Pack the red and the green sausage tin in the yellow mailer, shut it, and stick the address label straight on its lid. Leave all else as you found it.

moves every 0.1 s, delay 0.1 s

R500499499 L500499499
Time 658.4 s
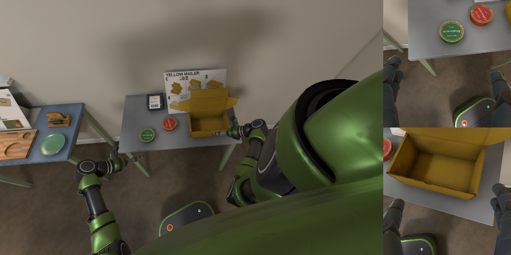C561 R550720371472577557590501543126t500425646i512574647m488574647e546657270 L416711326504577564599503490126t500575645i512426647m488426647e443656220

L496500498499498500500
L489502498498495499500
L477505496496490499500
L466508495494485498500
L459510494493482498500
L455510494492480498500
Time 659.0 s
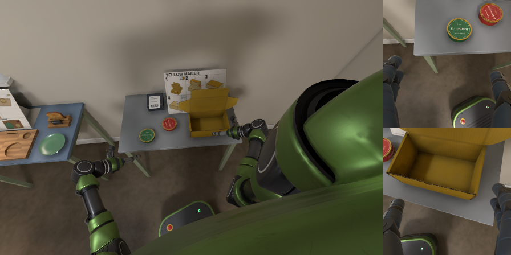C561 R550720371472577557590501543126t500425646i512574647m488574647e546657270 L408713324498580560600501501126t500575645i512426647m488426647e441656222

L454510494492480498500
L454510493491479498500
L454510493492479498500
L454510493492479498500
L459509493493482498500
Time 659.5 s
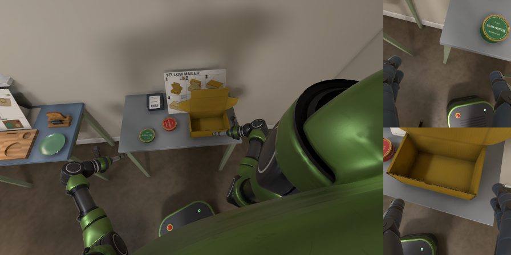C561 R550720371472577557590501543126t500425646i512574647m488574647e546657270 L389718322485587548595499530126t500575645i512426647m488426647e436655227

L468506495494486498500
L479504496496491499500
L490501498498495500500
L497500498
hold
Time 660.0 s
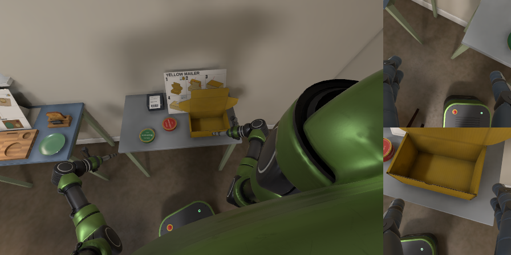C561 R550720371472577557590501543126t500425646i512574647m488574647e547657270 L378720320480590539589500545126t500575645i512426647m488426647e433655229

hold
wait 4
L500499498
hold
hold
hold
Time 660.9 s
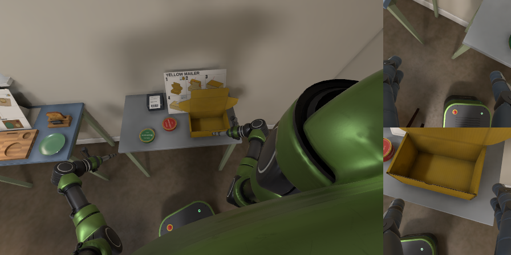C561 R550720371472577557590501543126t500425646i512574647m488574647e546657270 L378720320480590539589500546126t500575645i512426647m488426647e433655229

B501499499
B504493492
B509481479
B515468466
B521458454
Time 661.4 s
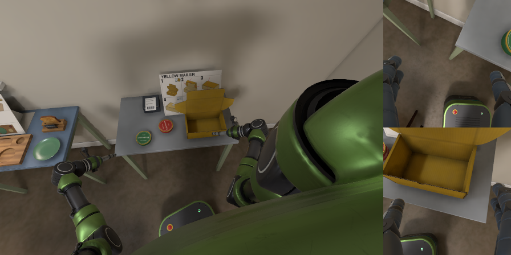C560 R551719373473577557590500543126t500425646i512574647m488574647e549657274 L379720321481590540589499546126t500575645i512426647m488426647e436655233

B525450446
B526444440
B526443439
B525445441
B523451446
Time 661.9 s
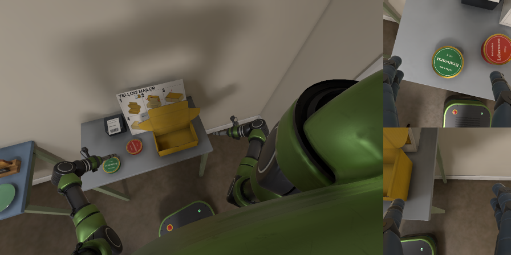C561 R550720370472578557590501543126t500425646i512574647m488574647e546656268 L378720318480590539589500546126t500575645i512426647m488426647e433654227

B519459455
B514470466
B509482480
hold
hold
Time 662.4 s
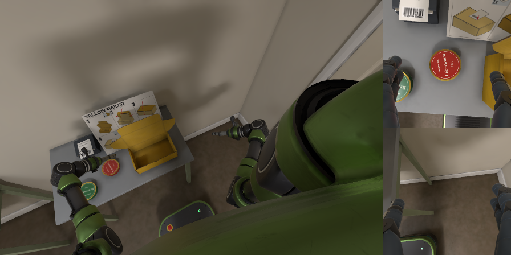C561 R549720370472577557590501543126t500425646i512574647m488574647e544656268 L376720318480590539589501546126t500575645i512426647m488426647e431655227

hold
hold
hold
hold
hold
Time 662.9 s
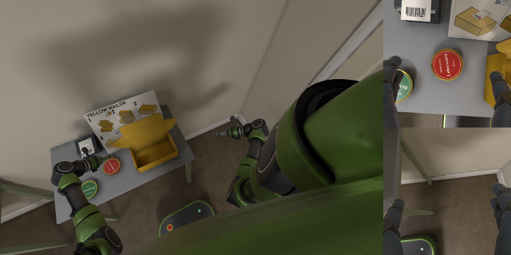C561 R550720371472577557590501543126t500425646i512574647m488574647e547657271 L378720320480590539589500546126t500575645i512426647m488426647e433655229

hold
hold
hold
hold
hold
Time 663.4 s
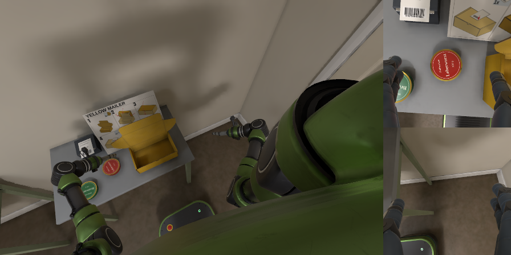C561 R550720371472577557590501543126t500425646i512574647m488574647e547657271 L378720320480590539589500546126t500575645i512426647m488426647e433655229

hold
R501501500 L501501500
R501505499e500506500 L501505499e500506500
R500513499e500514500 L500513499e500514500
R500522498e500522500 L500522498e499522501
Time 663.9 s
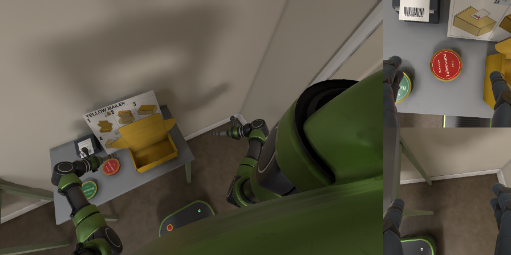C561 R550720371472577557590501543126t500425646i512574647m488574647e546657270 L378720320480590539589500546126t500575645i512426647m488426647e433655229

R500530499e501526501 L500530499e499525501
R500532499e501527502 L500531499e499526501
R500529500e501527501 L500529500e499527501
R500527500e500527500 L500527499e499527501
R500526499e500527500 L500526499e500527501
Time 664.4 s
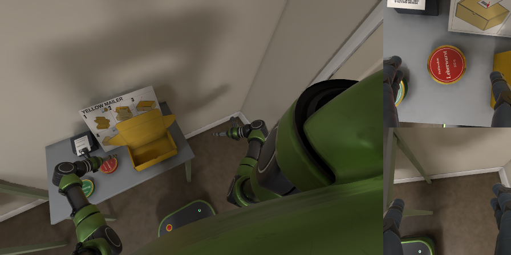C561 R550722371472577557590501543126t500425646i512574647m488574647e547656271 L378722320480590539589500546126t500575645i512426647m488426647e433654229

R500526499e500527500 L500526499e500527500
R500526499e500527500 L500526499e500527501
R501523499e500527500 L500523499e500527500
R501516499e499524499 L500517499e500524500
hold
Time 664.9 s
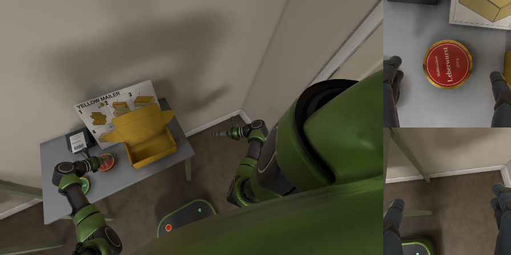C561 R550721371472577557590501543126t500425646i512574647m488574647e547656271 L378721320480590539589500546126t500575645i512426647m488426647e433655229

hold
hold
hold
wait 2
L500505501t500495500i500505500m500505500
L499512503
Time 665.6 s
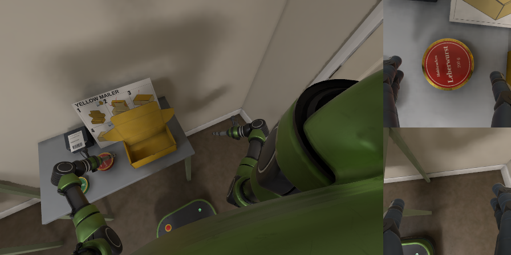C561 R550720371472577557590501543126t500425646i512574647m488574647e546657270 L377720320480590539589500546126t500575645i512426647m488426647e433655229

L498522506500501500500t500495500i500505500m500505500
L497529508t500499500i500501500m500501500
L498528508t500491503i500506502m500506502
L498522506t500498500i500502500m500502500
L499512503t500492501i500506501m500506501
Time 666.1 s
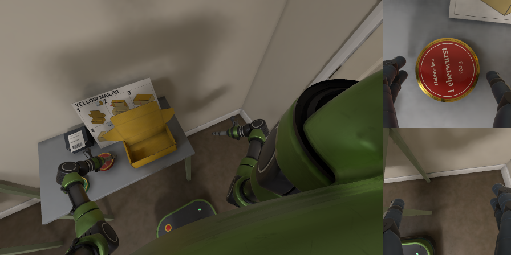C561 R550720371472577557590501543126t500425646i512574647m488574647e547657270 L377730323480590539589500545115t500566647i512434648m488434648e429653234

L500505501t500485502i500512502m500512502
Lt500503499i500498499m500498499
Lt500508498
Lt500511497
Lt500504499
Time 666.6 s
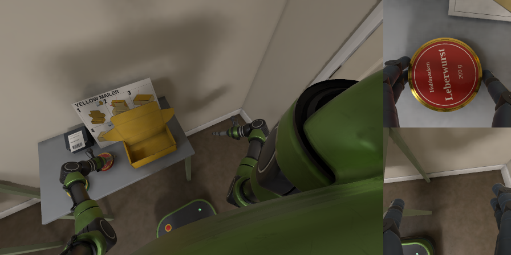C561 R550720371472577557590501543126t500425646i512574647m488574647e546657270 L376732323480590539589500545113t500566646i512436647m488436647e428653235

L500501499t500496500i500504500m500504500
L500502499t500495500
L500502499
L500501499t500496500i500504500m500504500
Lt500496500i500504500m500504500
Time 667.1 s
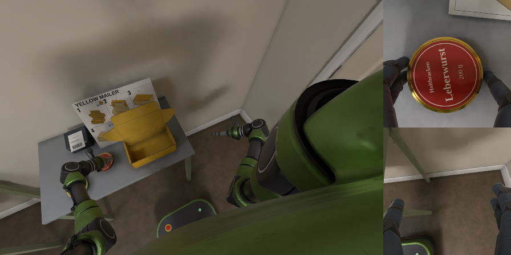C561 R550720371472577557590501543126t500425646i512574647m488574647e547657270 L376733323480590539589500545107t500563646i512438647m488438647e428653235

Lt500496500i500504500m500504500
Lt500496500i500504500m500504500
Lt500496500i500504500m500504500
Lt500496500i500499500m500499500
Lt500496500i500503500m500503500
Lt500483501i500514501m500514501
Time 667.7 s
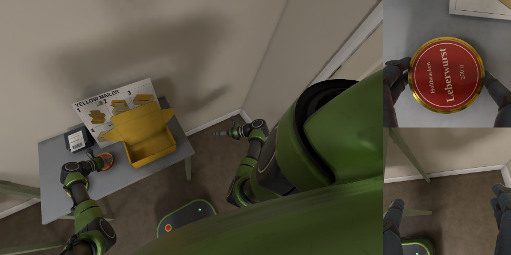C561 R550720371472577557590501543126t500425646i512574647m488574647e547657270 L376733323480590539589500545095t500555646i512444647m488444647e428653235

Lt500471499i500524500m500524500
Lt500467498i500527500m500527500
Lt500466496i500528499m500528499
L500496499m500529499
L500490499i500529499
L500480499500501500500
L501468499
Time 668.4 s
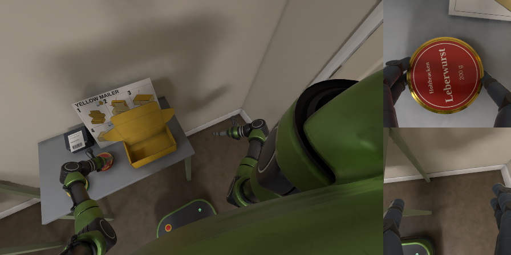C561 R550720371472577557590501543126t500425646i512574647m488574647e547657270 L376731323481590539589500545093t500554645i512444647m488444647e428653234

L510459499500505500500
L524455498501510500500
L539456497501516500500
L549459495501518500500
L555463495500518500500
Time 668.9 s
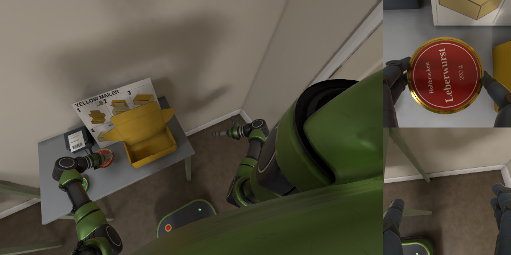C561 R550720371472577557590501543126t500425646i512574647m488574647e547657270 L387714323486590542595500531093t500554645i512444647m488444647e435655229

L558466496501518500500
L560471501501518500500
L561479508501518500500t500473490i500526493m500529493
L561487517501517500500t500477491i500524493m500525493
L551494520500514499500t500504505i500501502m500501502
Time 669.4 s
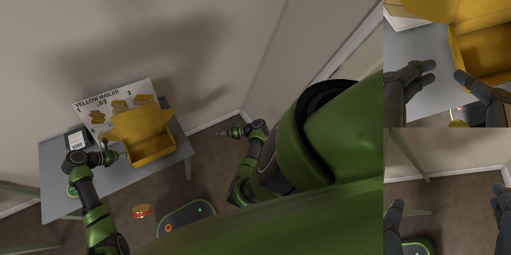C561 R550720371472577557590501543126t500425646i512574647m488574647e546657271 L411703325496589545600501506006t500509637i512485642m488485642e441656225

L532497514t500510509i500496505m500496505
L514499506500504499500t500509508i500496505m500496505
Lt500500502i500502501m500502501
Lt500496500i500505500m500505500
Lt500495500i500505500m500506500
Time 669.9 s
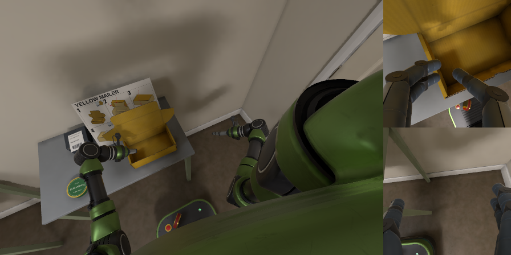C561 R550720371472577557590501543126t500425646i512574647m488574647e546657270 L420702329500589545600500499015t500516645i512484647m488484647e441656226

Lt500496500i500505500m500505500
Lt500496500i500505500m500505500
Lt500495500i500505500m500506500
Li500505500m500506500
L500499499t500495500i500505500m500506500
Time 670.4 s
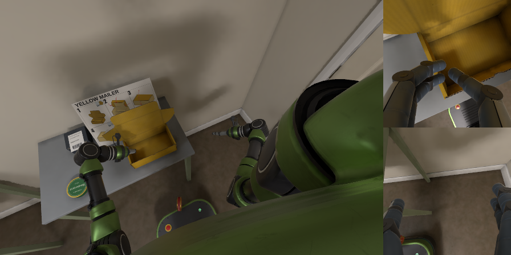C561 R550720371472577557590501543126t500425646i512574647m488574647e546657270 L420702329501589545600500499000t500509645i512491647m488492647e441656226

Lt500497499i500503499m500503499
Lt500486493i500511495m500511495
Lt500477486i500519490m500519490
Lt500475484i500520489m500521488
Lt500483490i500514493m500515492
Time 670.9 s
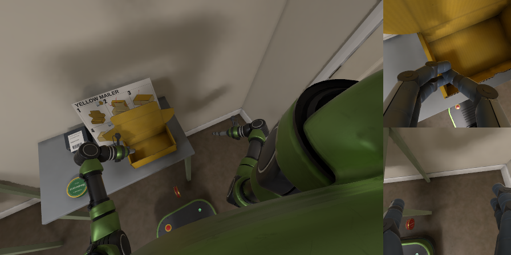C561 R550720371472577557590501543126t500425646i512574647m488574647e546657270 L420702329501589545600500499000t500500642i512498644m488499645e441656227

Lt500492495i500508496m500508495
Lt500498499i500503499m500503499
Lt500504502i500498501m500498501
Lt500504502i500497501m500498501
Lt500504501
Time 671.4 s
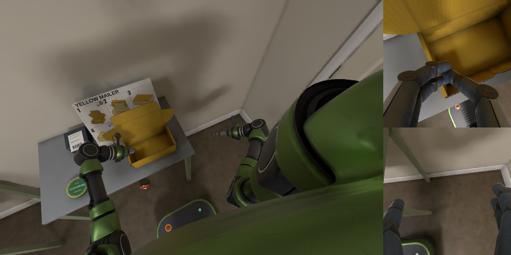C561 R550720371472577557590501543126t500425646i512574647m488574647e546657270 L420702329501589545600500499000t500503643i512496646m488497646e441656227

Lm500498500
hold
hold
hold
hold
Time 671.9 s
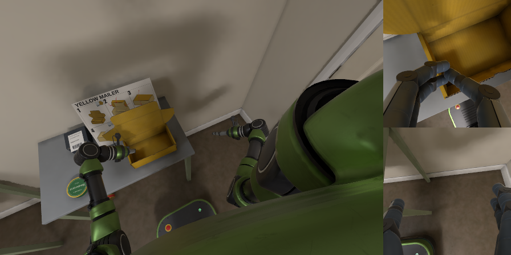C561 R550720371472577557590501543126t500425646i512574647m488574647e546657270 L420702329501589545600500499000t500505643i512495646m488496646e441656227

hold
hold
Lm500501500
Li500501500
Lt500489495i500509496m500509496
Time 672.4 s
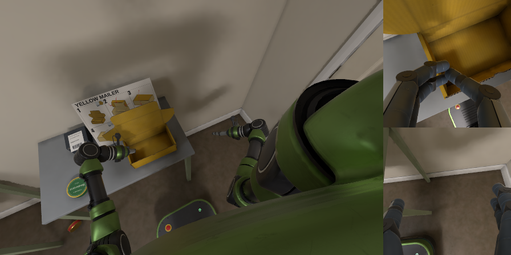C561 R550720371472577557590501543126t500425646i512574647m488574647e546657270 L420702329501589545600500499000t500505643i512495646m488495646e441656227

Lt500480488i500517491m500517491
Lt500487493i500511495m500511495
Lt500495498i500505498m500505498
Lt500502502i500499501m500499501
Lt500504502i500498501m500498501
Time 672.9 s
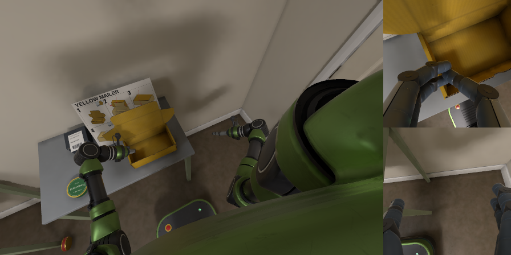C561 R550720371472577557590501543126t500425646i512574647m488574647e546657270 L420702329501589545600500499000t500503643i512497645m488497646e441656227

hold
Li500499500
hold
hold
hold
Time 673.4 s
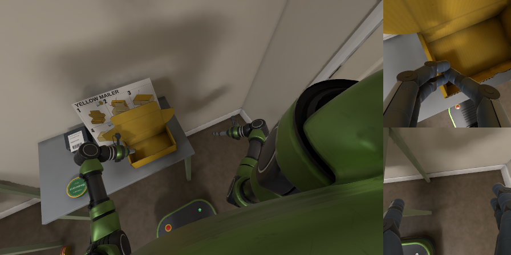C561 R550720371472577557590501543126t500425646i512574647m488574647e546657270 L420702329501589545600500499000t500505643i512495646m488496646e441656227

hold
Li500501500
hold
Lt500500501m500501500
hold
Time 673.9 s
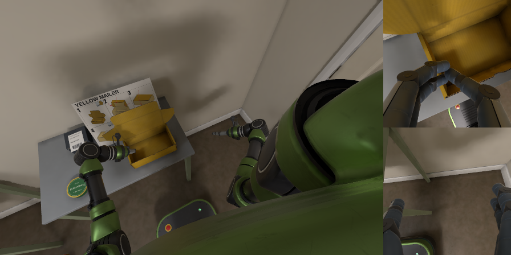C561 R550720371472577557590501543126t500425646i512574647m488574647e546657270 L420702329501589545600500499000t500505644i512495646m488496646e441656227

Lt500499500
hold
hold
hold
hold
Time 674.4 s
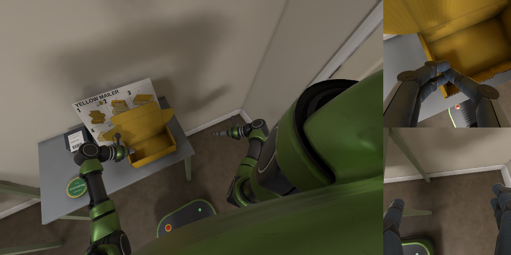C561 R550720371472577557590501543126t500425646i512574647m488574647e546657270 L420702329501589545600500499000t500504644i512495646m488496647e441656227

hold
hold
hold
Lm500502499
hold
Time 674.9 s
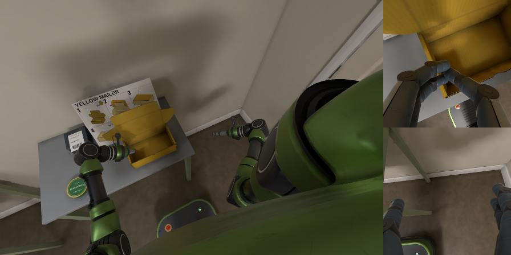C561 R550720371472577557590501543126t500425646i512574647m488574647e546657270 L420702329501589545600500499000t500504644i512495646m488496647e441656227

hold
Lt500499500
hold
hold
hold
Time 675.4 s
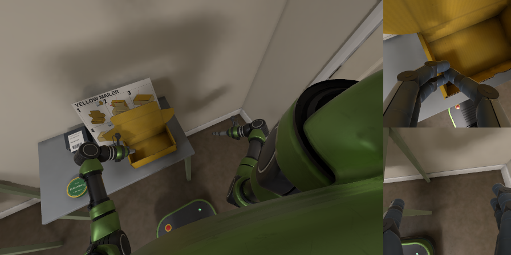C561 R550720371472577557590501543126t500425646i512574647m488574647e546657270 L420702329501589545600500499000t500504644i512495646m488496646e441656227

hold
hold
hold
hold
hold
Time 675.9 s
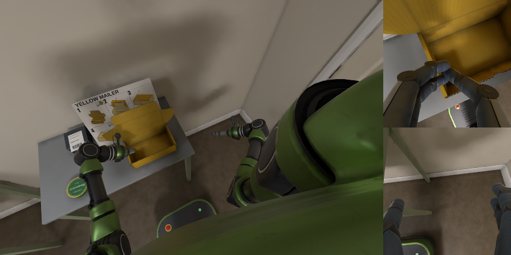C561 R550720371472577557590501543126t500425646i512574647m488574647e546657270 L420702329501589545600500499000t500504644i512495646m488496646e441656227

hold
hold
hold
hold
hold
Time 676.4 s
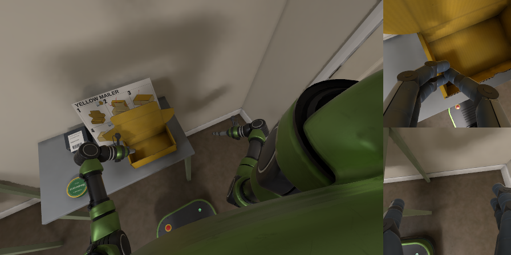C561 R550720371472577557590501543126t500425646i512574647m488574647e546657270 L420702329501589545600500499000t500504644i512495646m488496646e441656227

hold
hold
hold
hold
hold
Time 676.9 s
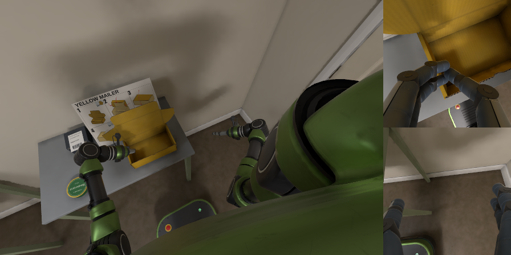C561 R550720371472577557590501543126t500425646i512574647m488574647e546657270 L420702329501589545600500499000t500504644i512495646m488496646e441656227

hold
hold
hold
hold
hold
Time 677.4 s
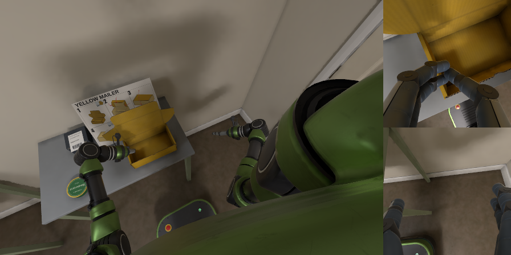C561 R550720371472577557590501543126t500425646i512574647m488574647e546657270 L420702329501589545600500499000t500504644i512495646m488496646e441656227

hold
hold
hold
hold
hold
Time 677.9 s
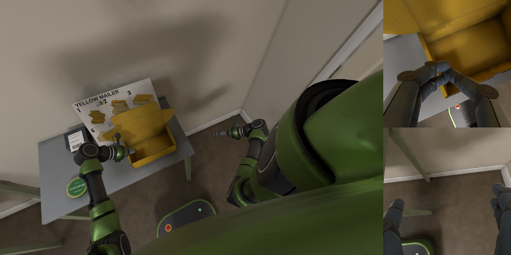C561 R550720371472577557590501543126t500425646i512574647m488574647e546657270 L420702329501589545600500499000t500504644i512495646m488496646e441656227

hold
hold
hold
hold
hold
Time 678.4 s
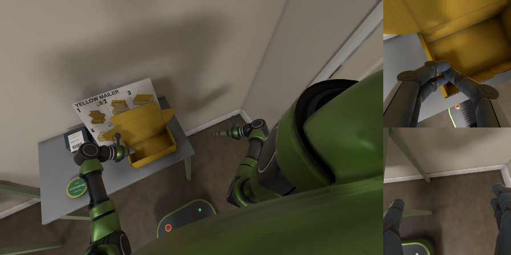C561 R550720371472577557590501543126t500425646i512574647m488574647e546657270 L420702329501589545600500499000t500504644i512495646m488496646e441656227

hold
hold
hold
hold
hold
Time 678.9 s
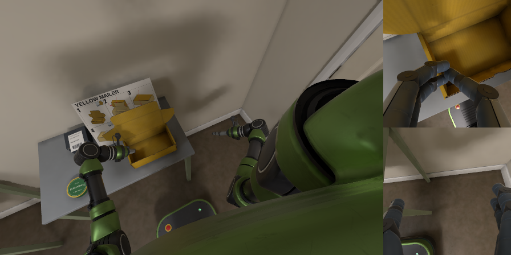C561 R550720371472577557590501543126t500425646i512574647m488574647e546657270 L420702329501589545600500499000t500504644i512495646m488496646e441656227

hold
R504500491501496497500t500507500i500493500m500493500 L496499489497496498500t500504502i500497501m500497501
R508501481502492494500t500512500i500488500m500488500 L491500478494491495500t500528508i500473507m500473507
R513502468503487489500t500511500i500489500m500489500 L484503462489483491500t500553506i500450505m500445504
R518502459504484486500t500511499i500490499m500490499 L479506449485478487500t500560499i500444500m500439499
R521503452505481484500t500511500i500489500m500489500 L477510441483474485500t500544494i500456494m500454493
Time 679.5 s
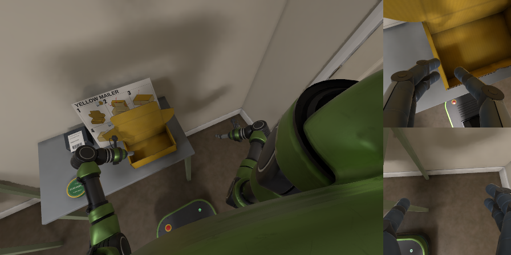C561 R553721364473578556585493551108t500437646i512562647m488562647e544657266 L416703321502592538599494511063t500541652i512462653m488460653e442656222

R523503448505479482500t500511500i500489500m500489500 L476512438482472484500t500524494i500474494m500476494
R523503446505477481500t500512500i500488500m500488500 L477515438481472484500
R524502446504477481500t500511500i500489500m500489500 L477515438481472485500
R524501446504477481500t500511500i500489500m500489500 L477516438481472485500i500498499
R524500446503477482500t500511500i500488500m500488500 L477517438481472485500
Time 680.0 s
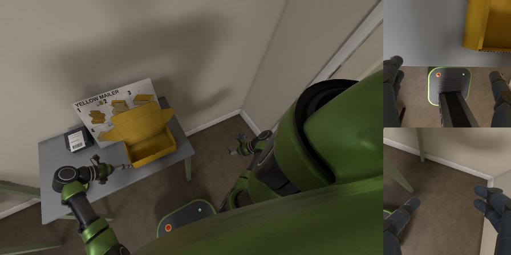C561 R563722344476580555561469573073t500454646i512545647m488545647e537656256 L407708295513598516583480551126t500575646i512427647m488426647e446657216

R524497445502477482500t500512500i500488500m500488500 L478517437481472485500
R524494445501476483500t500504500i500498500m500498500 L478517437481472485500
R523490446499476483500t500509498i500493499m500493499 L478516436481472485500
R522486447497476484500t500504500i500496500m500496500 L478516436481472485500
R520482448495476485500t500504500i500495500m500495500 L478516436481471485500
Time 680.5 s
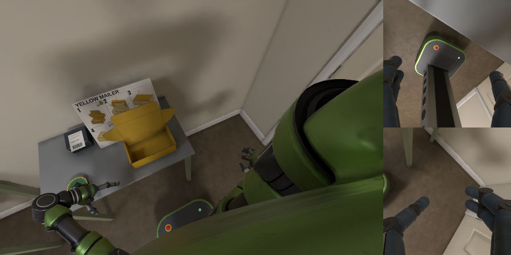C561 R573720322478584550524455586048t500468645i512533646m488533646e526653250 L398715269533594500550482585126t500575646i512426647m488426647e447657215

R519478449493476486500t500508499i500494499m500494499 L479516436480471485500
R518475450492476487500t500519495i500486497m500486497 L479516435480471485500
R517472451491477487500t500499500i500499500m500499500 L479515434480472484500
R516471451491477487500i500504501m500504501 L479514434481472485500
R516470451490477487500 L480512433481472485500
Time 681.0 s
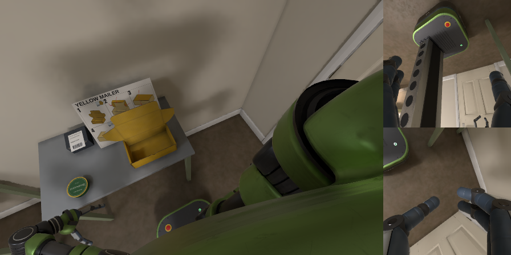C561 R581710301480592534485462592030t500477644i512524646m488524646e517651248 L390722242556583495508500600126t500575646i512426647m488426647e440656216

R515471453490477487500 L481511433481472485500
R514473456490479488500 L482509434482474485500
R512477464492482490500 L485506444485479488500
R510483472494486493500 L489504457488484491500
R507490483496492495500 L494502475
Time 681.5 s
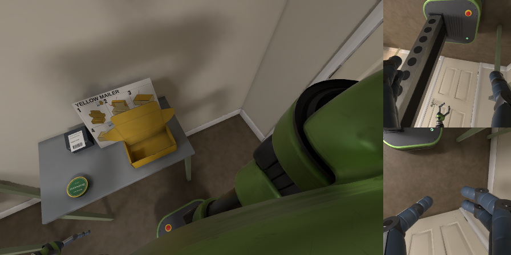C560 R586699283488598518454478586042t500470645i512529646m488529646e508647249 L384726216573568502474525593126t500575646i512426647m488426647e427655212

R505495492 L498500488496496498500
hold
R502500500499499500500
hold
hold
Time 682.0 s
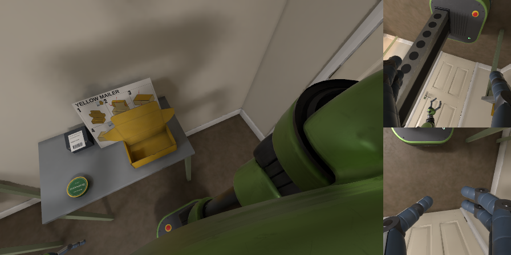C560 R587697279490598515449482584042t500470645i512529646m488529646e507647249 L383726212575566503470531590126t500575646i512426647m488426647e426654211

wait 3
R502500500 L501500501
hold
R502501500
R502501500
hold
hold
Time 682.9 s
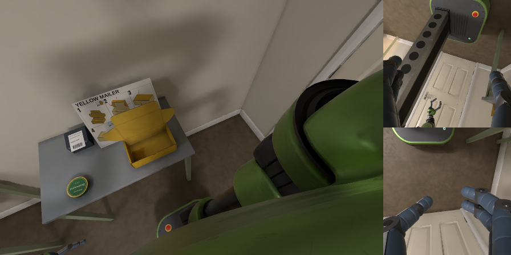C560 R588698280490598515448482584042t500470645i512529646m488529646e508647249 L383726212575566502470531590126t500575646i512426647m488426647e426654211

R501500500
B501502501
B502507504
B505514508
B508522513
B510529517
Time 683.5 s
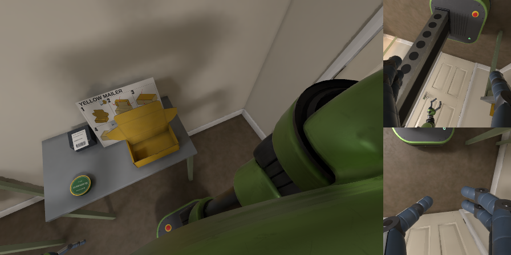C561 R587698280489598515448482584042t500470645i512529646m488529646e506647249 L382726212575566502470531590126t500575646i512426647m488426647e424654211

B512536521
B514543524
B516549527
B518553530
B519557533
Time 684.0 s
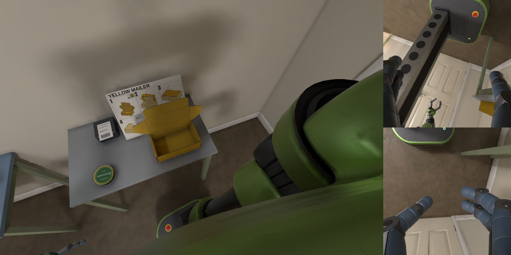C560 R588698279490598515448482584042t500470645i512529646m488529646e507647249 L383726212575566502470531590126t500575646i512426647m488426647e425654211

B520561536
B521564537
B521566538
B521567538
B521567538
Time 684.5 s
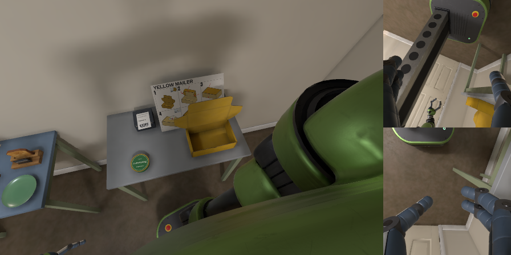C561 R588698279490598514448482584042t500470645i512529646m488529646e508647248 L383726212575566502470531590126t500575646i512426647m488426647e426654211

B521566538
B521564537
B520560535
B519557532
B517553530
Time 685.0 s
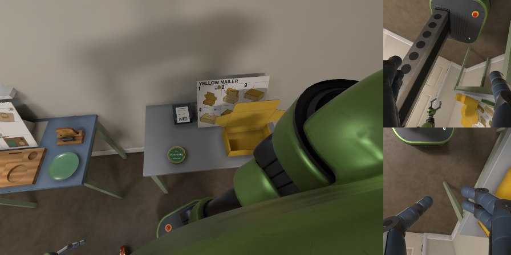C561 R588697279490598515448482584042t500470645i512529646m488529646e509647249 L383726212575566502470531590126t500575646i512426647m488426647e427654211

B516547527
B514541524
B512535521
B510529517
B507521512
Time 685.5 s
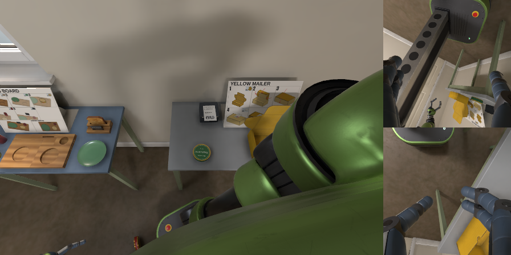C560 R589697280490598515448482584042t500470645i512529646m488529646e509647249 L384726212575566502470531590126t500575646i512426647m488426647e427654212

B505513507
hold
hold
hold
hold
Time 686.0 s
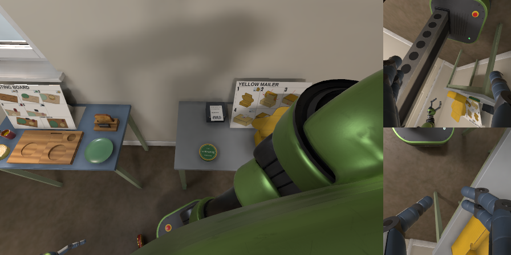C561 R588698280490598515449482584042t500470645i512529646m488529646e508647249 L383726212575566502470531590126t500575646i512426647m488426647e426654211

hold
hold
hold
hold
hold
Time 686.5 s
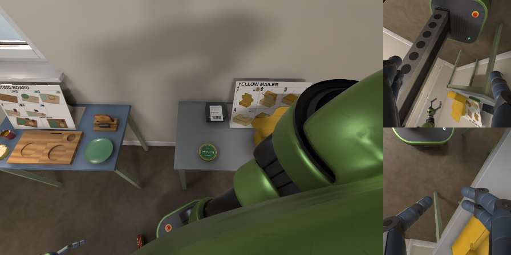C560 R588697280490598515448482584042t500470645i512529646m488529646e508647249 L383726212575566502470531590126t500575646i512426647m488426647e426654212

hold
R501502500 L501501500
R501505500e500505500 L501504500e500505500
R501509500e500509500 L500508500e500509500
R501514500e500515500 L501513500e500515500
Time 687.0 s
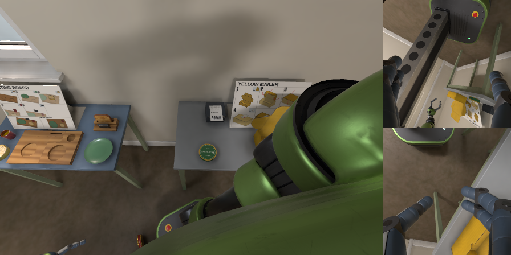C560 R588698280490598515448482584042t500470645i512529646m488529646e508647249 L383726212575566502470531590126t500575646i512426647m488426647e426654211

R501518500e500519500 L501517500e500519500
R501522500e500523500 L501522500e500523500
R501526500e500525500 L501526500e500526500
R501530500e499527500 L501529500e499526500
R501533500e499527500 L501531500e498526500
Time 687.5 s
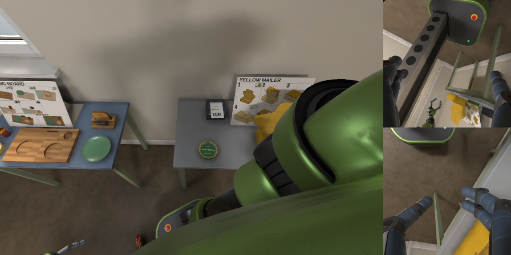C560 R588698280490598515448482584042t500470645i512529646m488529646e508647249 L383727212575566502470531590126t500575646i512426647m488426647e425654211

R501532499e499526500 L501531500e498526500
R501529499e499526500 L501528500e499526500
R501527500e500526500 L500526499e499526500
R501526500e500526500 L500526499e500526500
R501525500e500527500 L501525499e500527500
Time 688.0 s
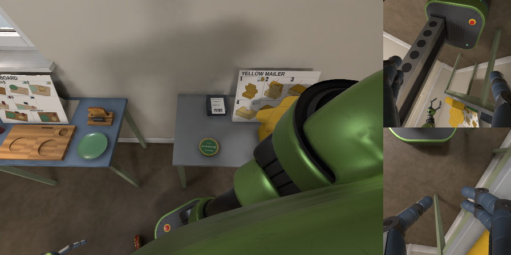C560 R588699280490598515448482584042t500470645i512529646m488529646e507647249 L383728212575566502470531590126t500575646i512426647m488426647e425654211

R501526500e500527500 L501525500e501527500
R501527500e500527500 L501526500e500527500
R501527500e500527500 L501526500e500527500
R501526500e500527500 L501525500e500527500
R501527500e500527500 L501526500e500527500
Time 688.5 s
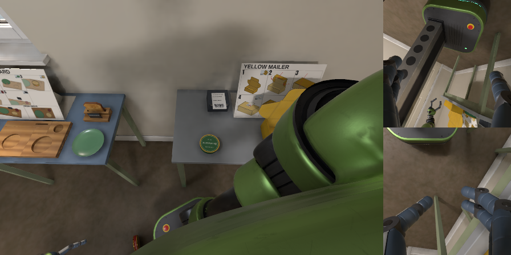C560 R588699280490598515448482584042t500470645i512529646m488529646e507647249 L383728212575566502470531590126t500575646i512426647m488426647e425654211

R501527500e500527500 L501526500e500527500
R500527500e500527500 L501526500e500527500
R500526500e500527500 L500525500e500527500
R500528500e500527500 L500527500e500527500
R501528500e500527500 L501527500e500527500
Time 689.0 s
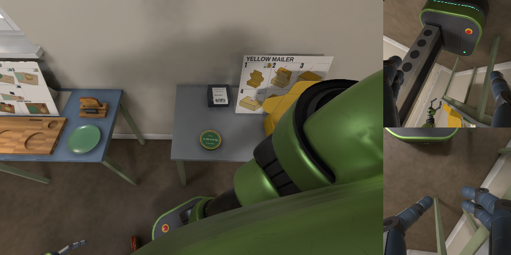C560 R588699280490598515448482584042t500470645i512529646m488529646e507647249 L383728212575566502470531590126t500575646i512426647m488426647e425654211

R501527500e500527500 L501526500e500527500
R501526500e500527500 L501525500e501527500
R501527499e500527500 L501526500e500527500
R501527499e500527500 L501526500e500527500
R501528500e500527500 L500527500e499527500
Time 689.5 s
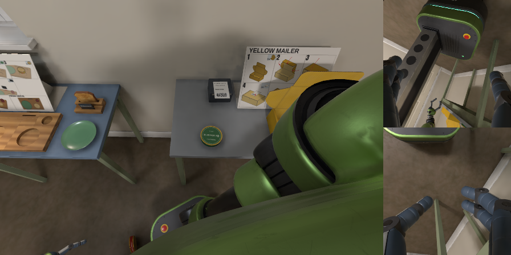C560 R588699279490598515448482584042t500470645i512529646m488529646e507647249 L383728212575566502470531590126t500575646i512426647m488426647e425654211

R501526500e500527500 L500526500e500527500
R501527500e500527500 L500526500e500527500
R501527500e500527500 L501526500e500527500
R501527500e500527500 L501526500e500527500
R501527500e500527500 L501526500e500527500
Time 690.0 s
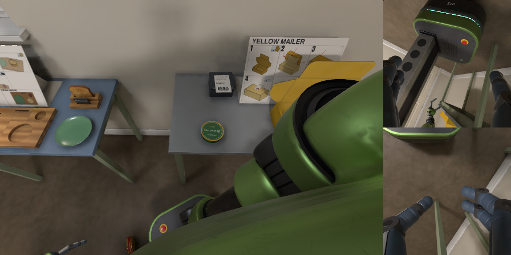C560 R588699280490598515448482584042t500470645i512529646m488529646e507647249 L383728212575566502470531590126t500575646i512426647m488426647e425654211

R500527500e500527500 L501526500e500527500
R500527500e500527500 L501527500e500527500
R500527500e500527500 L500526500e500527500
R501527500e500527500 L500526500e500527500
R501527500e500527500 L500526500e500527500
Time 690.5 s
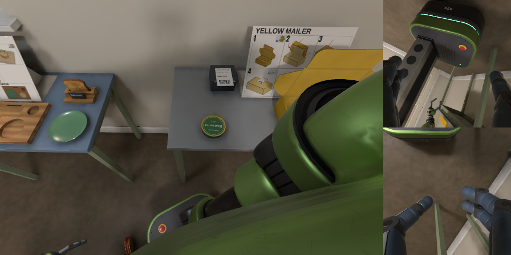C560 R588699280490598515448482584042t500470645i512529646m488529646e507647249 L383728212575566502470531590126t500575646i512426647m488426647e425654211

R501527500e500527500 L501526500e500527500
R501525500e500527500 L501525500e501527500
R501522500e500527500 L501522500e502527500
R501518500e500525500 L500518500e502525500
R501514500e500519500 L500513500e502519500
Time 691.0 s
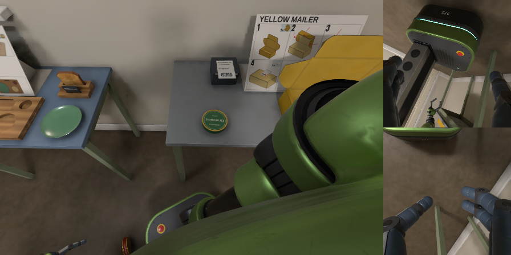C560 R588698280490598515448482584042t500470645i512529646m488529646e507647249 L383727212575566502470531590126t500575646i512426647m488426647e425654211

R501510500e500511500 L501508500e501511500
L501504500
hold
hold
hold
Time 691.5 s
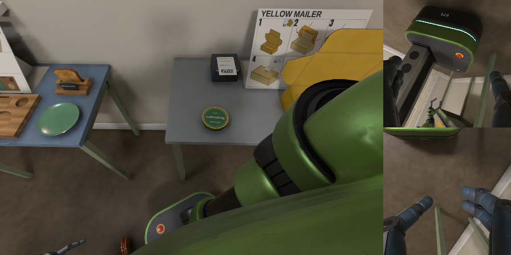C560 R588698280490598515448482584042t500470645i512529646m488529646e508647249 L383726212575566502470531590126t500575646i512426647m488426647e426654211

hold
R500503500 L500502500
R500506500e499506500 L500506500e500506500
R500511500e500511500 L501510500e500512500
R500515499e500517500 L501515500e501517500
R501519500e500520500 L501518500e501521500
R501524500e500524500 L500523500e500523500
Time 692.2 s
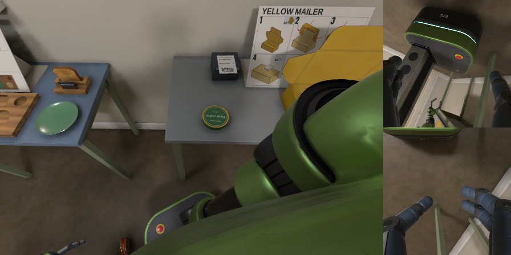C560 R588698280490598515448482584042t500470645i512529646m488529646e507648249 L383726212575566502470531590126t500575646i512426647m488426647e425655211

R501528500e500526500 L500527500e499526500
R501532500e500527500 L500531500e498527500
R500532500e499527500 L501532500e498527500
R500531500e499527500 L501531499e499527500
R500529500e500527500 L500528499e500527500
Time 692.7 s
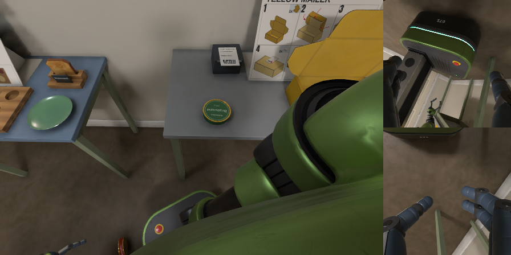C560 R588699280490598515448482584042t500470645i512529646m488529646e507648249 L383728212575566502470531590126t500575646i512426647m488426647e425655211

R501528500e500527500 L500526499e500527500
R501527500e500527500 L500525500e500527500
R501527500e500527500 L500526500e500527500
R500528499e500527500 L501527500e500527500
R500527499e500527500 L501527500e500527500
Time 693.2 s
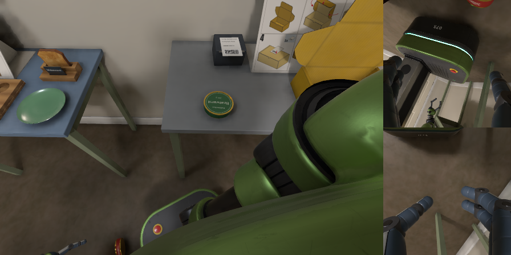C560 R588699280490598515448482584042t500470645i512529646m488529646e507648249 L383728212575566502470531590126t500575646i512426647m488426647e425655211

R500526500e500527500 L501525500e501527500
R501527500e500527500 L500526500e500527500
R501527500e500527500 L500526500e500527500
R501527500e500527500 L500526500e500527500
R500528500e500527500 L500527500e500527500
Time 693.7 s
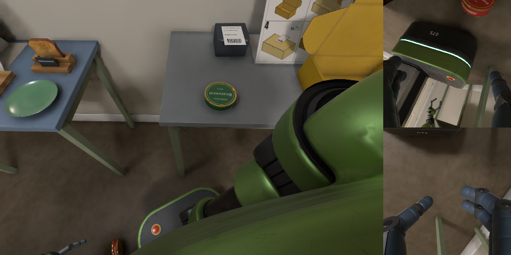C560 R588699279490598515448482584042t500470645i512529646m488529646e507648249 L383728212575566502470531590126t500575646i512426647m488426647e425655211

R500527500e500527500 L500527500e500527500
R500527500e500527500 L500526500e500527500
R501526500e500527500 L500525500e501527500
R501528500e500527500 L501526500e500527500
R501527500e500527500 L501527500e500527500
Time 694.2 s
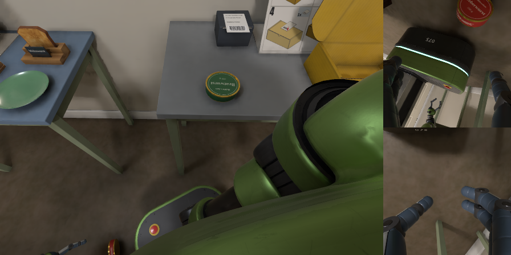C560 R588699280490598515448482584042t500470645i512529646m488529646e507648249 L383728212575566502470531590126t500575646i512426647m488426647e425655211

R500527500e500527500 L501526500e500527500
R500527500e500527500 L500527500e500527500
R500528500e500527500 L500527500e500527500
R500527500e500527500 L500526500e500527500
R500527500e500527500 L500526500e500527500
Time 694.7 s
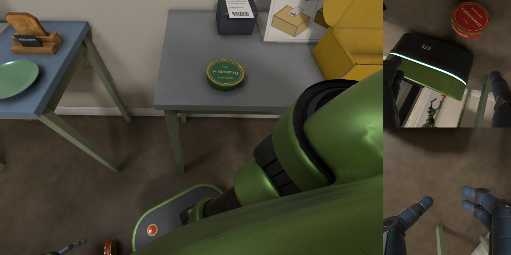C560 R588699280490598515448482584042t500470645i512529646m488529646e507648249 L383728212575566502470531590126t500575646i512426647m488426647e425655211

R500527500e500527500 L500526500e500527500
R501527500e500527500 L500526500e500527500
R501526500e500527500 L500525500e500527500
R501527500e500527500 L500526500e500527500
R500527500e500527500 L501526500e501527500
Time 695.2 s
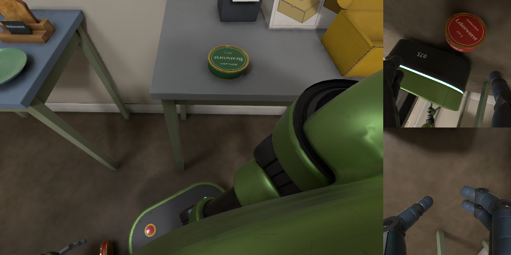C560 R588699280490598515448482584042t500470645i512529646m488529646e507648249 L383728212575566502470531590126t500575646i512426647m488426647e425655211

R500528500e500527500 L501527500e500527500
R500527500e500527500 L500526500e500527500
R500527500e500527500 L500527500e500527500
R500526500e500527500 L500526500e500527500
R500524500e500527500 L500524500e501527500
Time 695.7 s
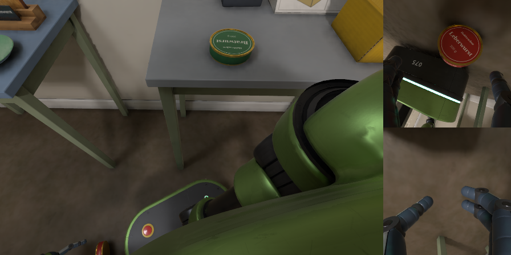C560 R588699280490598515448482584042t500470645i512529646m488529646e507648249 L383728212575566502470531590126t500575646i512426647m488426647e425655211

R500521500e500527501 L500520500e503528501
R501517500e500522501 L500515500e502522500
R501512500e500515501 L500510500e502515500
L500506500e500507500
hold
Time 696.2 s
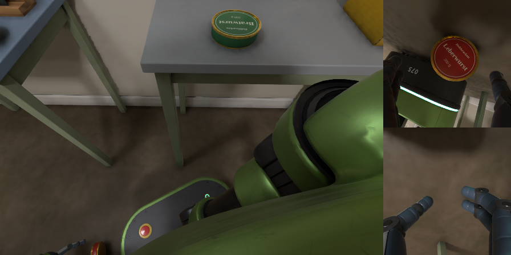C560 R588697280490598515448482584042t500470645i512529646m488529646e507647249 L383726212575566502470531590126t500575646i512426647m488426647e425654211

hold
R500501500
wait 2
L503504502501499498500t500495500i500505500m500505500
L507508504503498496500
L512515507505497493500t500496500i500505500
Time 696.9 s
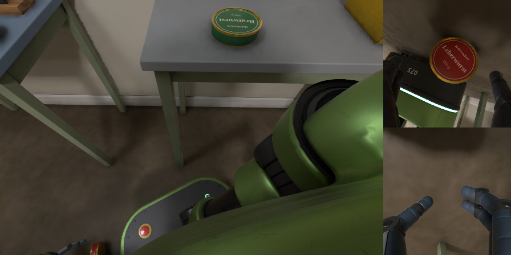C560 R588697280490598515448482584042t500470645i512529646m488529646e507647249 L383727212576565503470531590126t500572646i512429647m488429647e425654211

L515520509506496491500t500498500m500501500
L517521508505497492500t500489503i500509502m500508502
L519518507503498495500t500497501i500503501m500502501
L518515505t500490502i500507502m500507502
L517512503501499499500t500505498i500496499m500497499
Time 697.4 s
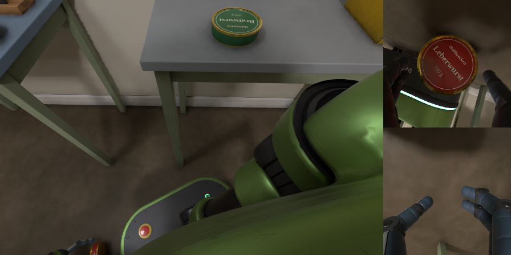C560 R588697280490598515448482584042t500470645i512529646m488529646e507647249 L390734216582557510469528591111t500564648i512437648m488435648e422653210

L514509502m500497498
L510507501
L506504501
hold
L501500500
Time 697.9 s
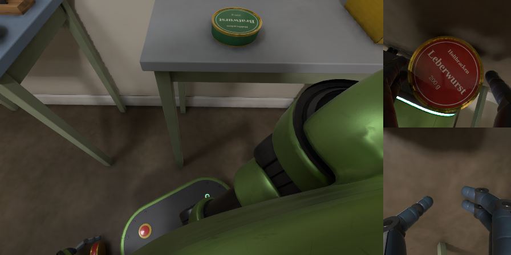C560 R588697280490598515448482584042t500470645i512529646m488529646e507647249 L394738216582556511469527591118t500568646i512433647m488433647e424654211

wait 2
Lt500495500i500504500m500505500
hold
Lm500505500
Lt500496500i500503500m500505500
Lt500496500i500503500m500505500
Lt500496500i500503500m500505500
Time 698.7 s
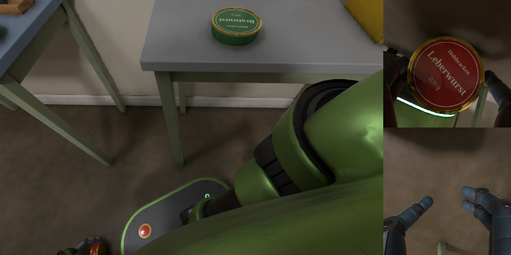C560 R588697280490598515448482584042t500470645i512529646m488529646e507647249 L395738216582556511469527591104t500561646i512439647m488441647e424654211

Lt500496500i500503500m500505500
Lt500496500i500503500m500505500
Lt500499500i500504500m500505500
Lt500501500m500500501
Li500504500
hold
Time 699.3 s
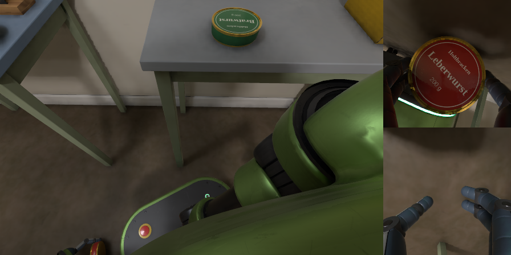C560 R588697280490598515448482584042t500470645i512529646m488529646e507647249 L395738216582556511469527591099t500559646i512444647m488444647e424654211

Lt500497500i500501500m500502500
Lt500489501i500506501m500508500
Lt500482501i500512501m500513500
Lt500480501i500514501m500514501
Lt500480500i500515500m500515500
Li500516500m500516500
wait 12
L500496500
L500492500
L500485500
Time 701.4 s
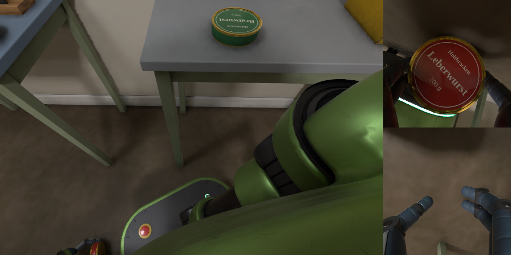C560 R588697280490598515448482584042t500470645i512529646m488529646e507647249 L395737216582556511469527591094t500556645i512445647m488445647e425654211

L500477500
L500472500
L500469500
L500471500
L500476500500500500500
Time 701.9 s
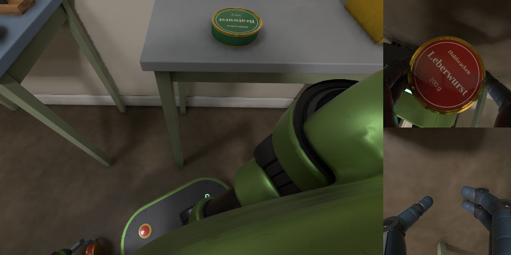C560 R588697280490598515448482584042t500470645i512529646m488529646e507647249 L394726216582557511469527591094t500556645i512445647m488445647e431655212

L501484500
hold
L500496500
hold
hold
hold
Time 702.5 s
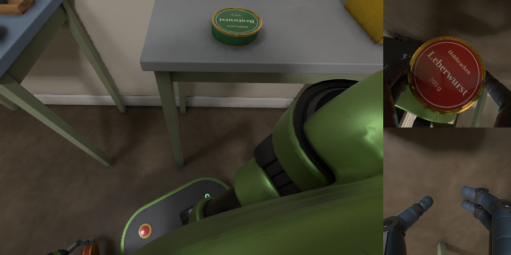C560 R588697280490598515448482584042t500470645i512529646m488529646e507647249 L395723217582556511469527591094t500556645i512445647m488445647e433656213

hold
hold
hold
L499499500
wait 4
R500499500 L500497500
R500495500e500495500 L500494500e500495500
R500491500e500490500 L500490500e500490500
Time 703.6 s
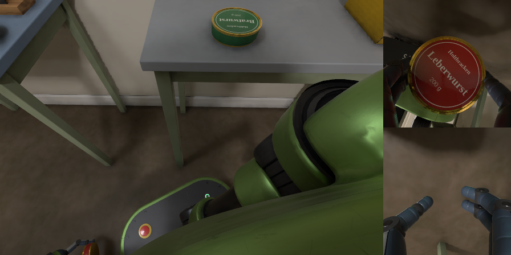C560 R588697280490598515448482584042t500470645i512529646m488529646e507647249 L394722217582556511469527591094t500556645i512445647m488445647e433656213

R501486500e500485500 L500485500e499485500
R501482500e500481500 L500481500e499481500
R501478500e500477500 L500477500e500477500
R500474500e500474500 L500472500e500474500
R500470500e500473500 L500469500e501473500
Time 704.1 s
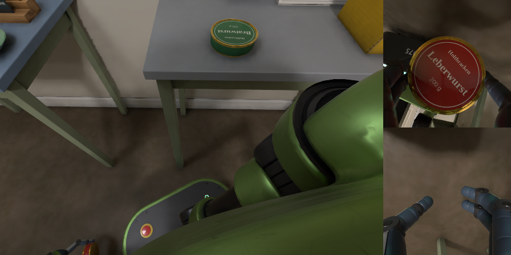C560 R588697280490598515448482584042t500470645i512529646m488529646e507647249 L394722217582556511469527591094t500556645i512445647m488445647e433656213

R500467500e500473500 L500466500e502473500
R500468500e500473500 L500467500e502473500
R500471500e500473500 L500470500e500473500
R500474500e500473500 L500472500e500473500
R500474500e500473500 L500472500e499473500
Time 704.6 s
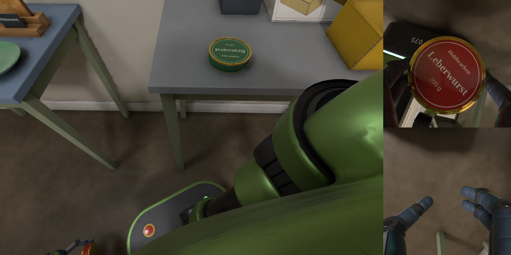C560 R588696280490598515448482584042t500470645i512529646m488529646e508647249 L394721217582557511469527591094t500556645i512445647m488445647e433656213

R500473500e500473500 L500472500e500473500
R501474500e500473500 L500473500e500473500
R501474500e500473501 L500472500e500473500
R501473500e500473501 L500471499e500473500
R500473500e500473500 L500471499e500473500
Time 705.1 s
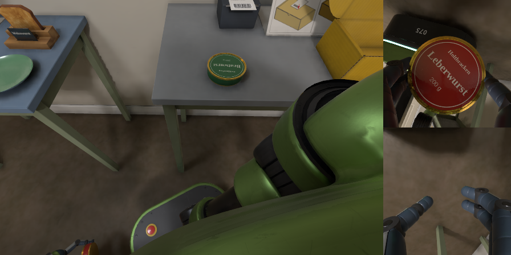C560 R588696280490598515448482584042t500470645i512529646m488529646e508647249 L394721217582557511469527591094t500556645i512445647m488445647e433656213

R500473500e500473500 L500472500e500473500
R500474500e499473500 L501474500e500473500
R500473499e500473500 L500472500e500473500
R500473499e500473500 L500472500e500473500
R501474500e500473500 L500472500e500473500
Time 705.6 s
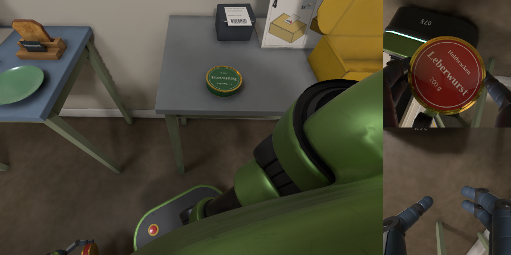C560 R588696279490598515448482584042t500470645i512529646m488529646e507647249 L394721216582557511469527591094t500556645i512445647m488445647e433656213

R501475500e500473500 L500473500e500473500
R501473500e500473500 L500472500e500473500
R500473500e500473500 L500472500e500473500
R500473500e500473500 L500472500e500473500
R500473500e500473500 L501472500e500473500
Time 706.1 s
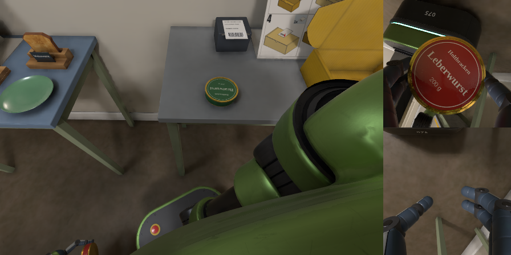C560 R588696280490598515448482584042t500470645i512529646m488529646e508647249 L394721216582557511469527591094t500556645i512445647m488445647e433656213

R501474500e500473500 L501473500e500473500
R501473500e500473500 L500472500e500473500
R501473500e500473500 L500472500e500473500
R500473500e500473500 L500471500e500473500
R500473500e500473500 L500472500e500473500
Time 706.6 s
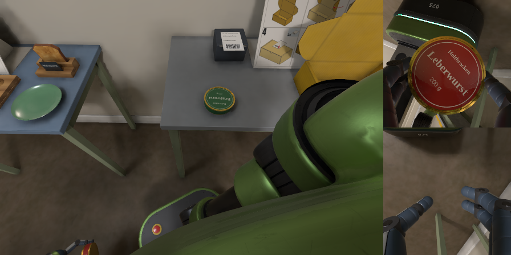C560 R588696280490598515448482584042t500470645i512529646m488529646e508647249 L394721217582557511469527591094t500556645i512445647m488445647e433656213

R500474500e500473500 L500472500e500473500
R501474500e500473500 L500472500e500473500
R501474500e500473500 L500472500e500473500
R501474500e500473500 L500473500e500473500
R501474500e500473500 L501473500e500473500
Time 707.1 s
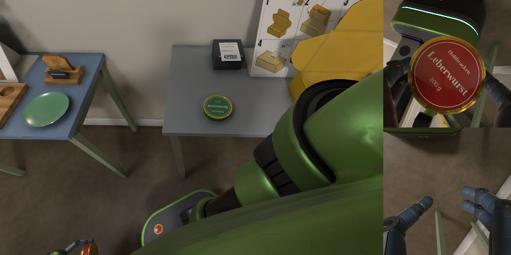C560 R588696280490598515448482584042t500470645i512529646m488529646e508647249 L394721217582557511469527591094t500556645i512445647m488445647e433656213

R500473500e500473500 L501472500e500473500
R500473500e500473500 L501472500e500473500
R500475500e500473500 L500474500e499473500
R501479500e499473500 L500478500e497473499
R501484500e499477500 L500482499e497477499
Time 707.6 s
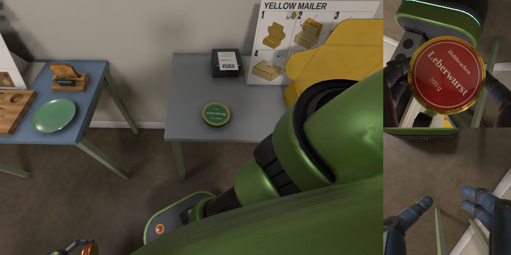C560 R588696280490598515448482584042t500470645i512529646m488529646e508647249 L394722217582556511469527591094t500556645i512445647m488445647e433656213

R501488500e499483500 L500486499e498483500
R501492500
L500495500
hold
hold
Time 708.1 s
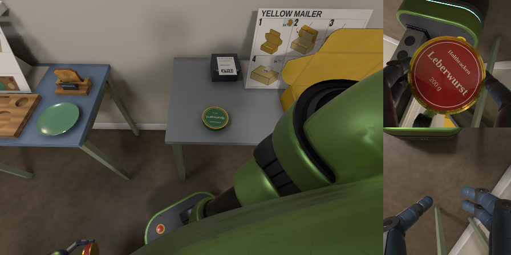C560 R588697280490598515448482584042t500470645i512529646m488529646e508647249 L394723216582556511469527591094t500556645i512445647m488445647e433656213

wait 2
R500498500 L500497500
R500495500e499494500 L500493500e500494500
R500491500e499489500 L501489500e500490500
R501486500e500484500 L501485500e500484500
R501482499e500481500 L501481500e500481500
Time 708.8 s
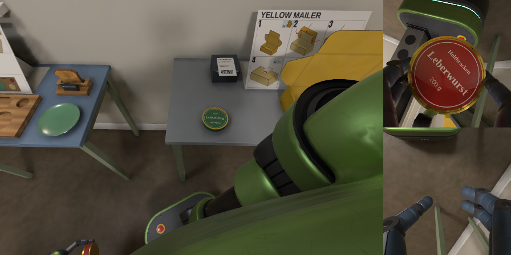C560 R588697280490598515448482584042t500470645i512529646m488529646e507647249 L394723217582556511469527591094t500556645i512445647m488445647e433656213

R501478499e500477500 L500476500e500477500
R501473500e500475500 L500472500e500475500
R501470500e500474500 L500468500e501474500
R501468500e501474500 L500467500e502474500
R501469500e500474500 L501468500e501474500
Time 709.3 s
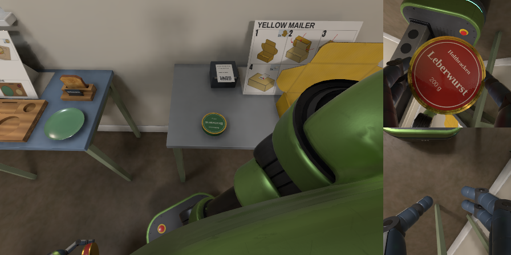C560 R588696280490598515448482584042t500470645i512529646m488529646e508647249 L394721217582557511469527591094t500556645i512445647m488445647e433656213

R500472500e500473500 L501471500e500473500
R500472500e500473500 L501471500e500473500
R500474500e500473500 L500472500e499473500
R501474500e500473500 L500472500e499473500
R501474500e500473500 L500472500e500473500
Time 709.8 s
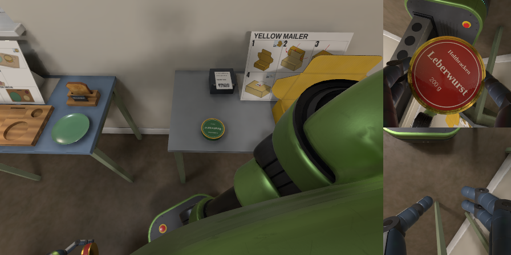C560 R588696280490598515448482584042t500470645i512529646m488529646e508647249 L394721217582556511469527591094t500556645i512445647m488445647e433656213

R501474500e500473500 L501472499e500473500
R501473500e500473500 L501472499e500473500
R501473500e500473500 L501472500e500473500
R501472500e500473500 L500471500e500473500
R501473500e500473500 L500472500e500473500
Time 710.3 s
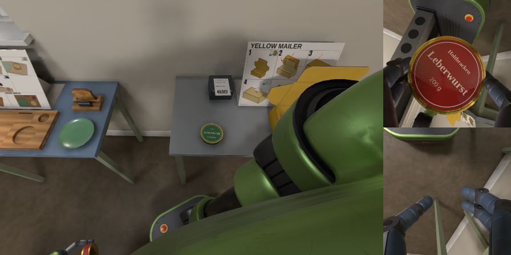C560 R588696280490598515448482584042t500470645i512529646m488529646e508647249 L394721216582557511469527591094t500556645i512445647m488445647e433656213

R501474500e500473500 L500472500e500473500
R501474500e500473500 L501473500e499473500
R500473500e500473500 L501471500e500473500
R500473500e500473500 L501472500e500473500
R501473500e499473500 L501472500e500473500
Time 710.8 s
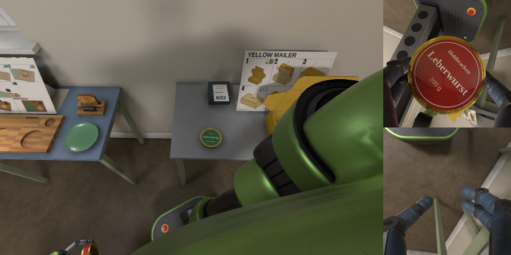C560 R588696280490598515448482584042t500470645i512529646m488529646e508647249 L394721216582557511469527591094t500556645i512445647m488445647e434656213

R501473499e500473500 L500472500e500473500
R501473499e500473500 L500472500e500473500
R501474500e500473500 L500473500e499473500
R501473500e500473500 L501472500e500473500
R501474500e500473500 L501473500e500473500
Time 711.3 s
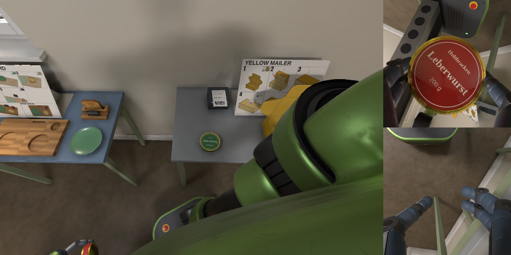C560 R588696280490598515448482584042t500470645i512529646m488529646e508647249 L394721217582556511469527591094t500556645i512445647m488445647e433656213

R501474500e500473500 L501472500e500473500
R501474500e500473500 L501472499e500473500
R501474500e500473500 L500472499e499473500
R501474500e500473500 L500472500e499473500
R501473500e500473500 L500472500e500473500
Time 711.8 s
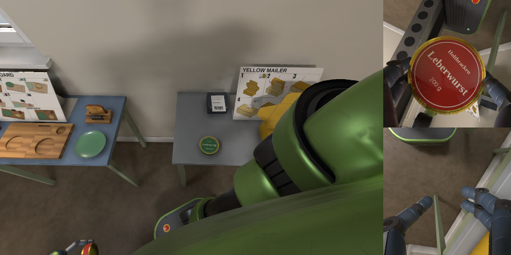C560 R588696280490598515448482584042t500470645i512529646m488529646e508647249 L394721216582556511469527591094t500556645i512445647m488445647e433656213

R501473500e500473500 L501472500e500473500
R501472500e500473500 L501471500e500473500
R501473500e500473500 L501472500e500473500
R501473500e500473500 L501472500e500473500
R501474500e500473500 L501473500e500473500
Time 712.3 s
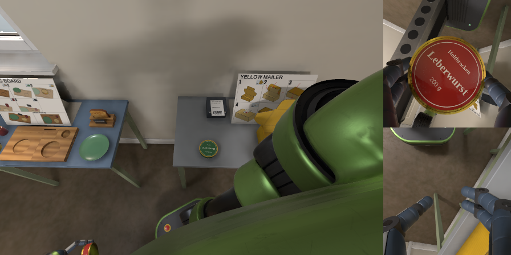C560 R588696280490598515448482584042t500470645i512529646m488529646e508647249 L394721217582556511469527591094t500556645i512445647m488445647e433656213

R501475500e499473500 L501474500e499473500
R501479500e499473500 L501477500e498473500
R501483499e499476500 L500481500e497476499
R501488499e499483500 L500486500e498483500
R501492500e499490500 L500491499e499490500
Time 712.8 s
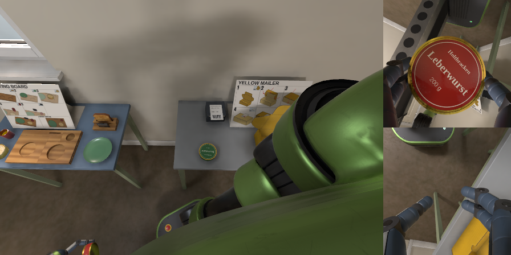C560 R588698279490598515448482584042t500470645i512529646m488529646e508647249 L394723217582556511469527591094t500556645i512445647m488445647e433656213

hold
hold
L501498500
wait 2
B499499499
B498494496
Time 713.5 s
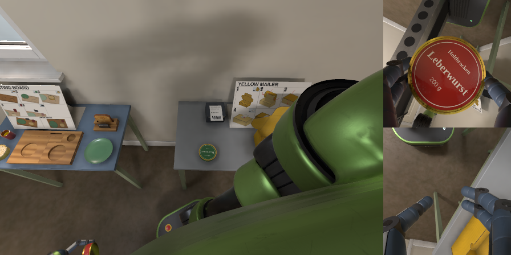C560 R588698280490598515448482584042t500470645i512529646m488529646e508647249 L394723216582556511469527591094t500556645i512445647m488446647e433656213

B495486492
B492477487
B488469482
B486462478
B483456474
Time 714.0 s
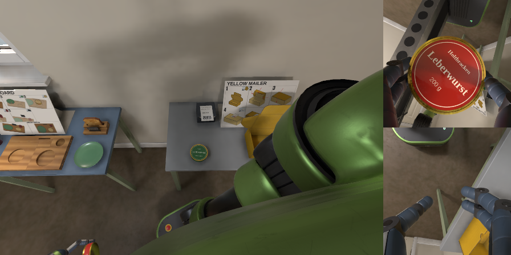C560 R589698280490598515448482584042t500470645i512529646m488529646e509647249 L395723217582556511469527591094t500556645i512445647m488446647e435656213

B481450470
B478445467
B477441465
R502500499 B475437463
B474435461
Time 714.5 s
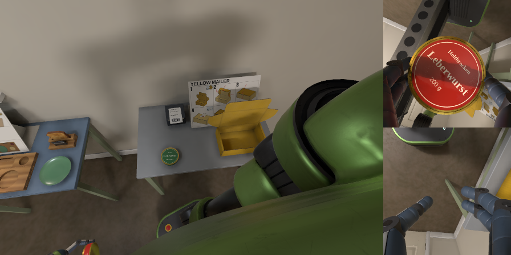C560 R588698280490598515448482584042t500470645i512529646m488529646e509647249 L395723216582556511469527591094t500556645i512445647m488446647e434656213

B473433460
B473433460
B473433460
B474435461
B476438463
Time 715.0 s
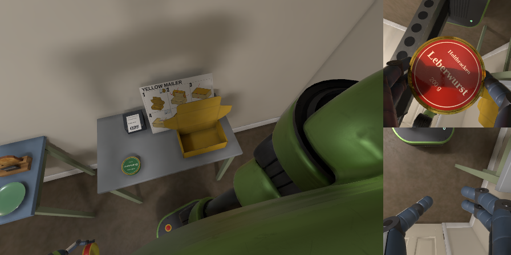C561 R588698279490598515448482584042t500470645i512529646m488529646e507647249 L394723216582557511469527591094t500556645i512445647m488446647e432656212

B477441465
B478445467
B480450470
B483457474
B486463478
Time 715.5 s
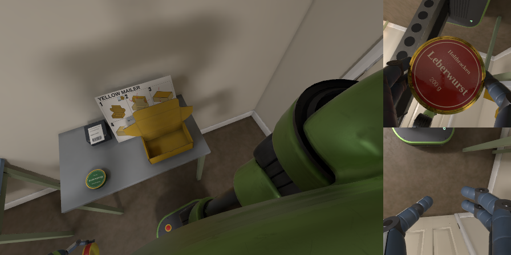C561 R587698279490598515449482584042t500470645i512529646m488529646e506647249 L394722216582557511469527591094t500556645i512445647m488446647e432656212

B489470482
B492478487
B495486492
hold
hold
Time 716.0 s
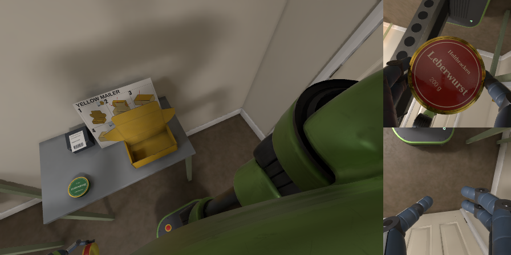C561 R587698279489598515449482584042t500470645i512529646m488529646e506647249 L394722216582557511469527591094t500556645i512445647m488446647e432656212

hold
hold
hold
hold
L501498504500501504500
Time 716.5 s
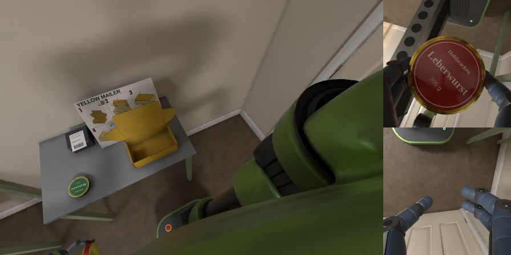C560 R588698280490598515448482584042t500470645i512529646m488529646e508647249 L394723216582556511469527591094t500556645i512445647m488446647e433656213

L498498508501503508500
L495498514501506513500
L494498519502508517500
L493497522502509520500
L493497524503509522500
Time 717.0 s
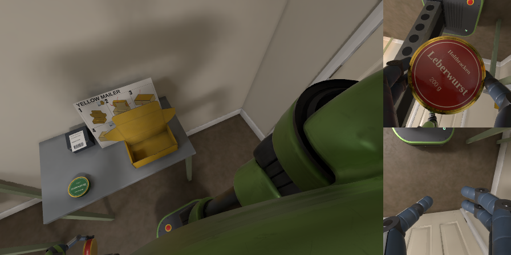C560 R588698280490598515448482584042t500470645i512529646m488529646e508647249 L392723222571570506472521594094t500556645i512445647m488446647e440656215

L493496525503510522500
L493496526503511522500
L493495527504511522500
L492495528504511521500
L492495528505511521500
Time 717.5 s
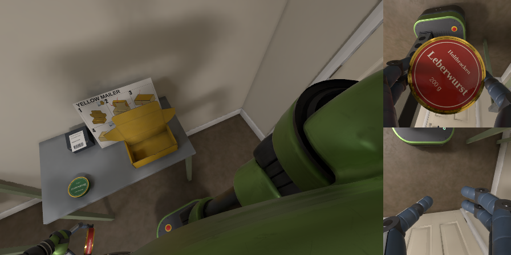C560 R588698279490598515448482584042t500470645i512529646m488529646e507647249 L388722233545589500482509598094t500556645i512445647m488445647e451657216

L492495529505512521500
L493495530505512520500
L493494531505513520500
L494494532505514520500
L494494533505514519500
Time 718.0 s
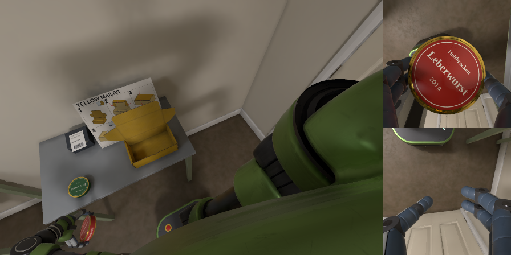C560 R588698279490598515448482584042t500470645i512529646m488529646e507647249 L383720246518598500499500600094t500556645i512445647m488445647e458656214

L496494535505515518500
L497493536506515518500
L500492537506517517500
L502491538507517516500
L505490540507518515500
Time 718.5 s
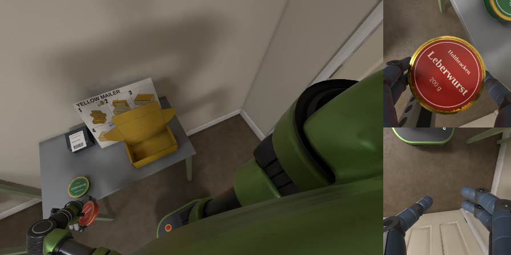C561 R588698279490598515448482584042t500470645i512529646m488529646e507647249 L381718261493600506523496597094t500556645i512445647m488445647e462655210

L507490541507519514500
L511491541507520513500
L514491541507521511500
L518490540507521510500
L522489540507521509500
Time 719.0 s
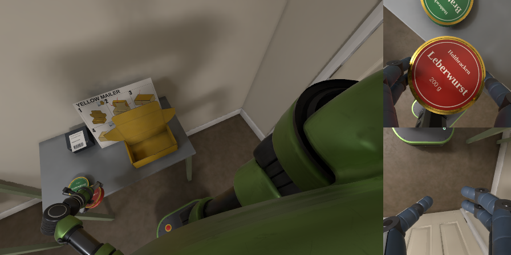C561 R588698279490598515448482584042t500470645i512529646m488529646e507647249 L385714279478596519550494586094t500556645i512445647m488445647e461655207

L526488539507522508500
L529488538507522508500
L532487537507523507500
L535487536507523506500
L537487536506523504500
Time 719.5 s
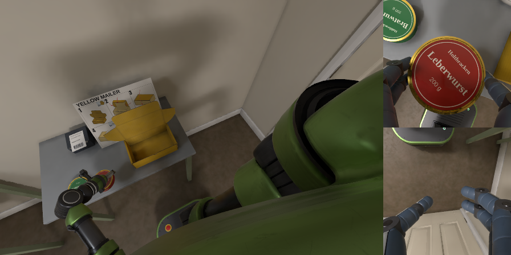C561 R588698279490598515448482584042t500470645i512529646m488529646e507647249 L397710295476590535576495565094t500556645i512445647m488445647e459655204

L540487537506524503500
L542487540505524503500
L545488542504524502500
L547489544503524502500
L548490546503524501500
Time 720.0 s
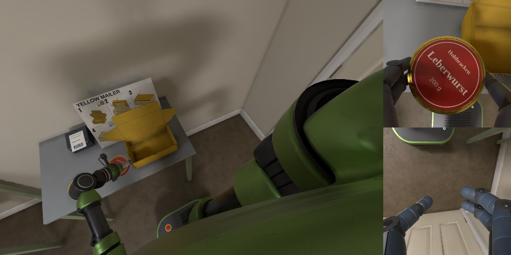C561 R588698279490598515448482584042t500470645i512529646m488529646e507647249 L414705313486587547593496536094t500556645i512445647m488445647e452656207

L549492548502523501500
L549494549502522501500
L549497550501521501500
L548500550501521501500
L548502550501520501500
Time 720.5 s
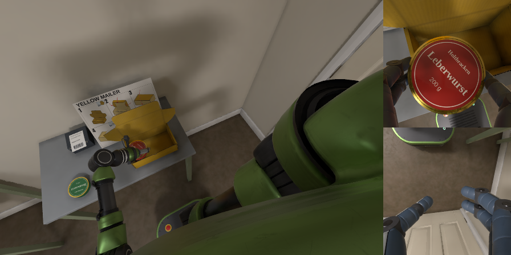C561 R588698279490598515448482584042t500470645i512529646m488529646e507647249 L435703333500586551600497505094t500556645i512445647m488445647e445656222

L547504550502520501500
L546506547502521501500
L541507542502522501500
L530506531501519501500
L518504520501515501500
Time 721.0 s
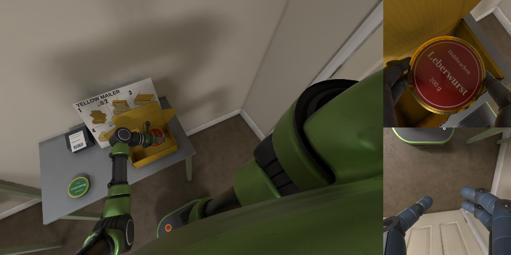C561 R588698279490598515448482584042t500470645i512529646m488529646e507647248 L453706352513585551597500475094t500556645i512445647m488445647e442652243

L509502509500509500500
hold
hold
hold
hold
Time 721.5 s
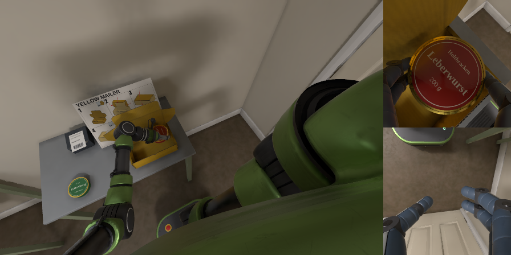C561 R588698279490598515448482584042t500470645i512529646m488529646e507647249 L455707355517585550595500467094t500556645i512445647m488445647e442651248

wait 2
L500504499
L500512499i500515501m500517501
L500525499
L500536499
L500543499
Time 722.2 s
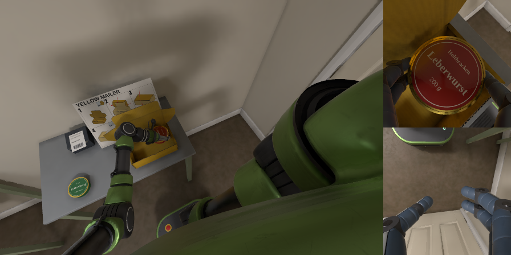C561 R588698279490598515448482584042t500470645i512529646m488529646e507647249 L455713355517585550595500467094t500556645i512444647m488445647e441650249

L500544499
L500538498
L500531498
L500521498
L500514498
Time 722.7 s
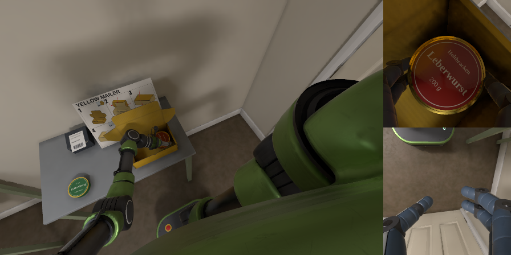C561 R588698279490598515448482584042t500470645i512529646m488529646e507647248 L455729355518585550595500468094t500556645i512444647m488445647e441648254

L500507499
hold
hold
hold
hold
hold
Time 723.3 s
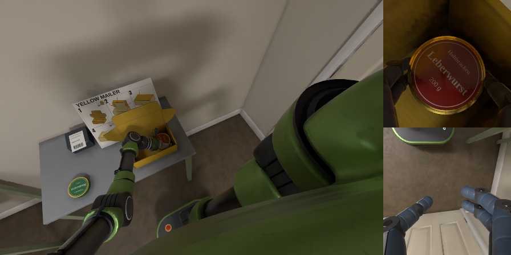C561 R588698279490598515448482584042t500470645i512529646m488529646e507647248 L455732355517585550595500468094t500556645i512444647m488445647e440647256

Lt500491501i500508501m500509501
L501500499500500500500t500499500i500500501m500500501
Lt500501500i500499500m500498500
Lt500503500i500498500m500497500
Lt500504500i500497500m500496500
Lt500506500i500494500m500494500
Li500496499m500493499
Lt500502500m500493499
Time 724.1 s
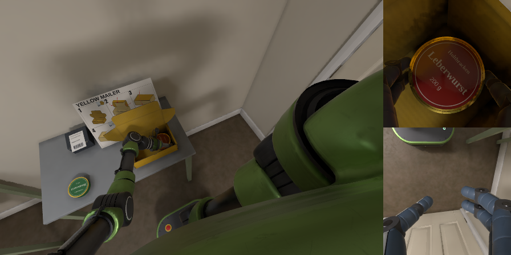C561 R588698279490598515448482584042t500470645i512529646m488529646e507647248 L455732355517585550595500468106t500563645i512439647m488440647e440647256

L500488499
L500468499
L499449498m500502500
L498438498501499501500
L494436493502497505500
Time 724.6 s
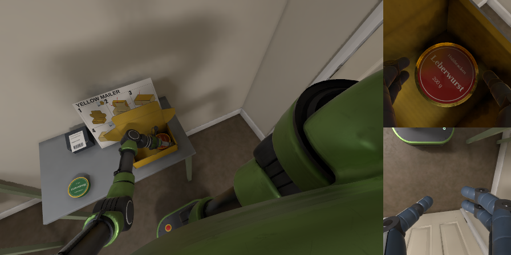C561 R588698279490598514448482584042t500470645i512529646m488529646e507647248 L455722355517585550595500468110t500564645i512438646m488436647e441650250

L486437486504494510500
L476441479507490515500
L467445475508488518500
L459450475509487520500
L452455478508487521500
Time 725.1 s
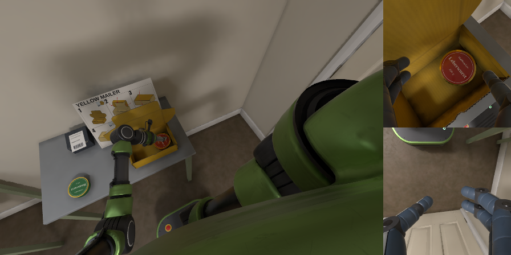C561 R588698279490598514448482584042t500470645i512529646m488529646e507647249 L446697349497582557596519479109t500564645i512438646m488437647e444655234

L446461482508488522500
L441466486506490522500
L437473490504493523500
L435480493502497524500
L433489498498503526500
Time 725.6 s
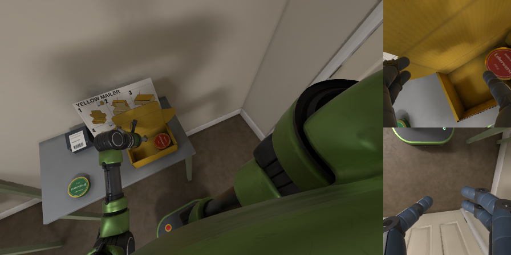C561 R588698279490598515448482584042t500470645i512529646m488529646e507647249 L422682342464570561587548495109t500564645i512438646m488437647e444656227

L433498504494512526500
L440509507490521523500
L451518507487529519500
L460525498485534515500
L466528484483536514500
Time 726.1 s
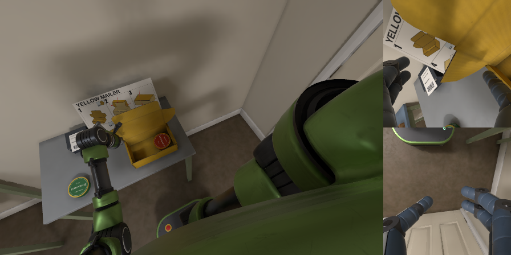C561 R588698279490598515448482584042t500470645i512529646m488529646e507647249 L397684344458564565563572470109t500564645i512438646m488437647e439654235

L468528468482535513500
L468526454482532513500
L468524446482530513500
L469523442481528514500
L470524442480528514500
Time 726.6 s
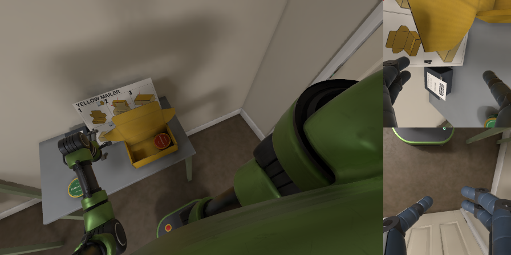C561 R588698279490598515448482584042t500470645i512529646m488529646e507647249 L384696329477574563525567430109t500564645i512438646m488437647e436655232

L469526445479530514500
L467528448478532513500
L465529452477534513500
L463528454477534513500
L461526454477534513500
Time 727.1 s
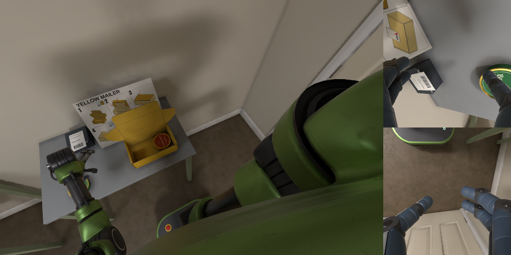C561 R588698279490598515448482584042t500470645i512529646m488529646e507647249 L370707307487588546477543413109t500564645i512438646m488437647e435655229

L462524455478534514500
L465523457478534515500
L473520466480531514500
L482515478484525512500
L490509489490517508500
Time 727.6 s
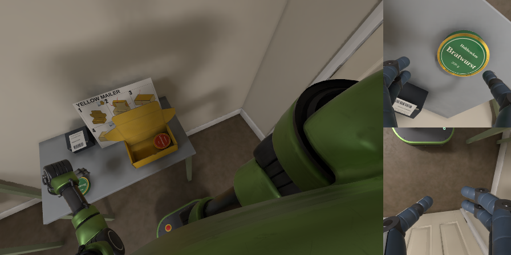C561 R588698279490598515448482584042t500470645i512529646m488529646e507647249 L356718289487596523433509426109t500564645i512438646m488437647e435655227

L496504496495509505500
hold
hold
hold
hold
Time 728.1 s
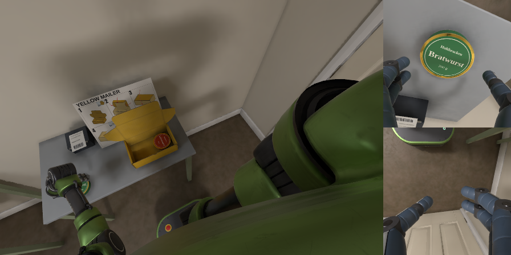C561 R588698279490598515448482584042t500470645i512529646m488529646e507647249 L354719287484597518425500434109t500564645i512438646m488437647e436655227

hold
L501499499
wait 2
L501505500t500504500i500496500m500497500
L500512501
L499523502m500497500
L498530503
L498529503
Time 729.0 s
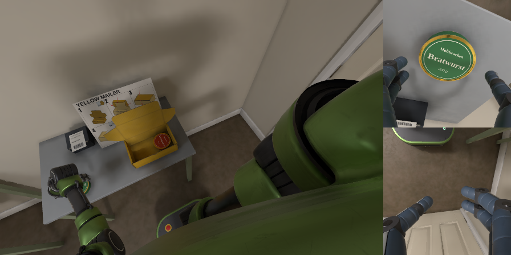C561 R588698279490598515448482584042t500470645i512529646m488529646e507647249 L354724287484597518425500434117t500568645i512434646m488434646e435655228

L499522502
L500513501
hold
hold
hold
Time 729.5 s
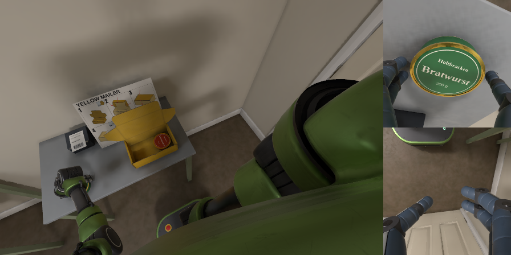C561 R588698279490598515448482584042t500470645i512529646m488529646e507647249 L353732288484597518425500434117t500568645i512434646m488433646e433655230

hold
R499497510501495502500 L500502499t500494500i500506500m500505500
R498494522503490505500 L500504499
R497489539506482508500 Lt500494500i500506500m500505500
R495486552508476511500 Lt500495500i500506500m500505500
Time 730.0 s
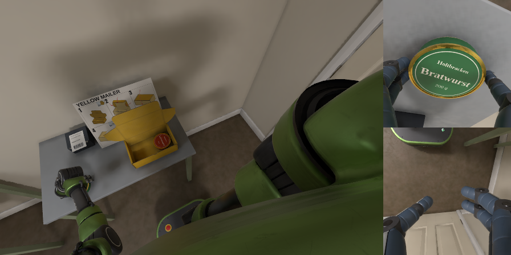C561 R587696286484597516442478578042t500470645i512529646m488529646e512649248 L353733288484597518425500434106t500562645i512439646m488438647e433654230

R491484561509472512500 Lt500495500i500506500m500505500
R487483565509470512500 Lt500494500i500506500m500505500
R480483564509470510500 Lt500494500i500506500m500505500
R474484562510470509500 Lt500500501i500502500m500505500
R466485558511470507500 Lt500495501i500505501m500503501
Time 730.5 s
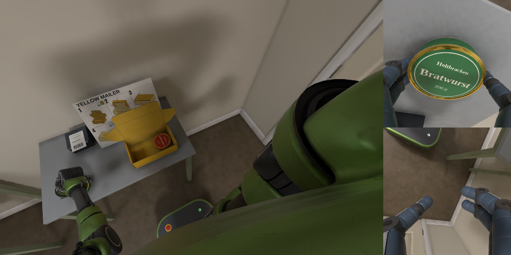C561 R580689311464592516420460545042t500470645i512529646m488529646e529654250 L353733288484597518425500434097t500558645i512444646m488444646e433654230

R460487555512471505500 Lt500487501i500510501m500508501
R454489551513472503500 Lt500479500i500515501m500513501
R451490548513472502500 Lt500479500i500516501m500515501
R448491546514473501500 Lt500479500i500518501m500516501
R446492544514473500500 L501498500t500480500
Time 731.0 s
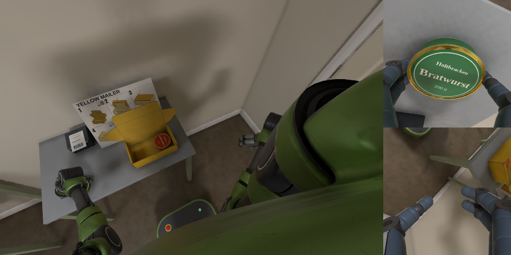C561 R561685333454588513412453503042t500470645i512529646m488529646e538655252 L353733288484597519425500434094t500555645i512445646m488444647e433654230

R444493542515474500500 L501493500
R443493540515473500500 L501486500
R443493539516474500500 L501475500
R442493538516474500500 L503467501500502500500
R442492538516474500500 L512465507500507500500
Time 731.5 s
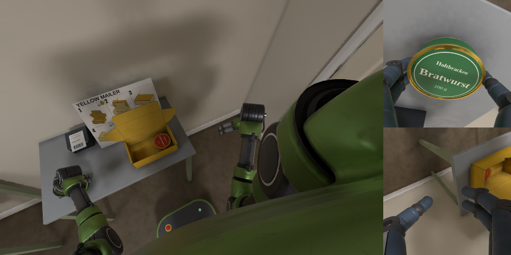C561 R537682350450586512418458460042t500470645i512529646m488529646e544656255 L353727288484597519425500434094t500555645i512445646m488444647e434655228

R442492538516474500500 L524469515499514500500
R442492538515475499500 L537474524500518500500
R442493538515475499500 L546478530500519500500
R441492537515475499500 L551480533500519500500
R441492537516475499500 L552481534500519500500
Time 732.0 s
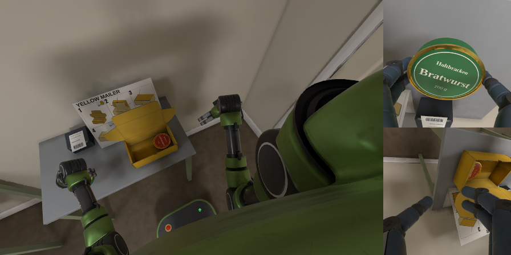C561 R513679366447584511439471426042t500470645i512529646m488529646e545657267 L368716298488597521412499453094t500555645i512445646m488444647e440656225

R441492536516476499500 L553482534500519500500
R441492536516476499500 L553482534501519499500
R441492536515476499500 L553482533501518499500
R442491535515477499500 L553482533501518499500
R451493529513481499500 L553482533500518499500
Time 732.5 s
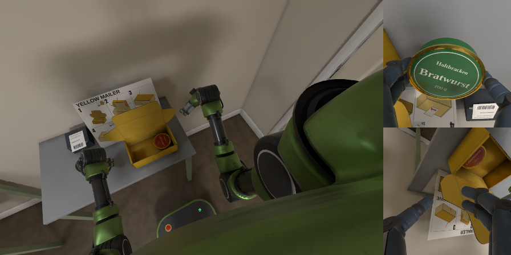C561 R488676380446583509469490405042t500470645i512529646m488529646e540655281 L390709313494597523402499478094t500555645i512445646m488444647e443656224

R463494521510486499500 L554484533500518499500
R479496512507491500500 L555486533500518499500
L556490532501519499500
L556493533501519500500
L555497533501519500500
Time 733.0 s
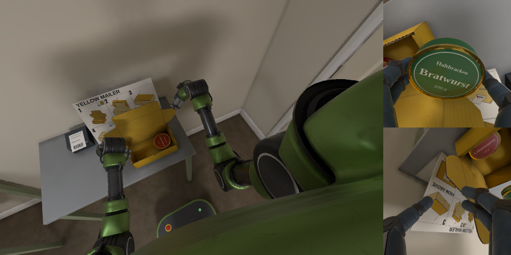C561 R478674386445583510482500402042t500470645i512529646m488529646e536654286 L412704327501597524400500505094t500555645i512445646m488444647e445656228

L553501535500519500500
R500500499 L549504535500519499500
L537507528500516499500
L524507519501513499500
L512504509
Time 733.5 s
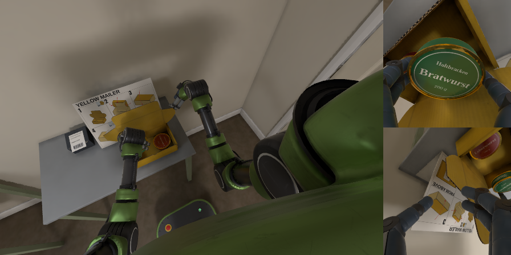C561 R478675386445583510482500402042t500470645i512529646m488529646e536654286 L430706340507597523404500529094t500555645i512445646m488444647e446654236

hold
L501499500
hold
hold
hold
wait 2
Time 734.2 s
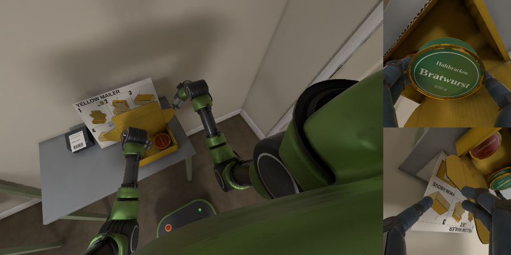C561 R478675386445583510482500402042t500470645i512529646m488529646e536654286 L432707341508597523405500532094t500555645i512445646m488444647e446654236

R499498498 L499499498
hold
R499498498
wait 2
L499504498500501500500
L498511498
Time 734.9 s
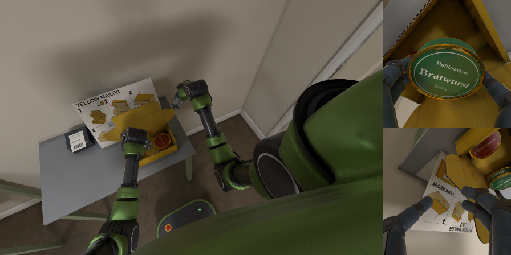C561 R477674386445583510482500402042t500470645i512529646m488529646e536654286 L431707341508597523405500532094t500555645i512445646m488444647e446654236

L497524498
L498535499
L499543499
L499545499
L500540498
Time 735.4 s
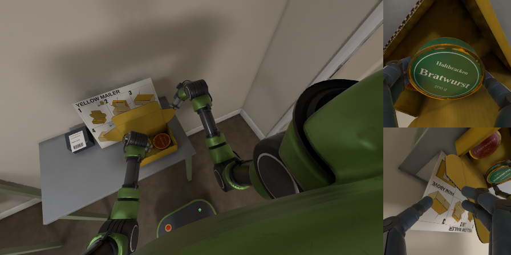C561 R477674386445583510482500402042t500470645i512529646m488529646e536654286 L431720341508597523406500533094t500555645i512445646m488444647e446654237

L500532498
L500522499
L500514499
L500507499
hold
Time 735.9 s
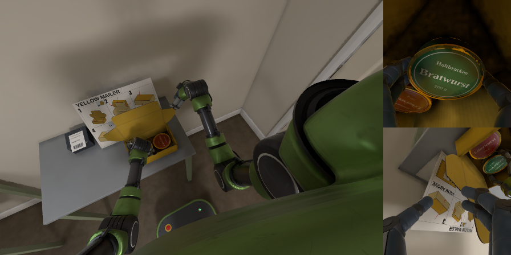C561 R477674386445583510482500402042t500470645i512529646m488529646e536654286 L431732341508597523405500533094t500555645i512445646m488444647e446653240

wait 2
L500499499t500490501i500509501m500508501
Lt500499500i500500501m500500501
Lt500502500i500499500m500499500
Lt500503500i500498500m500498500
Lt500503500i500497500m500497500
Lt500507500i500494500m500494500
Lt500506500i500495500m500496500
Lt500504500i500497500m500498500
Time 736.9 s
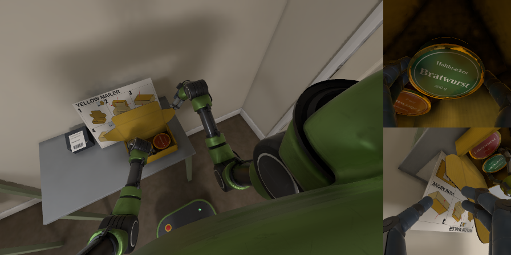C561 R477674386445583510482500402042t500470645i512529646m488529646e536654286 L430732341508597523405500533106t500562645i512439647m488438647e446653240

Lt500501500
hold
L500490499
L500474499
L500458499
L500448499
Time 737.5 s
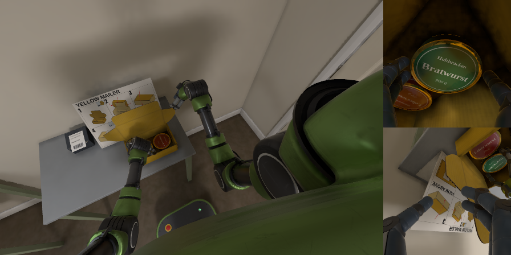C561 R477674386445583510482500402042t500470645i512529646m488529646e536654286 L430726341508597523405500533110t500564645i512437647m488437647e446654238

L501450499
L500458499
L501472499
L500485499
hold
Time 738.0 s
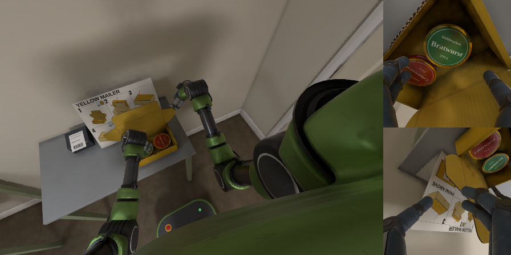C561 R477674386445583510482500402042t500470645i512529646m488529646e536654286 L431710341508597523405500533110t500564645i512437647m488437647e446654236

L500498499
hold
hold
R505506498500500501500 L493494493501500500500t500491500i500508500m500507500
R510514498 L484488486503500499500t500487500i500512500m500511500
R513524495 L469481476505500497500t500488500i500512500m500511500
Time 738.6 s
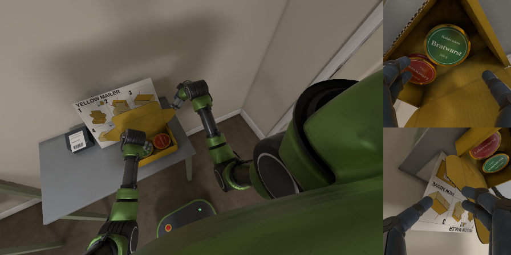C561 R479676386444582510482500402042t500470645i512529646m488529646e537654285 L429708339508597524405500533096t500557645i512444647m488443647e446655234

R511530493500501500500 L457476470508500496500t500488500i500512500m500511500
R503528494500502499500 L447473468509500496500t500488500i500512500m500511500
R495523497 L442472472510500496500t500488500i500512500m500511500
R493513499 L439471482511501497500t500488500i500512500m500511500
R495506500501501500500 L439470495512503497500t500488500i500512500m500512500
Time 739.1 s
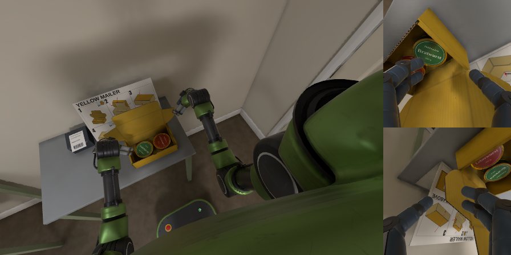C561 R480686385445583511480500402042t500470645i512529646m488529646e538655282 L408698329514592536406502533061t500539645i512461647m488459647e444656222

L442469511512504497500t500495500i500505500m500512500
R500500500 L449470523513505497500t500495500i500505500m500505500
R500499499500500500500 L465477528512506497500t500499500i500501500
L482486525510506497500t500492499i500506499m500504499
L495494516t500498500i500503500m500503500
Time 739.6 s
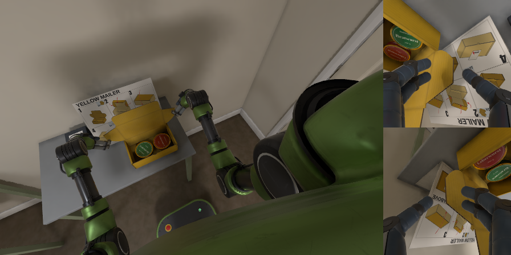C561 R479687385445583512480500402042t500470645i512529646m488529646e539655282 L390687337522584549409500540044t500530645i512469647m488469647e438655229

R501499499 Lt500493499i500506499m500507499
L501498502t500502500i500500501m500501500
Li500499500m500499500
hold
hold
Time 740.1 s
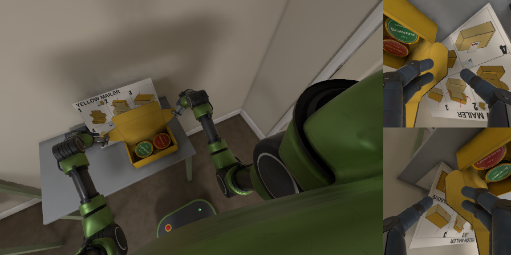C561 R479687385445583511480500402042t500470645i512529646m488529646e538655282 L389687339523583551409500542041t500530645i512471646m488471647e437655231

hold
hold
L501500499
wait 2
R499502499t500504500i500495500m500495500 L502502500t500496500i500505500m500505500
R497505498 L504505501
R494509498t500504500i500495500m500495500 L506509503501500500500t500496500m500505500
R492511497t500504500i500495500m500495500 L507512504t500496500i500505500m500505500
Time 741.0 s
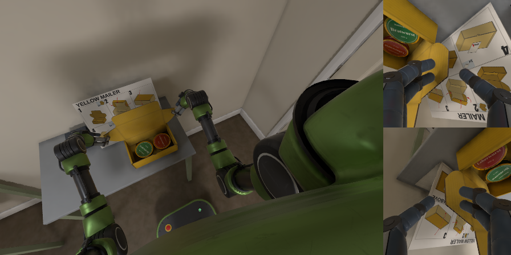C561 R478689385445583511480500402034t500474645i512525646m488525646e538655282 L390689340523583551409500542033t500526645i512475646m488476647e438655231

R491513497501499500500t500504500i500495500m500495500 L508513504t500496500i500505500m500505500
R491515497t500504500i500495500m500495500 L509514504t500496500i500505500m500505500
R490515497501499501500t500504500i500495500m500495500 L509515504t500496500i500505500m500505500
R490515496t500504500i500495500m500495500 L509514505501501501500t500496500i500505500m500505500
R492512497t500504500i500495500m500495500 L507512504t500496500i500505500m500505500
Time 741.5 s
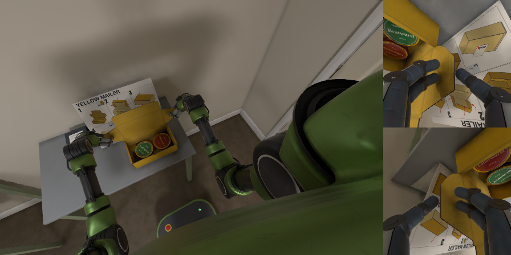C561 R474695384444582511481501402021t500480645i512518646m488518646e538655281 L394695342523583551409499542020t500520645i512482646m488483647e439655230

R495509497t500504500i500495500m500495500 L505509503t500496500i500505500m500505500
R497504498t500504500i500495500m500495500 L503505501t500496500i500505500m500505500
Rt500504500i500495500m500501500 Lt500496500i500505500m500505500
Rt500499500i500495500 Lt500501500i500505500m500499500
Ri500495500m500502500 Li500505500
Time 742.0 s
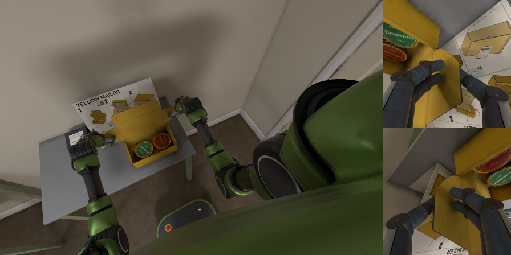C561 R473697383444582511481501402012t500484645i512510647m488515647e538655281 L395697343523582552410498543011t500517645i512489647m488487647e439655230

R500500500i500495500 Li500505500
R500500499i500495500 L501499499500499500500i500505500
R501500497500503500500t500511496i500493496m500492497 L503499497500496500500t500490497i500506497m500509497
R502499493500508500500t500521490i500486492m500483493 L505499494500492500500t500479491i500513493m500517493
R503499488500514500500t500527485i500482489m500477490 L508500490500485500500t500473485i500518489m500523489
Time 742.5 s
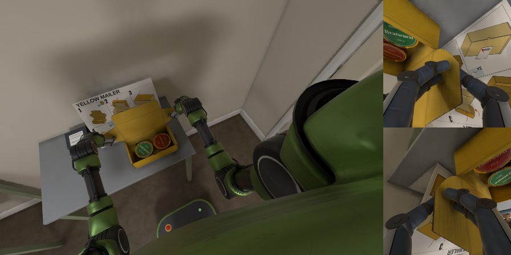C561 R473698382444582513478501402003t500488643i512502644m488513646e538655280 L396697342521582552408498539002t500512644i512498644m488488646e440655229

R504499484500519500500t500523488m500478490 L510500487500480499500t500477487m500523489
R503499480500522500500t500521489 L514499486501478500500t500478488i500517491m500523489
R502498478501523500500i500483490 L516499485501477500500t500479489
R499498476501521500500 L519499487501479500500
R496499476501519500500m500481491 L521499489500481500500
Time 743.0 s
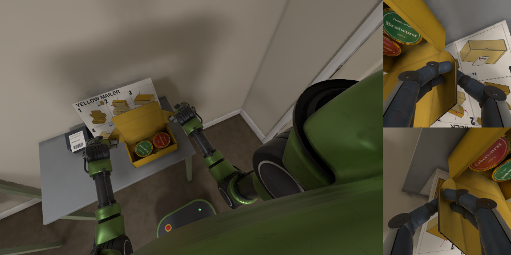C561 R474698375450582528451501413000t500490642i512502644m488510645e541656272 L401697337506582557401499511000t500511643i512499644m488491645e444656222

R492499477500516501500 L523499493500484500500
R489499479500513501500 L524499496500486500500i500517490m500518491
R485499480500511500500i500482490m500486493 L525499500500489500500
R482499482500508500500 L525499503500491500500i500518489m500514493
R480499484500506500500t500521489i500480488m500490494 L524500507501494500500
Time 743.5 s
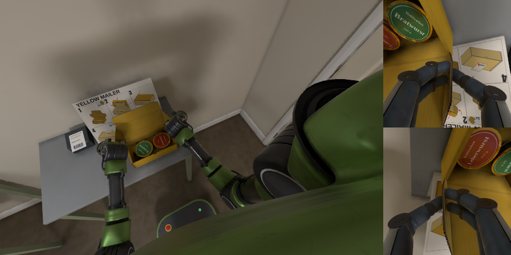C561 R470698367457582538435501424000t500490642i512504645m488504643e542657270 L410697336494582557400499491000t500511643i512496645m488497644e446656221

R480500487501504501500i500478487m500492496 L523501508502496500500i500521487m500510494
R487504486507502504500 L519504502508498503500i500523486m500508495
R495508485514500507500i500474485m500496498 L515509494514500507500
R502513483519499510500 L512513488519501510500i500526484m500505497
R504515483522498511500i500473483m500497499 L511516486521502511500
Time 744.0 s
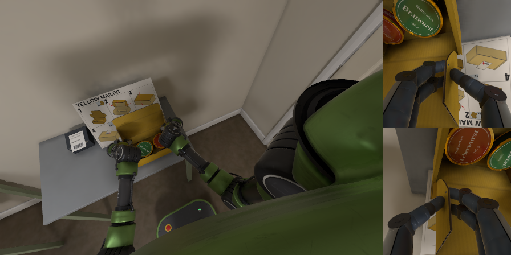C561 R466700362454574550431505428000t500489643i512507646m488502642e545657265 L416700336486574566401494485000t500511643i512494646m488499643e447657215

R504517484523497511500 L510518487522503512500
R504518486523496510500 L509519488522504512500i500527483m500504498
R505519489523494509500 L507519489520507513500
R505519490522492507500i500472483m500498499 L505519490518509514500
R504516492518491504500 L503517492514509512500
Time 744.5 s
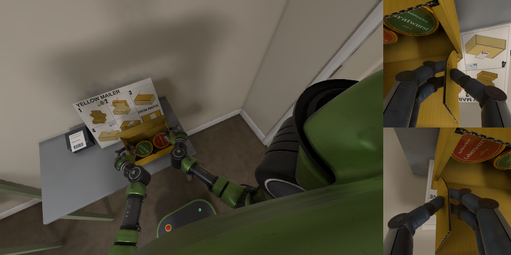C561 R469706359443547567431518429000t500489643i512507646m488502643e554656260 L417706332478548585403482485000t500511643i512494646m488499643e446656205

R503513493514492502500 L503514494511508510500
R501508496508494501500i500471482m500499500 Li500528482m500503499
L503505498
hold
L503501500
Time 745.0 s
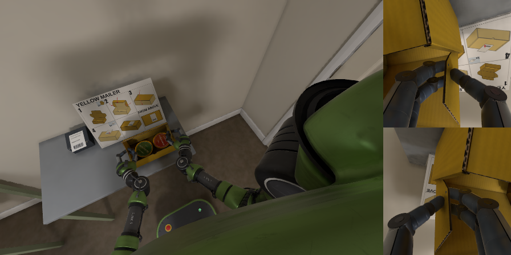C561 R470709357437537568435524428000t500489643i512507646m488502643e555656258 L418709330480537591404475488000t500512643i512494646m488499643e447656204

R498500498i500471481 Li500529481m500502499
hold
Rt500511495i500484492m500500499
Rt500501500i500499500m500501500 Lm500501500
Rt500499500i500501500m500502500
Rt500498500i500502500m500503501
R499500499501499499500t500497500i500502499m500504501 Li500530480
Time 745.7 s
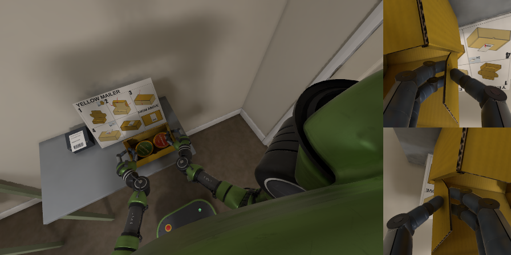C561 R470709357437537568436525427003t500486644i512509647m488503643e555656259 L418709331480537591404475489000t500511643i512494646m488499644e447656204

Rt500492500i500511499m500513501
Rt500480501i500521499m500522502
Rt500469500i500526500m500527503
Rt500461498i500527500m500531502
Rt500481500 Li500531479m500501500
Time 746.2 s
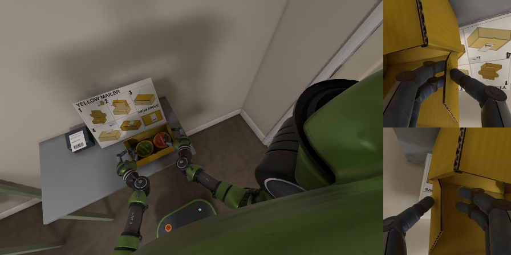C561 R469709357437537568437525427052t500461645i512531646m488527646e555656259 L418709331480537591404475489000t500511643i512494646m488499644e447656204

Rt500498501m500514500
Rt500507502
Rt500506501
R502499499
R503499497 Lt500479490i500531478m500500499
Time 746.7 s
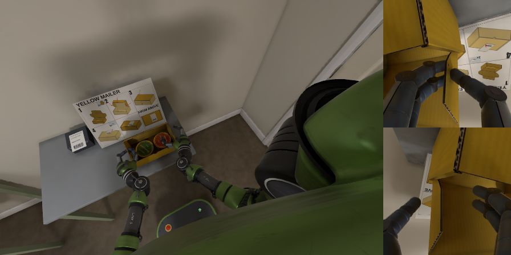C561 R469709357437537568437526427076t500452646i512545646m488545647e555656259 L418709331480537591404476489000t500511643i512494646m488499644e447656204

R503499496
R507497489
R514495479
R521492469499500498500 Li500532477m500500501
R526490465499499495500
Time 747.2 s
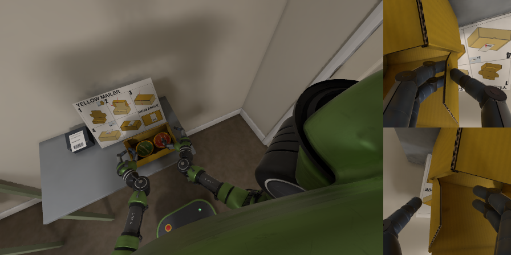C561 R472708353437538568437526427076t500453646i512545646m488546647e561655255 L418709331480537591404476489000t500511643i512494645m488498643e447656204

R527484469496498488500 Lt500481491i500529481m500512493
R528475479493495477500
R522460492493492470500 Lt500480491i500530479m500509494
R513446504495491469500
R506436513497490471500 Li500530478m500507495
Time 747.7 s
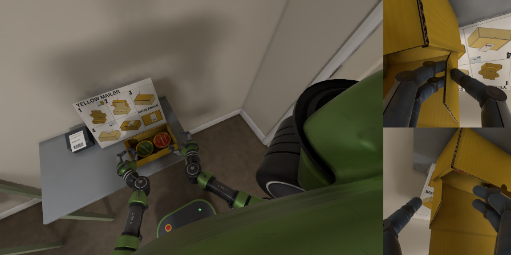C561 R483699344446558561449535422076t500453646i512545646m488546647e572650247 L418709331480537591404475489000t500512643i512494645m488500643e446656204

R503432519498489472500
R503434523496487473500
R503438525494485473500
R500442525492482475500
R487444520490478478500
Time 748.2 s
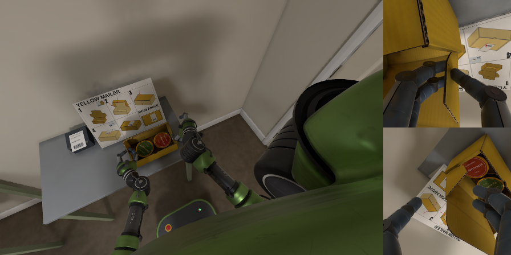C560 R484673352463579549479544413076t500453646i512545646m488546647e559654252 L418709331480537591404475489000t500512643i512494645m488500642e447656204

R470448514488474481500
R452460508489473486500
R440474504490475490500
R434488501492479494500
R431497499494483496500
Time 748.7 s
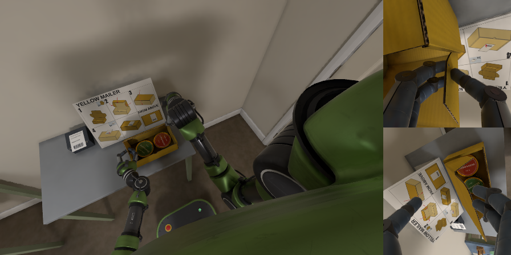C561 R468656356470592525520531407076t500453646i512545646m488546647e537656275 L418709331480537591404475489000t500512643i512494645m488500642e447656204

R431506496495485497500
R435511493495486497500
R449515491495487498500 Li500531477m500507496
R465515492496489498500
R483511494
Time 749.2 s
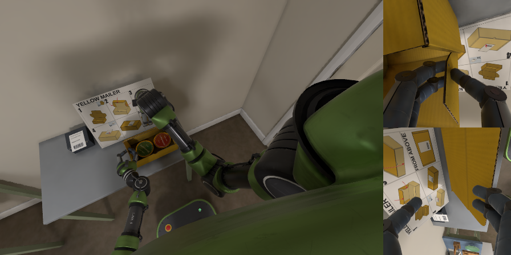C561 R442660354472595511541523412076t500453646i512545646m488546647e523652284 L419709331480537591404475489000t500512643i512494645m488500642e447656204

R493506497
hold
hold
hold
hold
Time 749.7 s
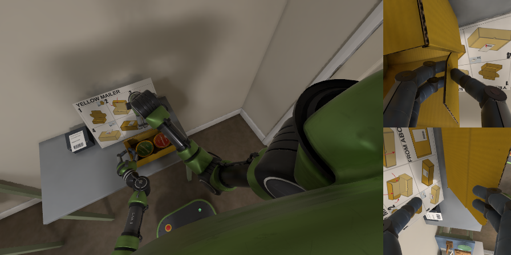C561 R439662353472596509545521413076t500453646i512545646m488546647e522652285 L419709331480537591404475489000t500512643i512494645m488500642e447656204

hold
hold
R502499500
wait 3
R501500499
R504503496
R507507491500499500500 Lt500481491m500506497
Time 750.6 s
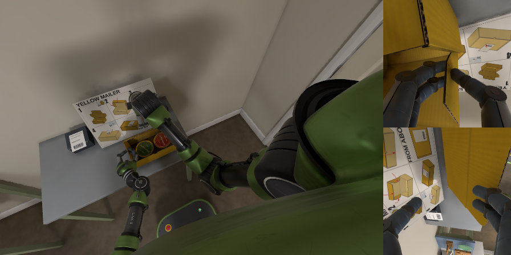C561 R440662353472596509545521413076t500453646i512545646m488546647e523652284 L419709331480537591404475489000t500512643i512494645m488500642e447656204

R512513485499499500500
R515519480498499499500
R515524478497500498500
R513528479495500498500
R510532482494500497500i500502501
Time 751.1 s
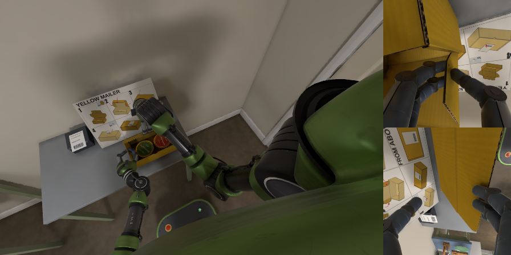C561 R444669347473596507546519413075t500453646i512543646m488546647e529655278 L419709330480537591404475489000t500512643i512494645m488500643e447656204

R508535486494500497500i500504501
R505538491493500497500i500505501
R502538496493500496500i500507501
R500535501492500496500i500507501
R498532505491500495500i500508501
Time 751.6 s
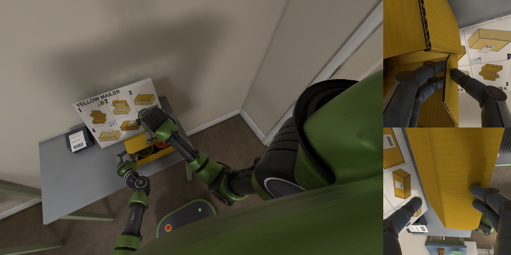C561 R446683342478597497546508412074t500453646i512543646m488546647e531655277 L418710331480537591404475489000t500511643i512494645m488500643e447656204

R496529508490500495500
R494526511489500495500i500504500
R493523513489500495500
R493521514489500495500i500498500
R494517513490500495500i500496500 Lt500482492m500506497
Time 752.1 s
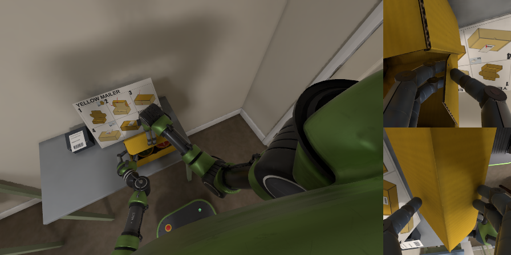C561 R444694346486597481546490412080t500453646i512552647m488547646e523652285 L418709331480537591404475489000t500512643i512494645m488500643e447656204

R495512511493500496500i500495500
R497507506496500498500i500494500
Ri500493500m500497500
R500501500500500500500i500493500m500496500
Ri500492501
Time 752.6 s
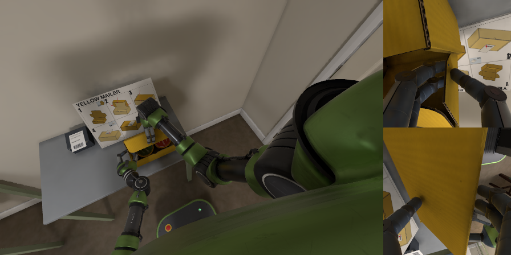C561 R443698349490596473546480413079t500453646i512550646m488548646e519650290 L419709331480537591404475489000t500512643i512494645m488500643e447656204

Rm500496501
Ri500492500m500496501
Ri500492500
Lt500482493m500505498
Ri500493500m500497500
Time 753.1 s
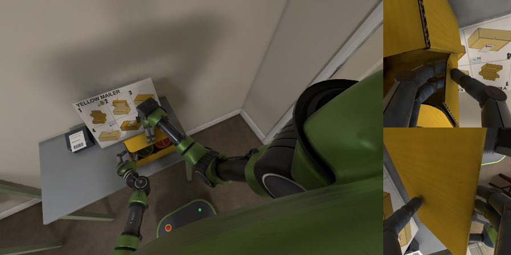C561 R443698349491596473546480413076t500453646i512547647m488546647e519650290 L418709331480537591404475489000t500512643i512494645m488500643e447656204

Ri500493500
Lt500490496i500519489m500503499
Rm500498500 L501499498t500499499i500502499m500500499
L502499495t500501500i500499500m500499500
Rm500499500 L505497489t500503500i500498500m500497500
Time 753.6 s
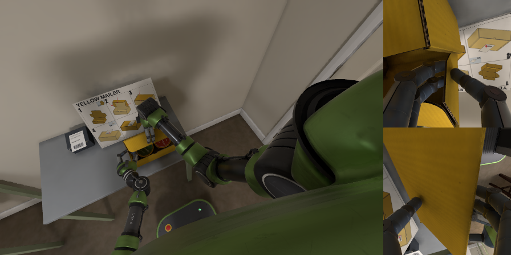C561 R443698349491596473546480413075t500453646i512546647m488545647e519650290 L419709330480537591404475489001t500513644i512492646m488498643e447656203

L508496481t500503500i500497500m500496500
L511494473t500507500i500490500m500488501
L511492467t500512501i500485500m500482502
R501501499502500501500m500499500 L507490464t500509501m500483502
R502504497503500502500m500501500 L501488463m500488502
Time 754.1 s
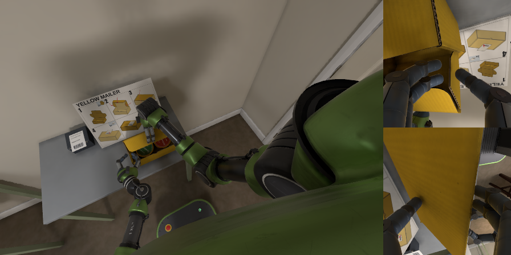C561 R443698349490596473546480413075t500453646i512545647m488545647e519650290 L422707320480538590404474490027t500524645i512479646m488482645e445654193

R503506496505500502500 L492486465
R503508494506500503500 L484484467m500496501
R504509494506500503500i500496500 L479484468
R504511493506500504500 L477484468
R504513493507500504500 L477484469
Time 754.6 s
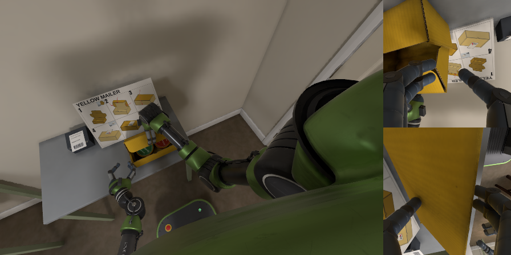C560 R443701348486597480546489412076t500452645i512545647m488545647e523652286 L416701306481538591404474490033t500526645i512476646m488475646e449649179

R505515492509500505500 L479485472
R505517491511500505500i500496500 L483487477
R506518490510500505500t500502500 L488491484
R506519489507500504500i500496500
R506519490t500503501
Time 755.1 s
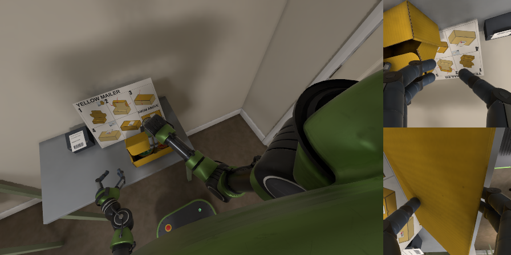C560 R445706346479598494546505412078t500450645i512546647m488546647e531655278 L409696297481538591404474490033t500526645i512476646m488475646e459645173

R505517491499500499500t500505501i500496500
R504512493497500498500
Rt500506501
Rt500504501i500497500 L500500500
Rt500507500i500495500m500496500
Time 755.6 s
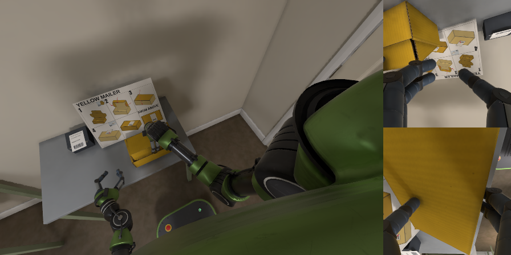C560 R446709343478598495546506411080t500450645i512547647m488547647e533655276 L409696297480538591404474490033t500526645i512476646m488475646e460645173

Rt500513500i500491500m500491500
Rt500520499i500486499m500486499
Rt500522499i500484499m500485499 L500500501
R503504496499500499500t500516500i500491500m500492500 L494502504501497496500
R504502493501500500500t500503501i500504500m500504500 L487504509503492491500
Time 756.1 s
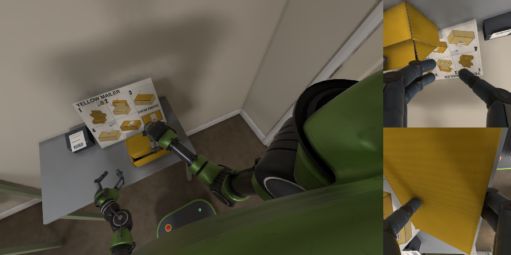C561 R446709344478597496546507412070t500452645i512540647m488540647e533655276 L408696297480538591404475489033t500526645i512476646m488475646e460645173

R507499488504500502500t500494501i500513500m500513500 L476507516505485484500
R509495485507500504500t500493501i500514500m500514500 L467510522506479478500
R511491480507500504500t500495500i500510499m500511499 L460512526506476473500
R512488476506501503500t500497500i500504500m500504500 L458512528506475471500
R514486473t500499500 L457512529505474470500
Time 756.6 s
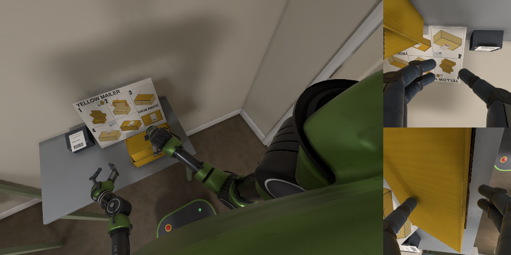C561 R449707337474596504545516412094t500444646i512555647m488555647e541657269 L394701306467538587408507462033t500526645i512476646m488475647e457652187

R515488471502500501500i500499500m500499500 L457511530505474469500
R514498473502500501500t500501500 L457510530505475469500
R512510476502500501500 L457509529505475469500
R509520481502500501500 L457508528505475469500
R507525485t500503500 L456507528504476468500
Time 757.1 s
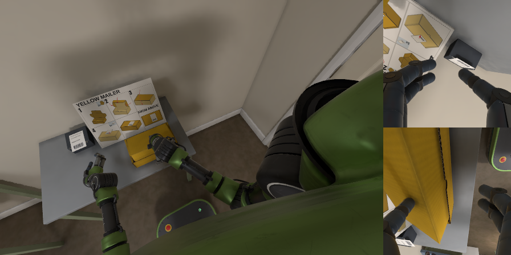C561 R454707327472596508545520413096t500441645i512554647m488554647e551656263 L375705318456548576439546435033t500526645i512475646m488475647e449657211

R505525490501500501500t500504500 L456507527504476468500
R504523493t500505500 L456506526504477467500
R503520495t500506501 L456505525505477467500
R502518496501499500500 L456504525505477467500
R502514497t500505501 L459503523504477468500
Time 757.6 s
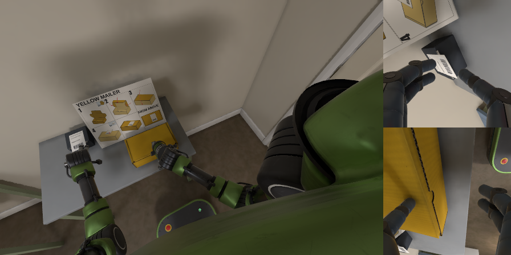C561 R455716325471595509545522413093t500444645i512554647m488554647e554656261 L357709329458563565491569428033t500526645i512475646m488475647e432653235

R502511497 L463503520504477468500
R501506498 L473503514503481473500
L483503509503486479500
R502496497t500504501 L493502504501492487500
R503487495
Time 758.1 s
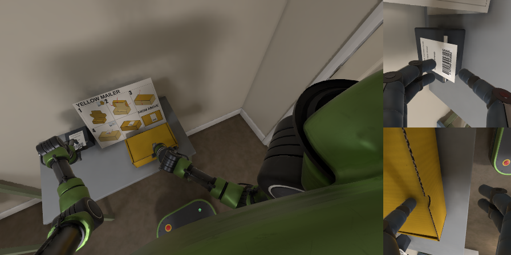C561 R456718324471595511545523414093t500444645i512554647m488554647e555656261 L346711334467574559534568434033t500526645i512475646m488475647e416645250

R504479493
R504475493t500499500
R504481494
R502489497t500497499
hold
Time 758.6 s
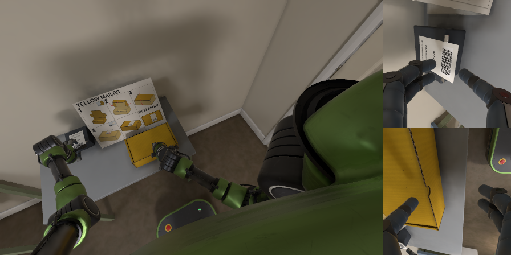C561 R457710322472595509545522414091t500446646i512554647m488554647e557656260 L346711334468574558536567435033t500526645i512475646m488475647e415644250

hold
hold
R501499499
R503499499499502502500t500508500i500493500m500493500 L500501500t500496500i500504500m500505500
R507499499498504504500t500513500i500488500m500488500 L500504500
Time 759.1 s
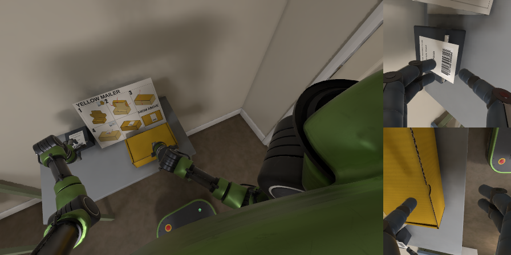C561 R457710322471595509545522413089t500446645i512553647m488553647e557656260 L346711334468575558536567435032t500525645i512476646m488476647e415644250

R513499500495507507500t500513500i500488500m500488500 L500510502t500496500i500504500m500505500
R519499501492511509500t500512500i500488500m500488500 L499515504501499500500t500496500i500504500m500505500
R523498503490513512500t500512500i500488500m500488500 L498517507t500496500i500504500m500505500
R523497506488514513500t500512500i500488500m500488500 L496515510t500496500i500504500m500505500
R520496511487514515500t500512500i500488500m500488500 L495510510t500496500i500504500m500505500
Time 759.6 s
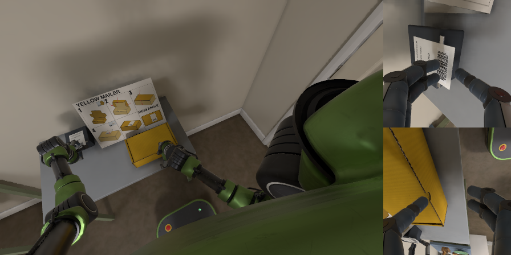C561 R464710323460592503529516406050t500466645i512534647m488534647e562654254 L345717337467574559536567435018t500518645i512482646m488484647e413642253

R513494520486513515500t500511500i500488500m500488500 L496504509t500496500i500504500m500505500
R508494531486512516500t500502500i500498500m500498500 L497501506t500496500i500504500m500505500
R504493544486510517500t500506499i500496499m500495499 L499500503t500496500i500504500m500505500
R504494554486507516500t500501500i500499500m500499500 Lt500501500i500504500m500501500
R506497561487501515500t500505499i500496499m500496499 Li500504500m500499500
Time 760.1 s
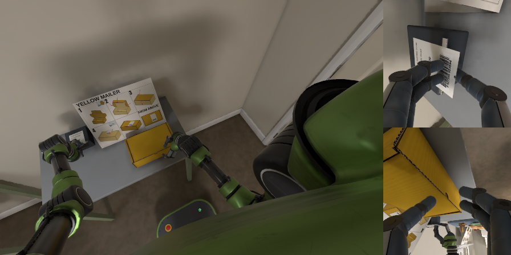C561 R466707337440580493511500401031t500477645i512525646m488524646e554655254 L343718340467574559536567436009t500515645i512488646m488489647e410639257

R508498565491499512500t500501500i500498500m500498500 Li500504500
R508497568497501509500t500501500 Lt500498500i500501500m500501500
R502493566502506505500t500505499i500496499m500496499 L501501499499500500500t500493498i500503499m500505499
R491488562505510501500t500500501i500500501m500500501
R481485551505512500500t500504499i500497499m500497499 L500499499
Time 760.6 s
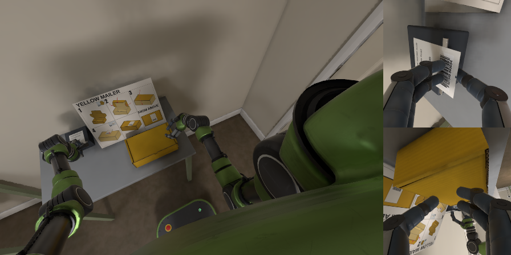C561 R467705363430571492507496400024t500480645i512521646m488521646e542656272 L343718339467574559536567435009t500515645i512489646m488488647e410639256

R476485535505512499500t500498501i500500501m500500501 L500497500m500504498
R480488519503509500500 L500492500
R488492507502506500500t500497501 L500485500t500496499m500505498
R495496501 L500479501t500496499i500503499
L499475502t500496499i500503499m500503499
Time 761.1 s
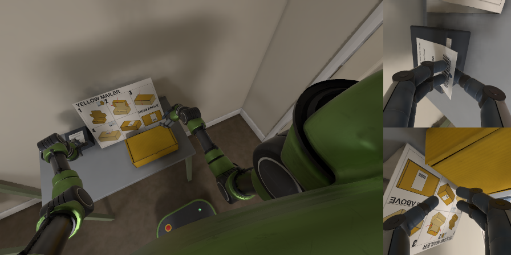C561 R460701373430572503496500400026t500478646i512521647m488521647e539656277 L343715340467574558536567435001t500510644i512492645m488493645e411639255

L499474503t500496498i500504499m500504499
L498473505t500495498i500505499m500505499
L497472506t500495498i500505498
L497469506t500495498m500504498
L498466505t500494498m500505498
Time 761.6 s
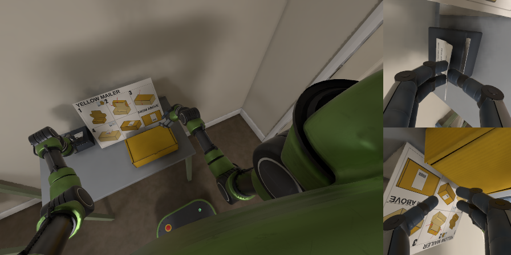C561 R460701373430572503495500400026t500478646i512521647m488521647e539656277 L342704342467574558536567435000t500508643i512494645m488494645e411639256

L501461503
L511460497499500501500
L529465488498499502500i500505498
L548473481
L561482481
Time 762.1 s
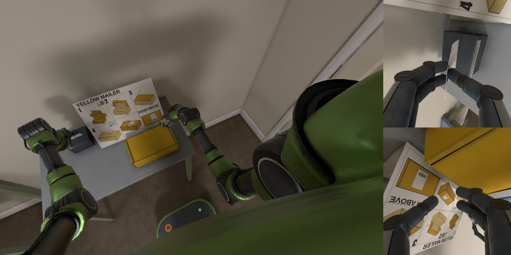C561 R460701373430572503495500400026t500478646i512521647m488521647e539656277 L349689340466575557536566434000t500508643i512494645m488495645e417643253

L567488487499500501500
L569494496500500501500
L570497503
L569500508501501500500
L569501510502501500500
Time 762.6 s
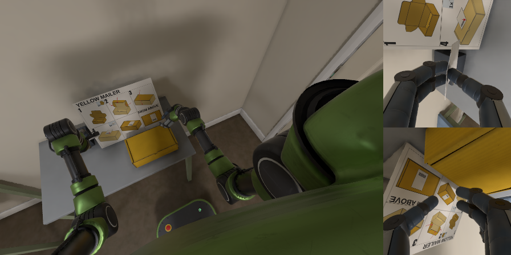C561 R460701373430572503495500400026t500478646i512521647m488521647e539656277 L377686339465574557535567434000t500508643i512494645m488495645e431651244

L569501511
R501499499 L569501510502501500500
L569501510502501500500
L569501510502502500500
L569501510502502499500
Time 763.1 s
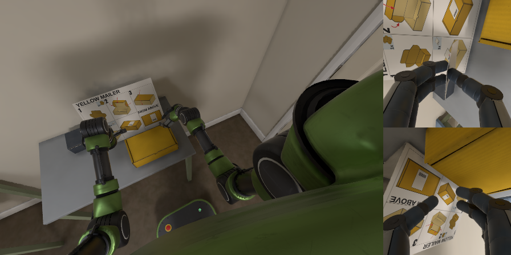C561 R460701373430572503495500400026t500478646i512521647m488521647e539656277 L405687344465573559534568435000t500508643i512494645m488495645e440653241

L569502510502502499500
L569503510502501499500
L569507510502501500500
L568510509502501500500
L561512508502502499500
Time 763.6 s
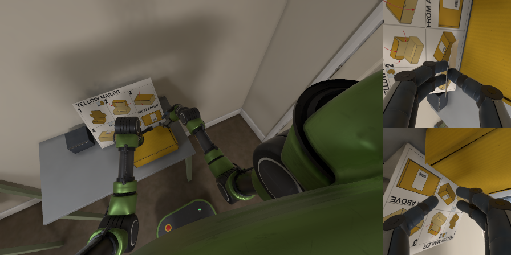C561 R460701373430572503495500400026t500478646i512521647m488521647e539656277 L434689349465571561533570437000t500508643i512494645m488495645e447653241

L549512506
L533510503
L518506501
hold
hold
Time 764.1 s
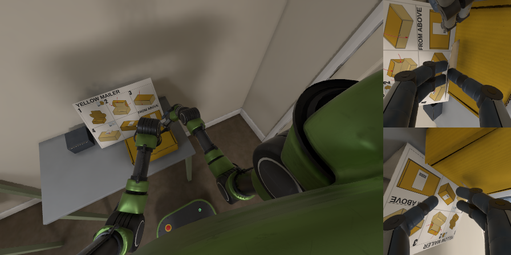C561 R460701373430572503495500400026t500478646i512521647m488521647e539656277 L448693351467571562533571437000t500508643i512494645m488495645e450653242

hold
hold
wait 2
R499500498 L499499498
hold
hold
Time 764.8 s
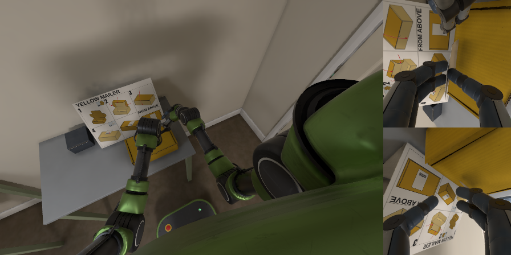C561 R460701373430572503495500400026t500478646i512521647m488521647e539656277 L448693351467571562533570437000t500508643i512494645m488495645e450653242

R500499499
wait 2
R497500498t500501500i500499500m500499500 L500503499500501501500
R494501496t500504499i500496499m500496499 L500507499500502502500
R490502494t500504500i500496500m500496500 L501514496499503502500
R488503493t500503499i500498499m500498499 L502518493499503502500t500495498m500506497
R485504492t500506498i500495499m500495499 L504519490
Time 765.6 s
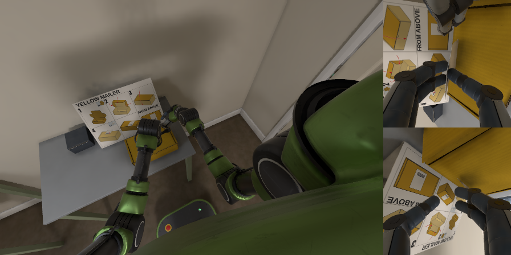C561 R458702372430572503495500400020t500481645i512518647m488518647e538656277 L448696350467571563530571436000t500508643i512494645m488495645e450653241

R483504492t500501500i500499500m500499500 L506517488
R482505491t500504499i500496499m500496499 L506516486
R481505491t500497502i500501501m500501501 L506516486
R481505491t500502500i500498500m500498500 L505516488
R482504491t500498501i500501501m500501501 L504516490
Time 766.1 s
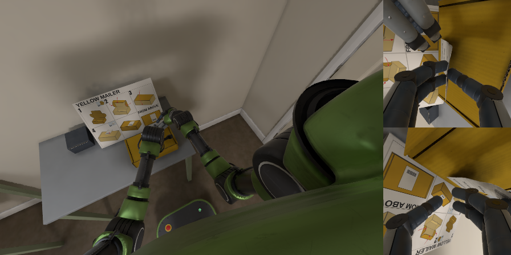C561 R451704369430572503495500400015t500484645i512516646m488515646e537656278 L450703346468571563528571435000t500508643i512494645m488495645e450654236

R483505491 L503516492
R485505492 L503514494
R487503493 L502511496
R491502495 L502508496
R495501496 L501505497
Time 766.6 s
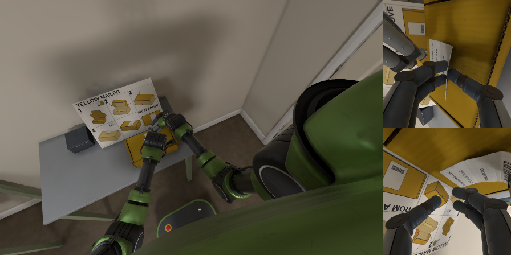C561 R444706366430572503495500400016t500483645i512516647m488516647e535655278 L451709343467571563529571435000t500508643i512494645m488495645e450655234

L501502498
hold
hold
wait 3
L501499499
hold
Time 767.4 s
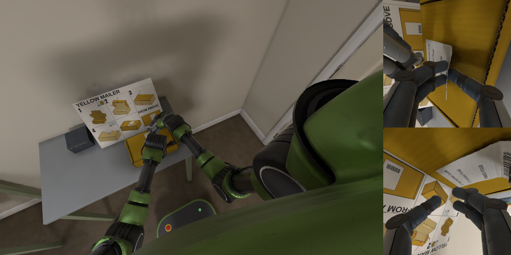C561 R443707365430572503495500400016t500483645i512516647m488516647e535655278 L451710343468571563529571435000t500508643i512494645m488495645e450655234

hold
R500501499
R500504499
R500507499
R500510499
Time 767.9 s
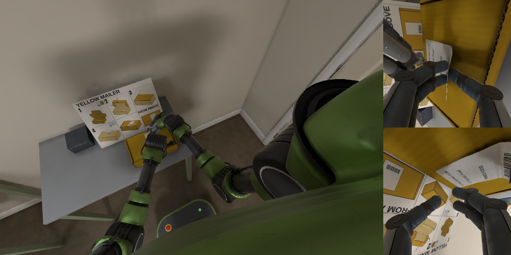C561 R443708365430572503495500400016t500483645i512516647m488516647e535655279 L452710343468571563529571435000t500508643i512494645m488495645e450655234

R500512499
R500512499
R500510499
R500507499
hold
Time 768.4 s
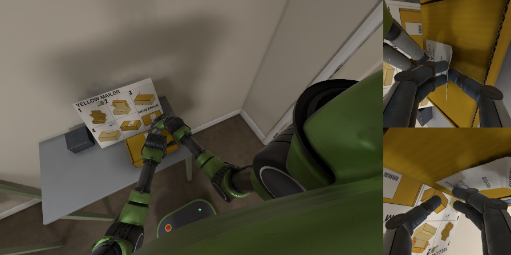C561 R443712365430571503495500400016t500483645i512516646m488516647e534655279 L452710343468571563529571435000t500508643i512494645m488495645e450655234

hold
hold
Lt500497499i500503499m500503499
R501506499 Lt500501500i500501500m500501500
Lt500502500i500498500m500498500
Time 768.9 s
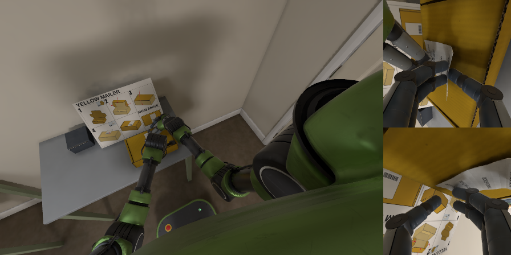C561 R443712366430571503495500400016t500483645i512516646m488516647e534655280 L451710343468571563529571435000t500508643i512494645m488495645e450655235

Lt500503500i500497500m500497500
Ri500500502 Lt500504500i500495500m500495500
hold
Lt500503500
Lt500502500
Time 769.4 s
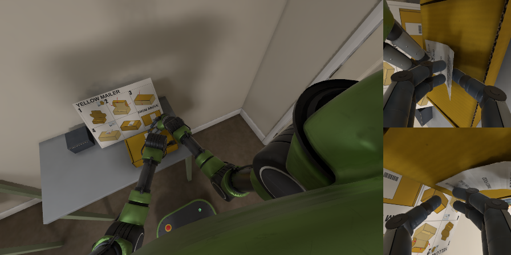C560 R443712366430571503495499400016t500483645i512516646m488516647e533655280 L451710343468571563529571435006t500513644i512489645m488490645e450655235

hold
L500500499
hold
Ri500501502 L501500498
L501499496
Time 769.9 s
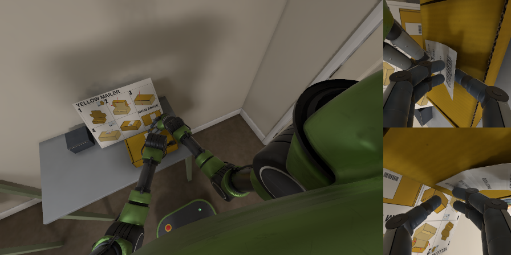C560 R443712366430571503495499400016t500483645i512516646m488516647e533655280 L451710343468571563529571435008t500514644i512489645m488490645e450655235

L503499492
L505499487
L507499481
L509498477t500499499
Ri500498501 L510498476
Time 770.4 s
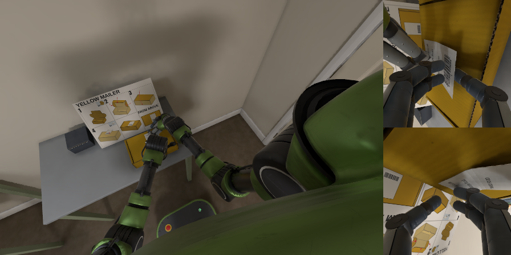C561 R443711365430571502495499400018t500483645i512520647m488516647e534655279 L453710340467570563528571436008t500514644i512488645m488490645e450655230

Ri500495500 L510497474
Ri500494500 L509496473
Ri500495500 L501493471500499500500t500501501i500497501m500497501
R500506500 L490489464t500503502m500496501
R500505500 L479483456500499499500i500496501m500495501
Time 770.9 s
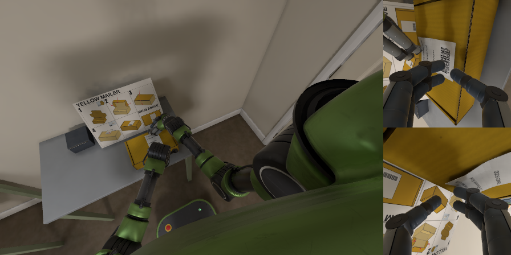C560 R443711366430571503495499400017t500483645i512518647m488516647e533655281 L455709330467571563529571435009t500514644i512487646m488488645e447657221

R500503500i500495499 L472480451501499499500t500502501
R500502499 L470478450501498498500m500498501
Ri500494499 L469478449t500501500
R501501500i500494499 L473480454
R501501500 L479483463500498500500
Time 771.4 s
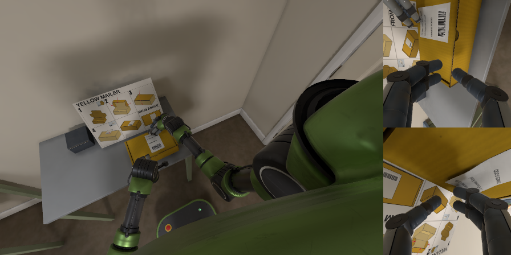C561 R443711366430572503495499400016t500483645i512515647m488516647e534655280 L445700309468571563531571436015t500516645i512484646m488484647e444655198

Ri500497499 L486488475
L493494487500499500500
hold
Ri500499499
Ri500500499
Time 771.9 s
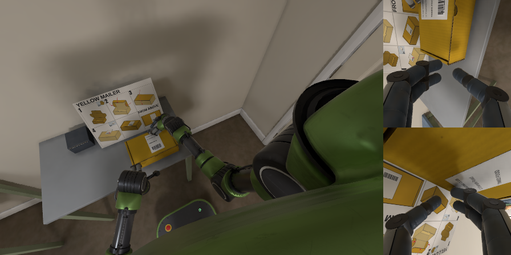C561 R443711365430572503495500400015t500483645i512513646m488516647e534655280 L440697301468571563532570437015t500517645i512484646m488484647e444654192

Ri500501500
hold
R501500498i500502501
R502500496
R502501494i500503501
R502501492500499500500
R503501491i500504502
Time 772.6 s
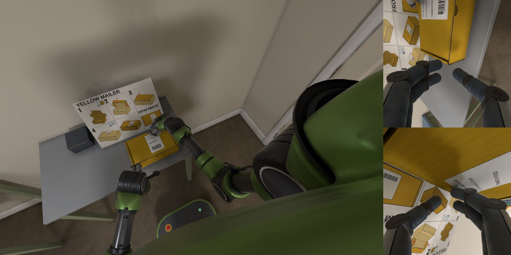C561 R443712364430571503495500400014t500483645i512513645m488516647e535655279 L440697301467571562532570437015t500517645i512484646m488484647e444654192

R504501489i500505502
R508501485i500506502
R511502481i500506502
R515502478i500506502
R517502476i500506502
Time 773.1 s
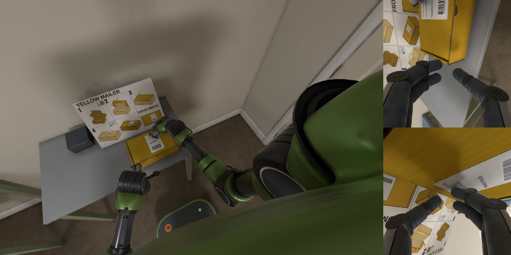C561 R446712359430571503496500400015t500483645i512514646m488516647e539656274 L440697301467571562532570437015t500517645i512484646m488484647e444654192

R518502475
R517502474
R517501474i500505502
R516501474
R513501474
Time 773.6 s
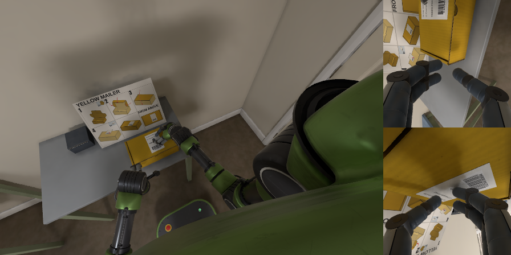C561 R453712350430571503496500400017t500483645i512517647m488516647e546657265 L440697301467571562532570437015t500517645i512484646m488484647e444654192

R508502474
R497501477i500503501
R486501482
R478500491i500503501
R477500500
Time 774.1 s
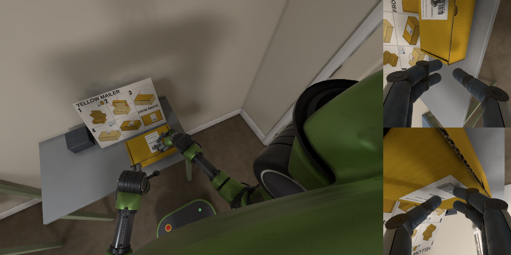C560 R453712341430572503496500400017t500483645i512517647m488516647e549656262 L440697301467571562532571437015t500517645i512484646m488484647e444654192

R479500510i500502500
R482501518
R485500523i500501500
R487500526i500499500
R487500527i500497500
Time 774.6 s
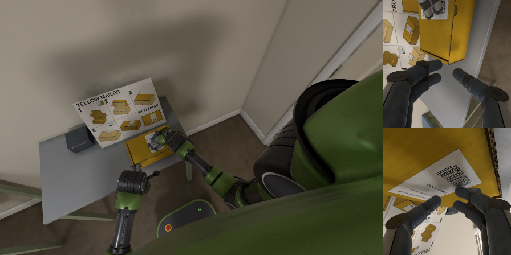C560 R445712347430572502496499400018t500483645i512520647m488516647e543657269 L440697301467571563532571437015t500517645i512484646m488484647e444654192

R487500527i500496500
R487500527i500496500
R487501525i500495499
R489501521
R492501516i500496499
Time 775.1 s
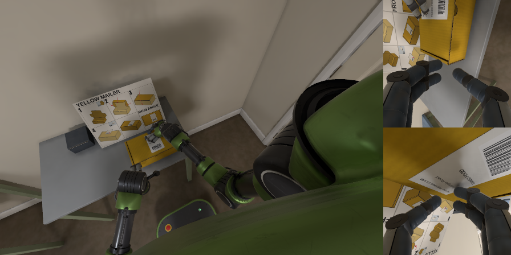C561 R439712357430571502496499400017t500483645i512518647m488516647e535656277 L440697301467571562532571437015t500517645i512484646m488484647e444654192

R496500510
Ri500497500
hold
hold
hold
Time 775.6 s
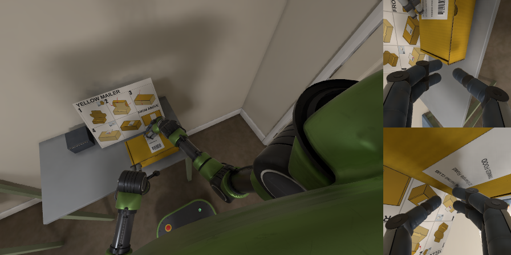C561 R438711360430572502496499400016t500483645i512516647m488516647e533655279 L440697301467571562532570437015t500517645i512484646m488484647e444654192

R502493500t500492500i500507500m500509500 Lt500509500i500491500m500491500
R505484499501500499500t500486500i500515500m500515500 Lt500517500i500483500m500483500
R514472498t500487500i500516500 Lt500524500i500476500m500476500
R524464496i500510500 Lt500525500i500475500m500475500
R537464494501500500500i500503500 L501499498t500517500
R546467492
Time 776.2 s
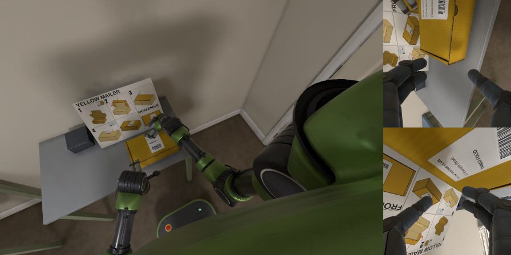C561 R444701359431572503496500400045t500469646i512531647m488530647e538656274 L440697301467571562533570437073t500546646i512456647m488456647e445653191

R553473491
R556475491
R557476491
R557475491
R556475491
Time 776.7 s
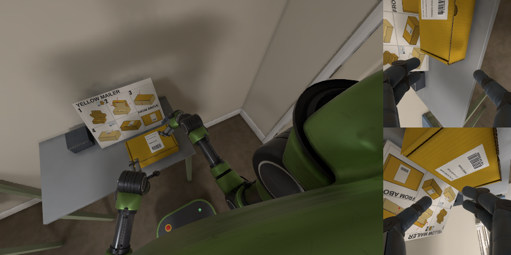C561 R467690357431572503496501400045t500468646i512530647m488531647e547656262 L440697301467571562532570437079t500549645i512452647m488452647e444654192

R554476491
R546480492
R535485494
R520491496
R509496498
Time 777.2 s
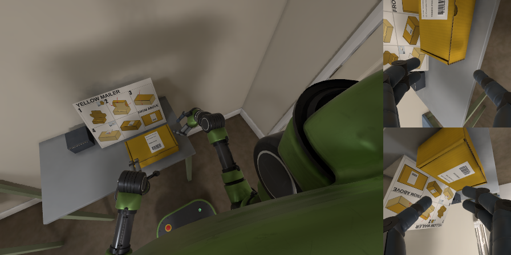C561 R485683354431572503496501400045t500468646i512530647m488531647e549656253 L440696301467571562532570437079t500549645i512452647m488452647e444654192

R503499499
hold
hold
hold
hold
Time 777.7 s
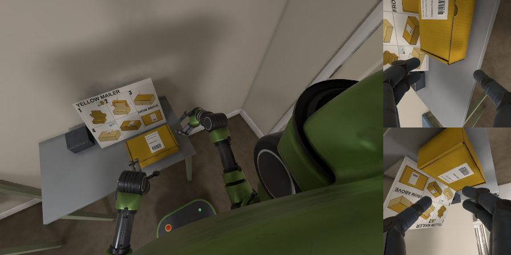C561 R486683354431572503496501400045t500468646i512530647m488531647e549656253 L440697301467571562532570437079t500549645i512452647m488452647e444654192

hold
hold
hold
hold
hold
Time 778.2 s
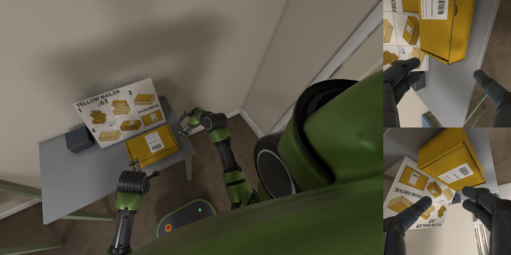C561 R486683354431572503496501400045t500468646i512530647m488531647e549656253 L440697301467571562532570437079t500549645i512452647m488452647e444654192

done
